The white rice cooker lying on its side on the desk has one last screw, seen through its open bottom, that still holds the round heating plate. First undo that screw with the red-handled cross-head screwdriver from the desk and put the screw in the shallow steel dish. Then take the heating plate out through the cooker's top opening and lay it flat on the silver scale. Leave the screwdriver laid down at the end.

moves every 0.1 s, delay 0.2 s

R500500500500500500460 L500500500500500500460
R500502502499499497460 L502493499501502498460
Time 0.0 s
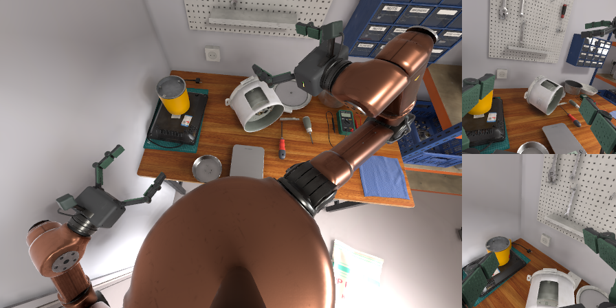C567 R528586362450529582574465558138e622625329 L437622297551507586585507448138e387686190

R499506505498496493460 L505482499504505495460
R499511510496493486460 L510465499508510490460
R499517516494489479460 L515448498512516485460
R500523520491486473460 L517433497514520480460
R501528524490484469460 L517422496516523476460
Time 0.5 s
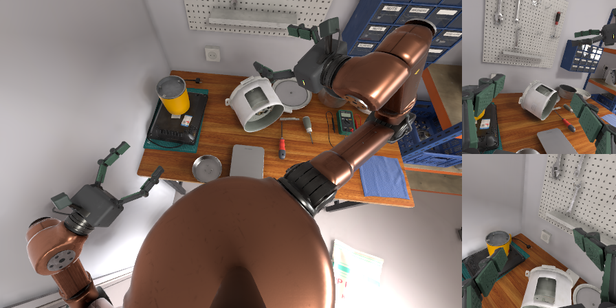C567 R528588364450535579568461561110e622625329 L438616296556500583583505444109e387687193

R503531526488481468460 L513417494517525474462e523508578
R507534527488480468462 L509415493517526472500e530506582
R513539528487477470500 L504416493516526472500e535502583
R520544528487475472500 L500418494514526471500e538496582
R527552526487472474500 L495421497512526470500
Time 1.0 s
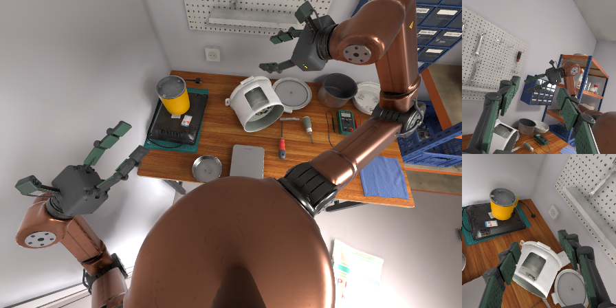C567 R529599373454565561534450579065e622617329 L444587295573466559562496422064e392689217

R532560523487470477500 L492424502509527469500
R533564518487470479500 L490429510506527469500
R530564512488472481500 L489433518502527469500
R523555507490477483500 L491440529497526469500
R516543503492482486500 L495447541492526469500
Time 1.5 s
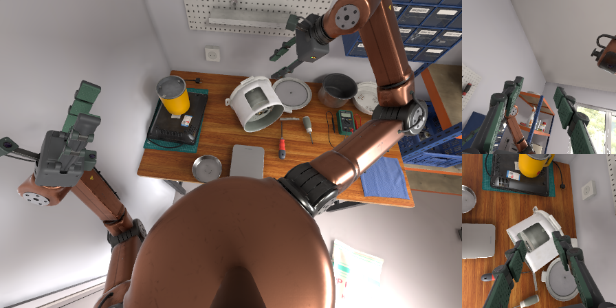C567 R539619382461587531488461591049e623616328 L441558295568432528528490405058e406686246

R509528501495489490500 L502458554486525471500
R505515500 L511469565481523473500
L522482573476520476500
R501502499500499499500 L531495576473516480500
L540507574471512484500
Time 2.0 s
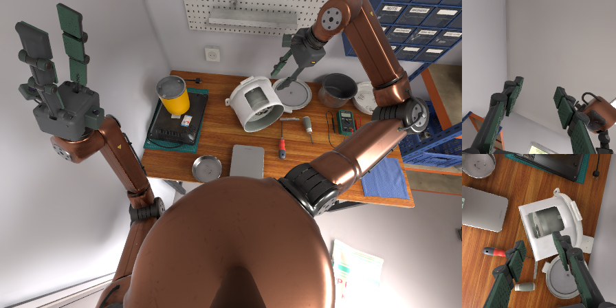C567 R545633384470594516465473590049e623616327 L441540312546413519489473404058e424678266

L547518571470508489500
L553527564470505493500
L557535557471503496500
L561541548472500499500
L563546540474499502500
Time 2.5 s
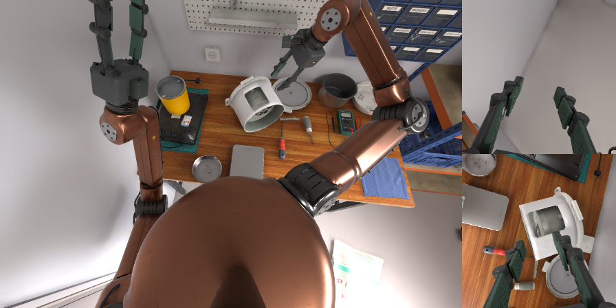C567 R545634384471594516464473589049e623616328 L458544339535417544469445422058e427675270

L564550532475497506500
L563556527476496508500
L562560521477495512500
L561564517478494514500
L559566512480493518500
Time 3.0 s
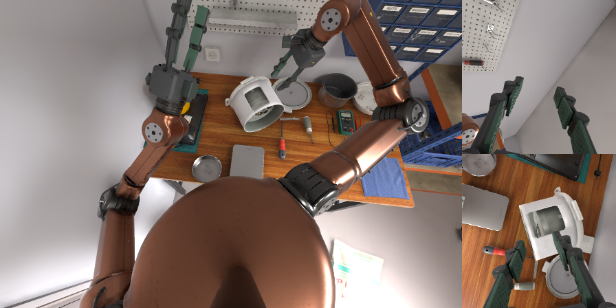C567 R545634384471594516464473589049e623616328 L482560353536437568471423443058e404661272

L554570509481492520500e495458519
Re501498498 L548574506482491523500e500460519
L541579504483491525500e502464517
L530583502483489527500e504467515
L520586501484488530500e503471513
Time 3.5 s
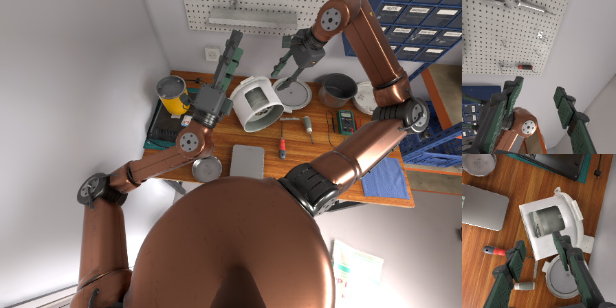C567 R545634384471594516464473589049e623616327 L503585358540464584496407463058e400645278

L506586500485486532500e503472512
L493585500486485534500e502473510
L482580500488485534500e501476508
L473572500490485532500e501479506
L473559499492487528500
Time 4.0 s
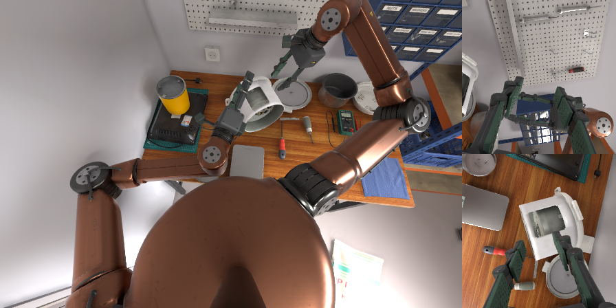C567 R545634384471594516464473589049e623615327 L509617358532496595537409483058e401635283

L476544499494489522500
L484528499495492514500
L491515499497495508500
hold
hold
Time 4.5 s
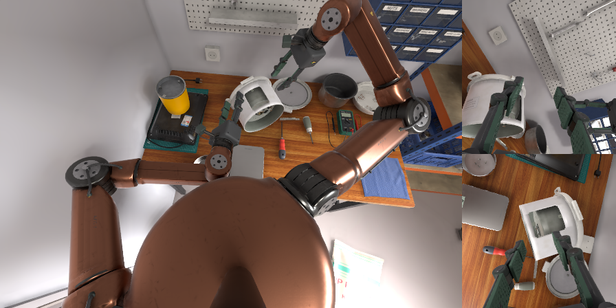C567 R545633383471594516464473589049e623615327 L500637358517512598565424498058e401629285

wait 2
L500500500
R499505500e498509502 L500504500e499515498
R499512500e496522505 L499512500e500533497
R499522500e494535507 L499522500e500551496
R499531501e494544507 L499531500e501561496
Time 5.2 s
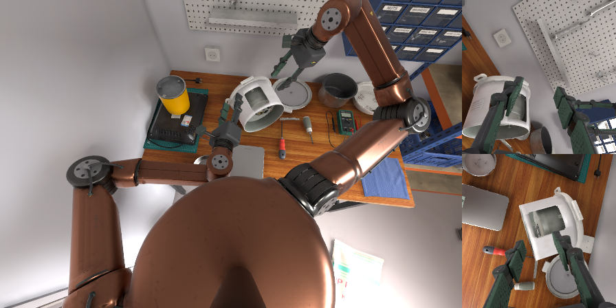C567 R545633384471594516464473589049e623615327 L500638358515514598567425500058e402629285

R499535501e494547507 L499535501e502563496
R500532500e494543506 L500532500e502557498
R500530500e494540506 L500530500e502551500
R500527499e495537506 L500528500500500499500e502548501
R499529499e495538505 L500529499e502548501
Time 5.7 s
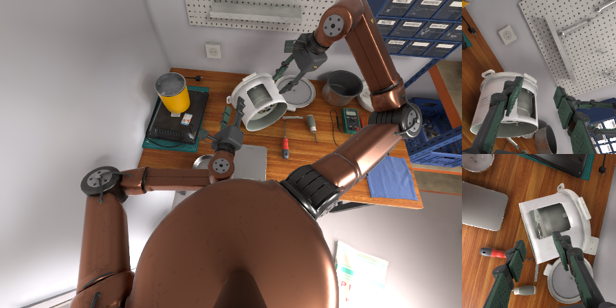C567 R547636381471594516464473589049e624622327 L502640355515514598567425500058e405641281

R499528499e495537506 L500527499e502547502
R500528500e494538506 L500528499e503548502
R500527499e494538506 L500527499e504549502
R500525499e494537507 L500525499e505549502
R500519499e494532507 L500518499e507545503
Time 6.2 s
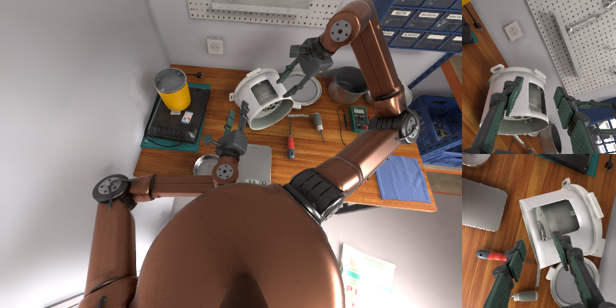C567 R550636376471594516464473589049e625626324 L505640351515514598566425500058e410648277

R500510499e495521506 L500509499501500501500e506534502
hold
L500500499
hold
R500500499
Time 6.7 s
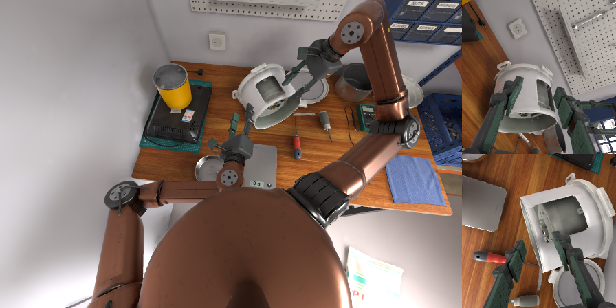C567 R554633372470594516464473589049e627627322 L509637346515514598566425500058e415654273

hold
hold
R496511500501501500500e504499494
R491521501501502499500e508494489
R489528502e511491486
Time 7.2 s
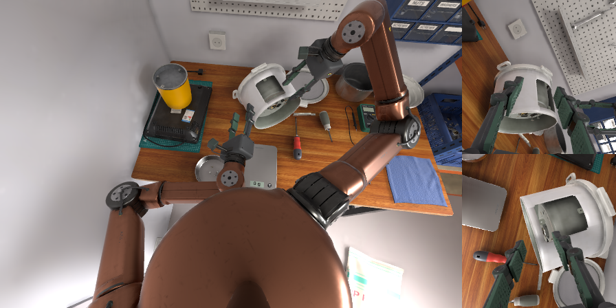C567 R554633371471594516464473589049e627627322 L509637346515513598567425500058e416655273

R489528502e510489487
R491526502e508492489
R492522503500501500500e505497493
R495516502
hold
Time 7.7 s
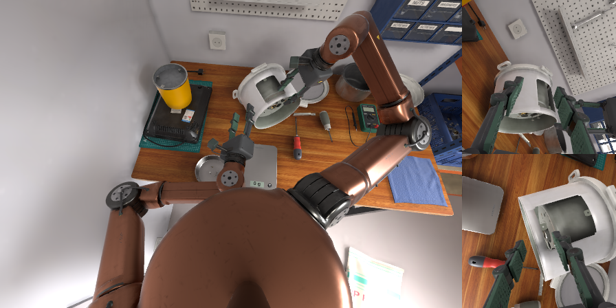C567 R551641372472594518465473590049e630624318 L509637346515513598567425500058e416655273

hold
R500501500500500500460
R500500500500500500460
R500499500500500500460
R500499500500500500460
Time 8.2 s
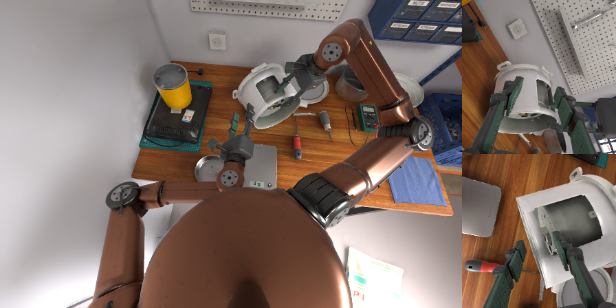C567 R550646373472594518466473590048e630624317 L509637346515513598567425500058e416655273

R500499500500500500466
hold
R500500499
hold
hold
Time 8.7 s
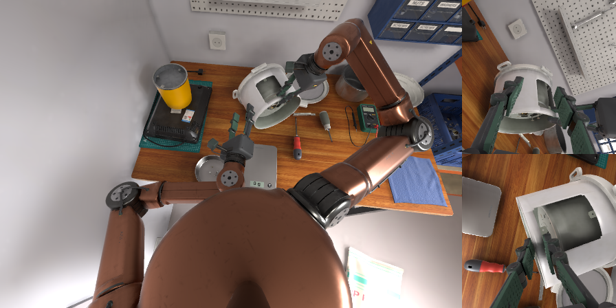C567 R550646373472594518466473590018e630624317 L509637346515513598567425500058e416655273

hold
hold
R492500509500505500500
R484500519500509500500
R476500530500513500500
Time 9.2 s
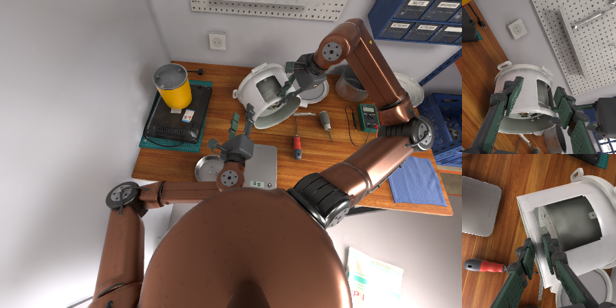C567 R550646373472594518465473590017e630624317 L509637346515513598567425500058e416655273

R471502538501514500500 L499501501
R469501539500515500500
R469499538501515500500
R469499538501515500500
R469499538501515500500
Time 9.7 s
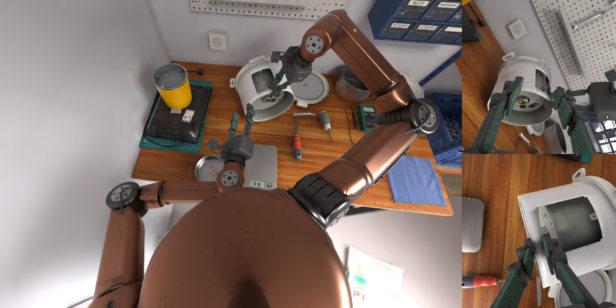C567 R541646384476595521480474594017e626614324 L509637346515513598567425500058e416655273

R470499538501515501500
R472499539501514501500
R475499542501513501500
R478498544501512500500
R482498547501511500500e444434508
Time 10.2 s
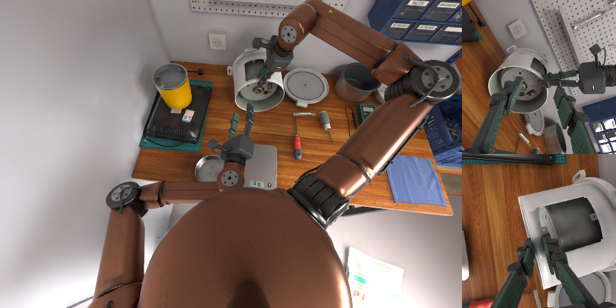C567 R529646398480595525498474596017e616591332 L509637346515513598567425500058e416655273

R484498548501510500500
R487498549502508500500
R489498548502506500500
R491498548502505500500
R493498548502504500500
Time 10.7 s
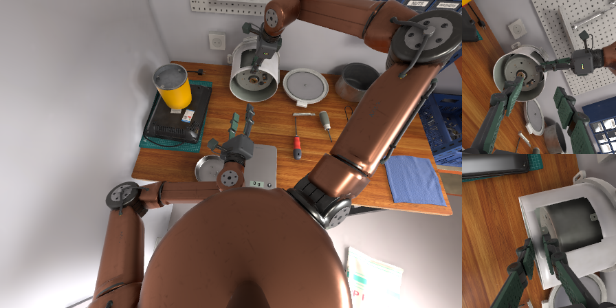C567 R524646415484595527511474596017e596567335 L509638346515513598567425500058e416655273

R495498543502503500500
R497498537502503500500
R499498528
R500499520502501500529
R500499513
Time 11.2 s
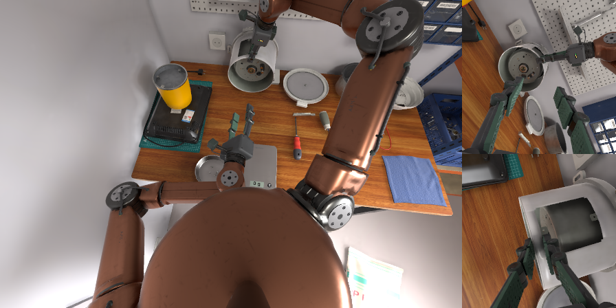C567 R522646431485595528515474595017e581565341 L509638346515513598567425500058e416655273

R500499507501500500500
hold
hold
hold
hold
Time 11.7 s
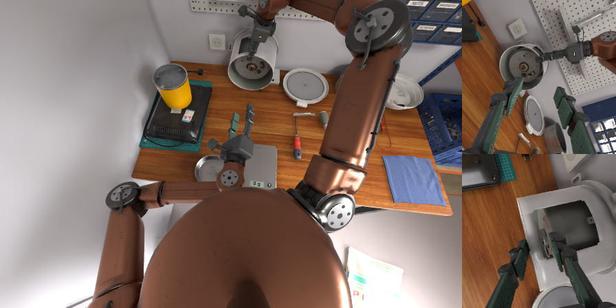C567 R522646436485594529516473595043e577566344 L509638346515513598567425500058e415655273

hold
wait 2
R502487495
R505475490500499500500
R510467478499495501500
R514467466498489503512
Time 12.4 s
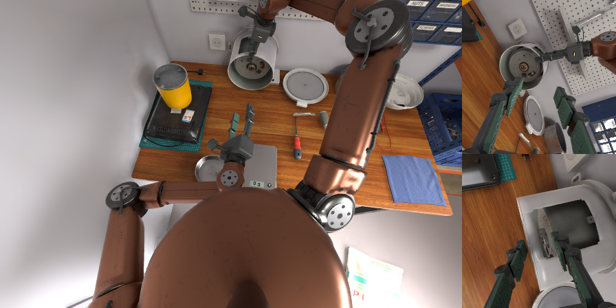C567 R522646436485594529516473595046e577566343 L509638346515513598567425500058e415655273

R521477451496480505500
R526489439495473507500
R530501431496467508500
R531510427497464509500
R532521429500464508500e576603479
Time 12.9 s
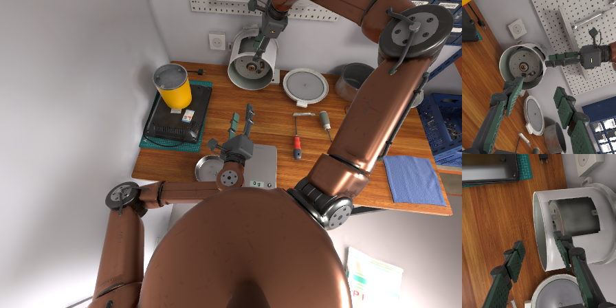C567 R528635423477594524502476597058e594567337 L509638346515513598567425500058e415655273

R533531434503465505500e562608476
R536543442507469501500e549594469
R538551449510472496500e540581464
R540557454512475491500e533564460
R541559457513476486500e529549457
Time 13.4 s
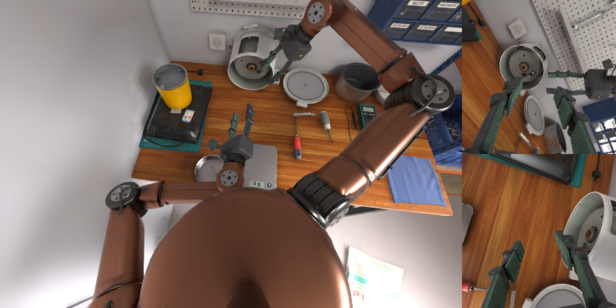C567 R539643398461591511462473588058e622602328 L509638346515514598567425500058e415655273

R542558456513476483500
R543554453512476480500
R544547449511475478500
R545542445510474477500
R545535441509472476500
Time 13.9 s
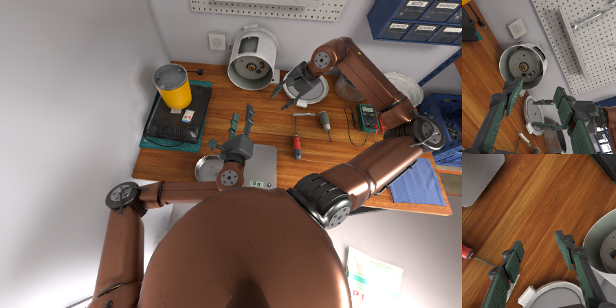C567 R554665381471594516432468566058e633623312 L509638346515513598567425500058e415655273

R544531438508471477500
R541525440506472478500
R537521445505475480500
R530516456503480484500
R522511467502485488500
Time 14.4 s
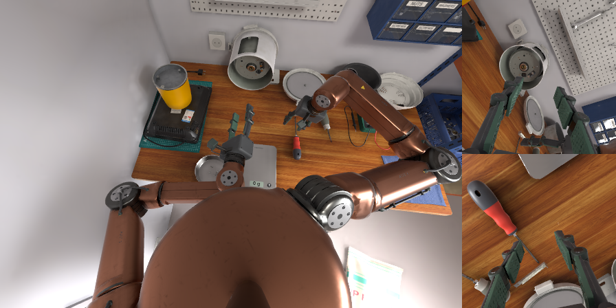C567 R571679360493597522407485534058e641628290 L509638347515513598567425500058e415655273

R513506480
hold
hold
hold
hold
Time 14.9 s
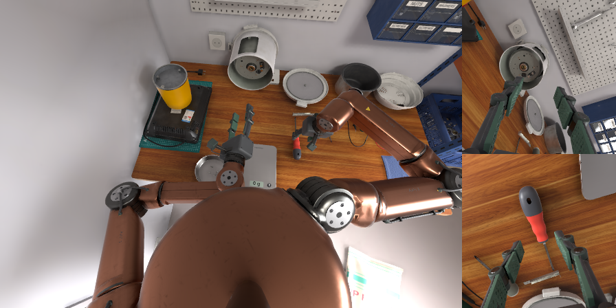C567 R579683347503597525401499514058e644627276 L509638347515513598567425500058e415655273

R500510501499499499500
R499519502
R498528504
R498530505500499500500
R498528505500499500500
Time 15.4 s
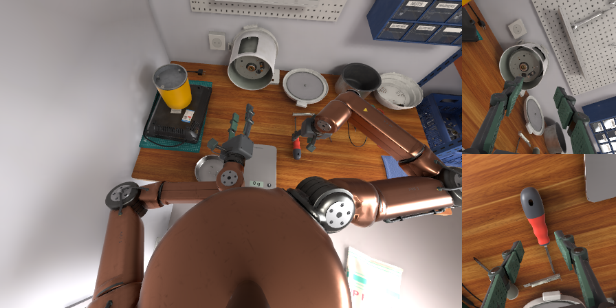C567 R579688348504597524401501513058e644627277 L509638347515513598567425500058e415655273

R499524504
R499521504
R500518504
R500513502
hold
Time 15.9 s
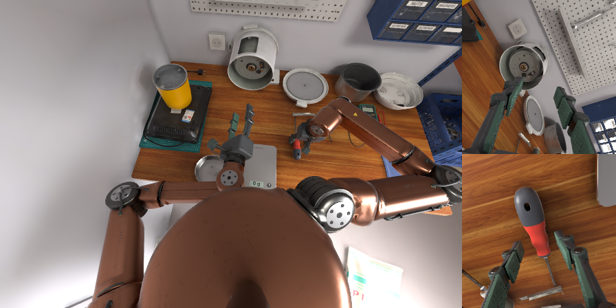C567 R579697349504597524401501513058e644630278 L509638347515513598567425500058e415655273

hold
R501502500500500500460
R501502500500500500460
R501502500500500499490
R501502500500500499460
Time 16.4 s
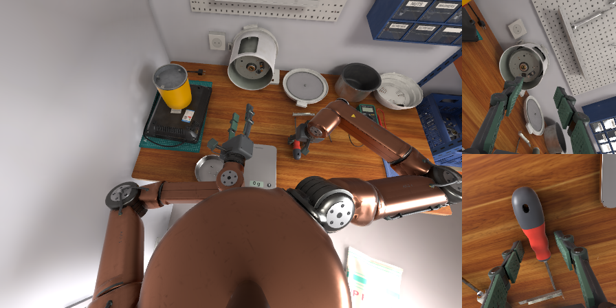C567 R579699350503597524401500512056e643631279 L509638347515513598567425500058e415655273

R501502500500500499490
R502502500500500499490
R502502500500501499460
R502502500500501499490
R502502500500501499464
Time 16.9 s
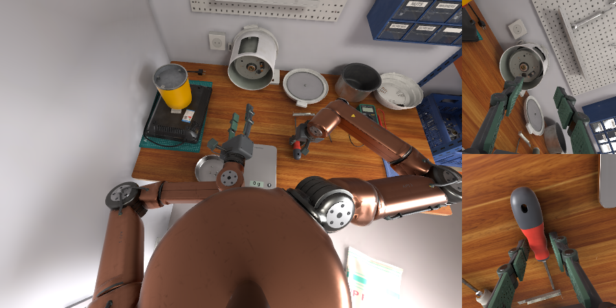C567 R578699350503597524401500512038e644631279 L509638347515513598567425500058e415655273

R502502500500500499500
hold
hold
hold
hold
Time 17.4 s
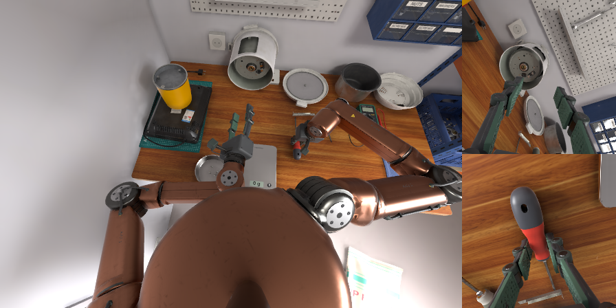C567 R578699350503597524401500512027e643631279 L509638347515513598567425500058e415655273

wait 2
R502489500
R500475501500500500500
R494462506502499504500
R485455511503499510500
R472456520506498519500
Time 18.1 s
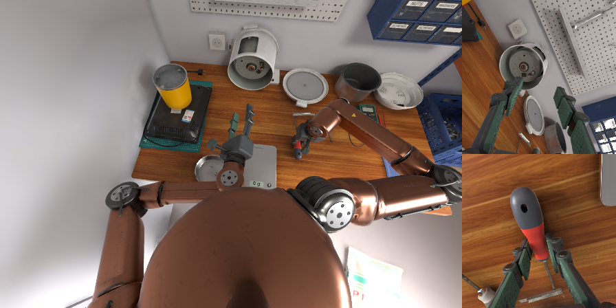C567 R579697350503597524401500513027e643630279 L509638346515513598567425500058e415655273

R460459528509497527500
R448463532510497534500
R440467532511498538500
R435471531509499540500
R432474530508501541500
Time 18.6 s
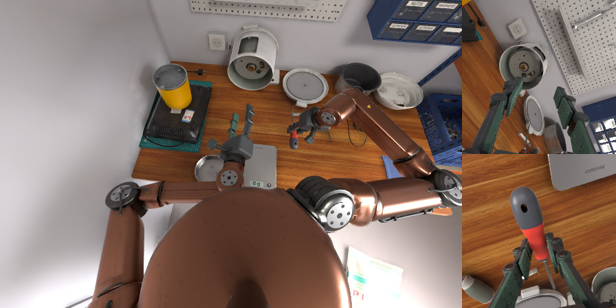C567 R568681358480593531403476509027e643635277 L509638347515513598567425500058e415655273

R433475532507501542500
R434477535506502542500
R439477541505502542500e454575515
R444478546504502540500e448572521
R454481548503502535500e448563525
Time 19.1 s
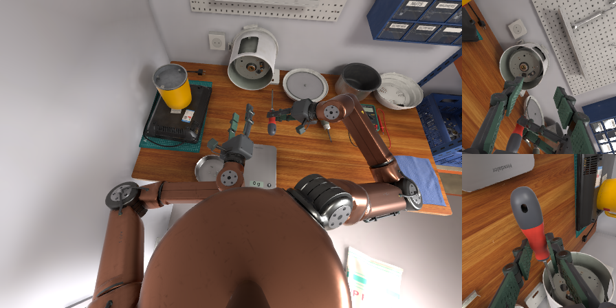C567 R544672370438568540428431505027e634657278 L509638347515513598567425500058e415655273

R465484548502502528500e453548527 L500501501
R479489546501502519500 L504508507501495501500
R490493543 L509519516503491501500
R498496540500501505500 L516535527508487501500
R503498535 L521548535513487500500
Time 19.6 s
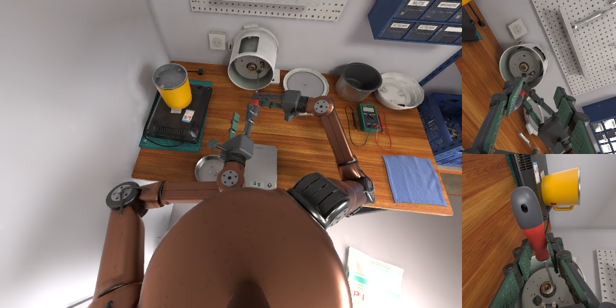C567 R528664387416534543464407503027e617678287 L509638347514513598567426500058e416655273

R503499524 L523556540513495499500
R502499513 L523556542511505498500e514510498
L519548538506511498500
L513538531502513499500
L508524520500510500500
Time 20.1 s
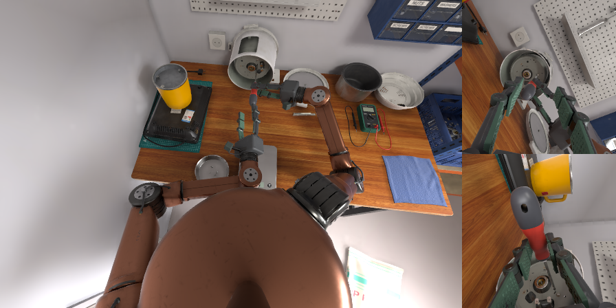C567 R528663399415530544468405503027e612679296 L516654359503501600566425499058e429661274

hold
hold
L500501501
hold
hold
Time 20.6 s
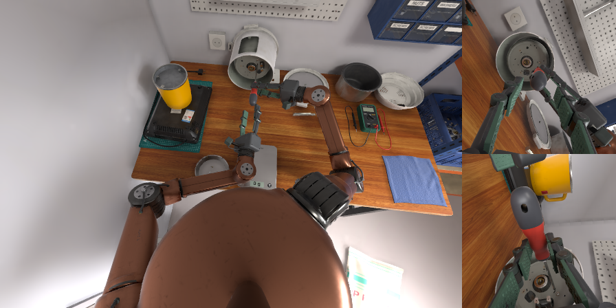C567 R528663399415531544468405503027e613679297 L520664367514498599565425489058e428661274

L502500510
L504501519500501499500
L506502527
L506502529
L505501528
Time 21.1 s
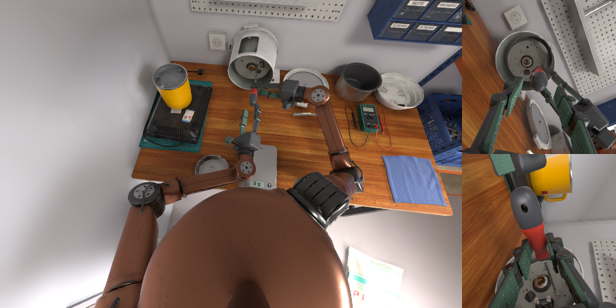C567 R528663399416531544468405503027e613679297 L520664370515498599565425489058e429660274

L504500526
L503499524
L503499521e510491507
L502499514
L501499508
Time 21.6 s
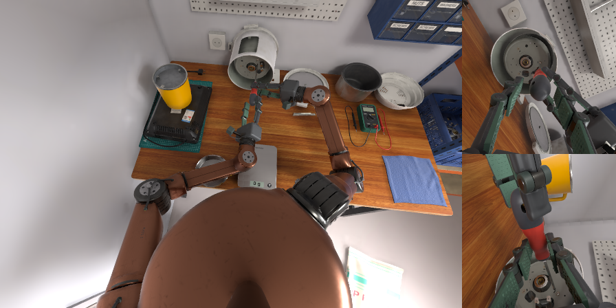C567 R528663399416531544468405503027e612679297 L522665380515498599564424489058e434658277

hold
L500499501500500500460
L500500500500500500460
L500500499500500500460
L500500499500500500460
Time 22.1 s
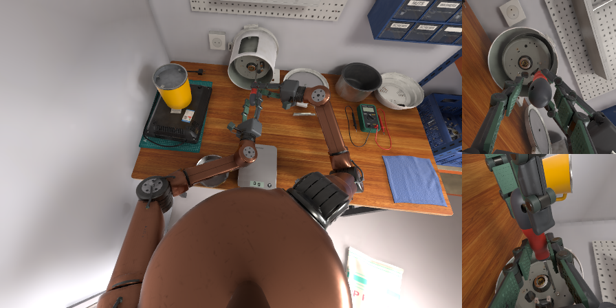C567 R528663399415531544468405503027e613679297 L523665384515498599564424489057e436656278

L500499499500500500460
L499500499500500500464
hold
hold
hold
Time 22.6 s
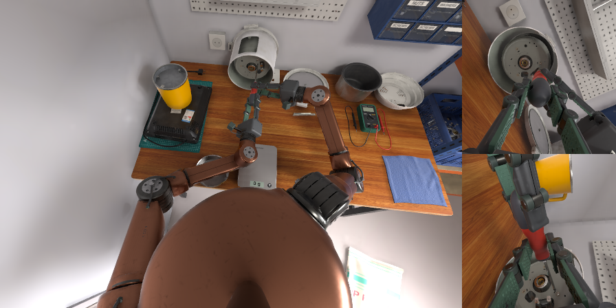C567 R528663399416531544467406503027e612679297 L523665384515498599564424489033e436656278

hold
R500498503 L499499502
R499497505 L499498505
R499496508 L499497508
R499497508 L499497508
R499497506 L499498506
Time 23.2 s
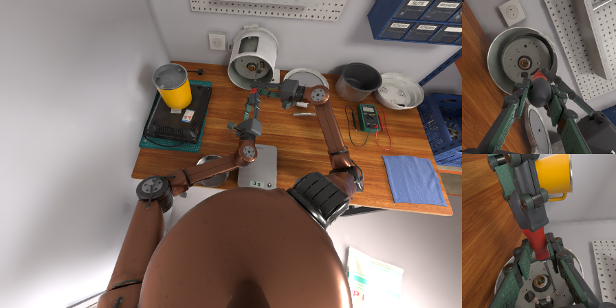C567 R528663400416531544467405503027e612679297 L523664385516498599564424488033e436656278

hold
hold
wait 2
R501499502 L501500502
R502499504 L501500504
hold
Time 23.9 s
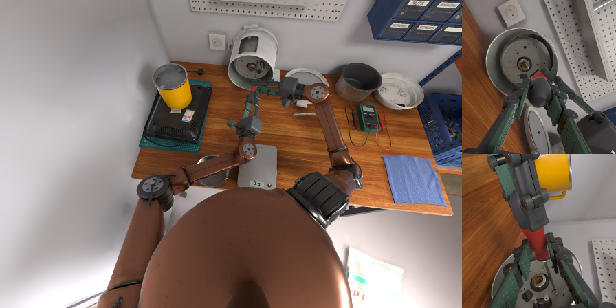C567 R528663402416531544467406503027e612678299 L523664387515498599564424488033e437655279

L501499502
R501498502 L500499502
R501498503 L500499502
R501499504 L500500504
R501499504 L500500504
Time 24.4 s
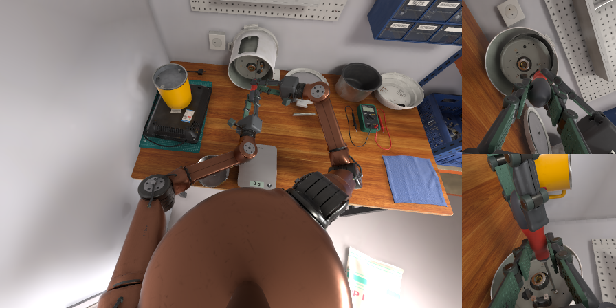C567 R528663403415531544467405503027e612678300 L523664388515498599565424489033e438655279

R500499503
hold
hold
hold
R502498503 L501499503
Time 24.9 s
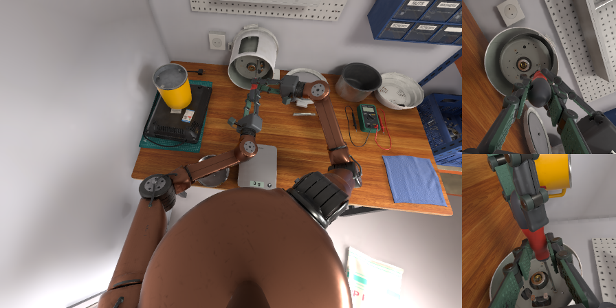C567 R528663405415531544467406503027e611678301 L523664389515498599564424489033e439655280

R503497505500500501500 L502498505
R504496508 L504497507
R504496508 L504497508
R504495508 L504496508
R504495508 L504496507
L503497505501500500500
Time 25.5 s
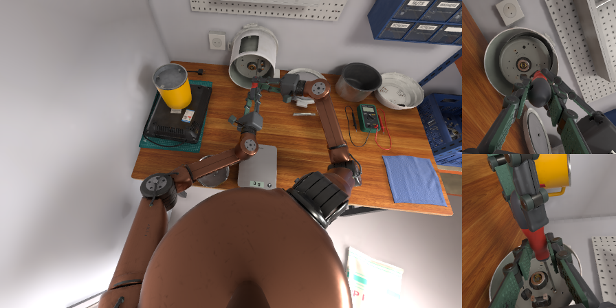C567 R529662407415531544468405504027e611677303 L524663391515499599565425489033e440654280

hold
R501498501
hold
hold
hold
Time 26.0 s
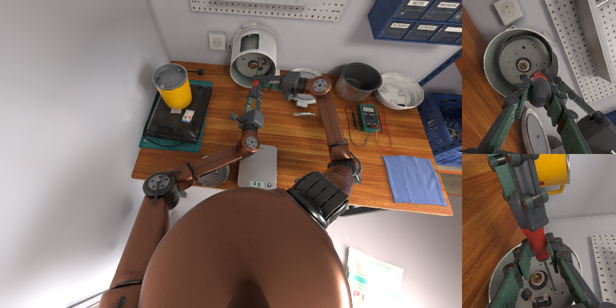C567 R530662409415530543468405504027e611677305 L525662393515499599565425489033e442653281

hold
L500499499
hold
hold
R501498505 L500498504
R501497510 L500498509
R501497510 L500498509
L500499506
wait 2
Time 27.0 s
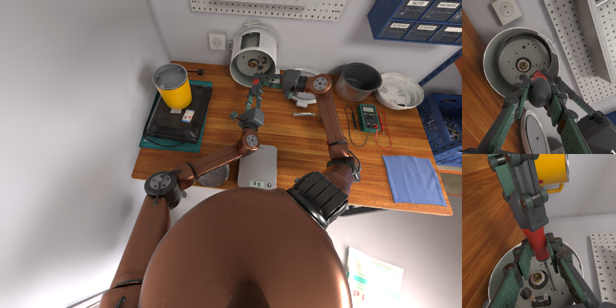C567 R531661411415530543468405503027e610676306 L526662395515498599565425489033e443652281

hold
R501500506 L500500505
R501499508 L500500507
hold
L500500507
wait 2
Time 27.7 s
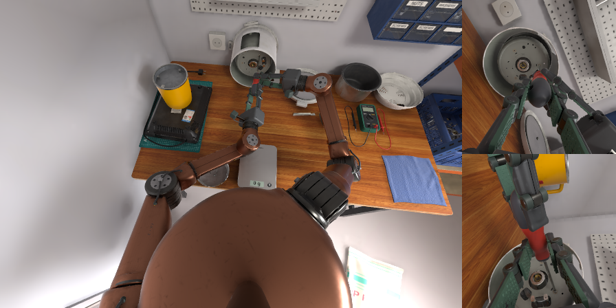C567 R531661411415531542468405504027e610676308 L526662396515498599565425489033e444652282

R500499508500502492500 L500501507499500492500
R500499508499502485500 L500501507498500484500
R499498509498502478500 L499501507497501477500
R499498509498502475500 L500501508496501474500
R499498509498502474500 L500501508496501473500e505510495
R499498509498502473500 L500501508495501473500
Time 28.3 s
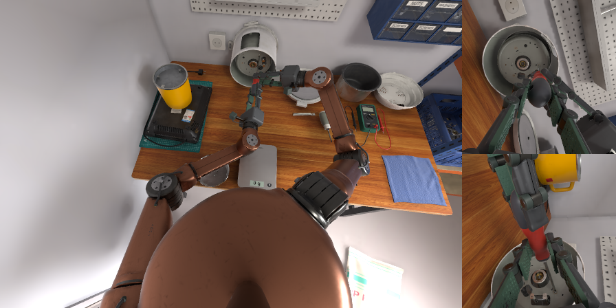C567 R530660412420544542454411506027e615669311 L526662396516498599553416490033e444654281

R499498509498502473500 L500501508495501473500
R499498509498502473500e502441535 L500501508495501473500
R499498509498502473500e498438535 L500501508495501472500
R499499509498502473500e491440536 L500501508495501472500
R499499509498501473500e488437535 L501501508495500472500
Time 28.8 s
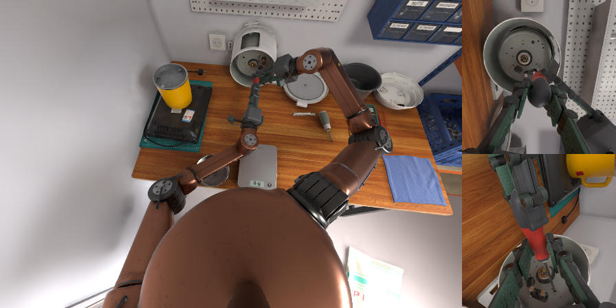C567 R530659412440570539427432511027e621647323 L526661396516498599522403494033e445659279

R499499509498501473500e482438535 L501501508495500472500
R499499509498501472500e478440534 L501501508495501472500
R499499509498501472500e472449534 L501501508495501472500
R500499509499501472500e465463535 L501501508495501471500
R500499510499501473500e460477535 L502501508495501471500
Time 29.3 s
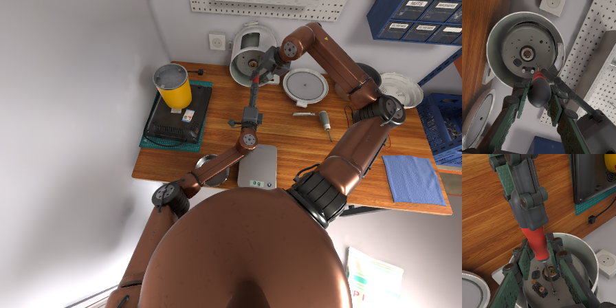C567 R528659412471589534408465515027e614620339 L525662396517497599485401500033e447665275

R501499510499501473500 L502501508495501471500
R500499510498501473500 L501501509495501471500
R500499510498501472500 L501501509495501471500
R499500510498501472500e450494531 L500502509495501470500
R499500510498501472500e451487528 L500502509495502470500
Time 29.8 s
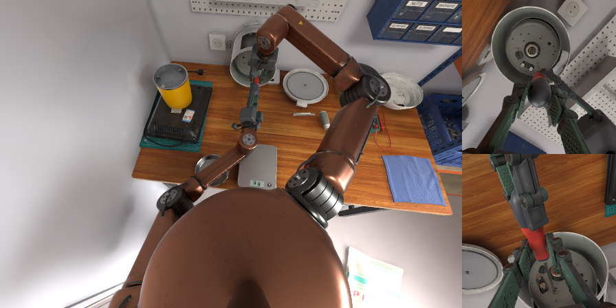C567 R528659412500595530401495516027e603616349 L525662397516497599456410505033e450669273

R499500510499501473500e454482524 L500502509495502472500
R500499510500500480500e465485517 L500502509496501479500
R501499510501500488500 L500502509497501487500
hold
R502499510
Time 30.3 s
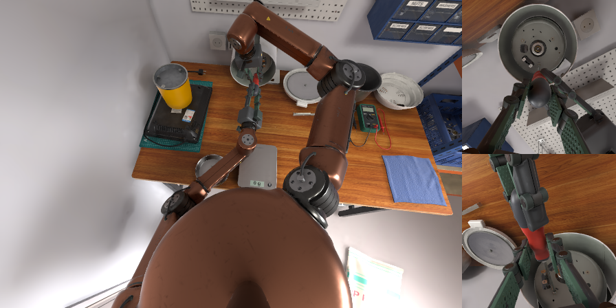C567 R527659412532592525405528517027e585612359 L525662396517497598429430510033e454672270

hold
hold
R501499505
R501499501503500501519e504493498
Re507493497
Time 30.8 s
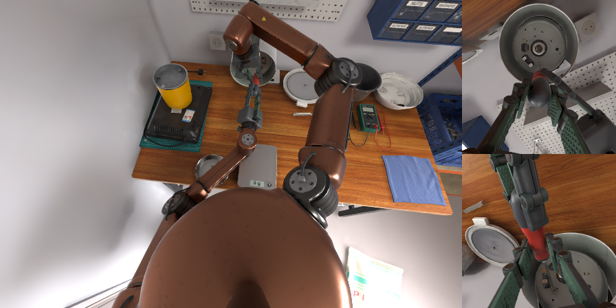C567 R527659412534591524406531516027e582612360 L525661397517497599427432510033e454673269

R501501498
hold
hold
hold
hold
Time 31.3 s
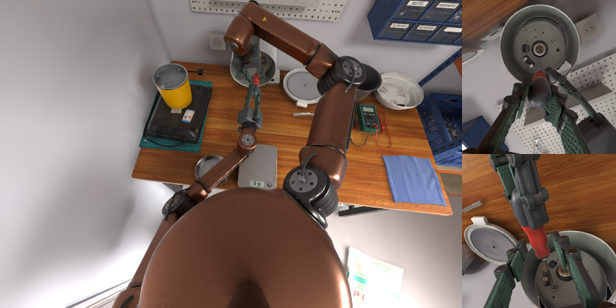C567 R527659412534590527406530517046e584610359 L526662396517497599427433511033e454673269

hold
R500501501500500501500
R501501501501499507500e514490493
R502501501502499514500
R503501500503499520500e540478478
R503501500503499523500
R502501500503499525500
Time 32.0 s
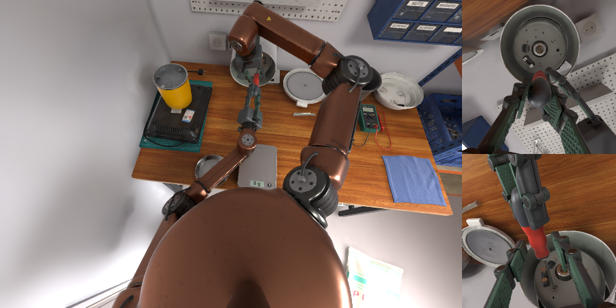C567 R527659412527592528404523517046e587608358 L525662396517497598427433511033e454673269

R502500500503499525500
R502500500504500526500
R502500500504499526500
R502500500504499526500
R501500500503499525500
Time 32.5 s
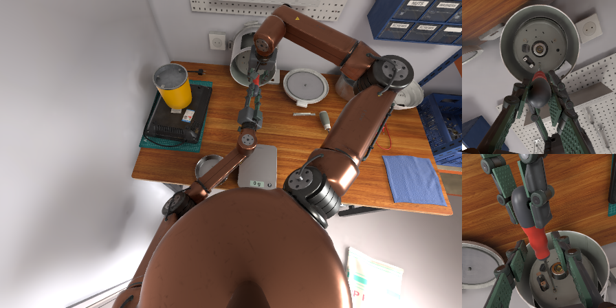C567 R528659411497594533402491516046e603599347 L525662396517497599427433511033e454673269

R501500500503499525500
R500501501503499526500
R501501502504499526500
R503500504504500525500
R505500505504501522500
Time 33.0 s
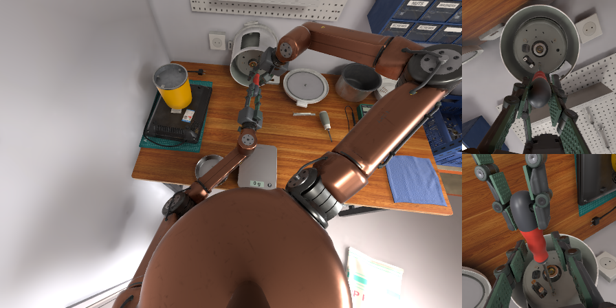C567 R528659410466587536409460513046e612580332 L526662396517497599427433511033e454673269

R507500506504501518500
R506501505503501516500
R504502504503501513500
R502503502502501509500
hold
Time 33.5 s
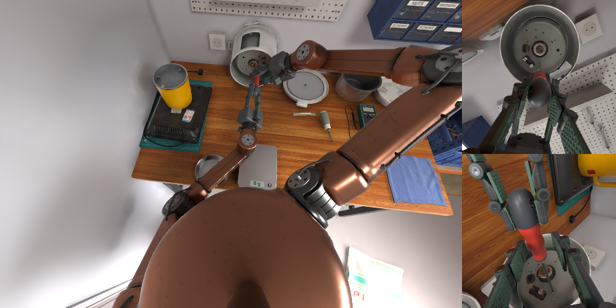C567 R529659411445574540423437511046e615573323 L526662396517497599427433511033e454673269

R500502501
R500501501500500501500
hold
hold
hold
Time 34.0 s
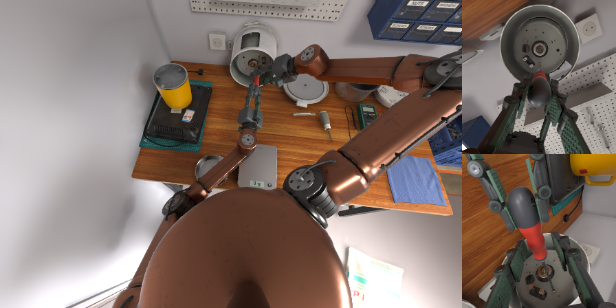C567 R530659411441570541427432510046e618576322 L526662396517497599427433511033e454673269

hold
L499500509496501480500e501493505
L499500509493501460500e499492506
L499500509490502442500e500492506
L499500509489502435500e501494505
L499500509488502431500e503496503
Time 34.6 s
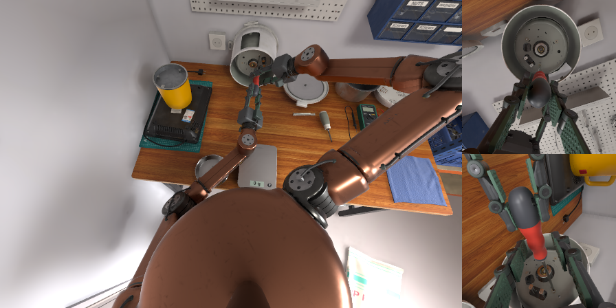C567 R530659411441570541427432510046e618576322 L525662396517497599418444512033e454673269

L499500509488502434500e502495504
L500500509491502450500e501494505
L499500509495501469500e500493506
hold
L499500507499500494500
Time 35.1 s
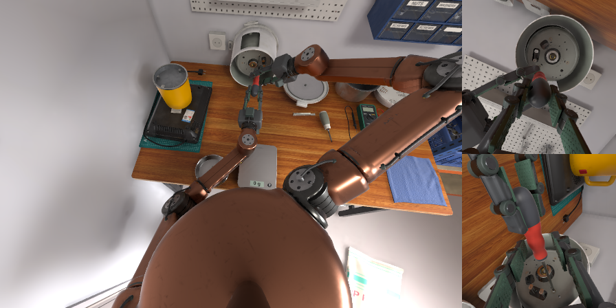C567 R530659411441570541427432510046e618576322 L525662396517497599404523517033e454673269

hold
hold
L499499503
L499499500499500497500
L499499500497501481500e502504496
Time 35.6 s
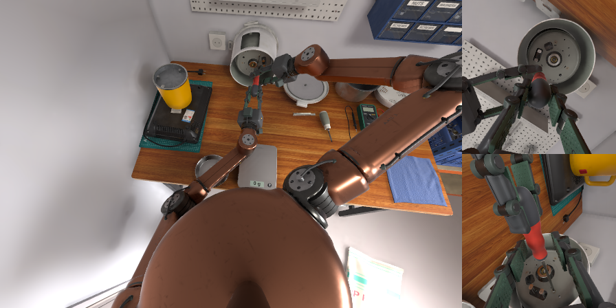C567 R530659411441570541427432510046e618576322 L525662396517497599408535517032e454672269

L499499500493501462500e503504496
L499499500490502446500e502502498
L499499500490502441500e499499501
L499500501492501454500e498497502
L499500501495501471500
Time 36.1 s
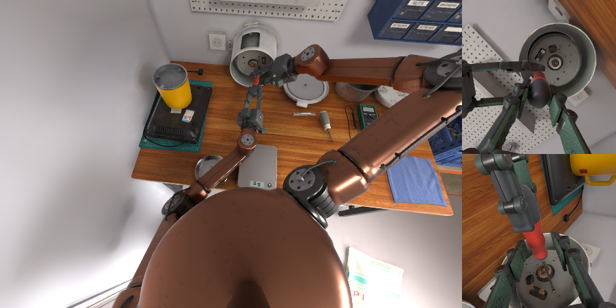C567 R530659411441570541427432510046e618576321 L525662396517497598427566515032e454673268

hold
hold
hold
hold
R500500500500500500460
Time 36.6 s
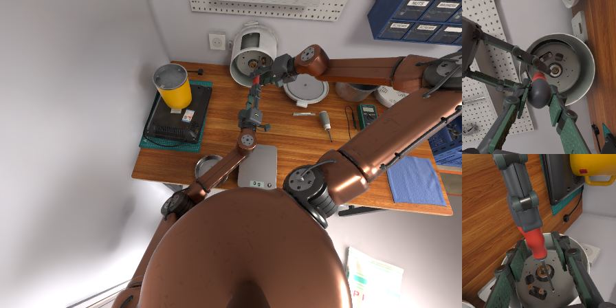C567 R530660411441570541427432510046e618576321 L525662396517497598452587511032e453673268

R500500500500500500460
R500500500500500500460
R500500500500500500460
hold
hold
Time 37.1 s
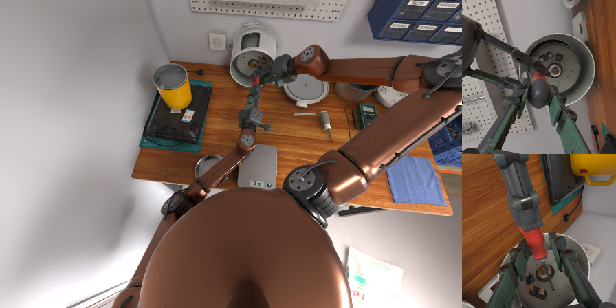C567 R530660411441570541427432510033e618576321 L525662396517497598453587511032e453673268

hold
hold
R499498499
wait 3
L500500501500500500516
hold
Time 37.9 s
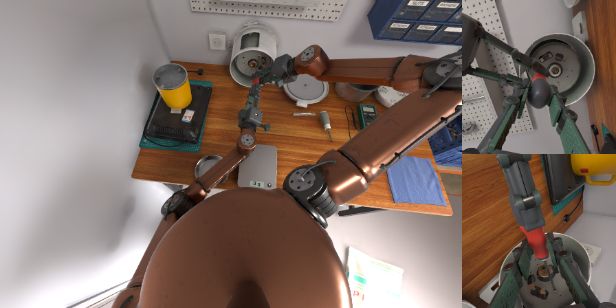C567 R530660411441570541427432511027e618576321 L525662396517497598453587511032e453673268

hold
hold
hold
hold
hold
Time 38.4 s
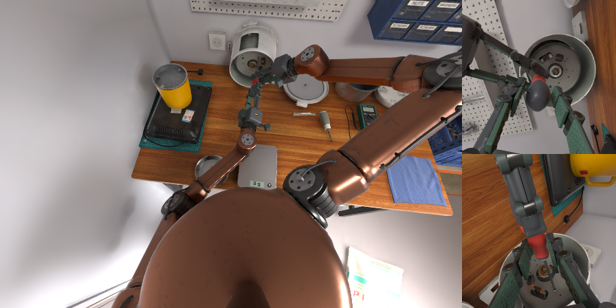C567 R530660410441570540427432511027e618576321 L525662396517497598453587511048e453673268

L499500498
L499501497500500504500
L499501497503499521500
L500500498507498541500e485484513
L500499499510498558500
L500499500512498567500
L499500500512498570500e479467522
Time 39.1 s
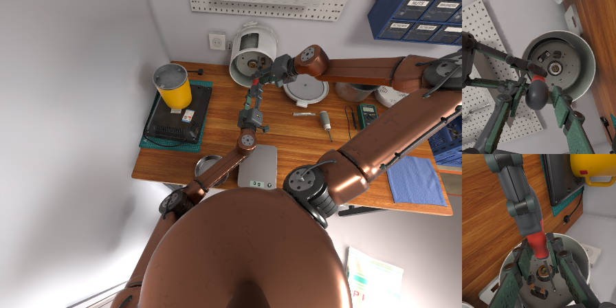C567 R530660410441570540427432511027e618576321 L525662395517497599434574514048e452672269

L500500500512498572500
L499499500512498572500e483461523
L499499500512498572500
L499499500512498572500e489457521
L499500500512497572500
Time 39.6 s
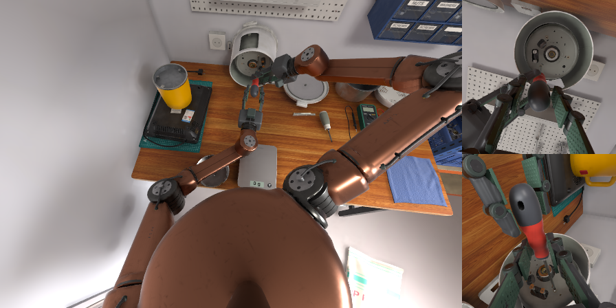C567 R530660410441570540427432511027e618576321 L525662395517497598402491517048e444660277

L500500500512497572500e497453520
L500500500512497572500
L499500500512497572500
L498499500512497572500e507450515
L499499500512498572500
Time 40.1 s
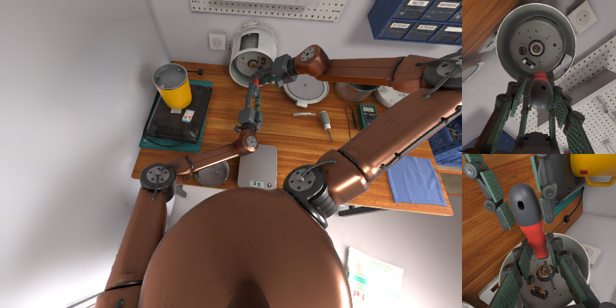C567 R530660410441570540427432511027e618576321 L525662395517496598450414506048e442643285

L500499500512498572500
L500500500511497572500e520450510
L499500500512497572500
L499499500512497572500e524457506
L498499500512497572500e517471503
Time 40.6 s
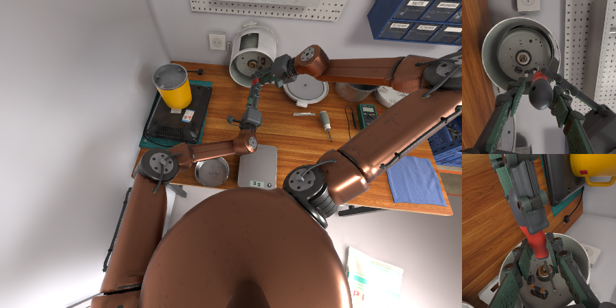C567 R530660410441570540427432511027e618576321 L525663395518497598540409490048e446626290

L499499500512497572500e511483501
L499499500512497572500e504492500
L500499499512497572500e503496500
L500499499512498572500e502498501
L500499499512498572500e499499500
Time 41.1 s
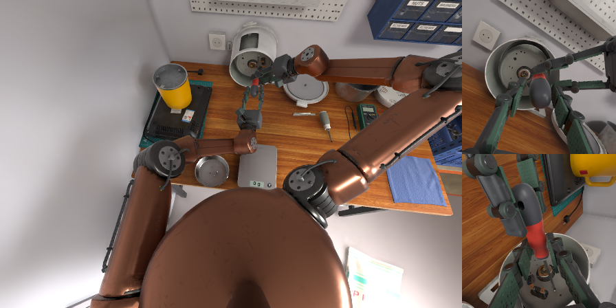C567 R530660410441570540427432511027e618576321 L525663395517497598596480483048e452615292

L500499500512498572500e499501500
L500500500512498572500e500501500
L500500500513498572500e501500500
L500500499513498573500e502498500
L499499500512498569500e500499500
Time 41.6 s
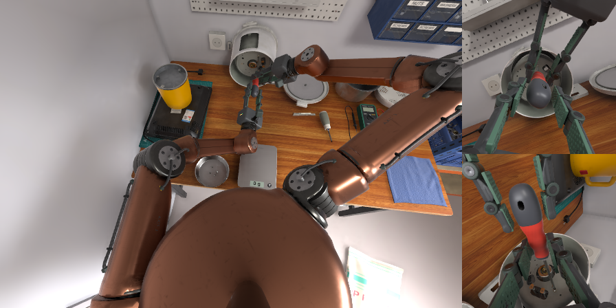C567 R530660410441570540427432511027e618576321 L525662395517497599573568489048e452614292

L499499500509499552500e499500500
L500499500505499531500
hold
L500500499501500505460
L500500499500500501460
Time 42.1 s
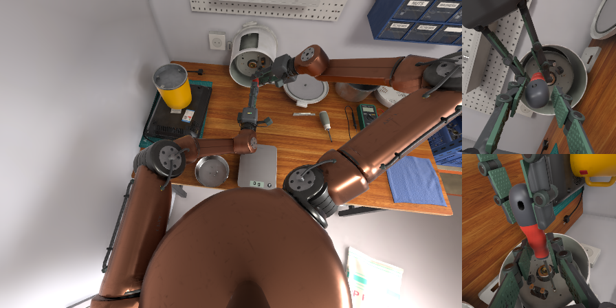C567 R530660410441570540427432511027e618576321 L525662395517497598510599501048e452614292

L499500499500500500460
L499499500500500500460
L500500500500500500463
hold
hold
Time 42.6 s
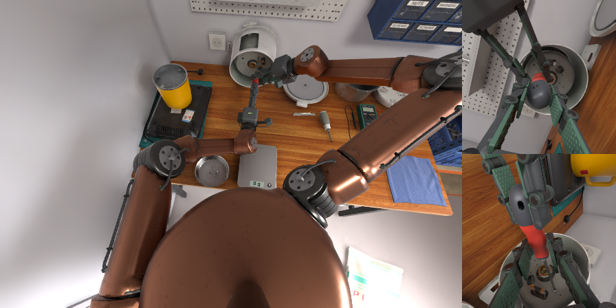C567 R529660410441570541427432510027e618577321 L525662395517497598508600502034e452614292

hold
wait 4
R500498501500500500516
hold
hold
hold
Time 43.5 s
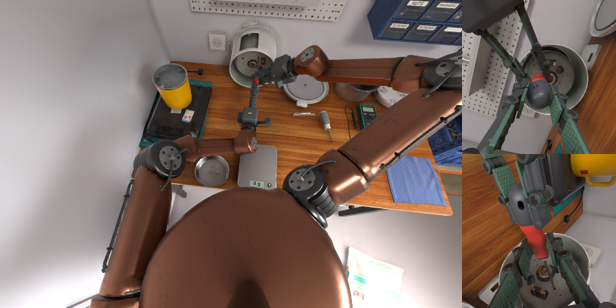C567 R530660411441570541427432510029e618577321 L525662395517497599508600502034e452614292

hold
hold
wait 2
L498499502498500489500
L498499502494500469500
L498499502491501449500
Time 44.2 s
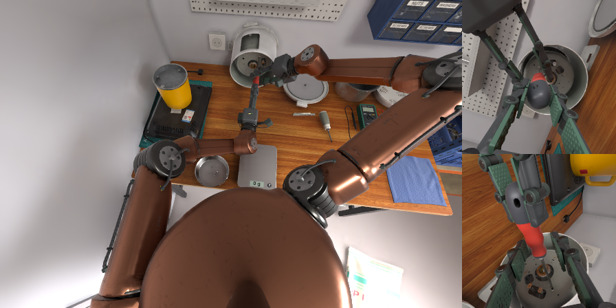C567 R530660411441570541427432510044e618577321 L525663395518497598508600502034e452614292

R500500498 L498499501489501436500
L498499502488501430500
R500500498 L498499502487502428500
L498499502487502428500
L498499502487502427500e489547486
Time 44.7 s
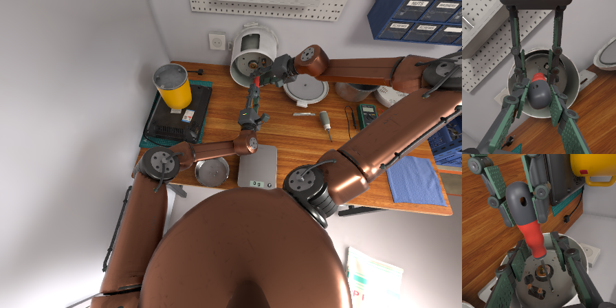C567 R530660411441570541427432510044e618576321 L525663395517497598560579492034e446626290

L498499502487502427500
L497499502487501427500
L498499502487501427500
L498499502487501427500
L498500502487501427500e510543480
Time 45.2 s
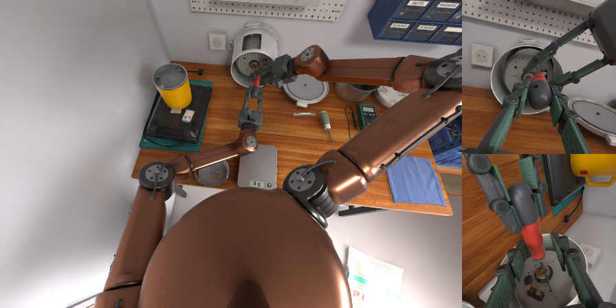C567 R530660410441570541427432510044e618576321 L526662395518497598598497482034e441644285

L498500502487501427500
L498500501487501427500
L498499501487501427500
L498499501487500427500e521534478
L498499501487500427500
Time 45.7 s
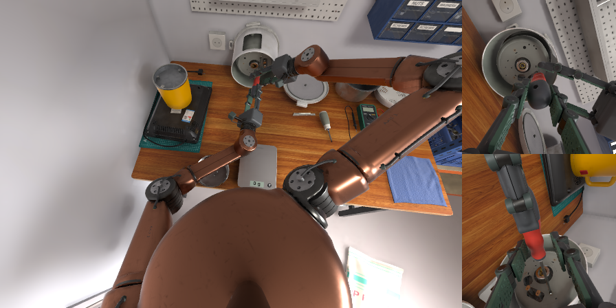C567 R530660410441570541427432510044e618576321 L525663395518497598554417487034e444660277

L499499501487500427500
L499499501488501427500e521522483
L499499501488501428500e515514489
L499498500488501428500e507505495
L500498500488502428500e504502497
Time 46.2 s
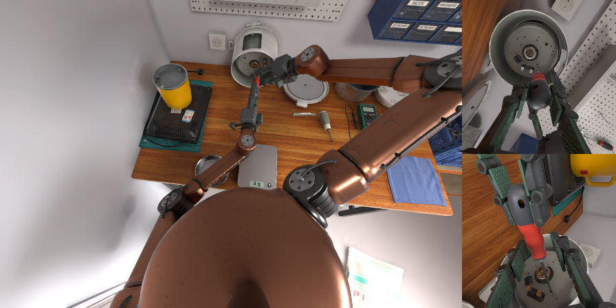C567 R530660410441570541427432510044e618576321 L525663395518498598464407504034e452672269

L500498500488502427500e503501499
L500498500488502427500e502501499
L500498500489502427500e500499501
L499498501489502428500e500500501
L500498501489502428500e499498502
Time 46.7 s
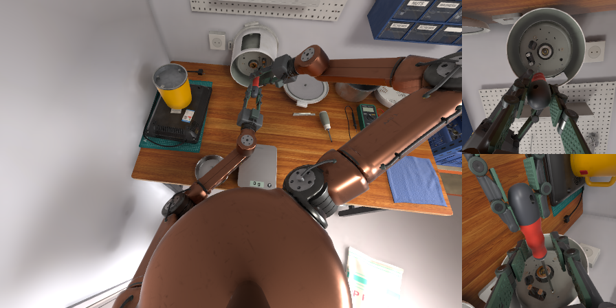C567 R530660410441570541427432510044e618576321 L525663395517498599405475516034e454674267

L500499501488502428500e500500500
L500499501488502427500e500499501
L500499500490502438500e499498501
L499499501493501458500
L499499501
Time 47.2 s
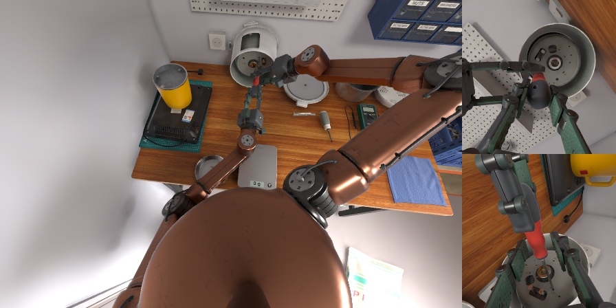C567 R530660410441570541427432510044e618576321 L525662395517497599424564515034e454674267

hold
hold
hold
hold
R500500500500500500460
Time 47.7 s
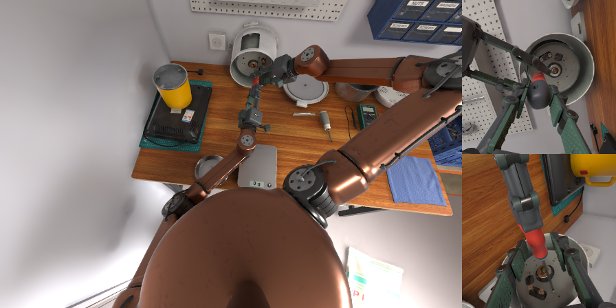C567 R530660410441570541427432510044e618576321 L525663395517497598452587511034e454674267

R500500500500500500460
R500500500500500500460
R500499499500500500464
R499498499
hold
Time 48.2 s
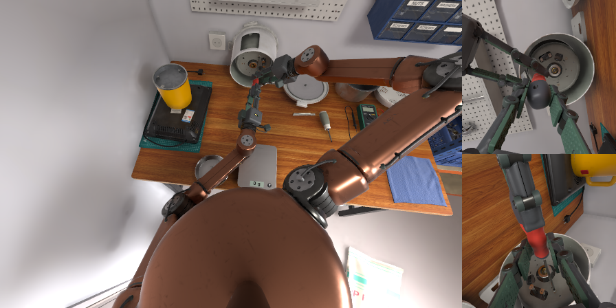C567 R530660410441570540427432510029e618577321 L525662395517497599453587511034e454674267

hold
hold
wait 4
L500500501500500501514
hold
hold
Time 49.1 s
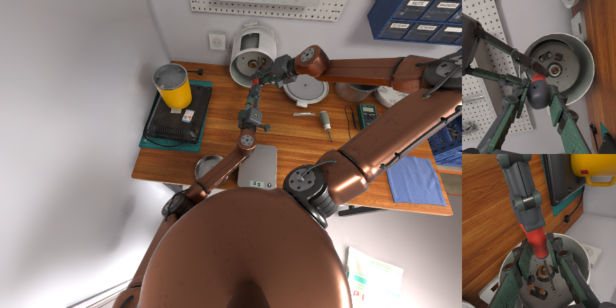C567 R530660410441570540427432510028e618576321 L525662395517497599453588510035e454674267

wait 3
L500500499
L500500498
L500500497502500511500
L499500497506499531500
L499500498509499550500e480481516
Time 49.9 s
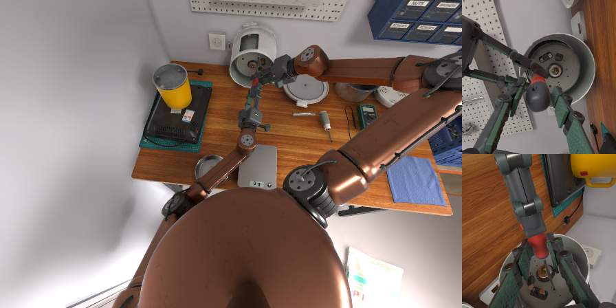C567 R529660410441570540427432511028e618576321 L525663395517498599452587510048e454674267

L500500499511498563500
L500500500512498569500e477468524
L499500500512498571500
L499499500512498572500
L499500500512498572500e484461522
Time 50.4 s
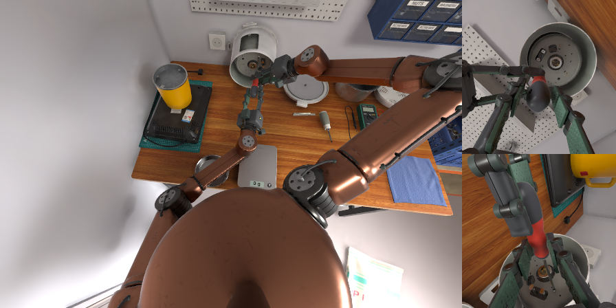C567 R529660410441570540427432511028e618576321 L525663395517497599413546516048e448668272

L500499500512498572500
L499500500512498572500e491455522
L499500500512497572500
L499499500512497572500
L499499500512497572500e501452519
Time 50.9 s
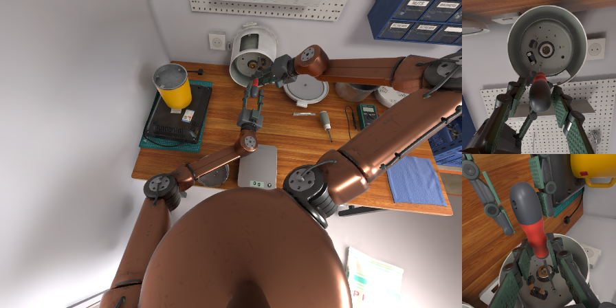C567 R529660410441570540427432511028e618576321 L525663395517497598412454514048e442653281

L499499500512498572500
L499500500512498572500
L499500500512498572500e513449514
L499499500512497572500
L500499500512497572500
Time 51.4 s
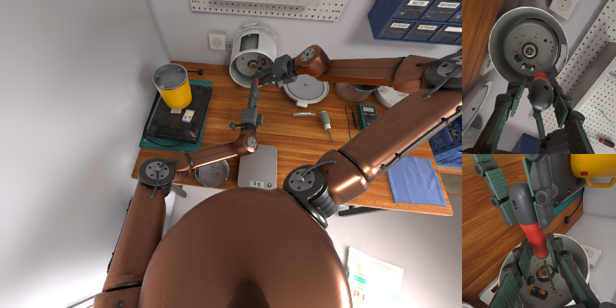C567 R530660410441570540427432511028e618576321 L525663395518497598494400498048e443632288

L500499500512497572500e526451508
L499499500512497572500e523460505
L499499500512497572500e517472503
L498499500512497572500e509485501
R500499502 L500500499512497572500e505493500
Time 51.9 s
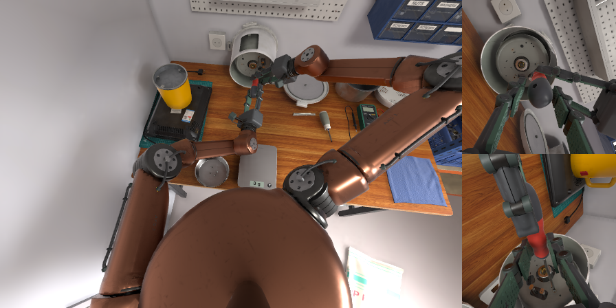C567 R529660410441570540427432511028e618576321 L525663395518497598570431485048e450618291

L500500499512498572500e502497500
L500499499512498572500e500500500
L500499500512498572500e499501500
L499499500512498572500e498500500
L500500500512498572500e501499500
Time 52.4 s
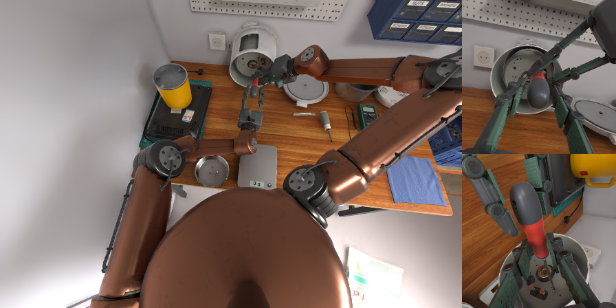C567 R529660410441570540427432511028e618576321 L525663395517497598597518484048e452614292

L500499500513498572500e501498500
L500500499513498572500e502498500
L500500499511498561500e501499500
L499500499507499541500
hold
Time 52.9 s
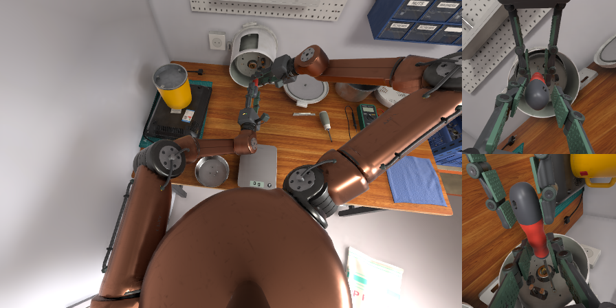C567 R529660410441570540427432510028e618576321 L525663395517497598543590495048e452614292

L500499500501500509500
L500499500500500503460
L500500500500500501460
L500500500500500500460
L499500500500500500460
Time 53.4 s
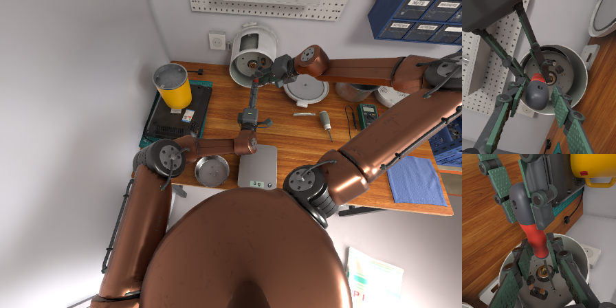C567 R529660410441570540427432510028e618576321 L525662395517497598508600501046e453613292

hold
hold
R501498501
hold
hold
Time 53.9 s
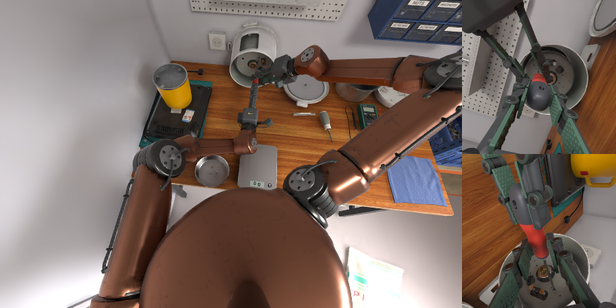C567 R529660410441570540427432510028e618576321 L525662395517497598508600502033e453613292

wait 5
R501498501501501500516
hold
L500500500
R500500500500500500500
hold
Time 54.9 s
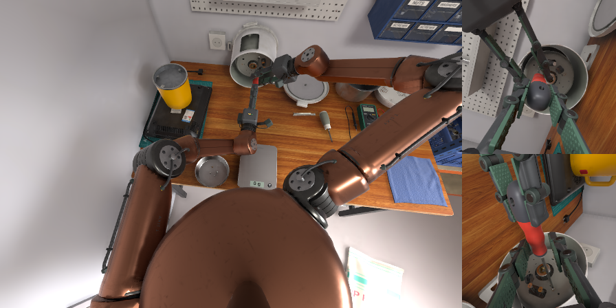C567 R530659410441570541427432510040e618576321 L525663394518497598508600502033e453613292

hold
hold
hold
L499499502498500489500
L499499502495500469500
R500500499 L499499502491501449500
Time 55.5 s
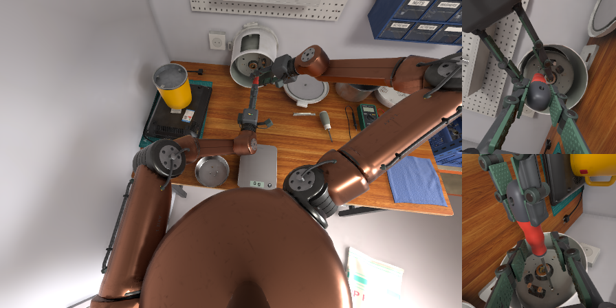C567 R530660410441570541427432510044e618576321 L525663394518497598508600501033e453613292

R499501498 L499499501489501436500
L499499501488502430500
L498498502488502428500
L498498502488502427500
R500500499 L497498502488501427500e489549485
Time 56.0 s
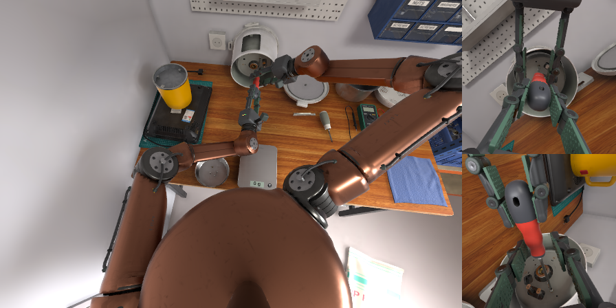C567 R530660410441570541427432510044e618576321 L526663394518498598574567488033e444628290

L497498502488501427500
L498498502488501427500
L498499502488501427500
L498499502488501427500
L498499502487501427500e509544480
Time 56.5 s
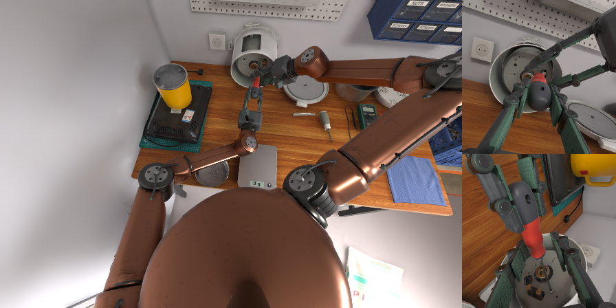C567 R530660410441570541427432510044e618576321 L525663394518498598598488482033e441643285

L498499501487500427500
L498499501487500427500
L498499501487500427500e518537478
L498499502487501427500
L498499502487501427500
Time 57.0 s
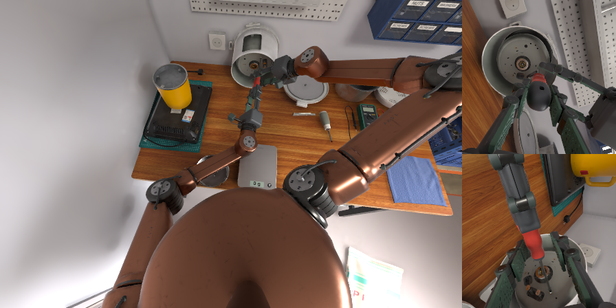C567 R530660410441570541427432510044e618576321 L525663394518497598547412489033e443660277

L498499501487501427500
L499499501488501427500e523525481
L498499501488501427500e518517486
L498499501488501427500e510508493
L499499501488501426500e505503497
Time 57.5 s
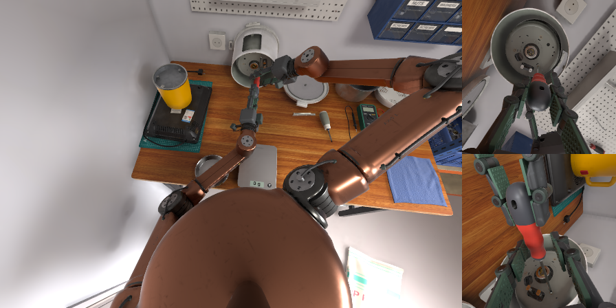C567 R530660410441570541427432510044e618576321 L525663394518498598457410506033e451672269

L500498501487502426500e502500500
L500498501488502426500e500498501
L500498501488502427500e500499500
L500499501488502427500e499498501
L500499500488502427500e501500500
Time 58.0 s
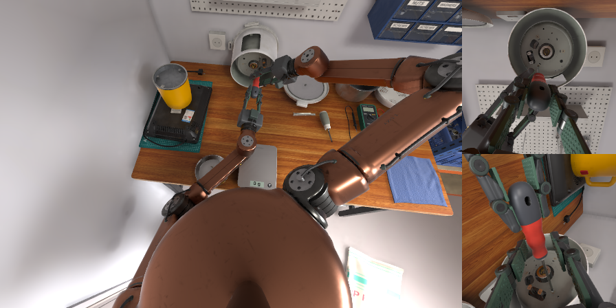C567 R530660410441570541427432510044e618576321 L525663394517497599403483516033e453674267

L500499501488502427500e500500500
L499498501488502427500e500499500
L499498501490502438500
L499498501493501457500e503501499
hold
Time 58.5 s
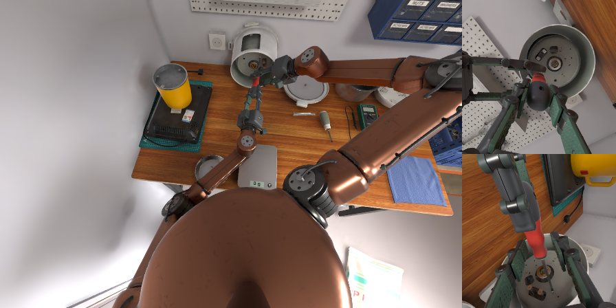C567 R530660410441570541427432510044e618576321 L525663394517497598430570514033e453674267

hold
hold
hold
hold
R500499500500500500460
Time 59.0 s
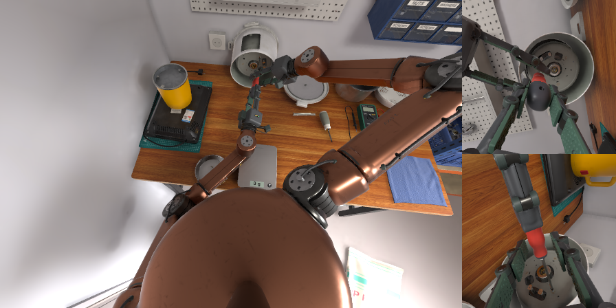C567 R530660410441570541427432510044e618576321 L525663395517497598452587511033e454675266

R500499500500500500460
R500499500500500500460
R499500499500500500461
R499500499
hold
R499499499
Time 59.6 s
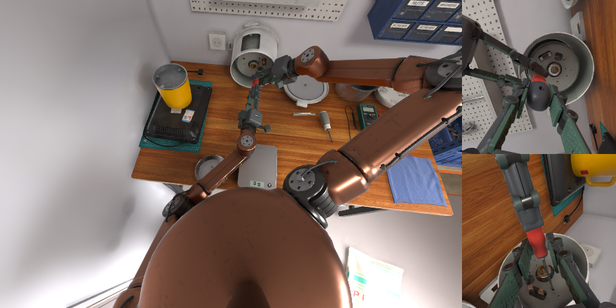C567 R530660410441570541427432510026e618576321 L525663395517497599452587510033e454675266

hold
hold
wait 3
L501499501500500500515
hold
hold
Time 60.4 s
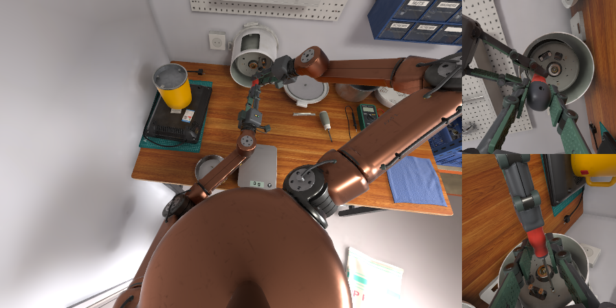C567 R530660410441570541427432510025e618576321 L525663394517497599452587510033e454675266

L499499500
hold
hold
L499500499
L500500498
L500501497502500511500
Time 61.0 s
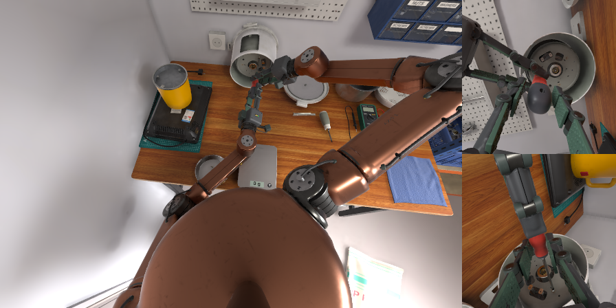C567 R529660409441570540427432511025e618576321 L525663395517498599452587510048e454675267

L500500498506499531500
L499500499509499551500e480481516
L500499500511498563500
L500499500512498569500e476469523
L499500500512498571500
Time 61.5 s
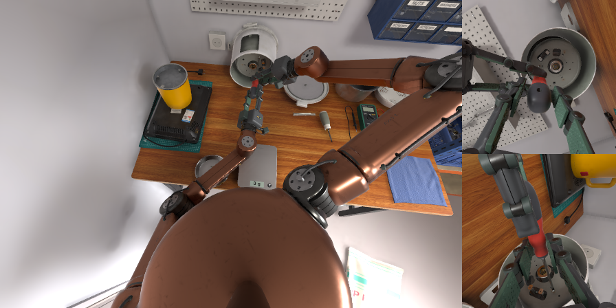C567 R529660409441570540427432511025e618576321 L525663394517497599428568514048e452673268

L499500500512498572500e480463524
L498500500512498572500
L500500499512498572500
L499500499512498572500e489457522
L500500500512497572500
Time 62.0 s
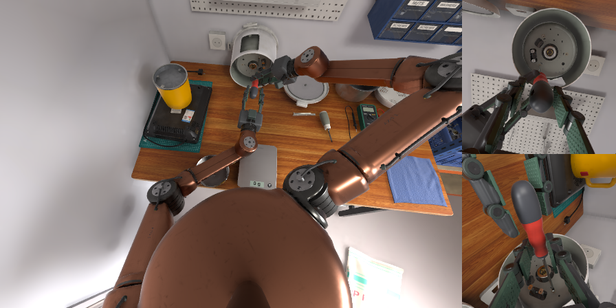C567 R529660409441570540427432511025e618576321 L525663394517497598405472516048e443658278

L499499500512497572500
L499499500512497572500e500452519
L499499500512497572500
L499499500512498572500
L499500500512498572500e510449515
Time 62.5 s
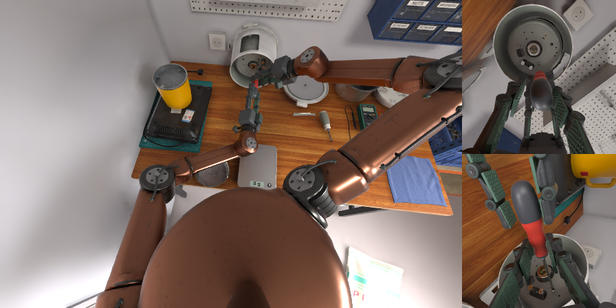C567 R529660409441570540427432511025e618576321 L525663394517496598458409504048e441645284

L499500500512497572500
L499500500512497572500
L500499500512497572500e525449509
L499499500512497572500e525455507
L499499500512497572500e520467504
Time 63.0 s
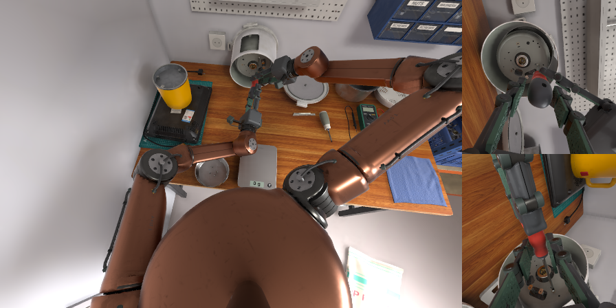C567 R529660409441570540427432511025e618576321 L525663394517496598548413488048e445627290

L498499500512497572500e512481502
L499500500512497572500e505491500
L500499500512497572500e503495500
L501500500512498572500e503497500
L501499500512498572500e502497500
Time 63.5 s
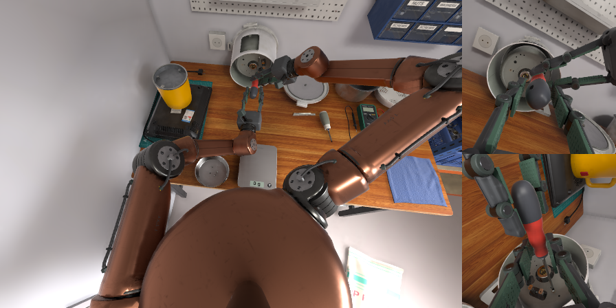C567 R529660409441570540427432511025e618576321 L525663394517497598598490483048e451615292

L500499499512498572500e499501500
L500499499512498572500e500502501
L499500499512498572500e500501501
L499500500513498572500e501500500
L500499500511498561500e503497500
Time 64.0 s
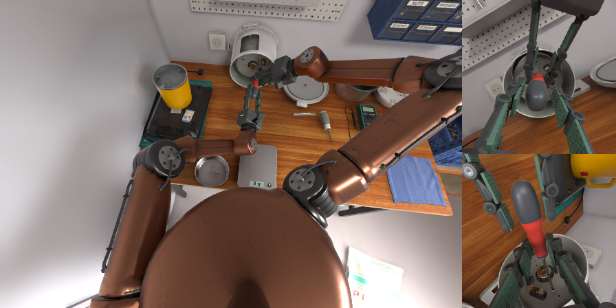C567 R529660409441570540427432511025e618576321 L525663394517497599566575491048e452614292

L500499500507499542500
hold
hold
L499500500501500503460
L499500500500500500460
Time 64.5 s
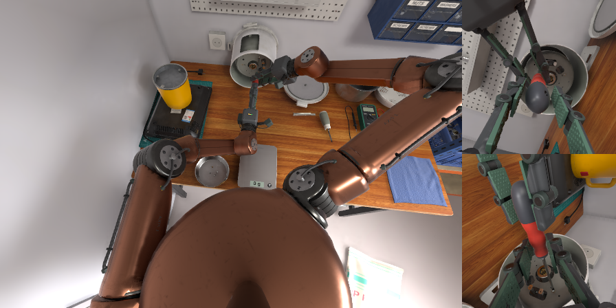C567 R529660409441570540427432511025e618576321 L525663394517497598509600501048e453613292

L499500499500500500460
L500500499
hold
L500499500
hold
L500499500500500500460
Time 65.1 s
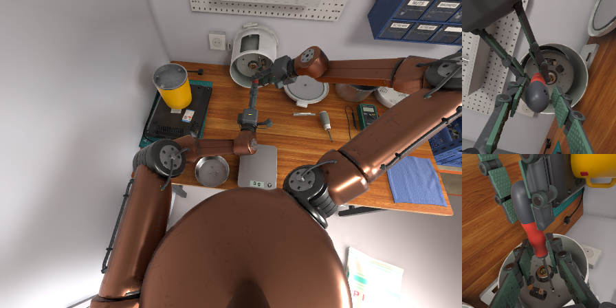C567 R529660409441570540427432511025e618576321 L525663394517497598508600501048e453613292

L500500500500500500463
hold
hold
hold
hold
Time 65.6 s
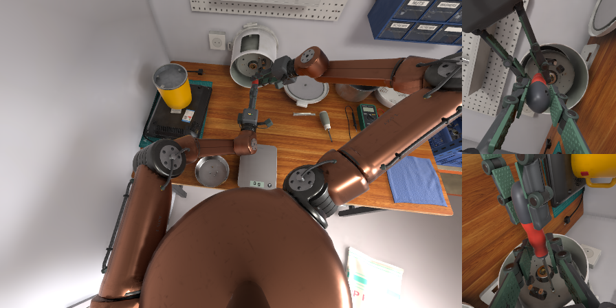C567 R529660409441570540427432510025e618576321 L525663394517497599508600501034e453613292

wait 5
R500498502500500500518
hold
hold
L499499500
hold
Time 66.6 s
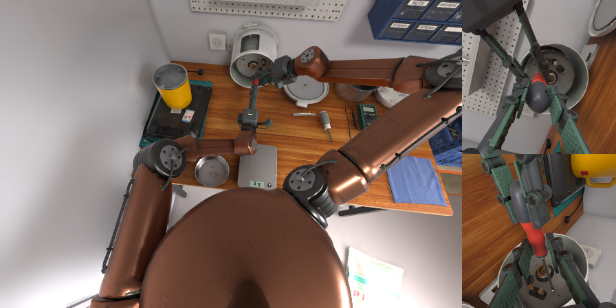C567 R529660410441570541427432510034e618576321 L525663394517497598508600501034e453613292

hold
hold
hold
L500499501498500488500
L500499501495500469500
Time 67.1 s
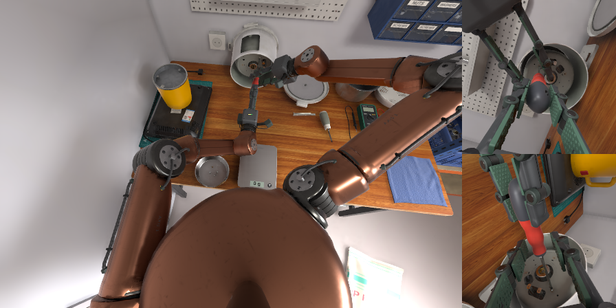C567 R530660410441570540427432510044e618576321 L525663394517498598507600501034e453613292

R500500499 L500499501492501449500
R500500498 L499499501490501436500
R500500497 L499499501488502430500
R500500498 L498499501488502428500
L499499501488502428500
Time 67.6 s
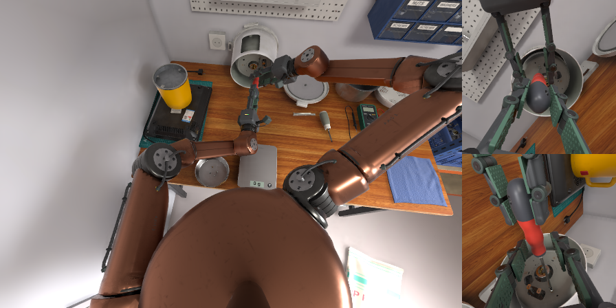C567 R530660410441570540427432510044e618576321 L525663394517497598545589494034e448621291

L499499501488501428500e489550485
L498499501488501428500
L498499501488501427500
L498499501487501427500
L499499501487501427500e505545481
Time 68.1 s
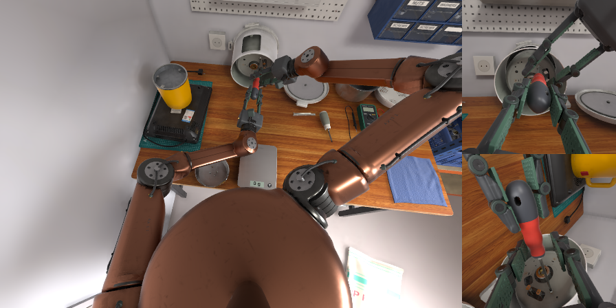C567 R530660409441570540427432510044e618576321 L525663394518497598597516483034e441639286

L499499500487501428500
L500499500488501428500
L500499500488501428500
L500499501488501427500e519538478
L500499501488501427500
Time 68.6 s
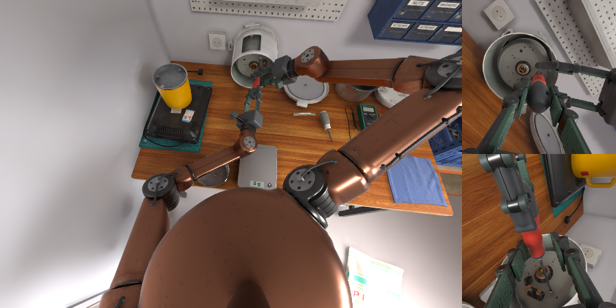C567 R530660409441570540427432510044e618576321 L525663394518498598569429486034e442656279

L500499501488501427500
L500499500488501428500
L500498500488502428500e526527478
L500498500488502428500e518517485
L500498500488502428500e511508492
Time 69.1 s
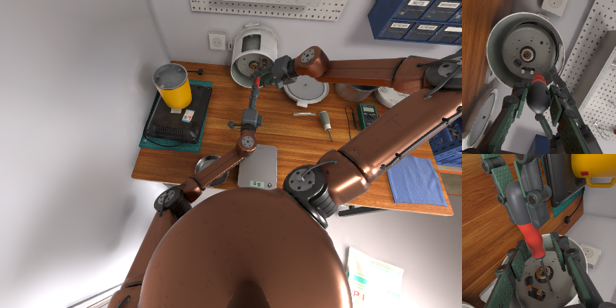C567 R530660409441570540427432510044e618576320 L525663394517497598482402501033e449670270

L500499500488501428500e505502497
L501498500488501427500e501499501
L501498500488502427500e501500501
L501498500488502427500e500499501
L500498500488502428500e501500500
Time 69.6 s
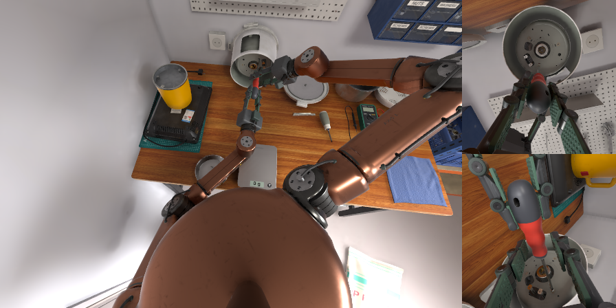C567 R530660409441570540427432510044e618576321 L525663394517498599411457514033e453675266

L501498500488502428500e501499500
L501498500488502428500e501499501
L501499501489502427500e501499501
L501499501490501438500e502499500
L500499501494501458500
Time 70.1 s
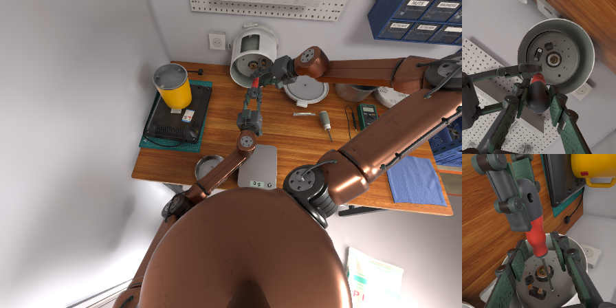C567 R530660409441570540427432510044e618576321 L525663394517498598414548516033e453675266

L500498500
hold
hold
hold
hold
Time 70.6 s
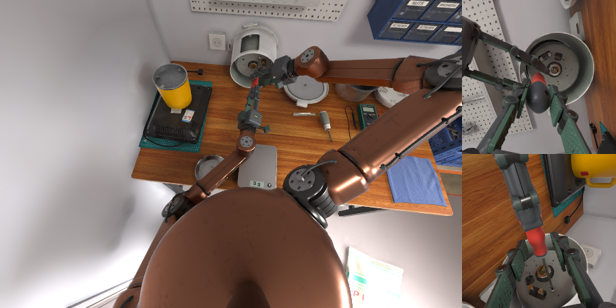C567 R530660409441570540427432510044e618576321 L524663394517497598452587511033e453675266

R499500493
R498500489e504500494
R498500488e504500494
Re503501496
hold
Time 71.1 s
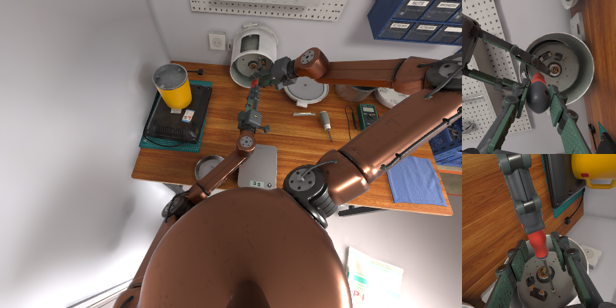C567 R529661408441570540427432511044e619576320 L524663394517497598453588511033e453675266

hold
hold
R500499499500500500460
R500499500500500500460
R500499500500500500460
R500499500500500500460
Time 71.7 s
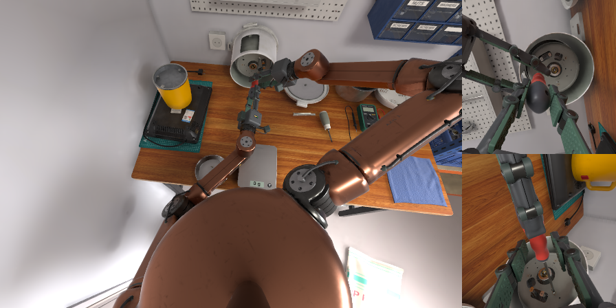C567 R529660406441570541427432510043e619576319 L524663394517497598453588511033e453675266

hold
hold
hold
hold
hold
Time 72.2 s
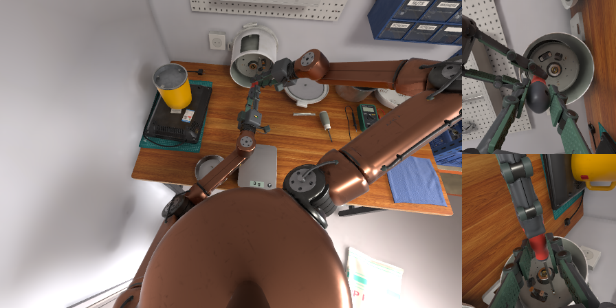C567 R529660406441570540427432511026e619576319 L524663394517497598453588511033e453675266

hold
hold
hold
L501498501500500501514
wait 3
L500499498
L500499494
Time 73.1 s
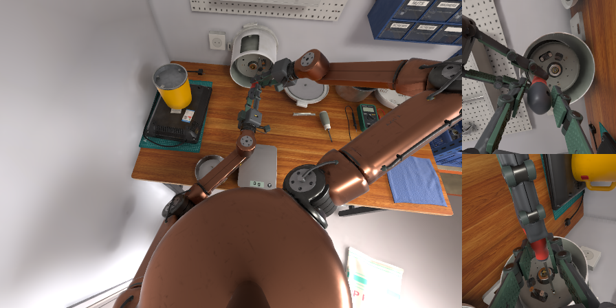C567 R529660406441570540427432511026e619576319 L525663394517498598452587510047e454675266

L499500490501500503500
L499500491504499520500
L499500494507499539500e481488511
L500499497510498556500e477477519
L499500499511498564500
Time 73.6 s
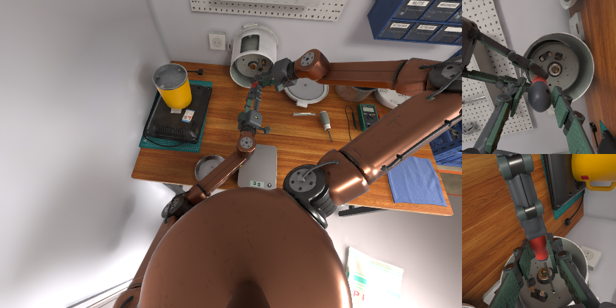C567 R529660406441570540427432511026e619576319 L525663392517497598449585511048e453676265

L499499499512498567500
L499500500511498568500e479465523
L499499500511498568500
L499500500511498569500e484459524
L499500500511498569500
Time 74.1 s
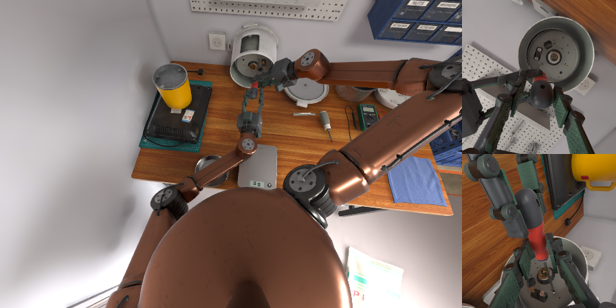C567 R529660406441570540427432511026e619576319 L525663392517497598404523517048e444667273

L500500500512498569500e490456522
L499499500512498569500
L499499500512498569500e497453521
L499499500511498568500
L499499500511497568500
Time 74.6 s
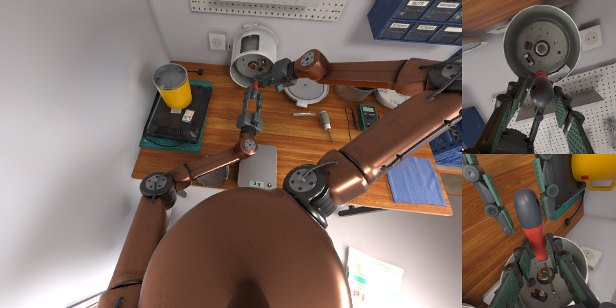C567 R529661406441570540427432511026e619576319 L525663392517497598423437511048e439651281

L499500500511497568500e509451516
L500500500511497566500
L500499500508498549500
L499499500505499530500
hold
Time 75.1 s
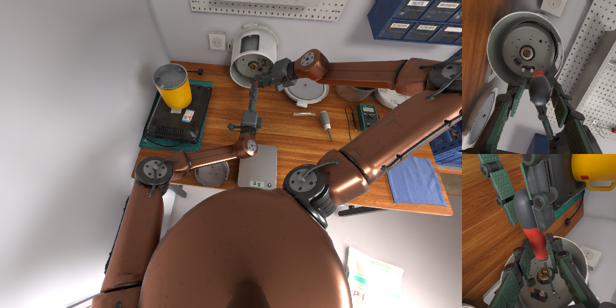C567 R529660406441570540427432511026e619576319 L525663392517497598500400497048e441634288

R499499500 L499500500500500504460
L500499500500500501460
L500499499500500500460
L500499499500500500460
L500499499500500500464
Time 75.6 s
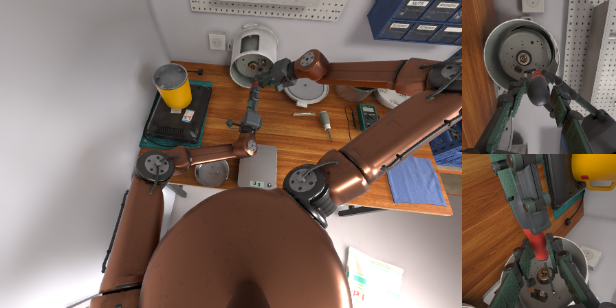C567 R529661406441570540427432511026e619576319 L524663392517497598526404493041e442628289

hold
hold
hold
hold
hold
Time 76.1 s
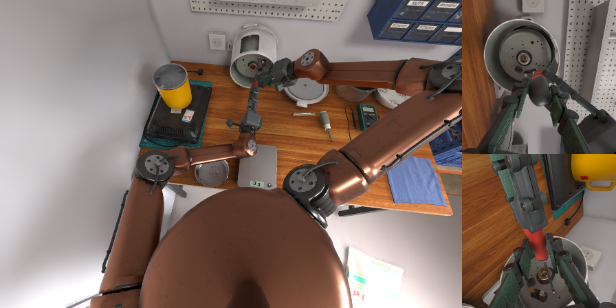C567 R529660406441570540427432511026e619576319 L524663392517497599526404493035e442629289

hold
hold
R500500502 L501499501
R500500503 L501499502
R500500505 L501499504
R500501506e502506502 L501499504
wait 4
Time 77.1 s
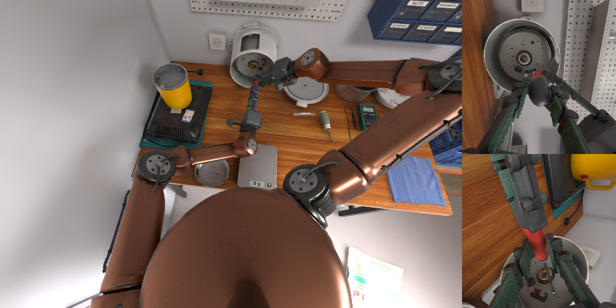C567 R529660407441570540427432510026e620577320 L525663393517497598526404492035e443629289

hold
R499502502500501500518
hold
R499501501 L500500501
hold
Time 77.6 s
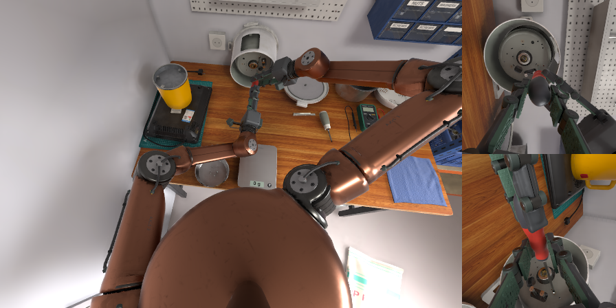C567 R530660408441570541427432510029e620578319 L525663393517497598526404492035e443629289

hold
hold
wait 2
L498499502499500497500
L498499502496500480500e496511497
L498499502493501461500
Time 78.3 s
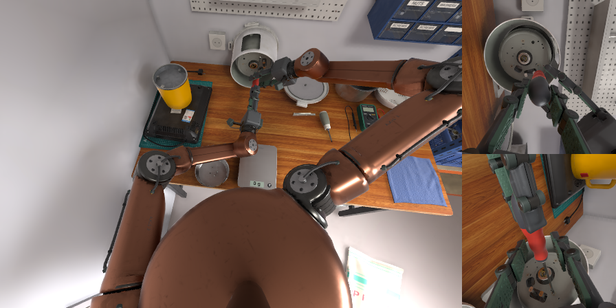C567 R529660408441570541427432511044e620578320 L525663393517497598526404492035e443629289

L498500502490501444500e491537489
R499500499 L498500502489501436500
L498500502488501432500
L498500501488501431500e498546483
R500500499 L498500501488501430500
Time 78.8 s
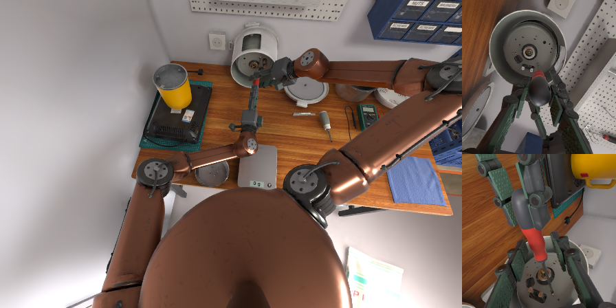C567 R529660408441570541427432511044e620578320 L525663393518497598472404502035e441638287

L497500501488502430500
L497500502488502431500e507542479
L497500502488501431500
L497500502488501431500e514538479
L498501501488501430500
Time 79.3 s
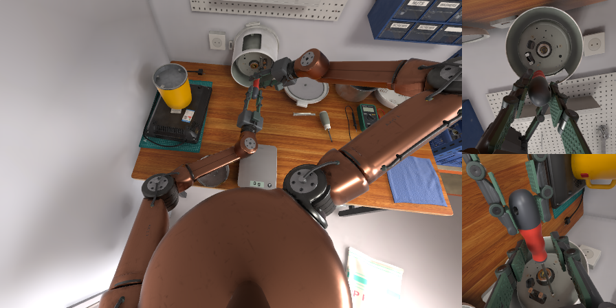C567 R529660407441570541427432511044e620578320 L525663393518497598409463516035e441655280

L498501501488501430500
L498501501488501430500e522533477
L498500501487501431500
L498500501488501434500
L498501501491500450500
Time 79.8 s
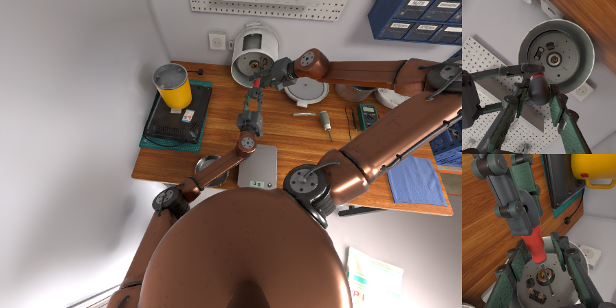C567 R529660407441570541427432511044e620578319 L525663393518497598415550517035e447669271

L499501501
hold
L499500501
L499500501499500498500
hold
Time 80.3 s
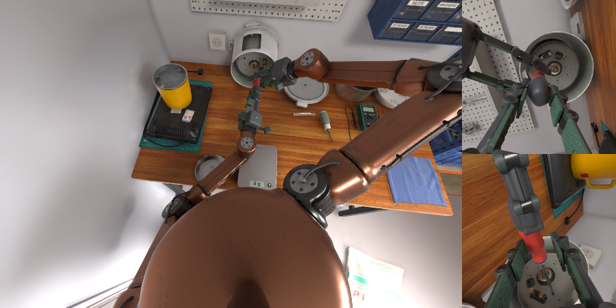C567 R529660407441570541427432511044e620578320 L525663393517497598451587511035e453676266

hold
hold
R500499500500500500460
R500499500500500500460
R500499500500500500460
R500499500500500500462
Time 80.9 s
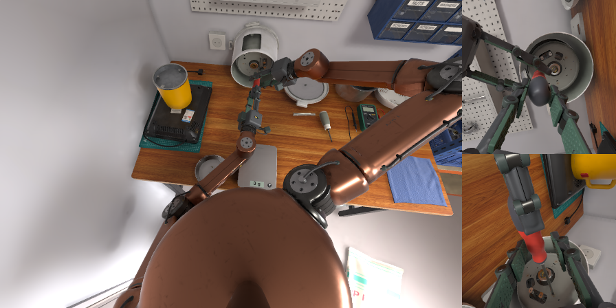C567 R529660407441570541427432511043e620578320 L525663393517497598452587511035e453676265

hold
R498497499
hold
hold
hold
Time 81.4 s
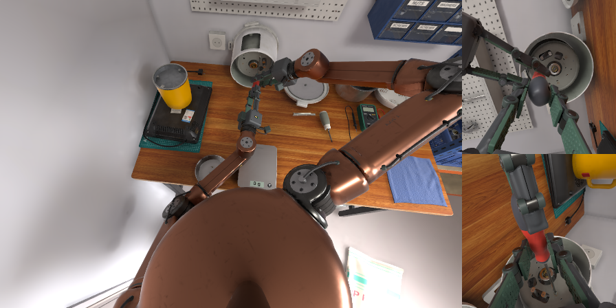C567 R530661407441570541427433511027e620578320 L524662393517497599452587511035e454676265

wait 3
L501501500500500500513
hold
hold
R501498501501500500500
hold
hold
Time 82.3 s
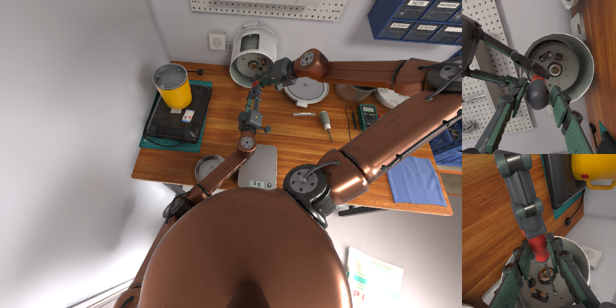C567 R529661407441570540427432511027e620577320 L525663393517497599453587511047e454676265

hold
Le496498502
L499500499501500506500
L500500499504500525500
L500500499508499545500
L500500499510499561500e477474520
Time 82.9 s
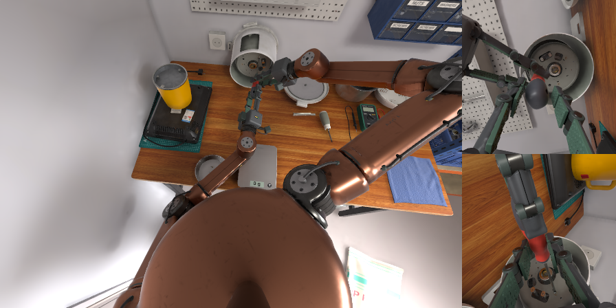C567 R529661407441570540427432511027e620578319 L525663393517497599452587511048e453676266

R500499501 L499500500512498568500
L499499500512498571500e477464525
L499500500512498571500
L499500500512498572500e482460525
L499500500512497572500
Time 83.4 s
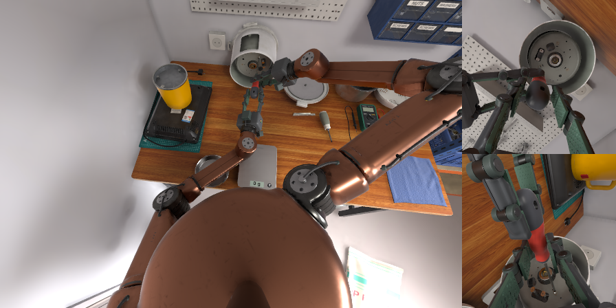C567 R529661407441570540427432511027e620578320 L525663393517497598405524518048e444665274

L499499500512497572500e489456523
L500499500512497572500
L499499500512498572500
L499500500512498572500e499451520
L499500500512498572500
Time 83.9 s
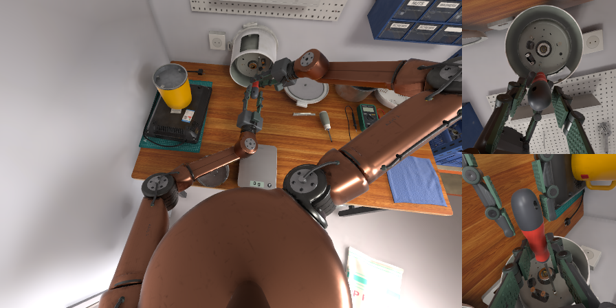C567 R529661407441570540427432511027e620578320 L525663393517497598419443512048e441652281

L500499500512497572500
L500500500512497572500e513448516
L500499500512497572500
L499499500512497572500
L499499500512497572500e524449509
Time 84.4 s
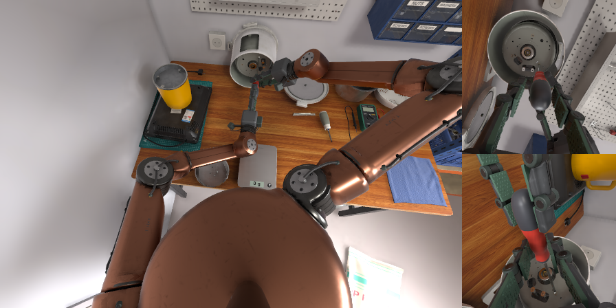C567 R529661407441570540427432511027e620578320 L525663393517497598498400497048e442634288

L499500500512497572500
L499499500512497572500e523463504
L499499500512497572500e515477502
L498499500512497572500e507488501
L499500499512497572500e501497500
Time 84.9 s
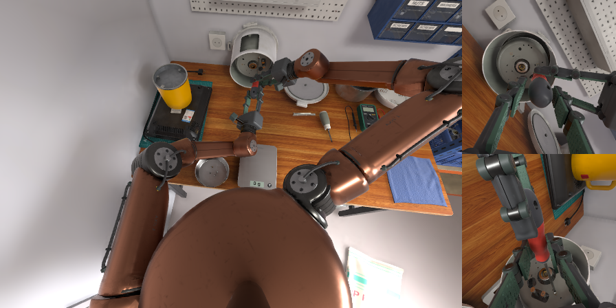C567 R529661407441570540427432511027e620578320 L525663393517496598579441484048e450616291

L500500499512498572500e499501500
L500500499512498572500e499501500
L500500500512498572500e500500500
L500499500512498572500e501498500
L500499500512498572500e501497500
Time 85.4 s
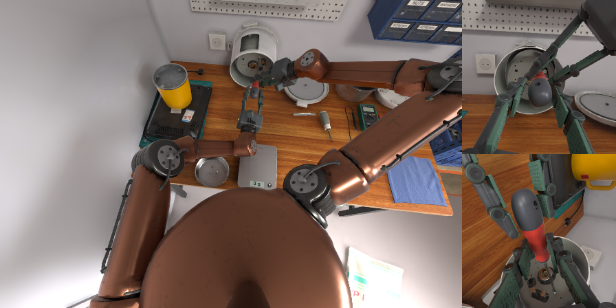C567 R529661407441570540427432511027e620578319 L525663393517497598594531485048e451613292

L500499500512498572500e499500500
L500500499512498566500e499502500
L500500499508499548500
L500500500505499528500
L500499500
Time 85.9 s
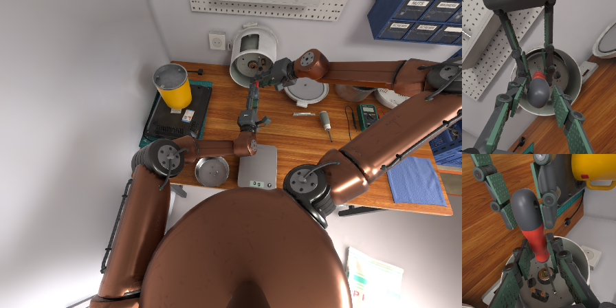C567 R529661407441570540427432511027e620578320 L525663393517497598531595497048e452613292

L500499500501500504460
L499499500500500501460
L499500499500500500460
L499500499500500500460
L500500499500500499464
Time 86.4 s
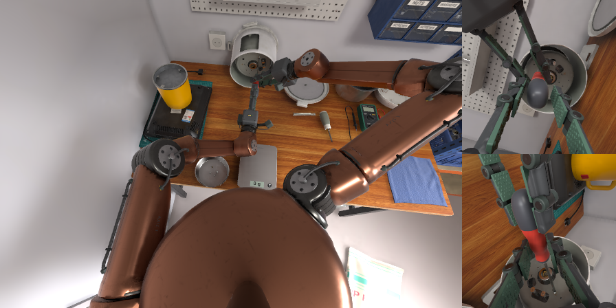C567 R529660407441570540427432511027e620577319 L525663393517497598507600502043e452613292

hold
hold
L500500500500500500500
hold
hold
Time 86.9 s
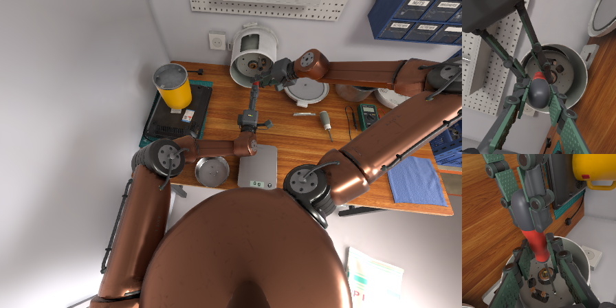C567 R529661407441570540427433511027e620577319 L525663393517497598508600502031e452613292

hold
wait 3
R500497501501500500517
hold
hold
L499499501
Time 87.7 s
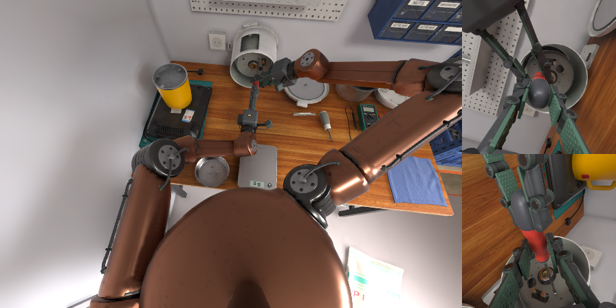C567 R529661407441570540427432511029e620577319 L525663393517497598508600502031e452613292

R500500500
hold
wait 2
L499498502499500494500
L499498502496500475500
L499498502492501455500
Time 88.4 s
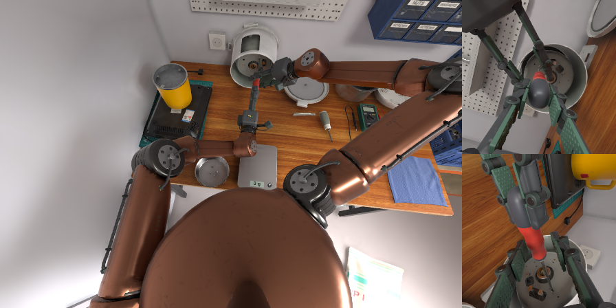C567 R529660407441570541427432510044e620577319 L525663392518497598508600502031e452613292

R499500499 L499499502489501439500
L498499502488501431500
L498499502488502429500
R500500499 L498499502488502428500
L497498502488502428500
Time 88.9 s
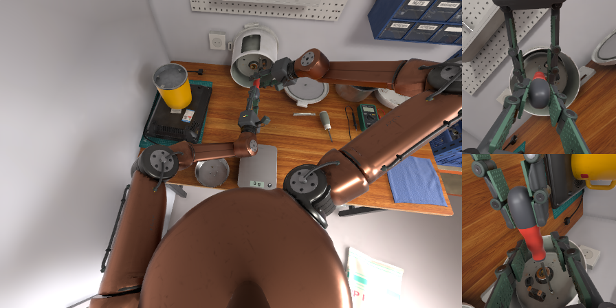C567 R529660407441570541427432510044e620577319 L525663392517497598556583492031e446623290

L497498502488501427500
L497498502488501427500e497549482
L498498502488501427500
L498498502487501427500
L498499501487501427500
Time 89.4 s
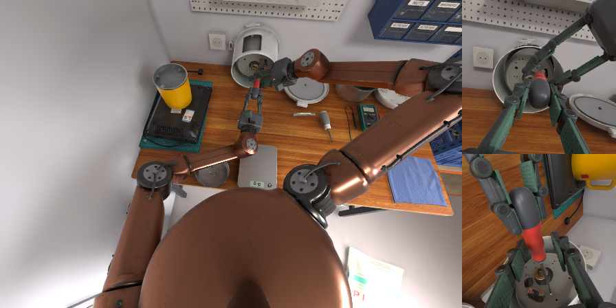C567 R529660407441570541427432510044e620577319 L525663392518497598598503482031e440643285

L498499501487501427500
L498499501487500427500e515542477
L498499502487500427500
L498499502487500428500
L498499502488501428500
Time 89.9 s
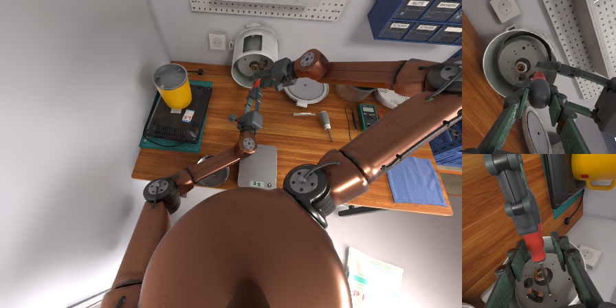C567 R529661407441570541427432510044e620578319 L525663392519497598559420487031e442660277

L498499501488501428500
L498498501488501427500e526528478
L499498500488501427500e520519484
L499498500488501428500e513510491
L499498500489501428500e505503497
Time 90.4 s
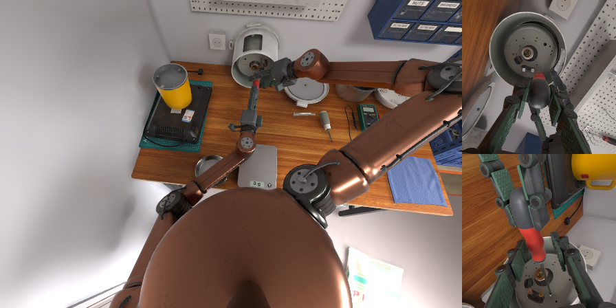C567 R529660407441570541427432510044e620577319 L525663393518498598470405504031e450673268

L499499500489502428500e502501498
L500498500489502428500e500499501
L500499500488502428500e499498502
L500499500488502428500e500499501
L500499501488502428500e500499501
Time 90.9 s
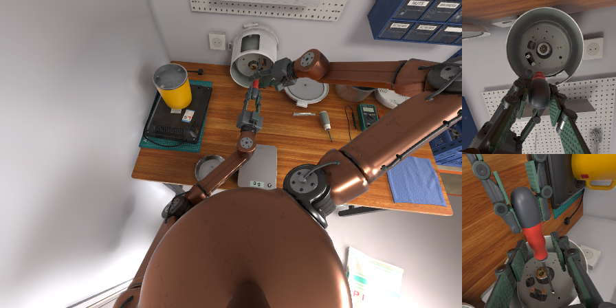C567 R529661407441570541427432510044e620578319 L525663393517498599406469516031e453676265

L500499501488502428500e501500501
L500499501488502428500e501499501
L500499501489501434500e500499501
L499499501492501452500
hold
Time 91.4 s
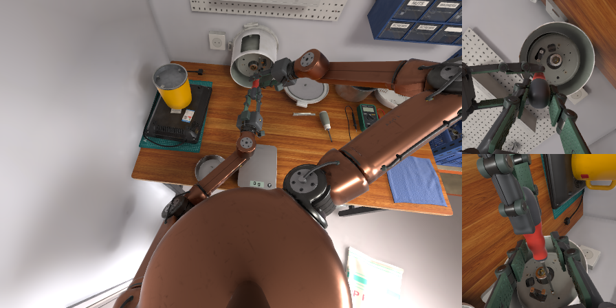C567 R529660407441570541427432510044e620578319 L525663393517498598421559515031e453676265

hold
hold
hold
hold
R500499500500500500460
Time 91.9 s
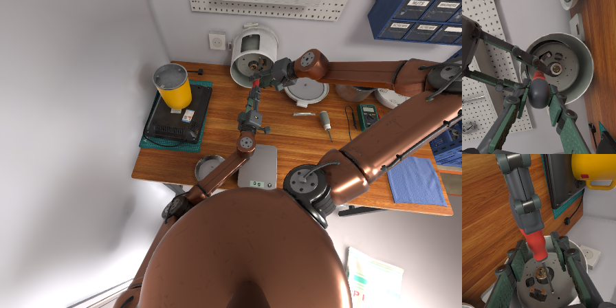C567 R529660407441570541427432510044e620577319 L525663393517498598453587510031e453676265

R500499500500500500460
R500499500500500500460
R500499500500500500462
hold
R499498499
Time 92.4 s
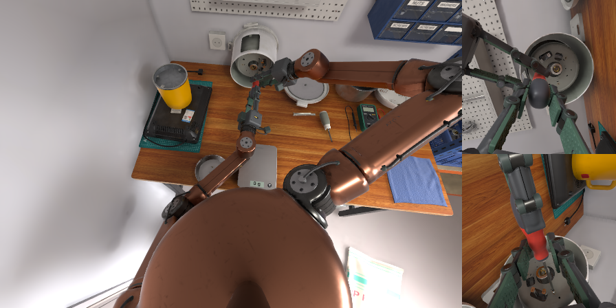C567 R530661407441570541427433510028e620577319 L525663393517498598453588510031e453676265

hold
hold
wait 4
L501500500501500501522
hold
hold
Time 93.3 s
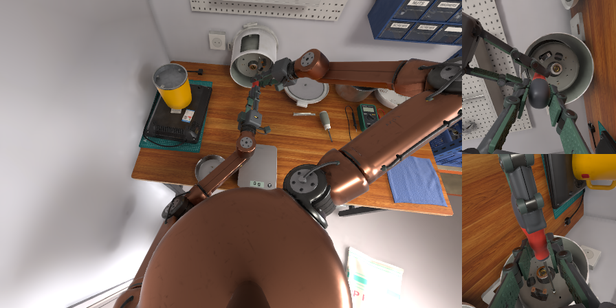C567 R529661407441570541427433510027e620577319 L524663393517498599453588510031e453676265

hold
hold
hold
hold
hold
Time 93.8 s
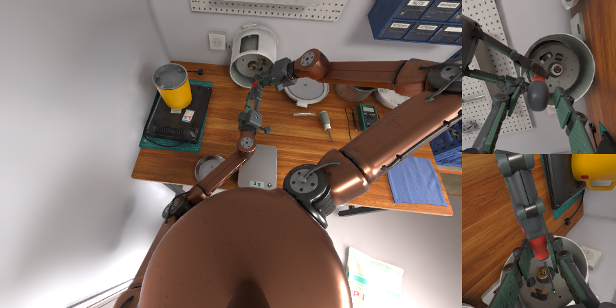C567 R529660407441570540427432510027e620577319 L525663393517497599452587511053e453676265

L499500496
L497499484e490508493
R500499499 L492499470500500499500e482516484
R499500494 L483497458499500496500e474523476
R498501487e504500494 L470494456497500491500e468527469
R497502477e507500489 L454489462495500483500e464526467
R496502469e509499485 L440486471494500476500e461524467
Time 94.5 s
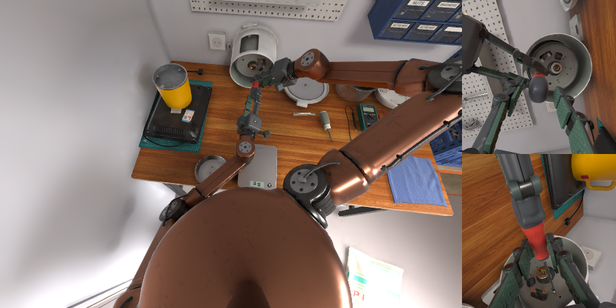C567 R529661406441570541427432510027e620577318 L522662384517497598454588510053e447682259

R495503460499500500500e509496481 L430484478493500471500e460520467
R492507455498498500500 L425483482493499469500e460517468
R484515453494495500500 L424482482492500468500e462514468
R476527455490490499500 L425482482492499468500e472516466
R466538459485485499500 L424483483492500468500e476515465
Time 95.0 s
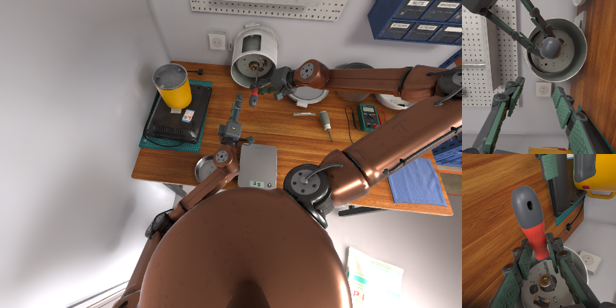C567 R528662396441570541427432510027e623576314 L502658375517500599480598503053e435688250

R459542460482480498500 L425483483492499468500e476511468
R459535455481475495500 L424482483492499469500e479510469
R470521451485473490500 L425482483492499469500e479507472
R499507454493476481500 L427483483493500470500e477504475
R531497465502483474500 L433484484493500472500e481503479
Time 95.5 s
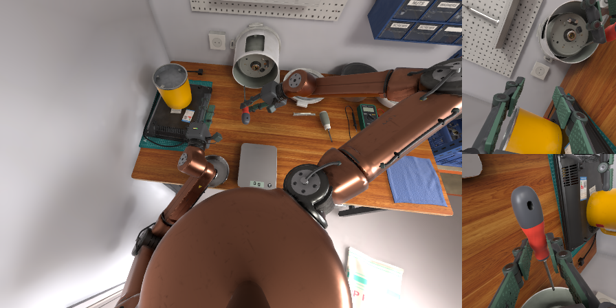C567 R516674379437576516424435508027e619581323 L474652369518504598521597492053e423693238

R557495481509493471500 L445487487494500477500e489503484
R573496493513501471500 L460490490496499483500e494502489
R580500500514507474500 L477494494498499490500e498502494
R582504499513510477500 L489497497499499495500e499501497
R581507494512512480500 Le501501499
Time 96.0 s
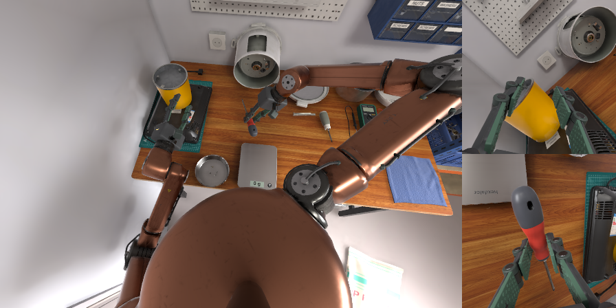C567 R524675367459591505409459491027e619579322 L450646364520507598553583484053e417694230

R579511486510512482500
R576513478507512484500
R572515469504511486500
R567516462502510488500 L499500499
R561518458500509490500
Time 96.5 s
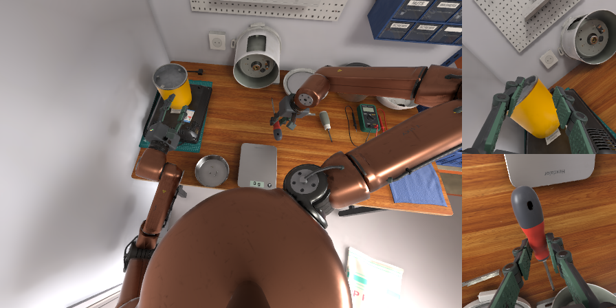C567 R554679364485596523401485500027e624571305 L447646363520506598557581483053e416694229

R550523461499507492500
R537528468499505494500
R522533480499503496500
R511534489
R503529495
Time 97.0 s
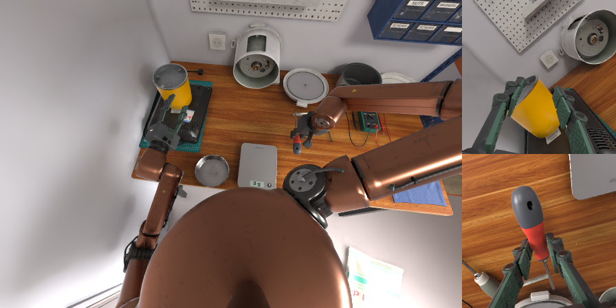C567 R576686350500597525401497511027e623562293 L447646363520506598557581483053e416694229

R500522498499500499522
hold
R500506499
R500502499500500500500
hold
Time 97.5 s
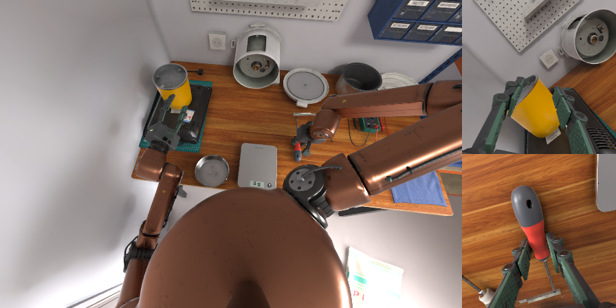C567 R578697348502597524401499512032e623566301 L447646363520507598556581483053e416694229

R500500500 L500500500
hold
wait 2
R500486500e502495485
R498472501500501501500e502489473
R488463505500503505500e503488468
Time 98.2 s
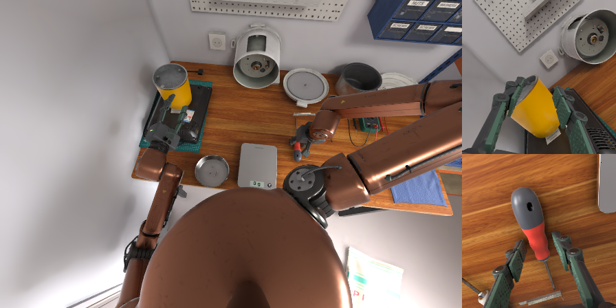C567 R578697347502597524401499512049e623566301 L447646363520507598556581483053e417694229

R474464511500506511473e504493475
R456475521500510520500e505505493
R441487530499515527500e506516511
R431493539500518532500e506523525
R428493544500520534500
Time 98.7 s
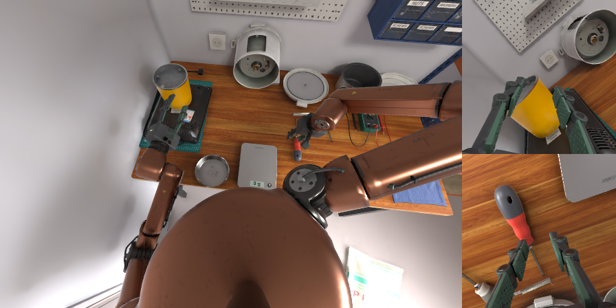C567 R571686351493597524402488519037e624563293 L447646363520506598557581483053e417694229

R428490550501521535500
R430487553502522535500
R434484555503523535500
R438483556504524534500
R445481553505524532500
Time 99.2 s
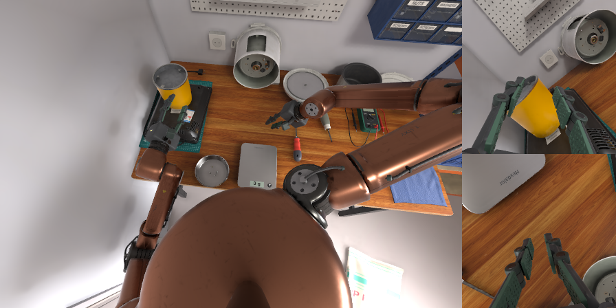C567 R544683368460586531424450542022e625572304 L447646363520507598556581483053e416694229

R451481550507523530500
R458481545508524529500
R463480541510525529500
R473480537511527529500
R482479533512529528500
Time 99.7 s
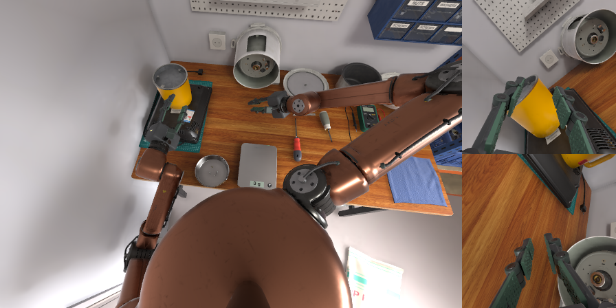C567 R524676388442563551464424554022e621578318 L447646363520507598556581483053e417694229

R493481530511530527500
R501482528510531527500
R510485530509531526500
R516489531508532526500
R522493534508532525500
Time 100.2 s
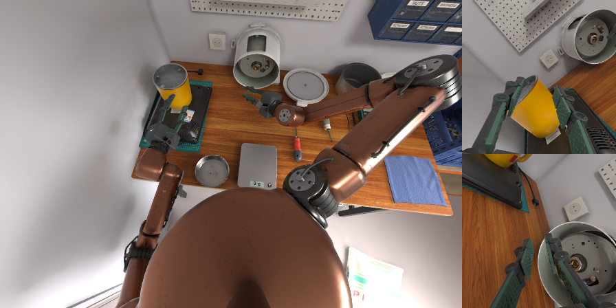C567 R519669400448535578513413547022e616586330 L447646363520507598556581483053e417694229

R527496537508533524500
R529498538509533524500
R530498539511533524500
R528498535512531522500
R526497531513528520500
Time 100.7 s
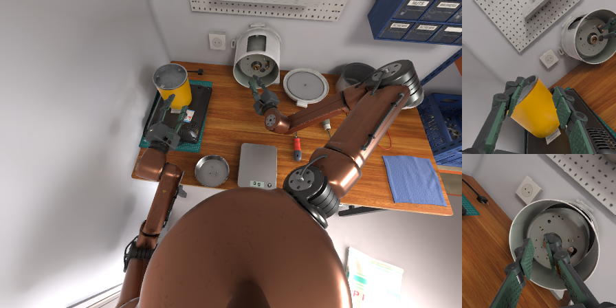C567 R528666414477513596556420524022e609598341 L447646363520507598556581483053e417694229

R521496524512523516500
R515495517511518513500
R509496510
hold
R502499502502503502500
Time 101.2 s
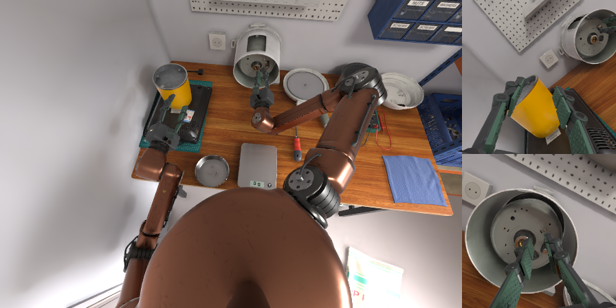C567 R536665424508497600575435492022e600612349 L447646363520507598556581483053e417694229

hold
hold
hold
hold
hold
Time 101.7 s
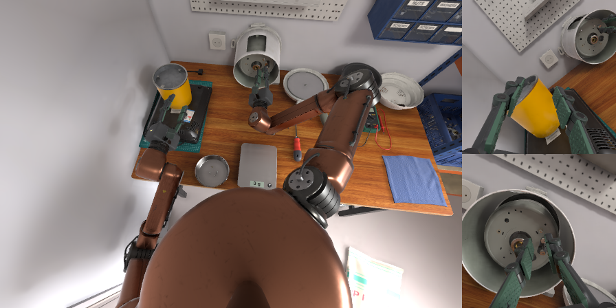C567 R537665425512494599577437487022e598615351 L447646363520507598556581483053e417694229

R500499499
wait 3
R502498511
R503496522500500499500
R505494533500499499500
R505494537
R505495532
R503496525
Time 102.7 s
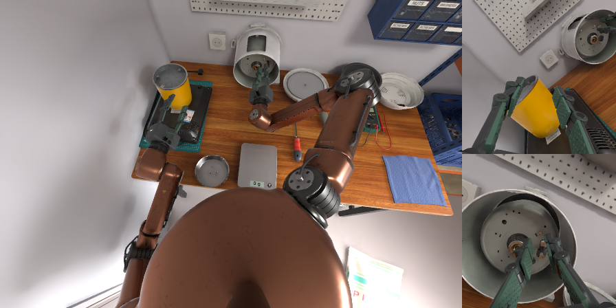C567 R538664430512494599576437487022e598614351 L447646363520507598556581483053e417694229

R503498518
R502499514
R501499510
hold
hold
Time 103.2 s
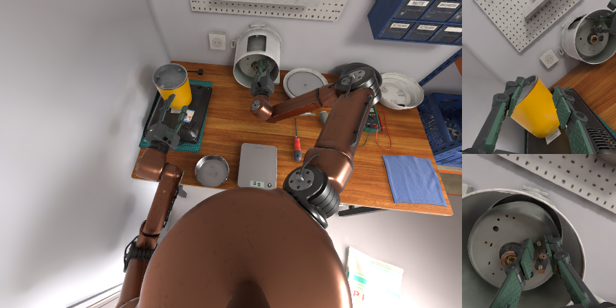C567 R539663440511494599576436488022e597613351 L447646363520507598556581483053e417694229

R500499500500500500477
hold
hold
hold
hold
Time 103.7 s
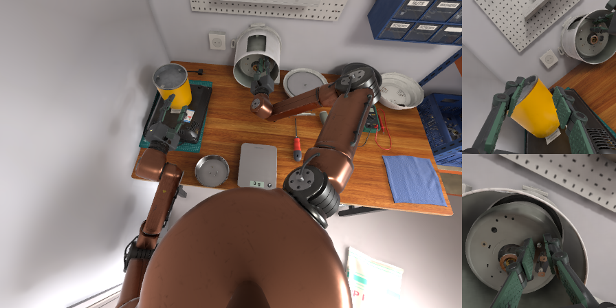C567 R539663441511494599576436488016e597613351 L447646363520507598556581483053e417694229

hold
hold
hold
hold
hold
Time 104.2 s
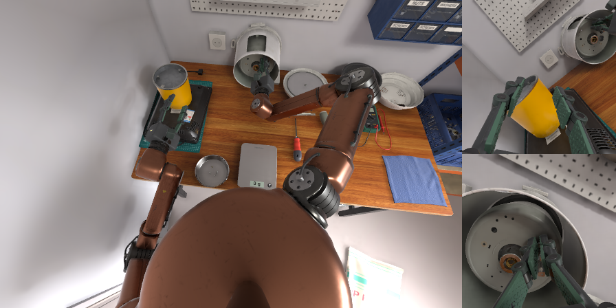C567 R539663441511494599576436488006e597613351 L447646363520507598556581483053e417694229

R500500495
R499500489
R498501478
R495501467
R490500457499497500500
R483497453498493501500
R471490459495484503500
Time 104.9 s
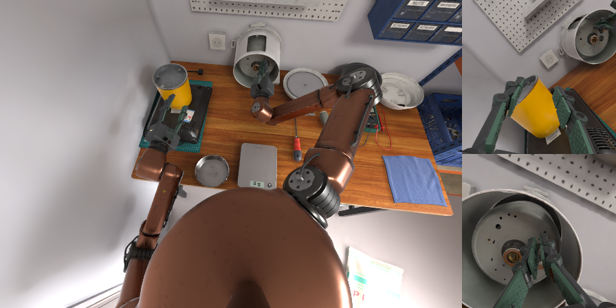C567 R538663435511495599576436488006e598613351 L447646363520507598556581483053e417694229

R460484466492476505500
R449479469490469504500
R442476465488464503500
R440476455487462500500
R440478446487461498500
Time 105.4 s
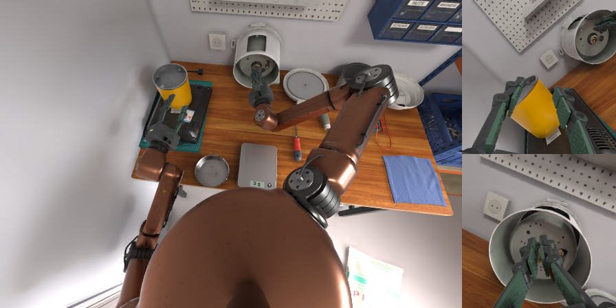C567 R526659421487503599579440512006e604607347 L447646363520506598556581483053e417694229

R444482436487461494500
R449487430488461491500
R457493425488461487500
R466499422489462483500
R477506422489464480500e517467463
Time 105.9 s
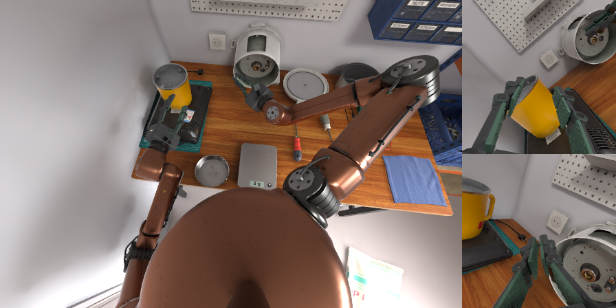C567 R505652400443520580559442556006e612591336 L447646363520506598556581483053e417694229

R487513424490466477500
R497520430491468474500
R505526436492469472500
R511530443493470471500
R514533449494471470500
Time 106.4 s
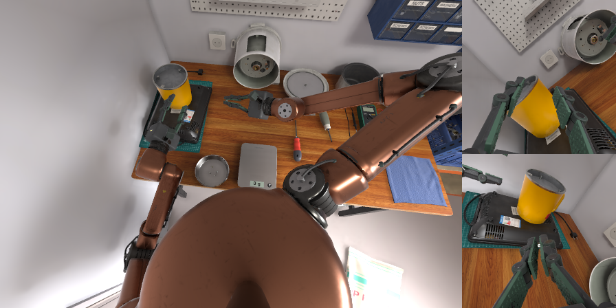C567 R497655373424546546513442580006e618579323 L447646363520506598556581483053e417694229

R514534454494471469500e488490509
R511535458495472469500
R505534460496471469500
R499532461498471471500
R492529461501470472500
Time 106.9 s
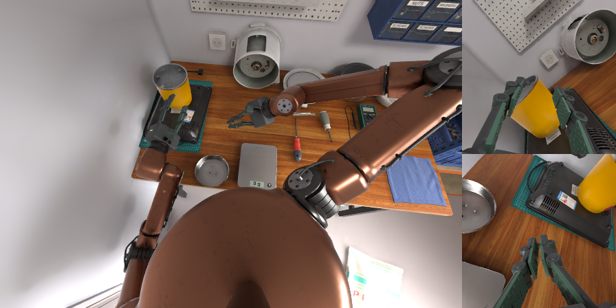C567 R501668354436575514462453579006e616574322 L447646363520507598556581483053e417694229

R485525459503469473500
R478520456506469475500
R473516454509468477500e430575568
R468511450513467480500e410566565
R465507448516467483500e394554558
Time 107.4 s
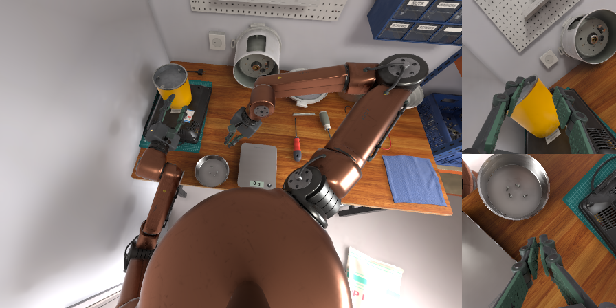C567 R496678337464593494421473555006e607595342 L447646363519507598556581483053e417694229

R463502448518468488500
R464498452519471492500
R470495460516477496500
R477495469513483498500
R486496481
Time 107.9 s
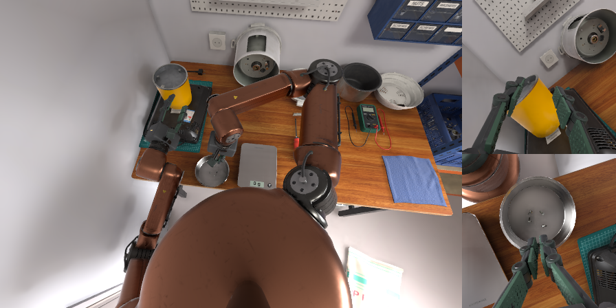C567 R483681319483598504402483513006e571615363 L447646363519507598557581483053e417694229

hold
R498499496501498500500
hold
hold
R498508495
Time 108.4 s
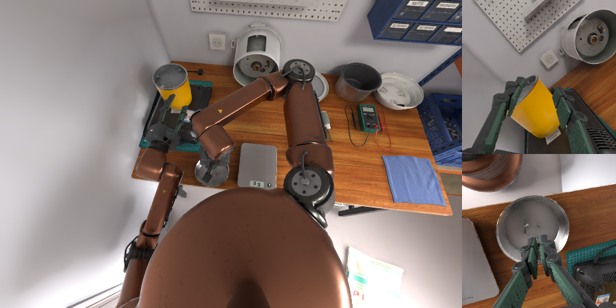C567 R479680312483598510401483500006e552618366 L447646363520507598556581483053e417694229

R496516490
R493526485
R492530483
R493529484
R496524488
R498520493500499501500
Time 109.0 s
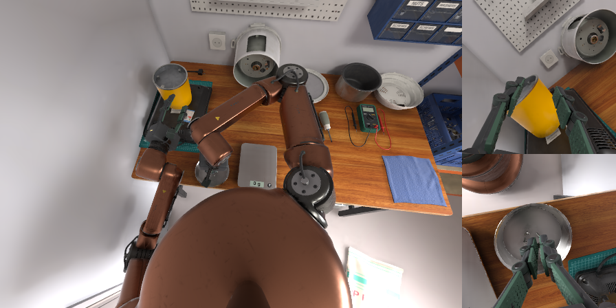C567 R477686309483598510401483500006e547623366 L447646363520507598556581483053e417694229

R499516496500499501520
R500511499
R500506499
hold
hold
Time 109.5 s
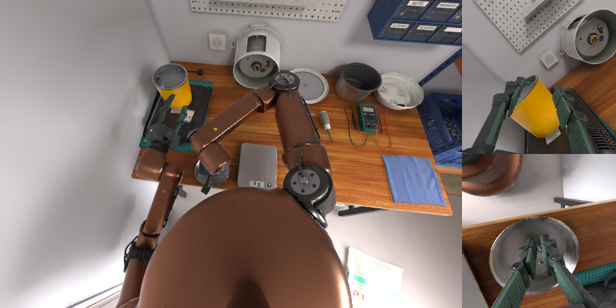C567 R476693306483598510402483500015e545629365 L447646363520507598556581483053e417694229

hold
hold
hold
hold
hold
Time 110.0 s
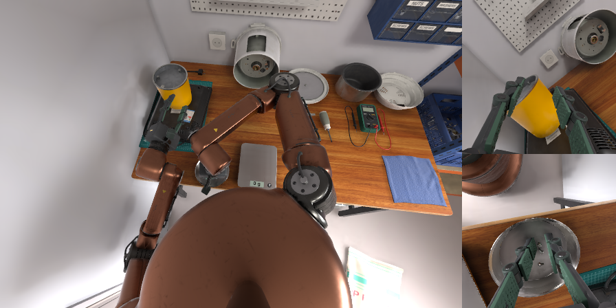C567 R476694306482598510402482499025e545629365 L447646363520507598557581483053e417694229

hold
R500486500
R501472501500500499523
R505460510501499497500
R511458521502498494500
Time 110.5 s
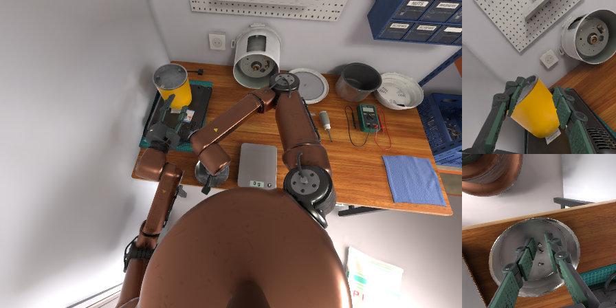C567 R476694306483598510402483500025e545629365 L447646363520507598556581483053e417694229

R521466541503497491500
R530475557503496488500
R536478568500499488500
R538475572497503489500
R536468572492509492500
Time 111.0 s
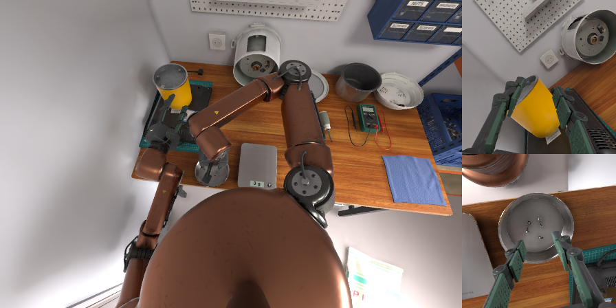C567 R481680316490599512401490497049e552618366 L447646363520506598557581483053e417694229

R534462570489515495500
R532457568486521497500
R531454567485525498500
R530452567485529499500e537475482
R529452568486532500500e528478484
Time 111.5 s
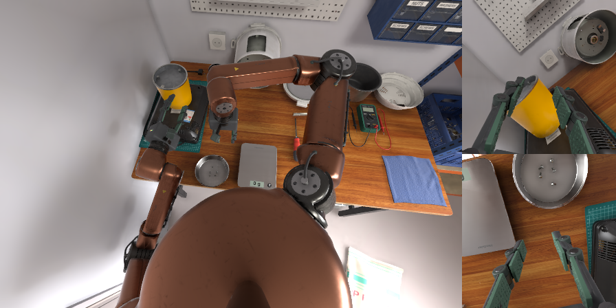C567 R494669342501600502400501508049e578605361 L447646363520507598556581483053e417694229

R528454569488535500500e519481488
R529457570491537499500
R529461572494539499500
R530465574498540499500
R530470575502541498500
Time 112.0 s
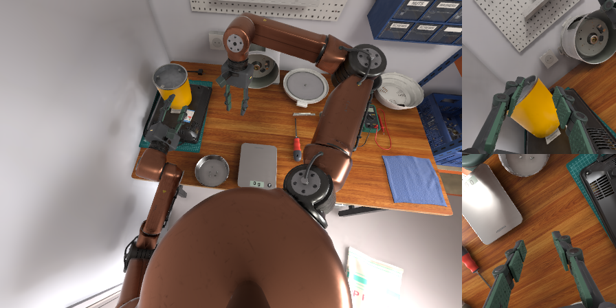C567 R505652368498599484412506547049e589597355 L447646363520507598556581483053e417694229

R530474577505541498500
R530479577508541498500
R530483577510540498500
R530487577513540499500
R530489576515539499500
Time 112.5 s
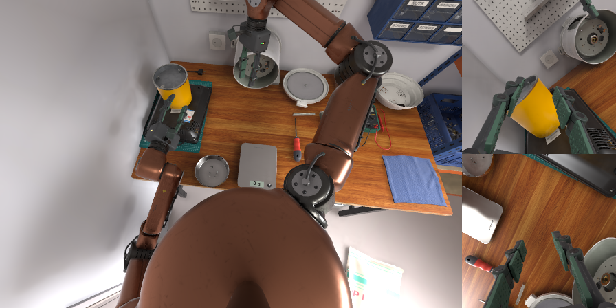C567 R516640397491599486448507585049e589595354 L447646363520507598556581483053e417694229

R528492572516537499500
R526493566515534499500
R520495553513527500500
R514497540510520500500
R508499524507512500500
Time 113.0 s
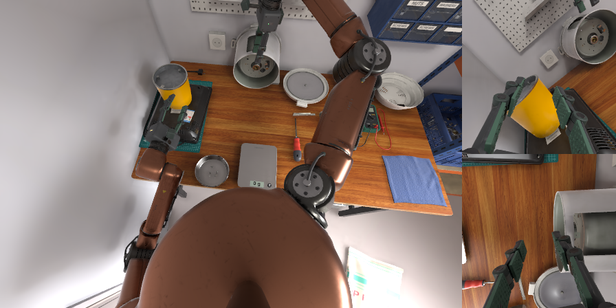C567 R528635427490599509498491600049e586593355 L447646363520507598556581483053e417694229

hold
R501499505
hold
R500499500
hold
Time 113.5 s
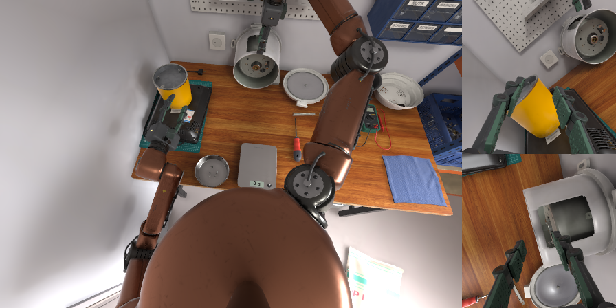C567 R531635435492598517512484598049e586593356 L447646363520507598556581483053e417694229

R499501500
R498509501501501500500
R496518502
R495524503
R495524503
R496522503
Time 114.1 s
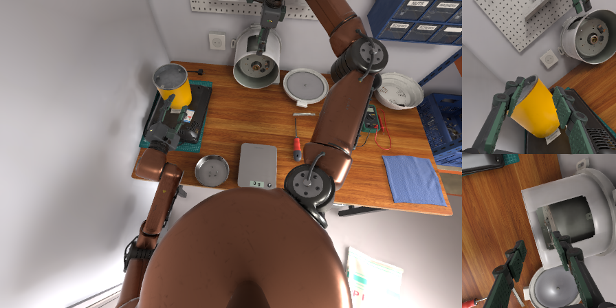C567 R531638435492598518513483598049e586593356 L447646363520507598556581483053e417694229

R498519503
R499514502
hold
hold
R500500499500500500460
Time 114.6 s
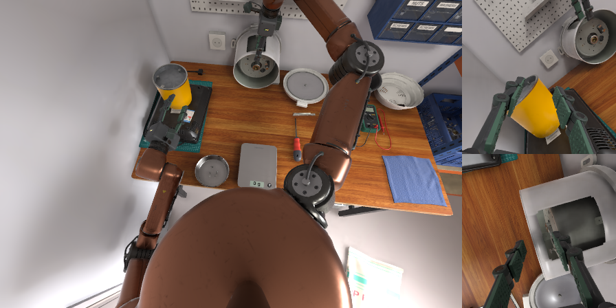C567 R530645436492598518513483598049e586596356 L447646363520507598556581483053e417694229

R500500499500500500460
R500499500500500500460
R500499500501500500460
R500499500501500500461
hold
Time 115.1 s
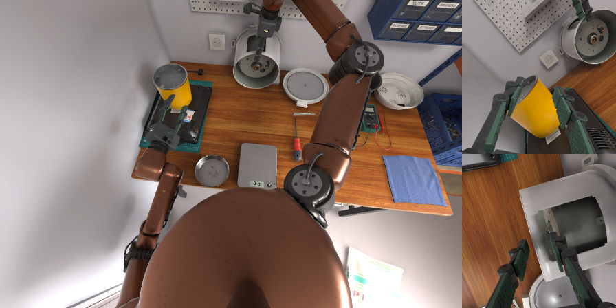C567 R530646436492598518513483598034e586597356 L447646363520507598556581483053e417694229

hold
hold
hold
hold
hold
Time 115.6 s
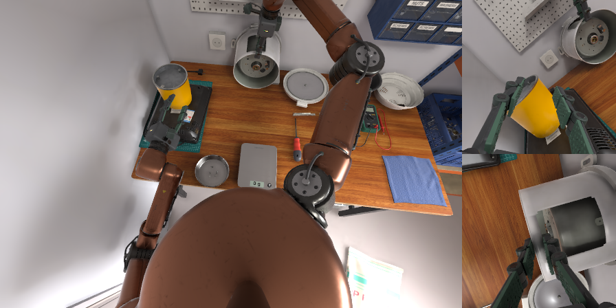C567 R530646437492598519513482598017e586597356 L447646363520507598556581483053e417694229

hold
R493499488499501500500
R486499477
R479499465499501500500e509492494
R476499459
R477499455
R480499454499501501500
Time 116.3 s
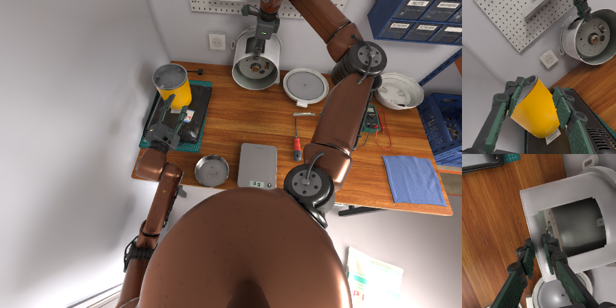C567 R527646432493598519514483598017e587596355 L447646363520507598556581483053e416694229

R480499453499504501500
R480499453499508501500
R477499455499514500500
R474499457499520500500
R473499460499524501500
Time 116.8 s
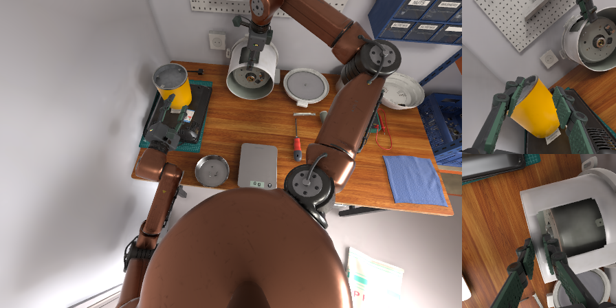C567 R518645414494598519519483597017e592592352 L447645363520507598556581483053e417694229

R472499462500526501500
R473499465500527501500
R475499469500527501500
R476499473500527501500
R478499477500527501500
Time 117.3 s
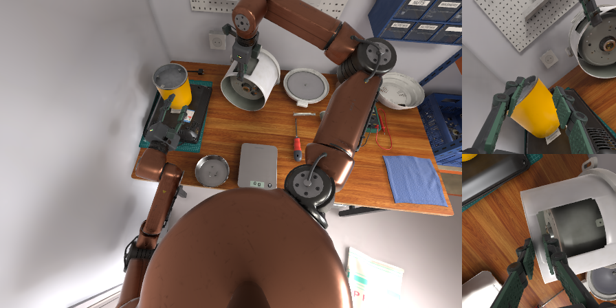C567 R510645401500598519545483588017e589592354 L447645363520507598556581483053e417694229

R480499481500527501500
R482499484500527500500
R484499488500528500500
R486499492500528500500
R488499496501528500500
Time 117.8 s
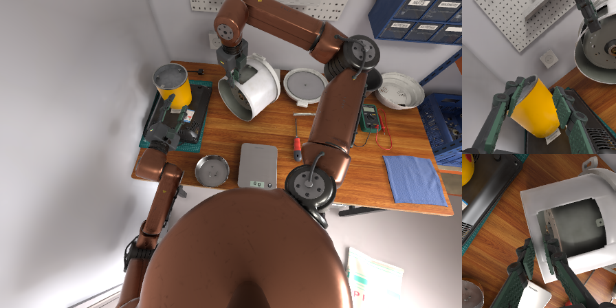C567 R501645392506598518573483566017e580594358 L447645363520507598556581483053e417694229

R490499499501527500500
R491499503501527500500
R493499506501527500500
R496499509501527500500e484497504
R498499511501527500500e487490502
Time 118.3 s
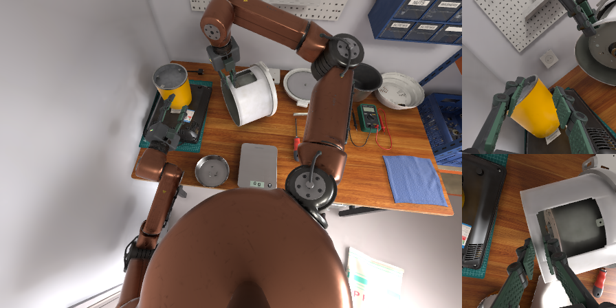C567 R497645391512598515592483535017e572595361 L447645363520507598556581483053e417694229

R500499511501523500500e489489501
R501499510501519500531
R501499507
hold
hold
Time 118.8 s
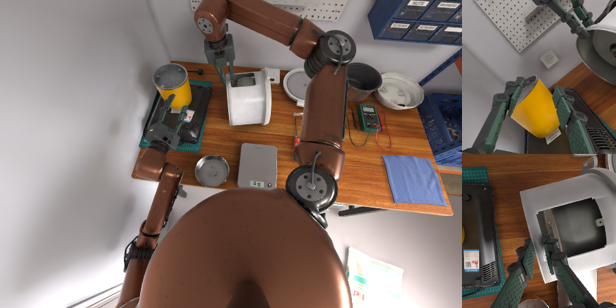C567 R496646395516598510599483503018e567593362 L447646363520507598557581483053e417694229

hold
hold
hold
hold
hold
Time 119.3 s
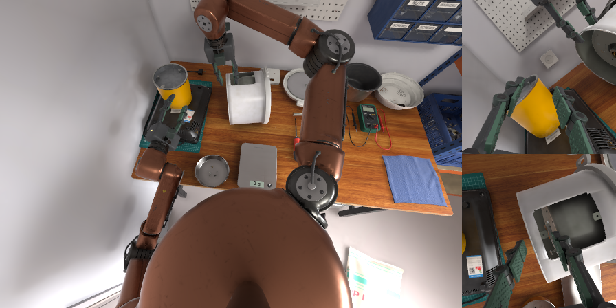C567 R496646396517598509599483498048e566593362 L447646363520507598556581483053e417694229

hold
R498486498
R497473498499500501500e495482497
R498462498496498505500e501478495
R503460500492496510540
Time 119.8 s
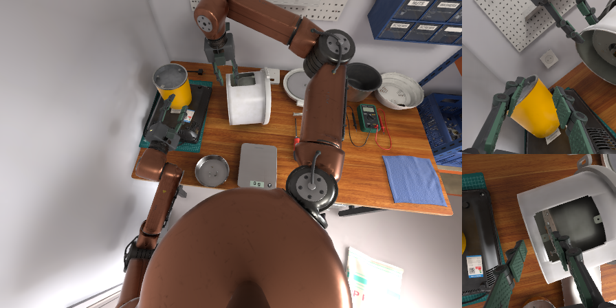C567 R496645396517598509599483498048e566593362 L447646363520507598556581483053e417694229

R511463505487492517540
R518467510484489524540
R523469514484488530540
R527469517485487534540
R532469519489488537540
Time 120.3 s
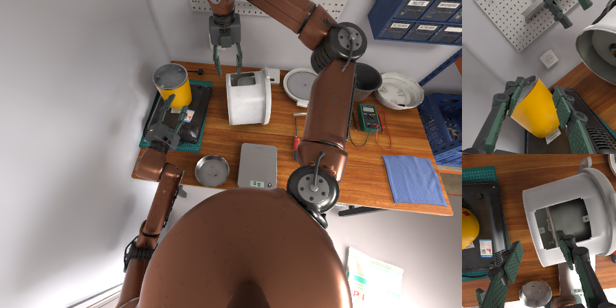C567 R498632396503600499600497506065e571587360 L447646363520507598557581483053e417694229

R538471520492488538540
R546476520495488538540
R553482518498488538538
R560493514500487538500
R566505508503486538500
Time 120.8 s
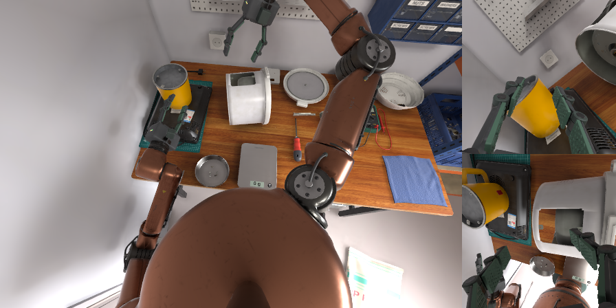C567 R510621403460590481588543519109e589591353 L447646363520507598556581483053e417694229

R569518499505485537500
R569530491507484535500
R563540482510484534500
R557548477513485534500
R548552474516487534500
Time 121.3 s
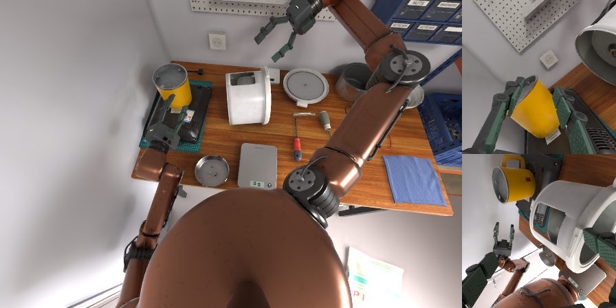C567 R534624405427563472553577534138e607592341 L447646363520507598556581483053e416694229

R541553473519489533500
R532553476523493531500
R524551480526496529500
R517548484530499527500
R511545489532502524500
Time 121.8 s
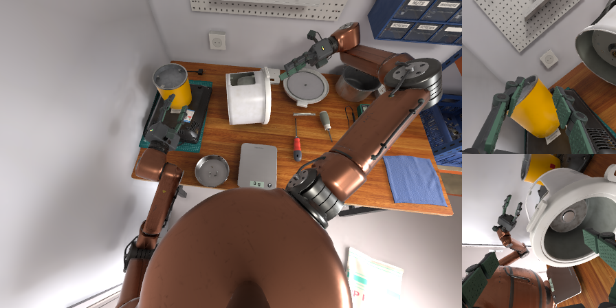C567 R552643396412534467510582556138e614592334 L447646363520507598556581483053e416694229

R506542494534504521500
R502539497535506518500e504517501
R499536501536507516500e502517502
R497534503536508514500
R495530505535508511500
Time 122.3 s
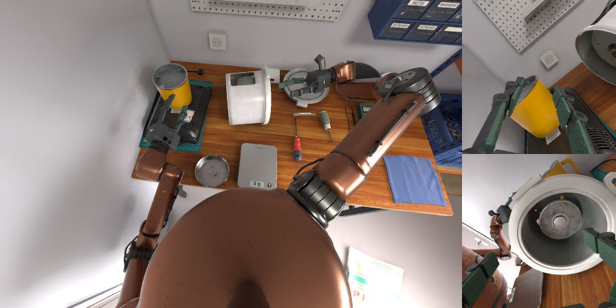C567 R557660392404515478489552585138e616599334 L447646363520507598556581483053e417694229

R495527506532508508500
R496520505526507506500
R497515503519505504500
R498509502511503502500
hold
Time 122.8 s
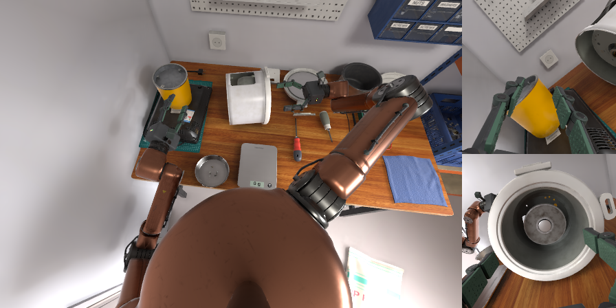C567 R556671394401507492493510599138e617605334 L447646363520507598556581483053e417694229

R500501500502501500500
hold
hold
hold
R488500500
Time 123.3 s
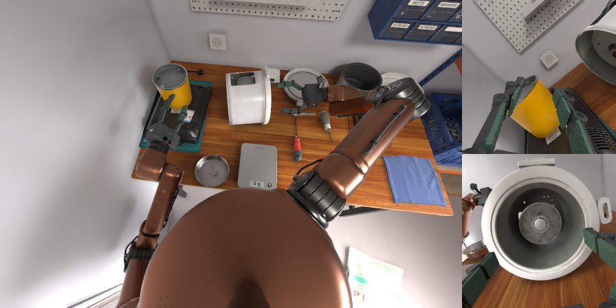C567 R555673394400506496496500600138e617606334 L447646363520507598556581483053e417694229

R476500500500499500500
R463500500
R458501500
R456501499500499500500
R457502498
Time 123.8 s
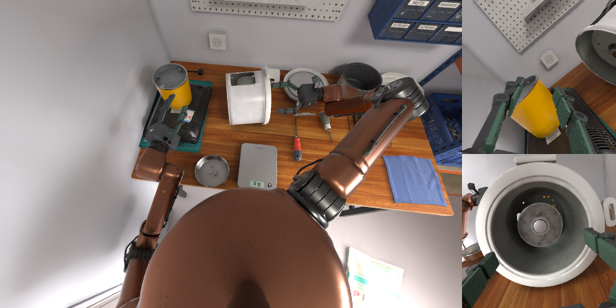C567 R549674395400506495495500600138e617607334 L447646363520507598556581483053e417694229

R458502498
R458501498
R459502497
R458501497
R458501497
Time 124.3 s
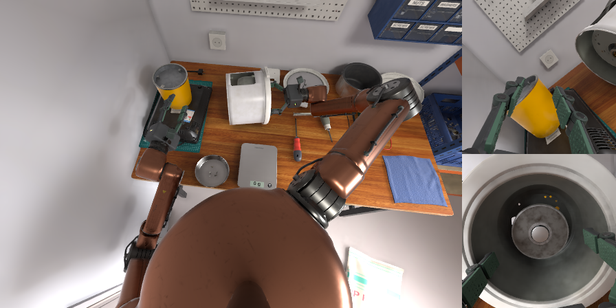C567 R532675394400505494494500600138e616608336 L447646363520507598556581483053e417694229

R460502497
R466502497
R472501498e494505506
R477500498
R481500499
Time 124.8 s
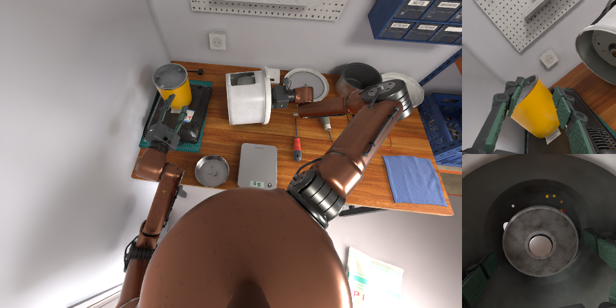C567 R518675393400505494494500600138e614612338 L447646363520507598556581483053e417694229

R487500499
hold
hold
R499499499500500500460
R499499499500500500460
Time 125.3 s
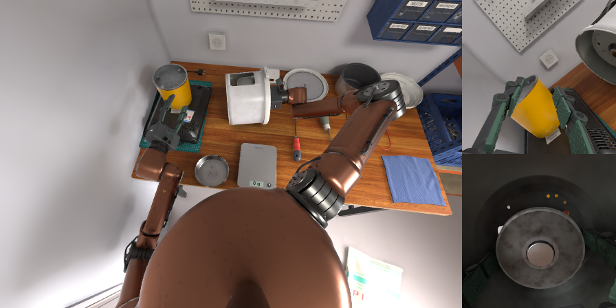C567 R512677393400506495495500600138e612614340 L447647363520507598557581483053e417694229

R499500500500500500460
R500500500500500500460
R500500499500500500460
R500500499500500500490
R500500499500500500490
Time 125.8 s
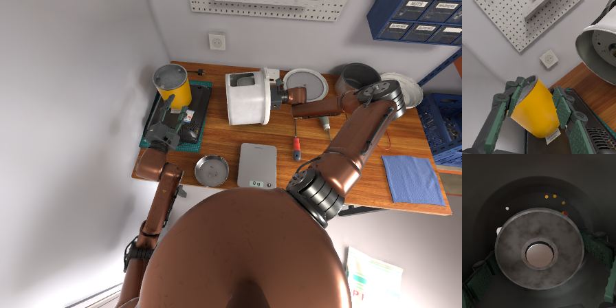C567 R511677394400506495495500600126e612614340 L447646363520507598556581483053e416694229

R500500499500500500490
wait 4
R501497500504500500500
R502494501507500500500
R504493501511499500500
R507493502511499501500
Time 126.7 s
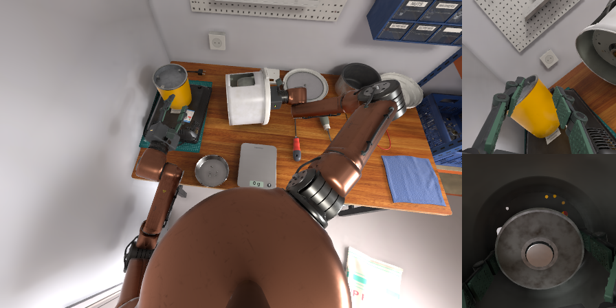C567 R511676393400506495495499600126e612614340 L447647363520507598556581483053e417694229

R509494501509499501500
R509496500
R508497500503500500500
R507498500502500500500
R506498500503500500500
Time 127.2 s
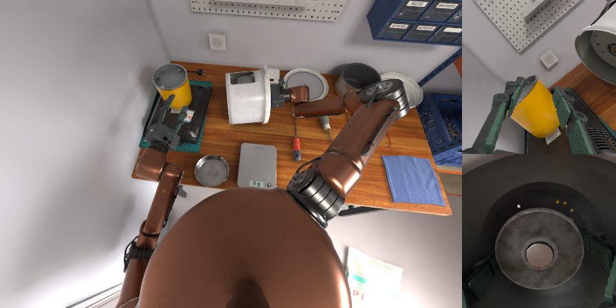C567 R514675394400506495494487599126e613612339 L447646363520507598556581483053e417694229

R505498500505500500500
R504498499505500501500
R504498499506499501500
R504499499506499501500
R505499500505499500500
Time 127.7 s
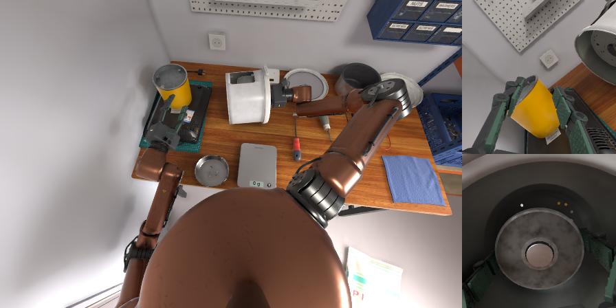C567 R516675394400506495494482598126e613611338 L447646363520507598556581483053e417694229

R506499500503500500500
R508499500
R510498500498500500500
R511498500496500500500
R509498500
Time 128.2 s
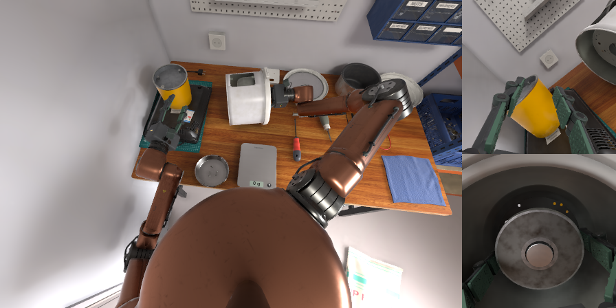C567 R519675394400506495493478597126e614611338 L447646363520507598556581483053e417694229

hold
hold
hold
hold
hold
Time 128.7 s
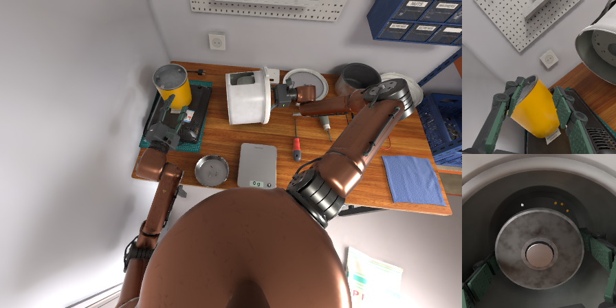C567 R521674394400505494493481598126e614611338 L447647363520507598556581483053e417694229

hold
hold
hold
hold
R513498500 L514497497501504502540
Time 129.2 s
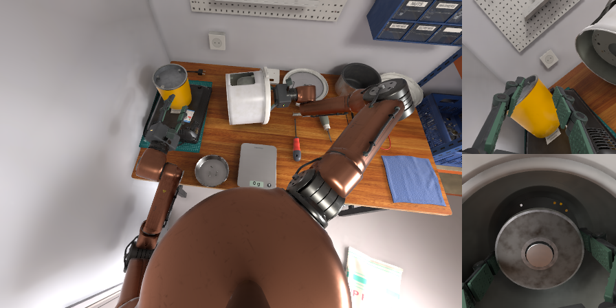C567 R521674394400505494493481598126e614611338 L447647363520507598556581483053e417694229

R527497501 L529495493503508504540
R544497502 L551492489505513507540e491497504
R554496503 L567490485507517509540e488495507
R559496503 L578488483508520510540
R560495502500500500500 L582488483509522511540
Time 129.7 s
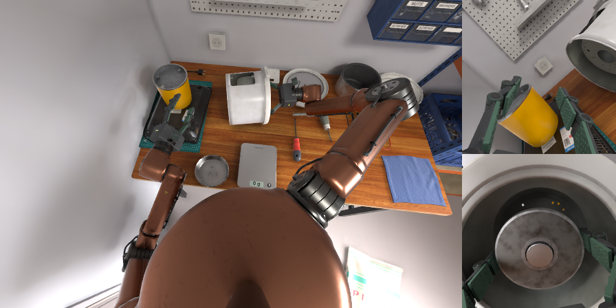C567 R529674395400506494493481598126e615609337 L456645362527505596551584481069e416694229

R560492498498500499500 L584487482509523512540
R558487492495501497500 L585488481509524512540
R550476480490501494500 L585488481509524512538e484473532
R541465468484501492500 L585488480509523512500e486469538
R529455457481500490500 L584488480509523512500
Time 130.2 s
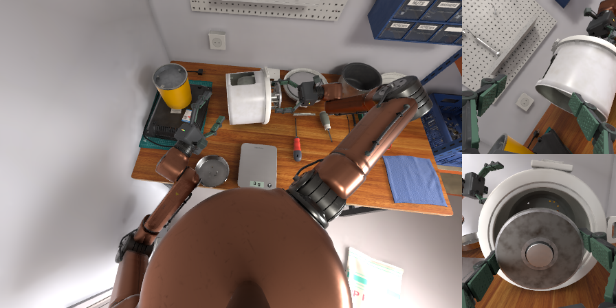C567 R552671394400507495494484599126e617605334 L487640355552500585533592480114e412689235

R519448453479499491500 L584488480509523512500
R507444453481497493500e481425478 L582488481508523511500
R497441454483495496500e479435479 L579489482508522511500
R486441455487492500500 L567491484507519509500
R478444455490491503500 L551493488505514508500
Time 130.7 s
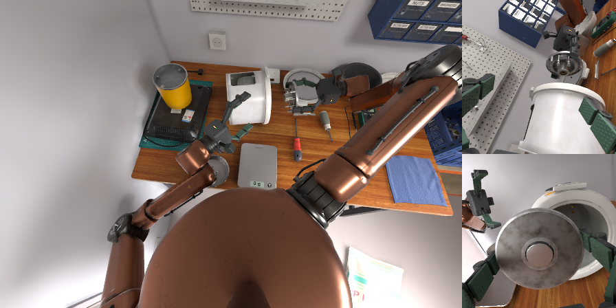C567 R561654379402517493494508599126e614578327 L519635348574501567513598484138e409677251

R471451452495490508500 L532495492503509505500
R468461449498490512500
R471476451502492514500
R478488458503494513500
R486496472503497509500
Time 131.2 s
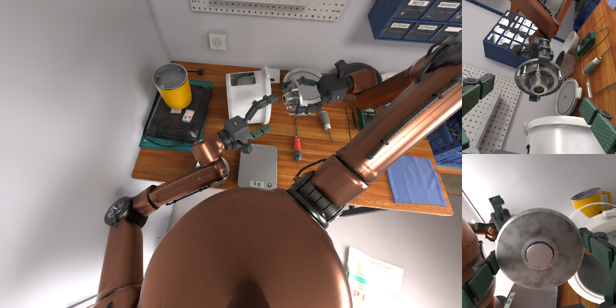C567 R552634360402507480481516597126e607559319 L535633345584504555503599488138e411665263

hold
R497500493501499503500
hold
hold
hold
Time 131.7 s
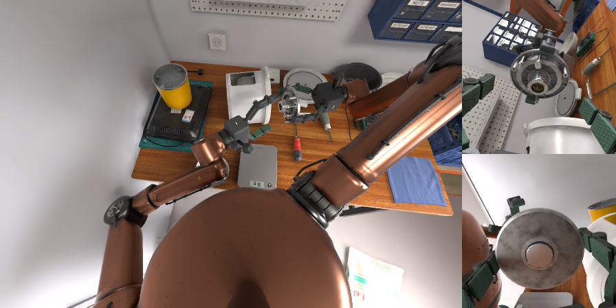C567 R548634353403500477477512597126e608559318 L535633344584504555503599488138e411665264

L510500505500501500500
L519500512
L529501517
L532501519501501500500
L528501517e526495515
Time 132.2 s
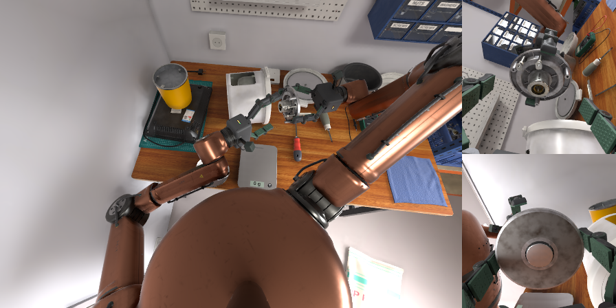C567 R548634353403500477477512597126e608560319 L538633346584504554503599488138e412664265

L522500514
L518500511
L515500509
L511500506
hold
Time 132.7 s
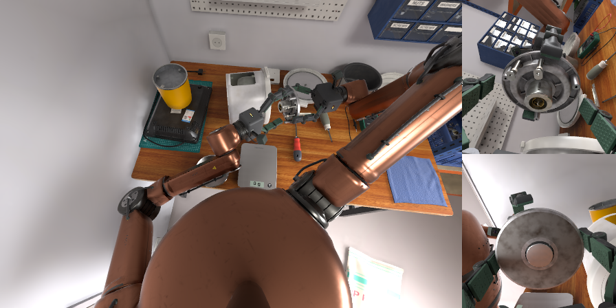C567 R548634353403499477477512597126e608560319 L548634353585504553502599489138e422662270

hold
L500499500500500500460
L500499499500500500460
L500499499500500500460
L500499499500500500460
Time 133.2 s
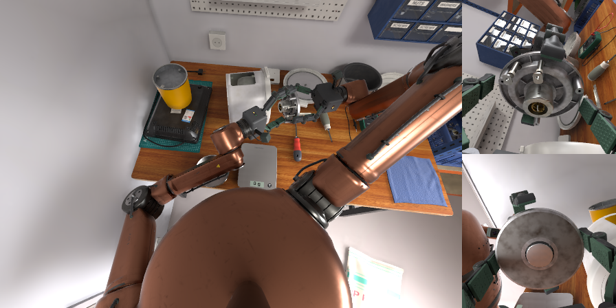C567 R548634353403499477477512597126e608560319 L550634354585504553502599489137e425662272

L500499499500500499460
L500499499500500499490
L500499499500500499490
R499499499500500500500 L500499499500500500490
hold
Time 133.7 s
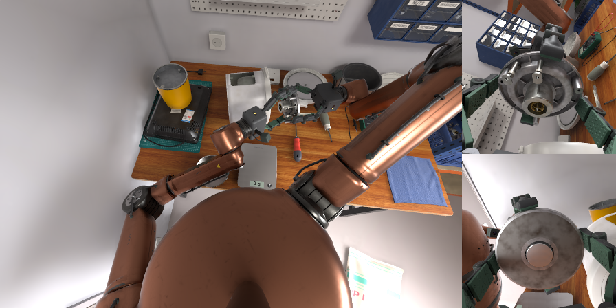C567 R548634353403500477477512597126e608560319 L550634354584504553503599489127e425662272

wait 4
R499499499500500500512
hold
hold
R500500499
hold
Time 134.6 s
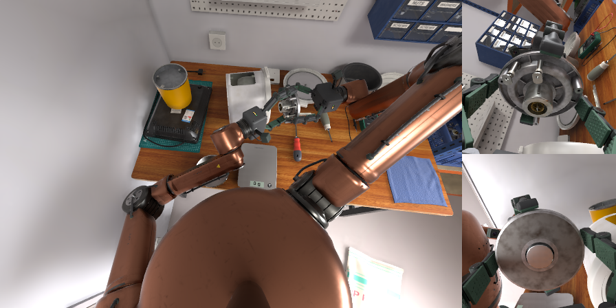C567 R548634353403500477477512597136e608560319 L550634354584504553502599489127e425662272

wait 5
R506500501
R516500503
R527500506500500499500
R537500509500500498500
R544500512501500494500 L499501497500500502500
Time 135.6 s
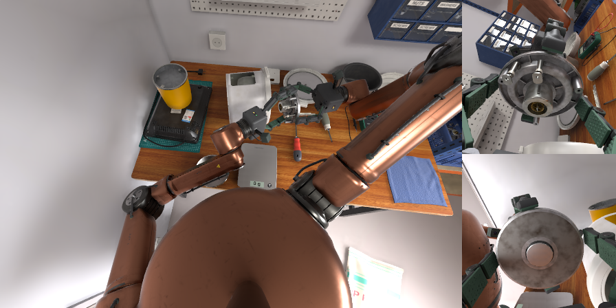C567 R549634353403500477477512597138e608560319 L550634354584504553502599489127e425662272

R551500515502501488500 L498505493501501507500
R555500517502501483500e500495495 L498512487502502514500
R557500518502502480500 L496519481503503521500
R552500516502502481500 L495525478503504527500
R544501513502501484500 L493530476503505530500e472433520
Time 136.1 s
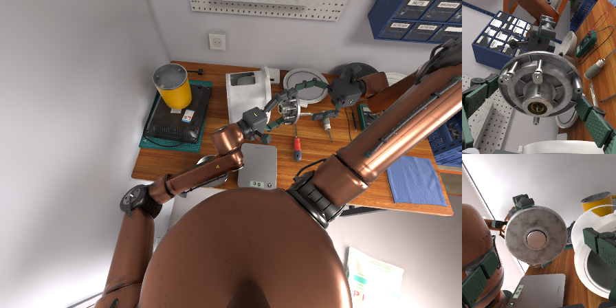C567 R566634358403509478479513597138e608560319 L550636352584508553497599489127e423660272

R531501509501501489500 L491533476503506532500
L488536478503507532500
R508500502 L487538479503508532500
L485540481503509532500
R501499500501500499500 L484541483503510532500e503423514
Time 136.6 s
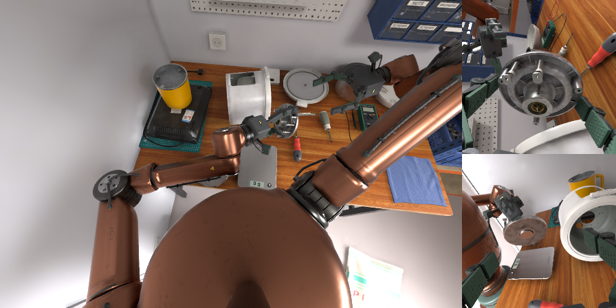C567 R582635363406528480483515597138e608559318 L547647344579537549461592495127e413638279

L482541484502510531500e510424512
L481540485502511531500e518426511
R499499499500500500500 L481539485502511531500
L481538485501511531500
L482536484501511531500
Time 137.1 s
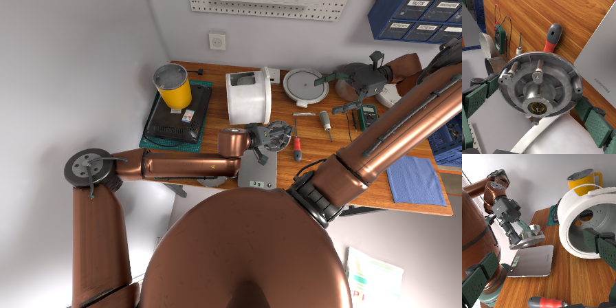C567 R583635363407530480484515598138e608559318 L542663338564564542428569505127e414611284

L482533483500511531500
L482531482500511532500
L484529482500511531500
Re501500500 L484527482500511530500e555462501
L486522484500510527500
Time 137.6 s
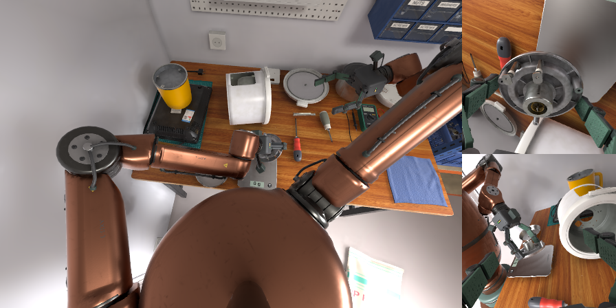C567 R583634363407529480484515598138e608558318 L536676332539585535408535519127e428590287

L488517486500508522500
L492511490500505515500
hold
hold
hold
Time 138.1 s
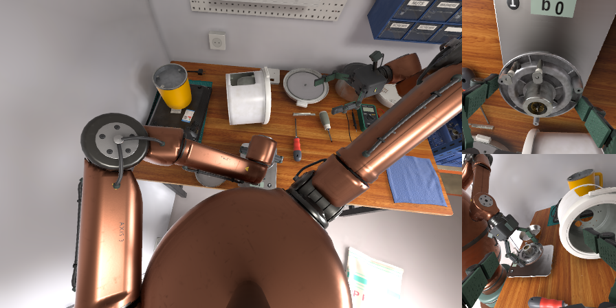C567 R582635363407529480484515598138e608559318 L531685326513594532405503530127e445579287

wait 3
L500498499
hold
hold
L500510499
L501521498500501500500
L501527498
L501526498
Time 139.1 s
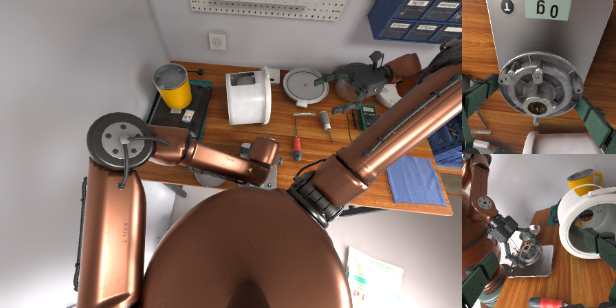C567 R582635363407529480484515598138e608559318 L530686326511594532405500531127e447579287

L500520498
L500514498500500500511
L500508499
L500504499
hold
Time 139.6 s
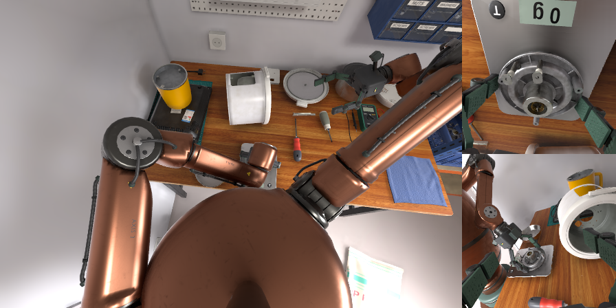C567 R582635363407529480484515598138e608559318 L531696325511594532405500532127e448586289

hold
hold
hold
hold
hold
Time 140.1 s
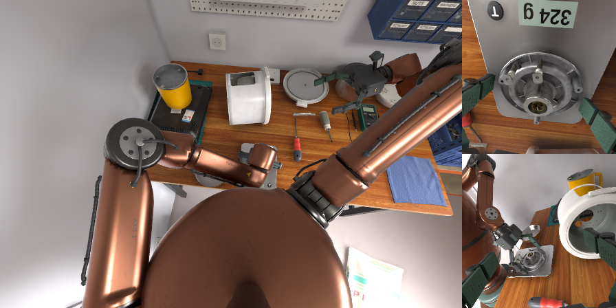C567 R582635363407529480484515598138e608559318 L531697325511594532405500532138e449587289

L499501499
hold
hold
hold
hold
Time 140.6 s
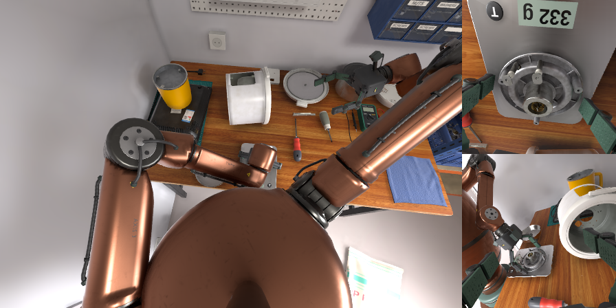C567 R582635363407529480484515598138e608559318 L531697325511594532405500532138e449587289

L499490497e500490498
L498480494
L496470492
L492466491502500499500
L486463495505502495500
L478462500509503491500
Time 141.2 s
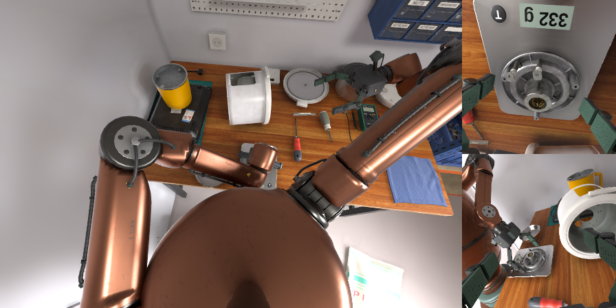C567 R582634363407529480484515598138e608559318 L530693324511594532405500532138e448583288

L472461506512504488500
L468461508514505486500
L467462509515505485500e423507481
L468464508515505485500
L473469507513504487500
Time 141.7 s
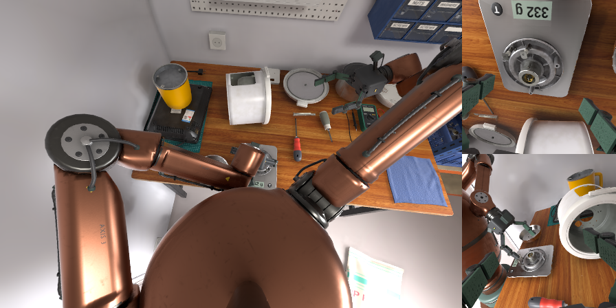C567 R583634363407529480484515598138e608559318 L523679324522588541407506536138e430578284

L478476505510503490500
R500500500 L486485504506502493500
hold
hold
hold
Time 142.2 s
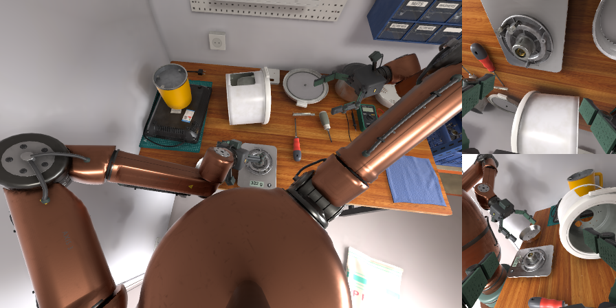C567 R582635363407529480484515598138e608559318 L513668327537576553410515542138e407584277

hold
hold
hold
hold
hold
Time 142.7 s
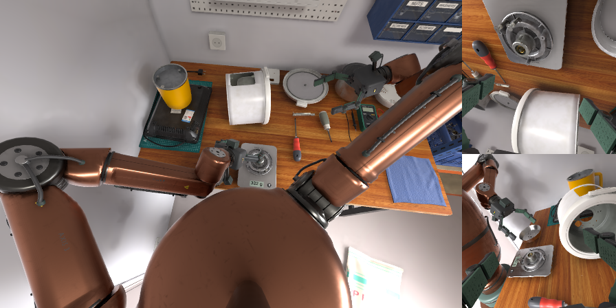C567 R582635363407529480484515598138e608559318 L512667327539575553411516543138e405585276

hold
hold
hold
hold
hold
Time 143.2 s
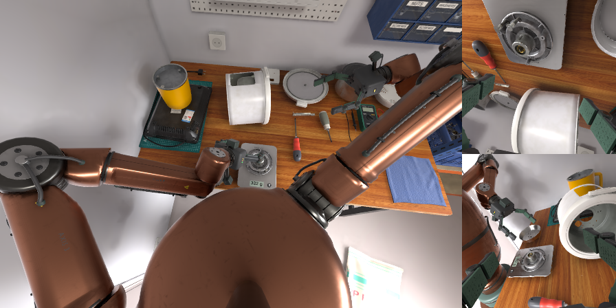C567 R582635363407529480484515598138e608559318 L512667327539575553411516542138e405585276

done
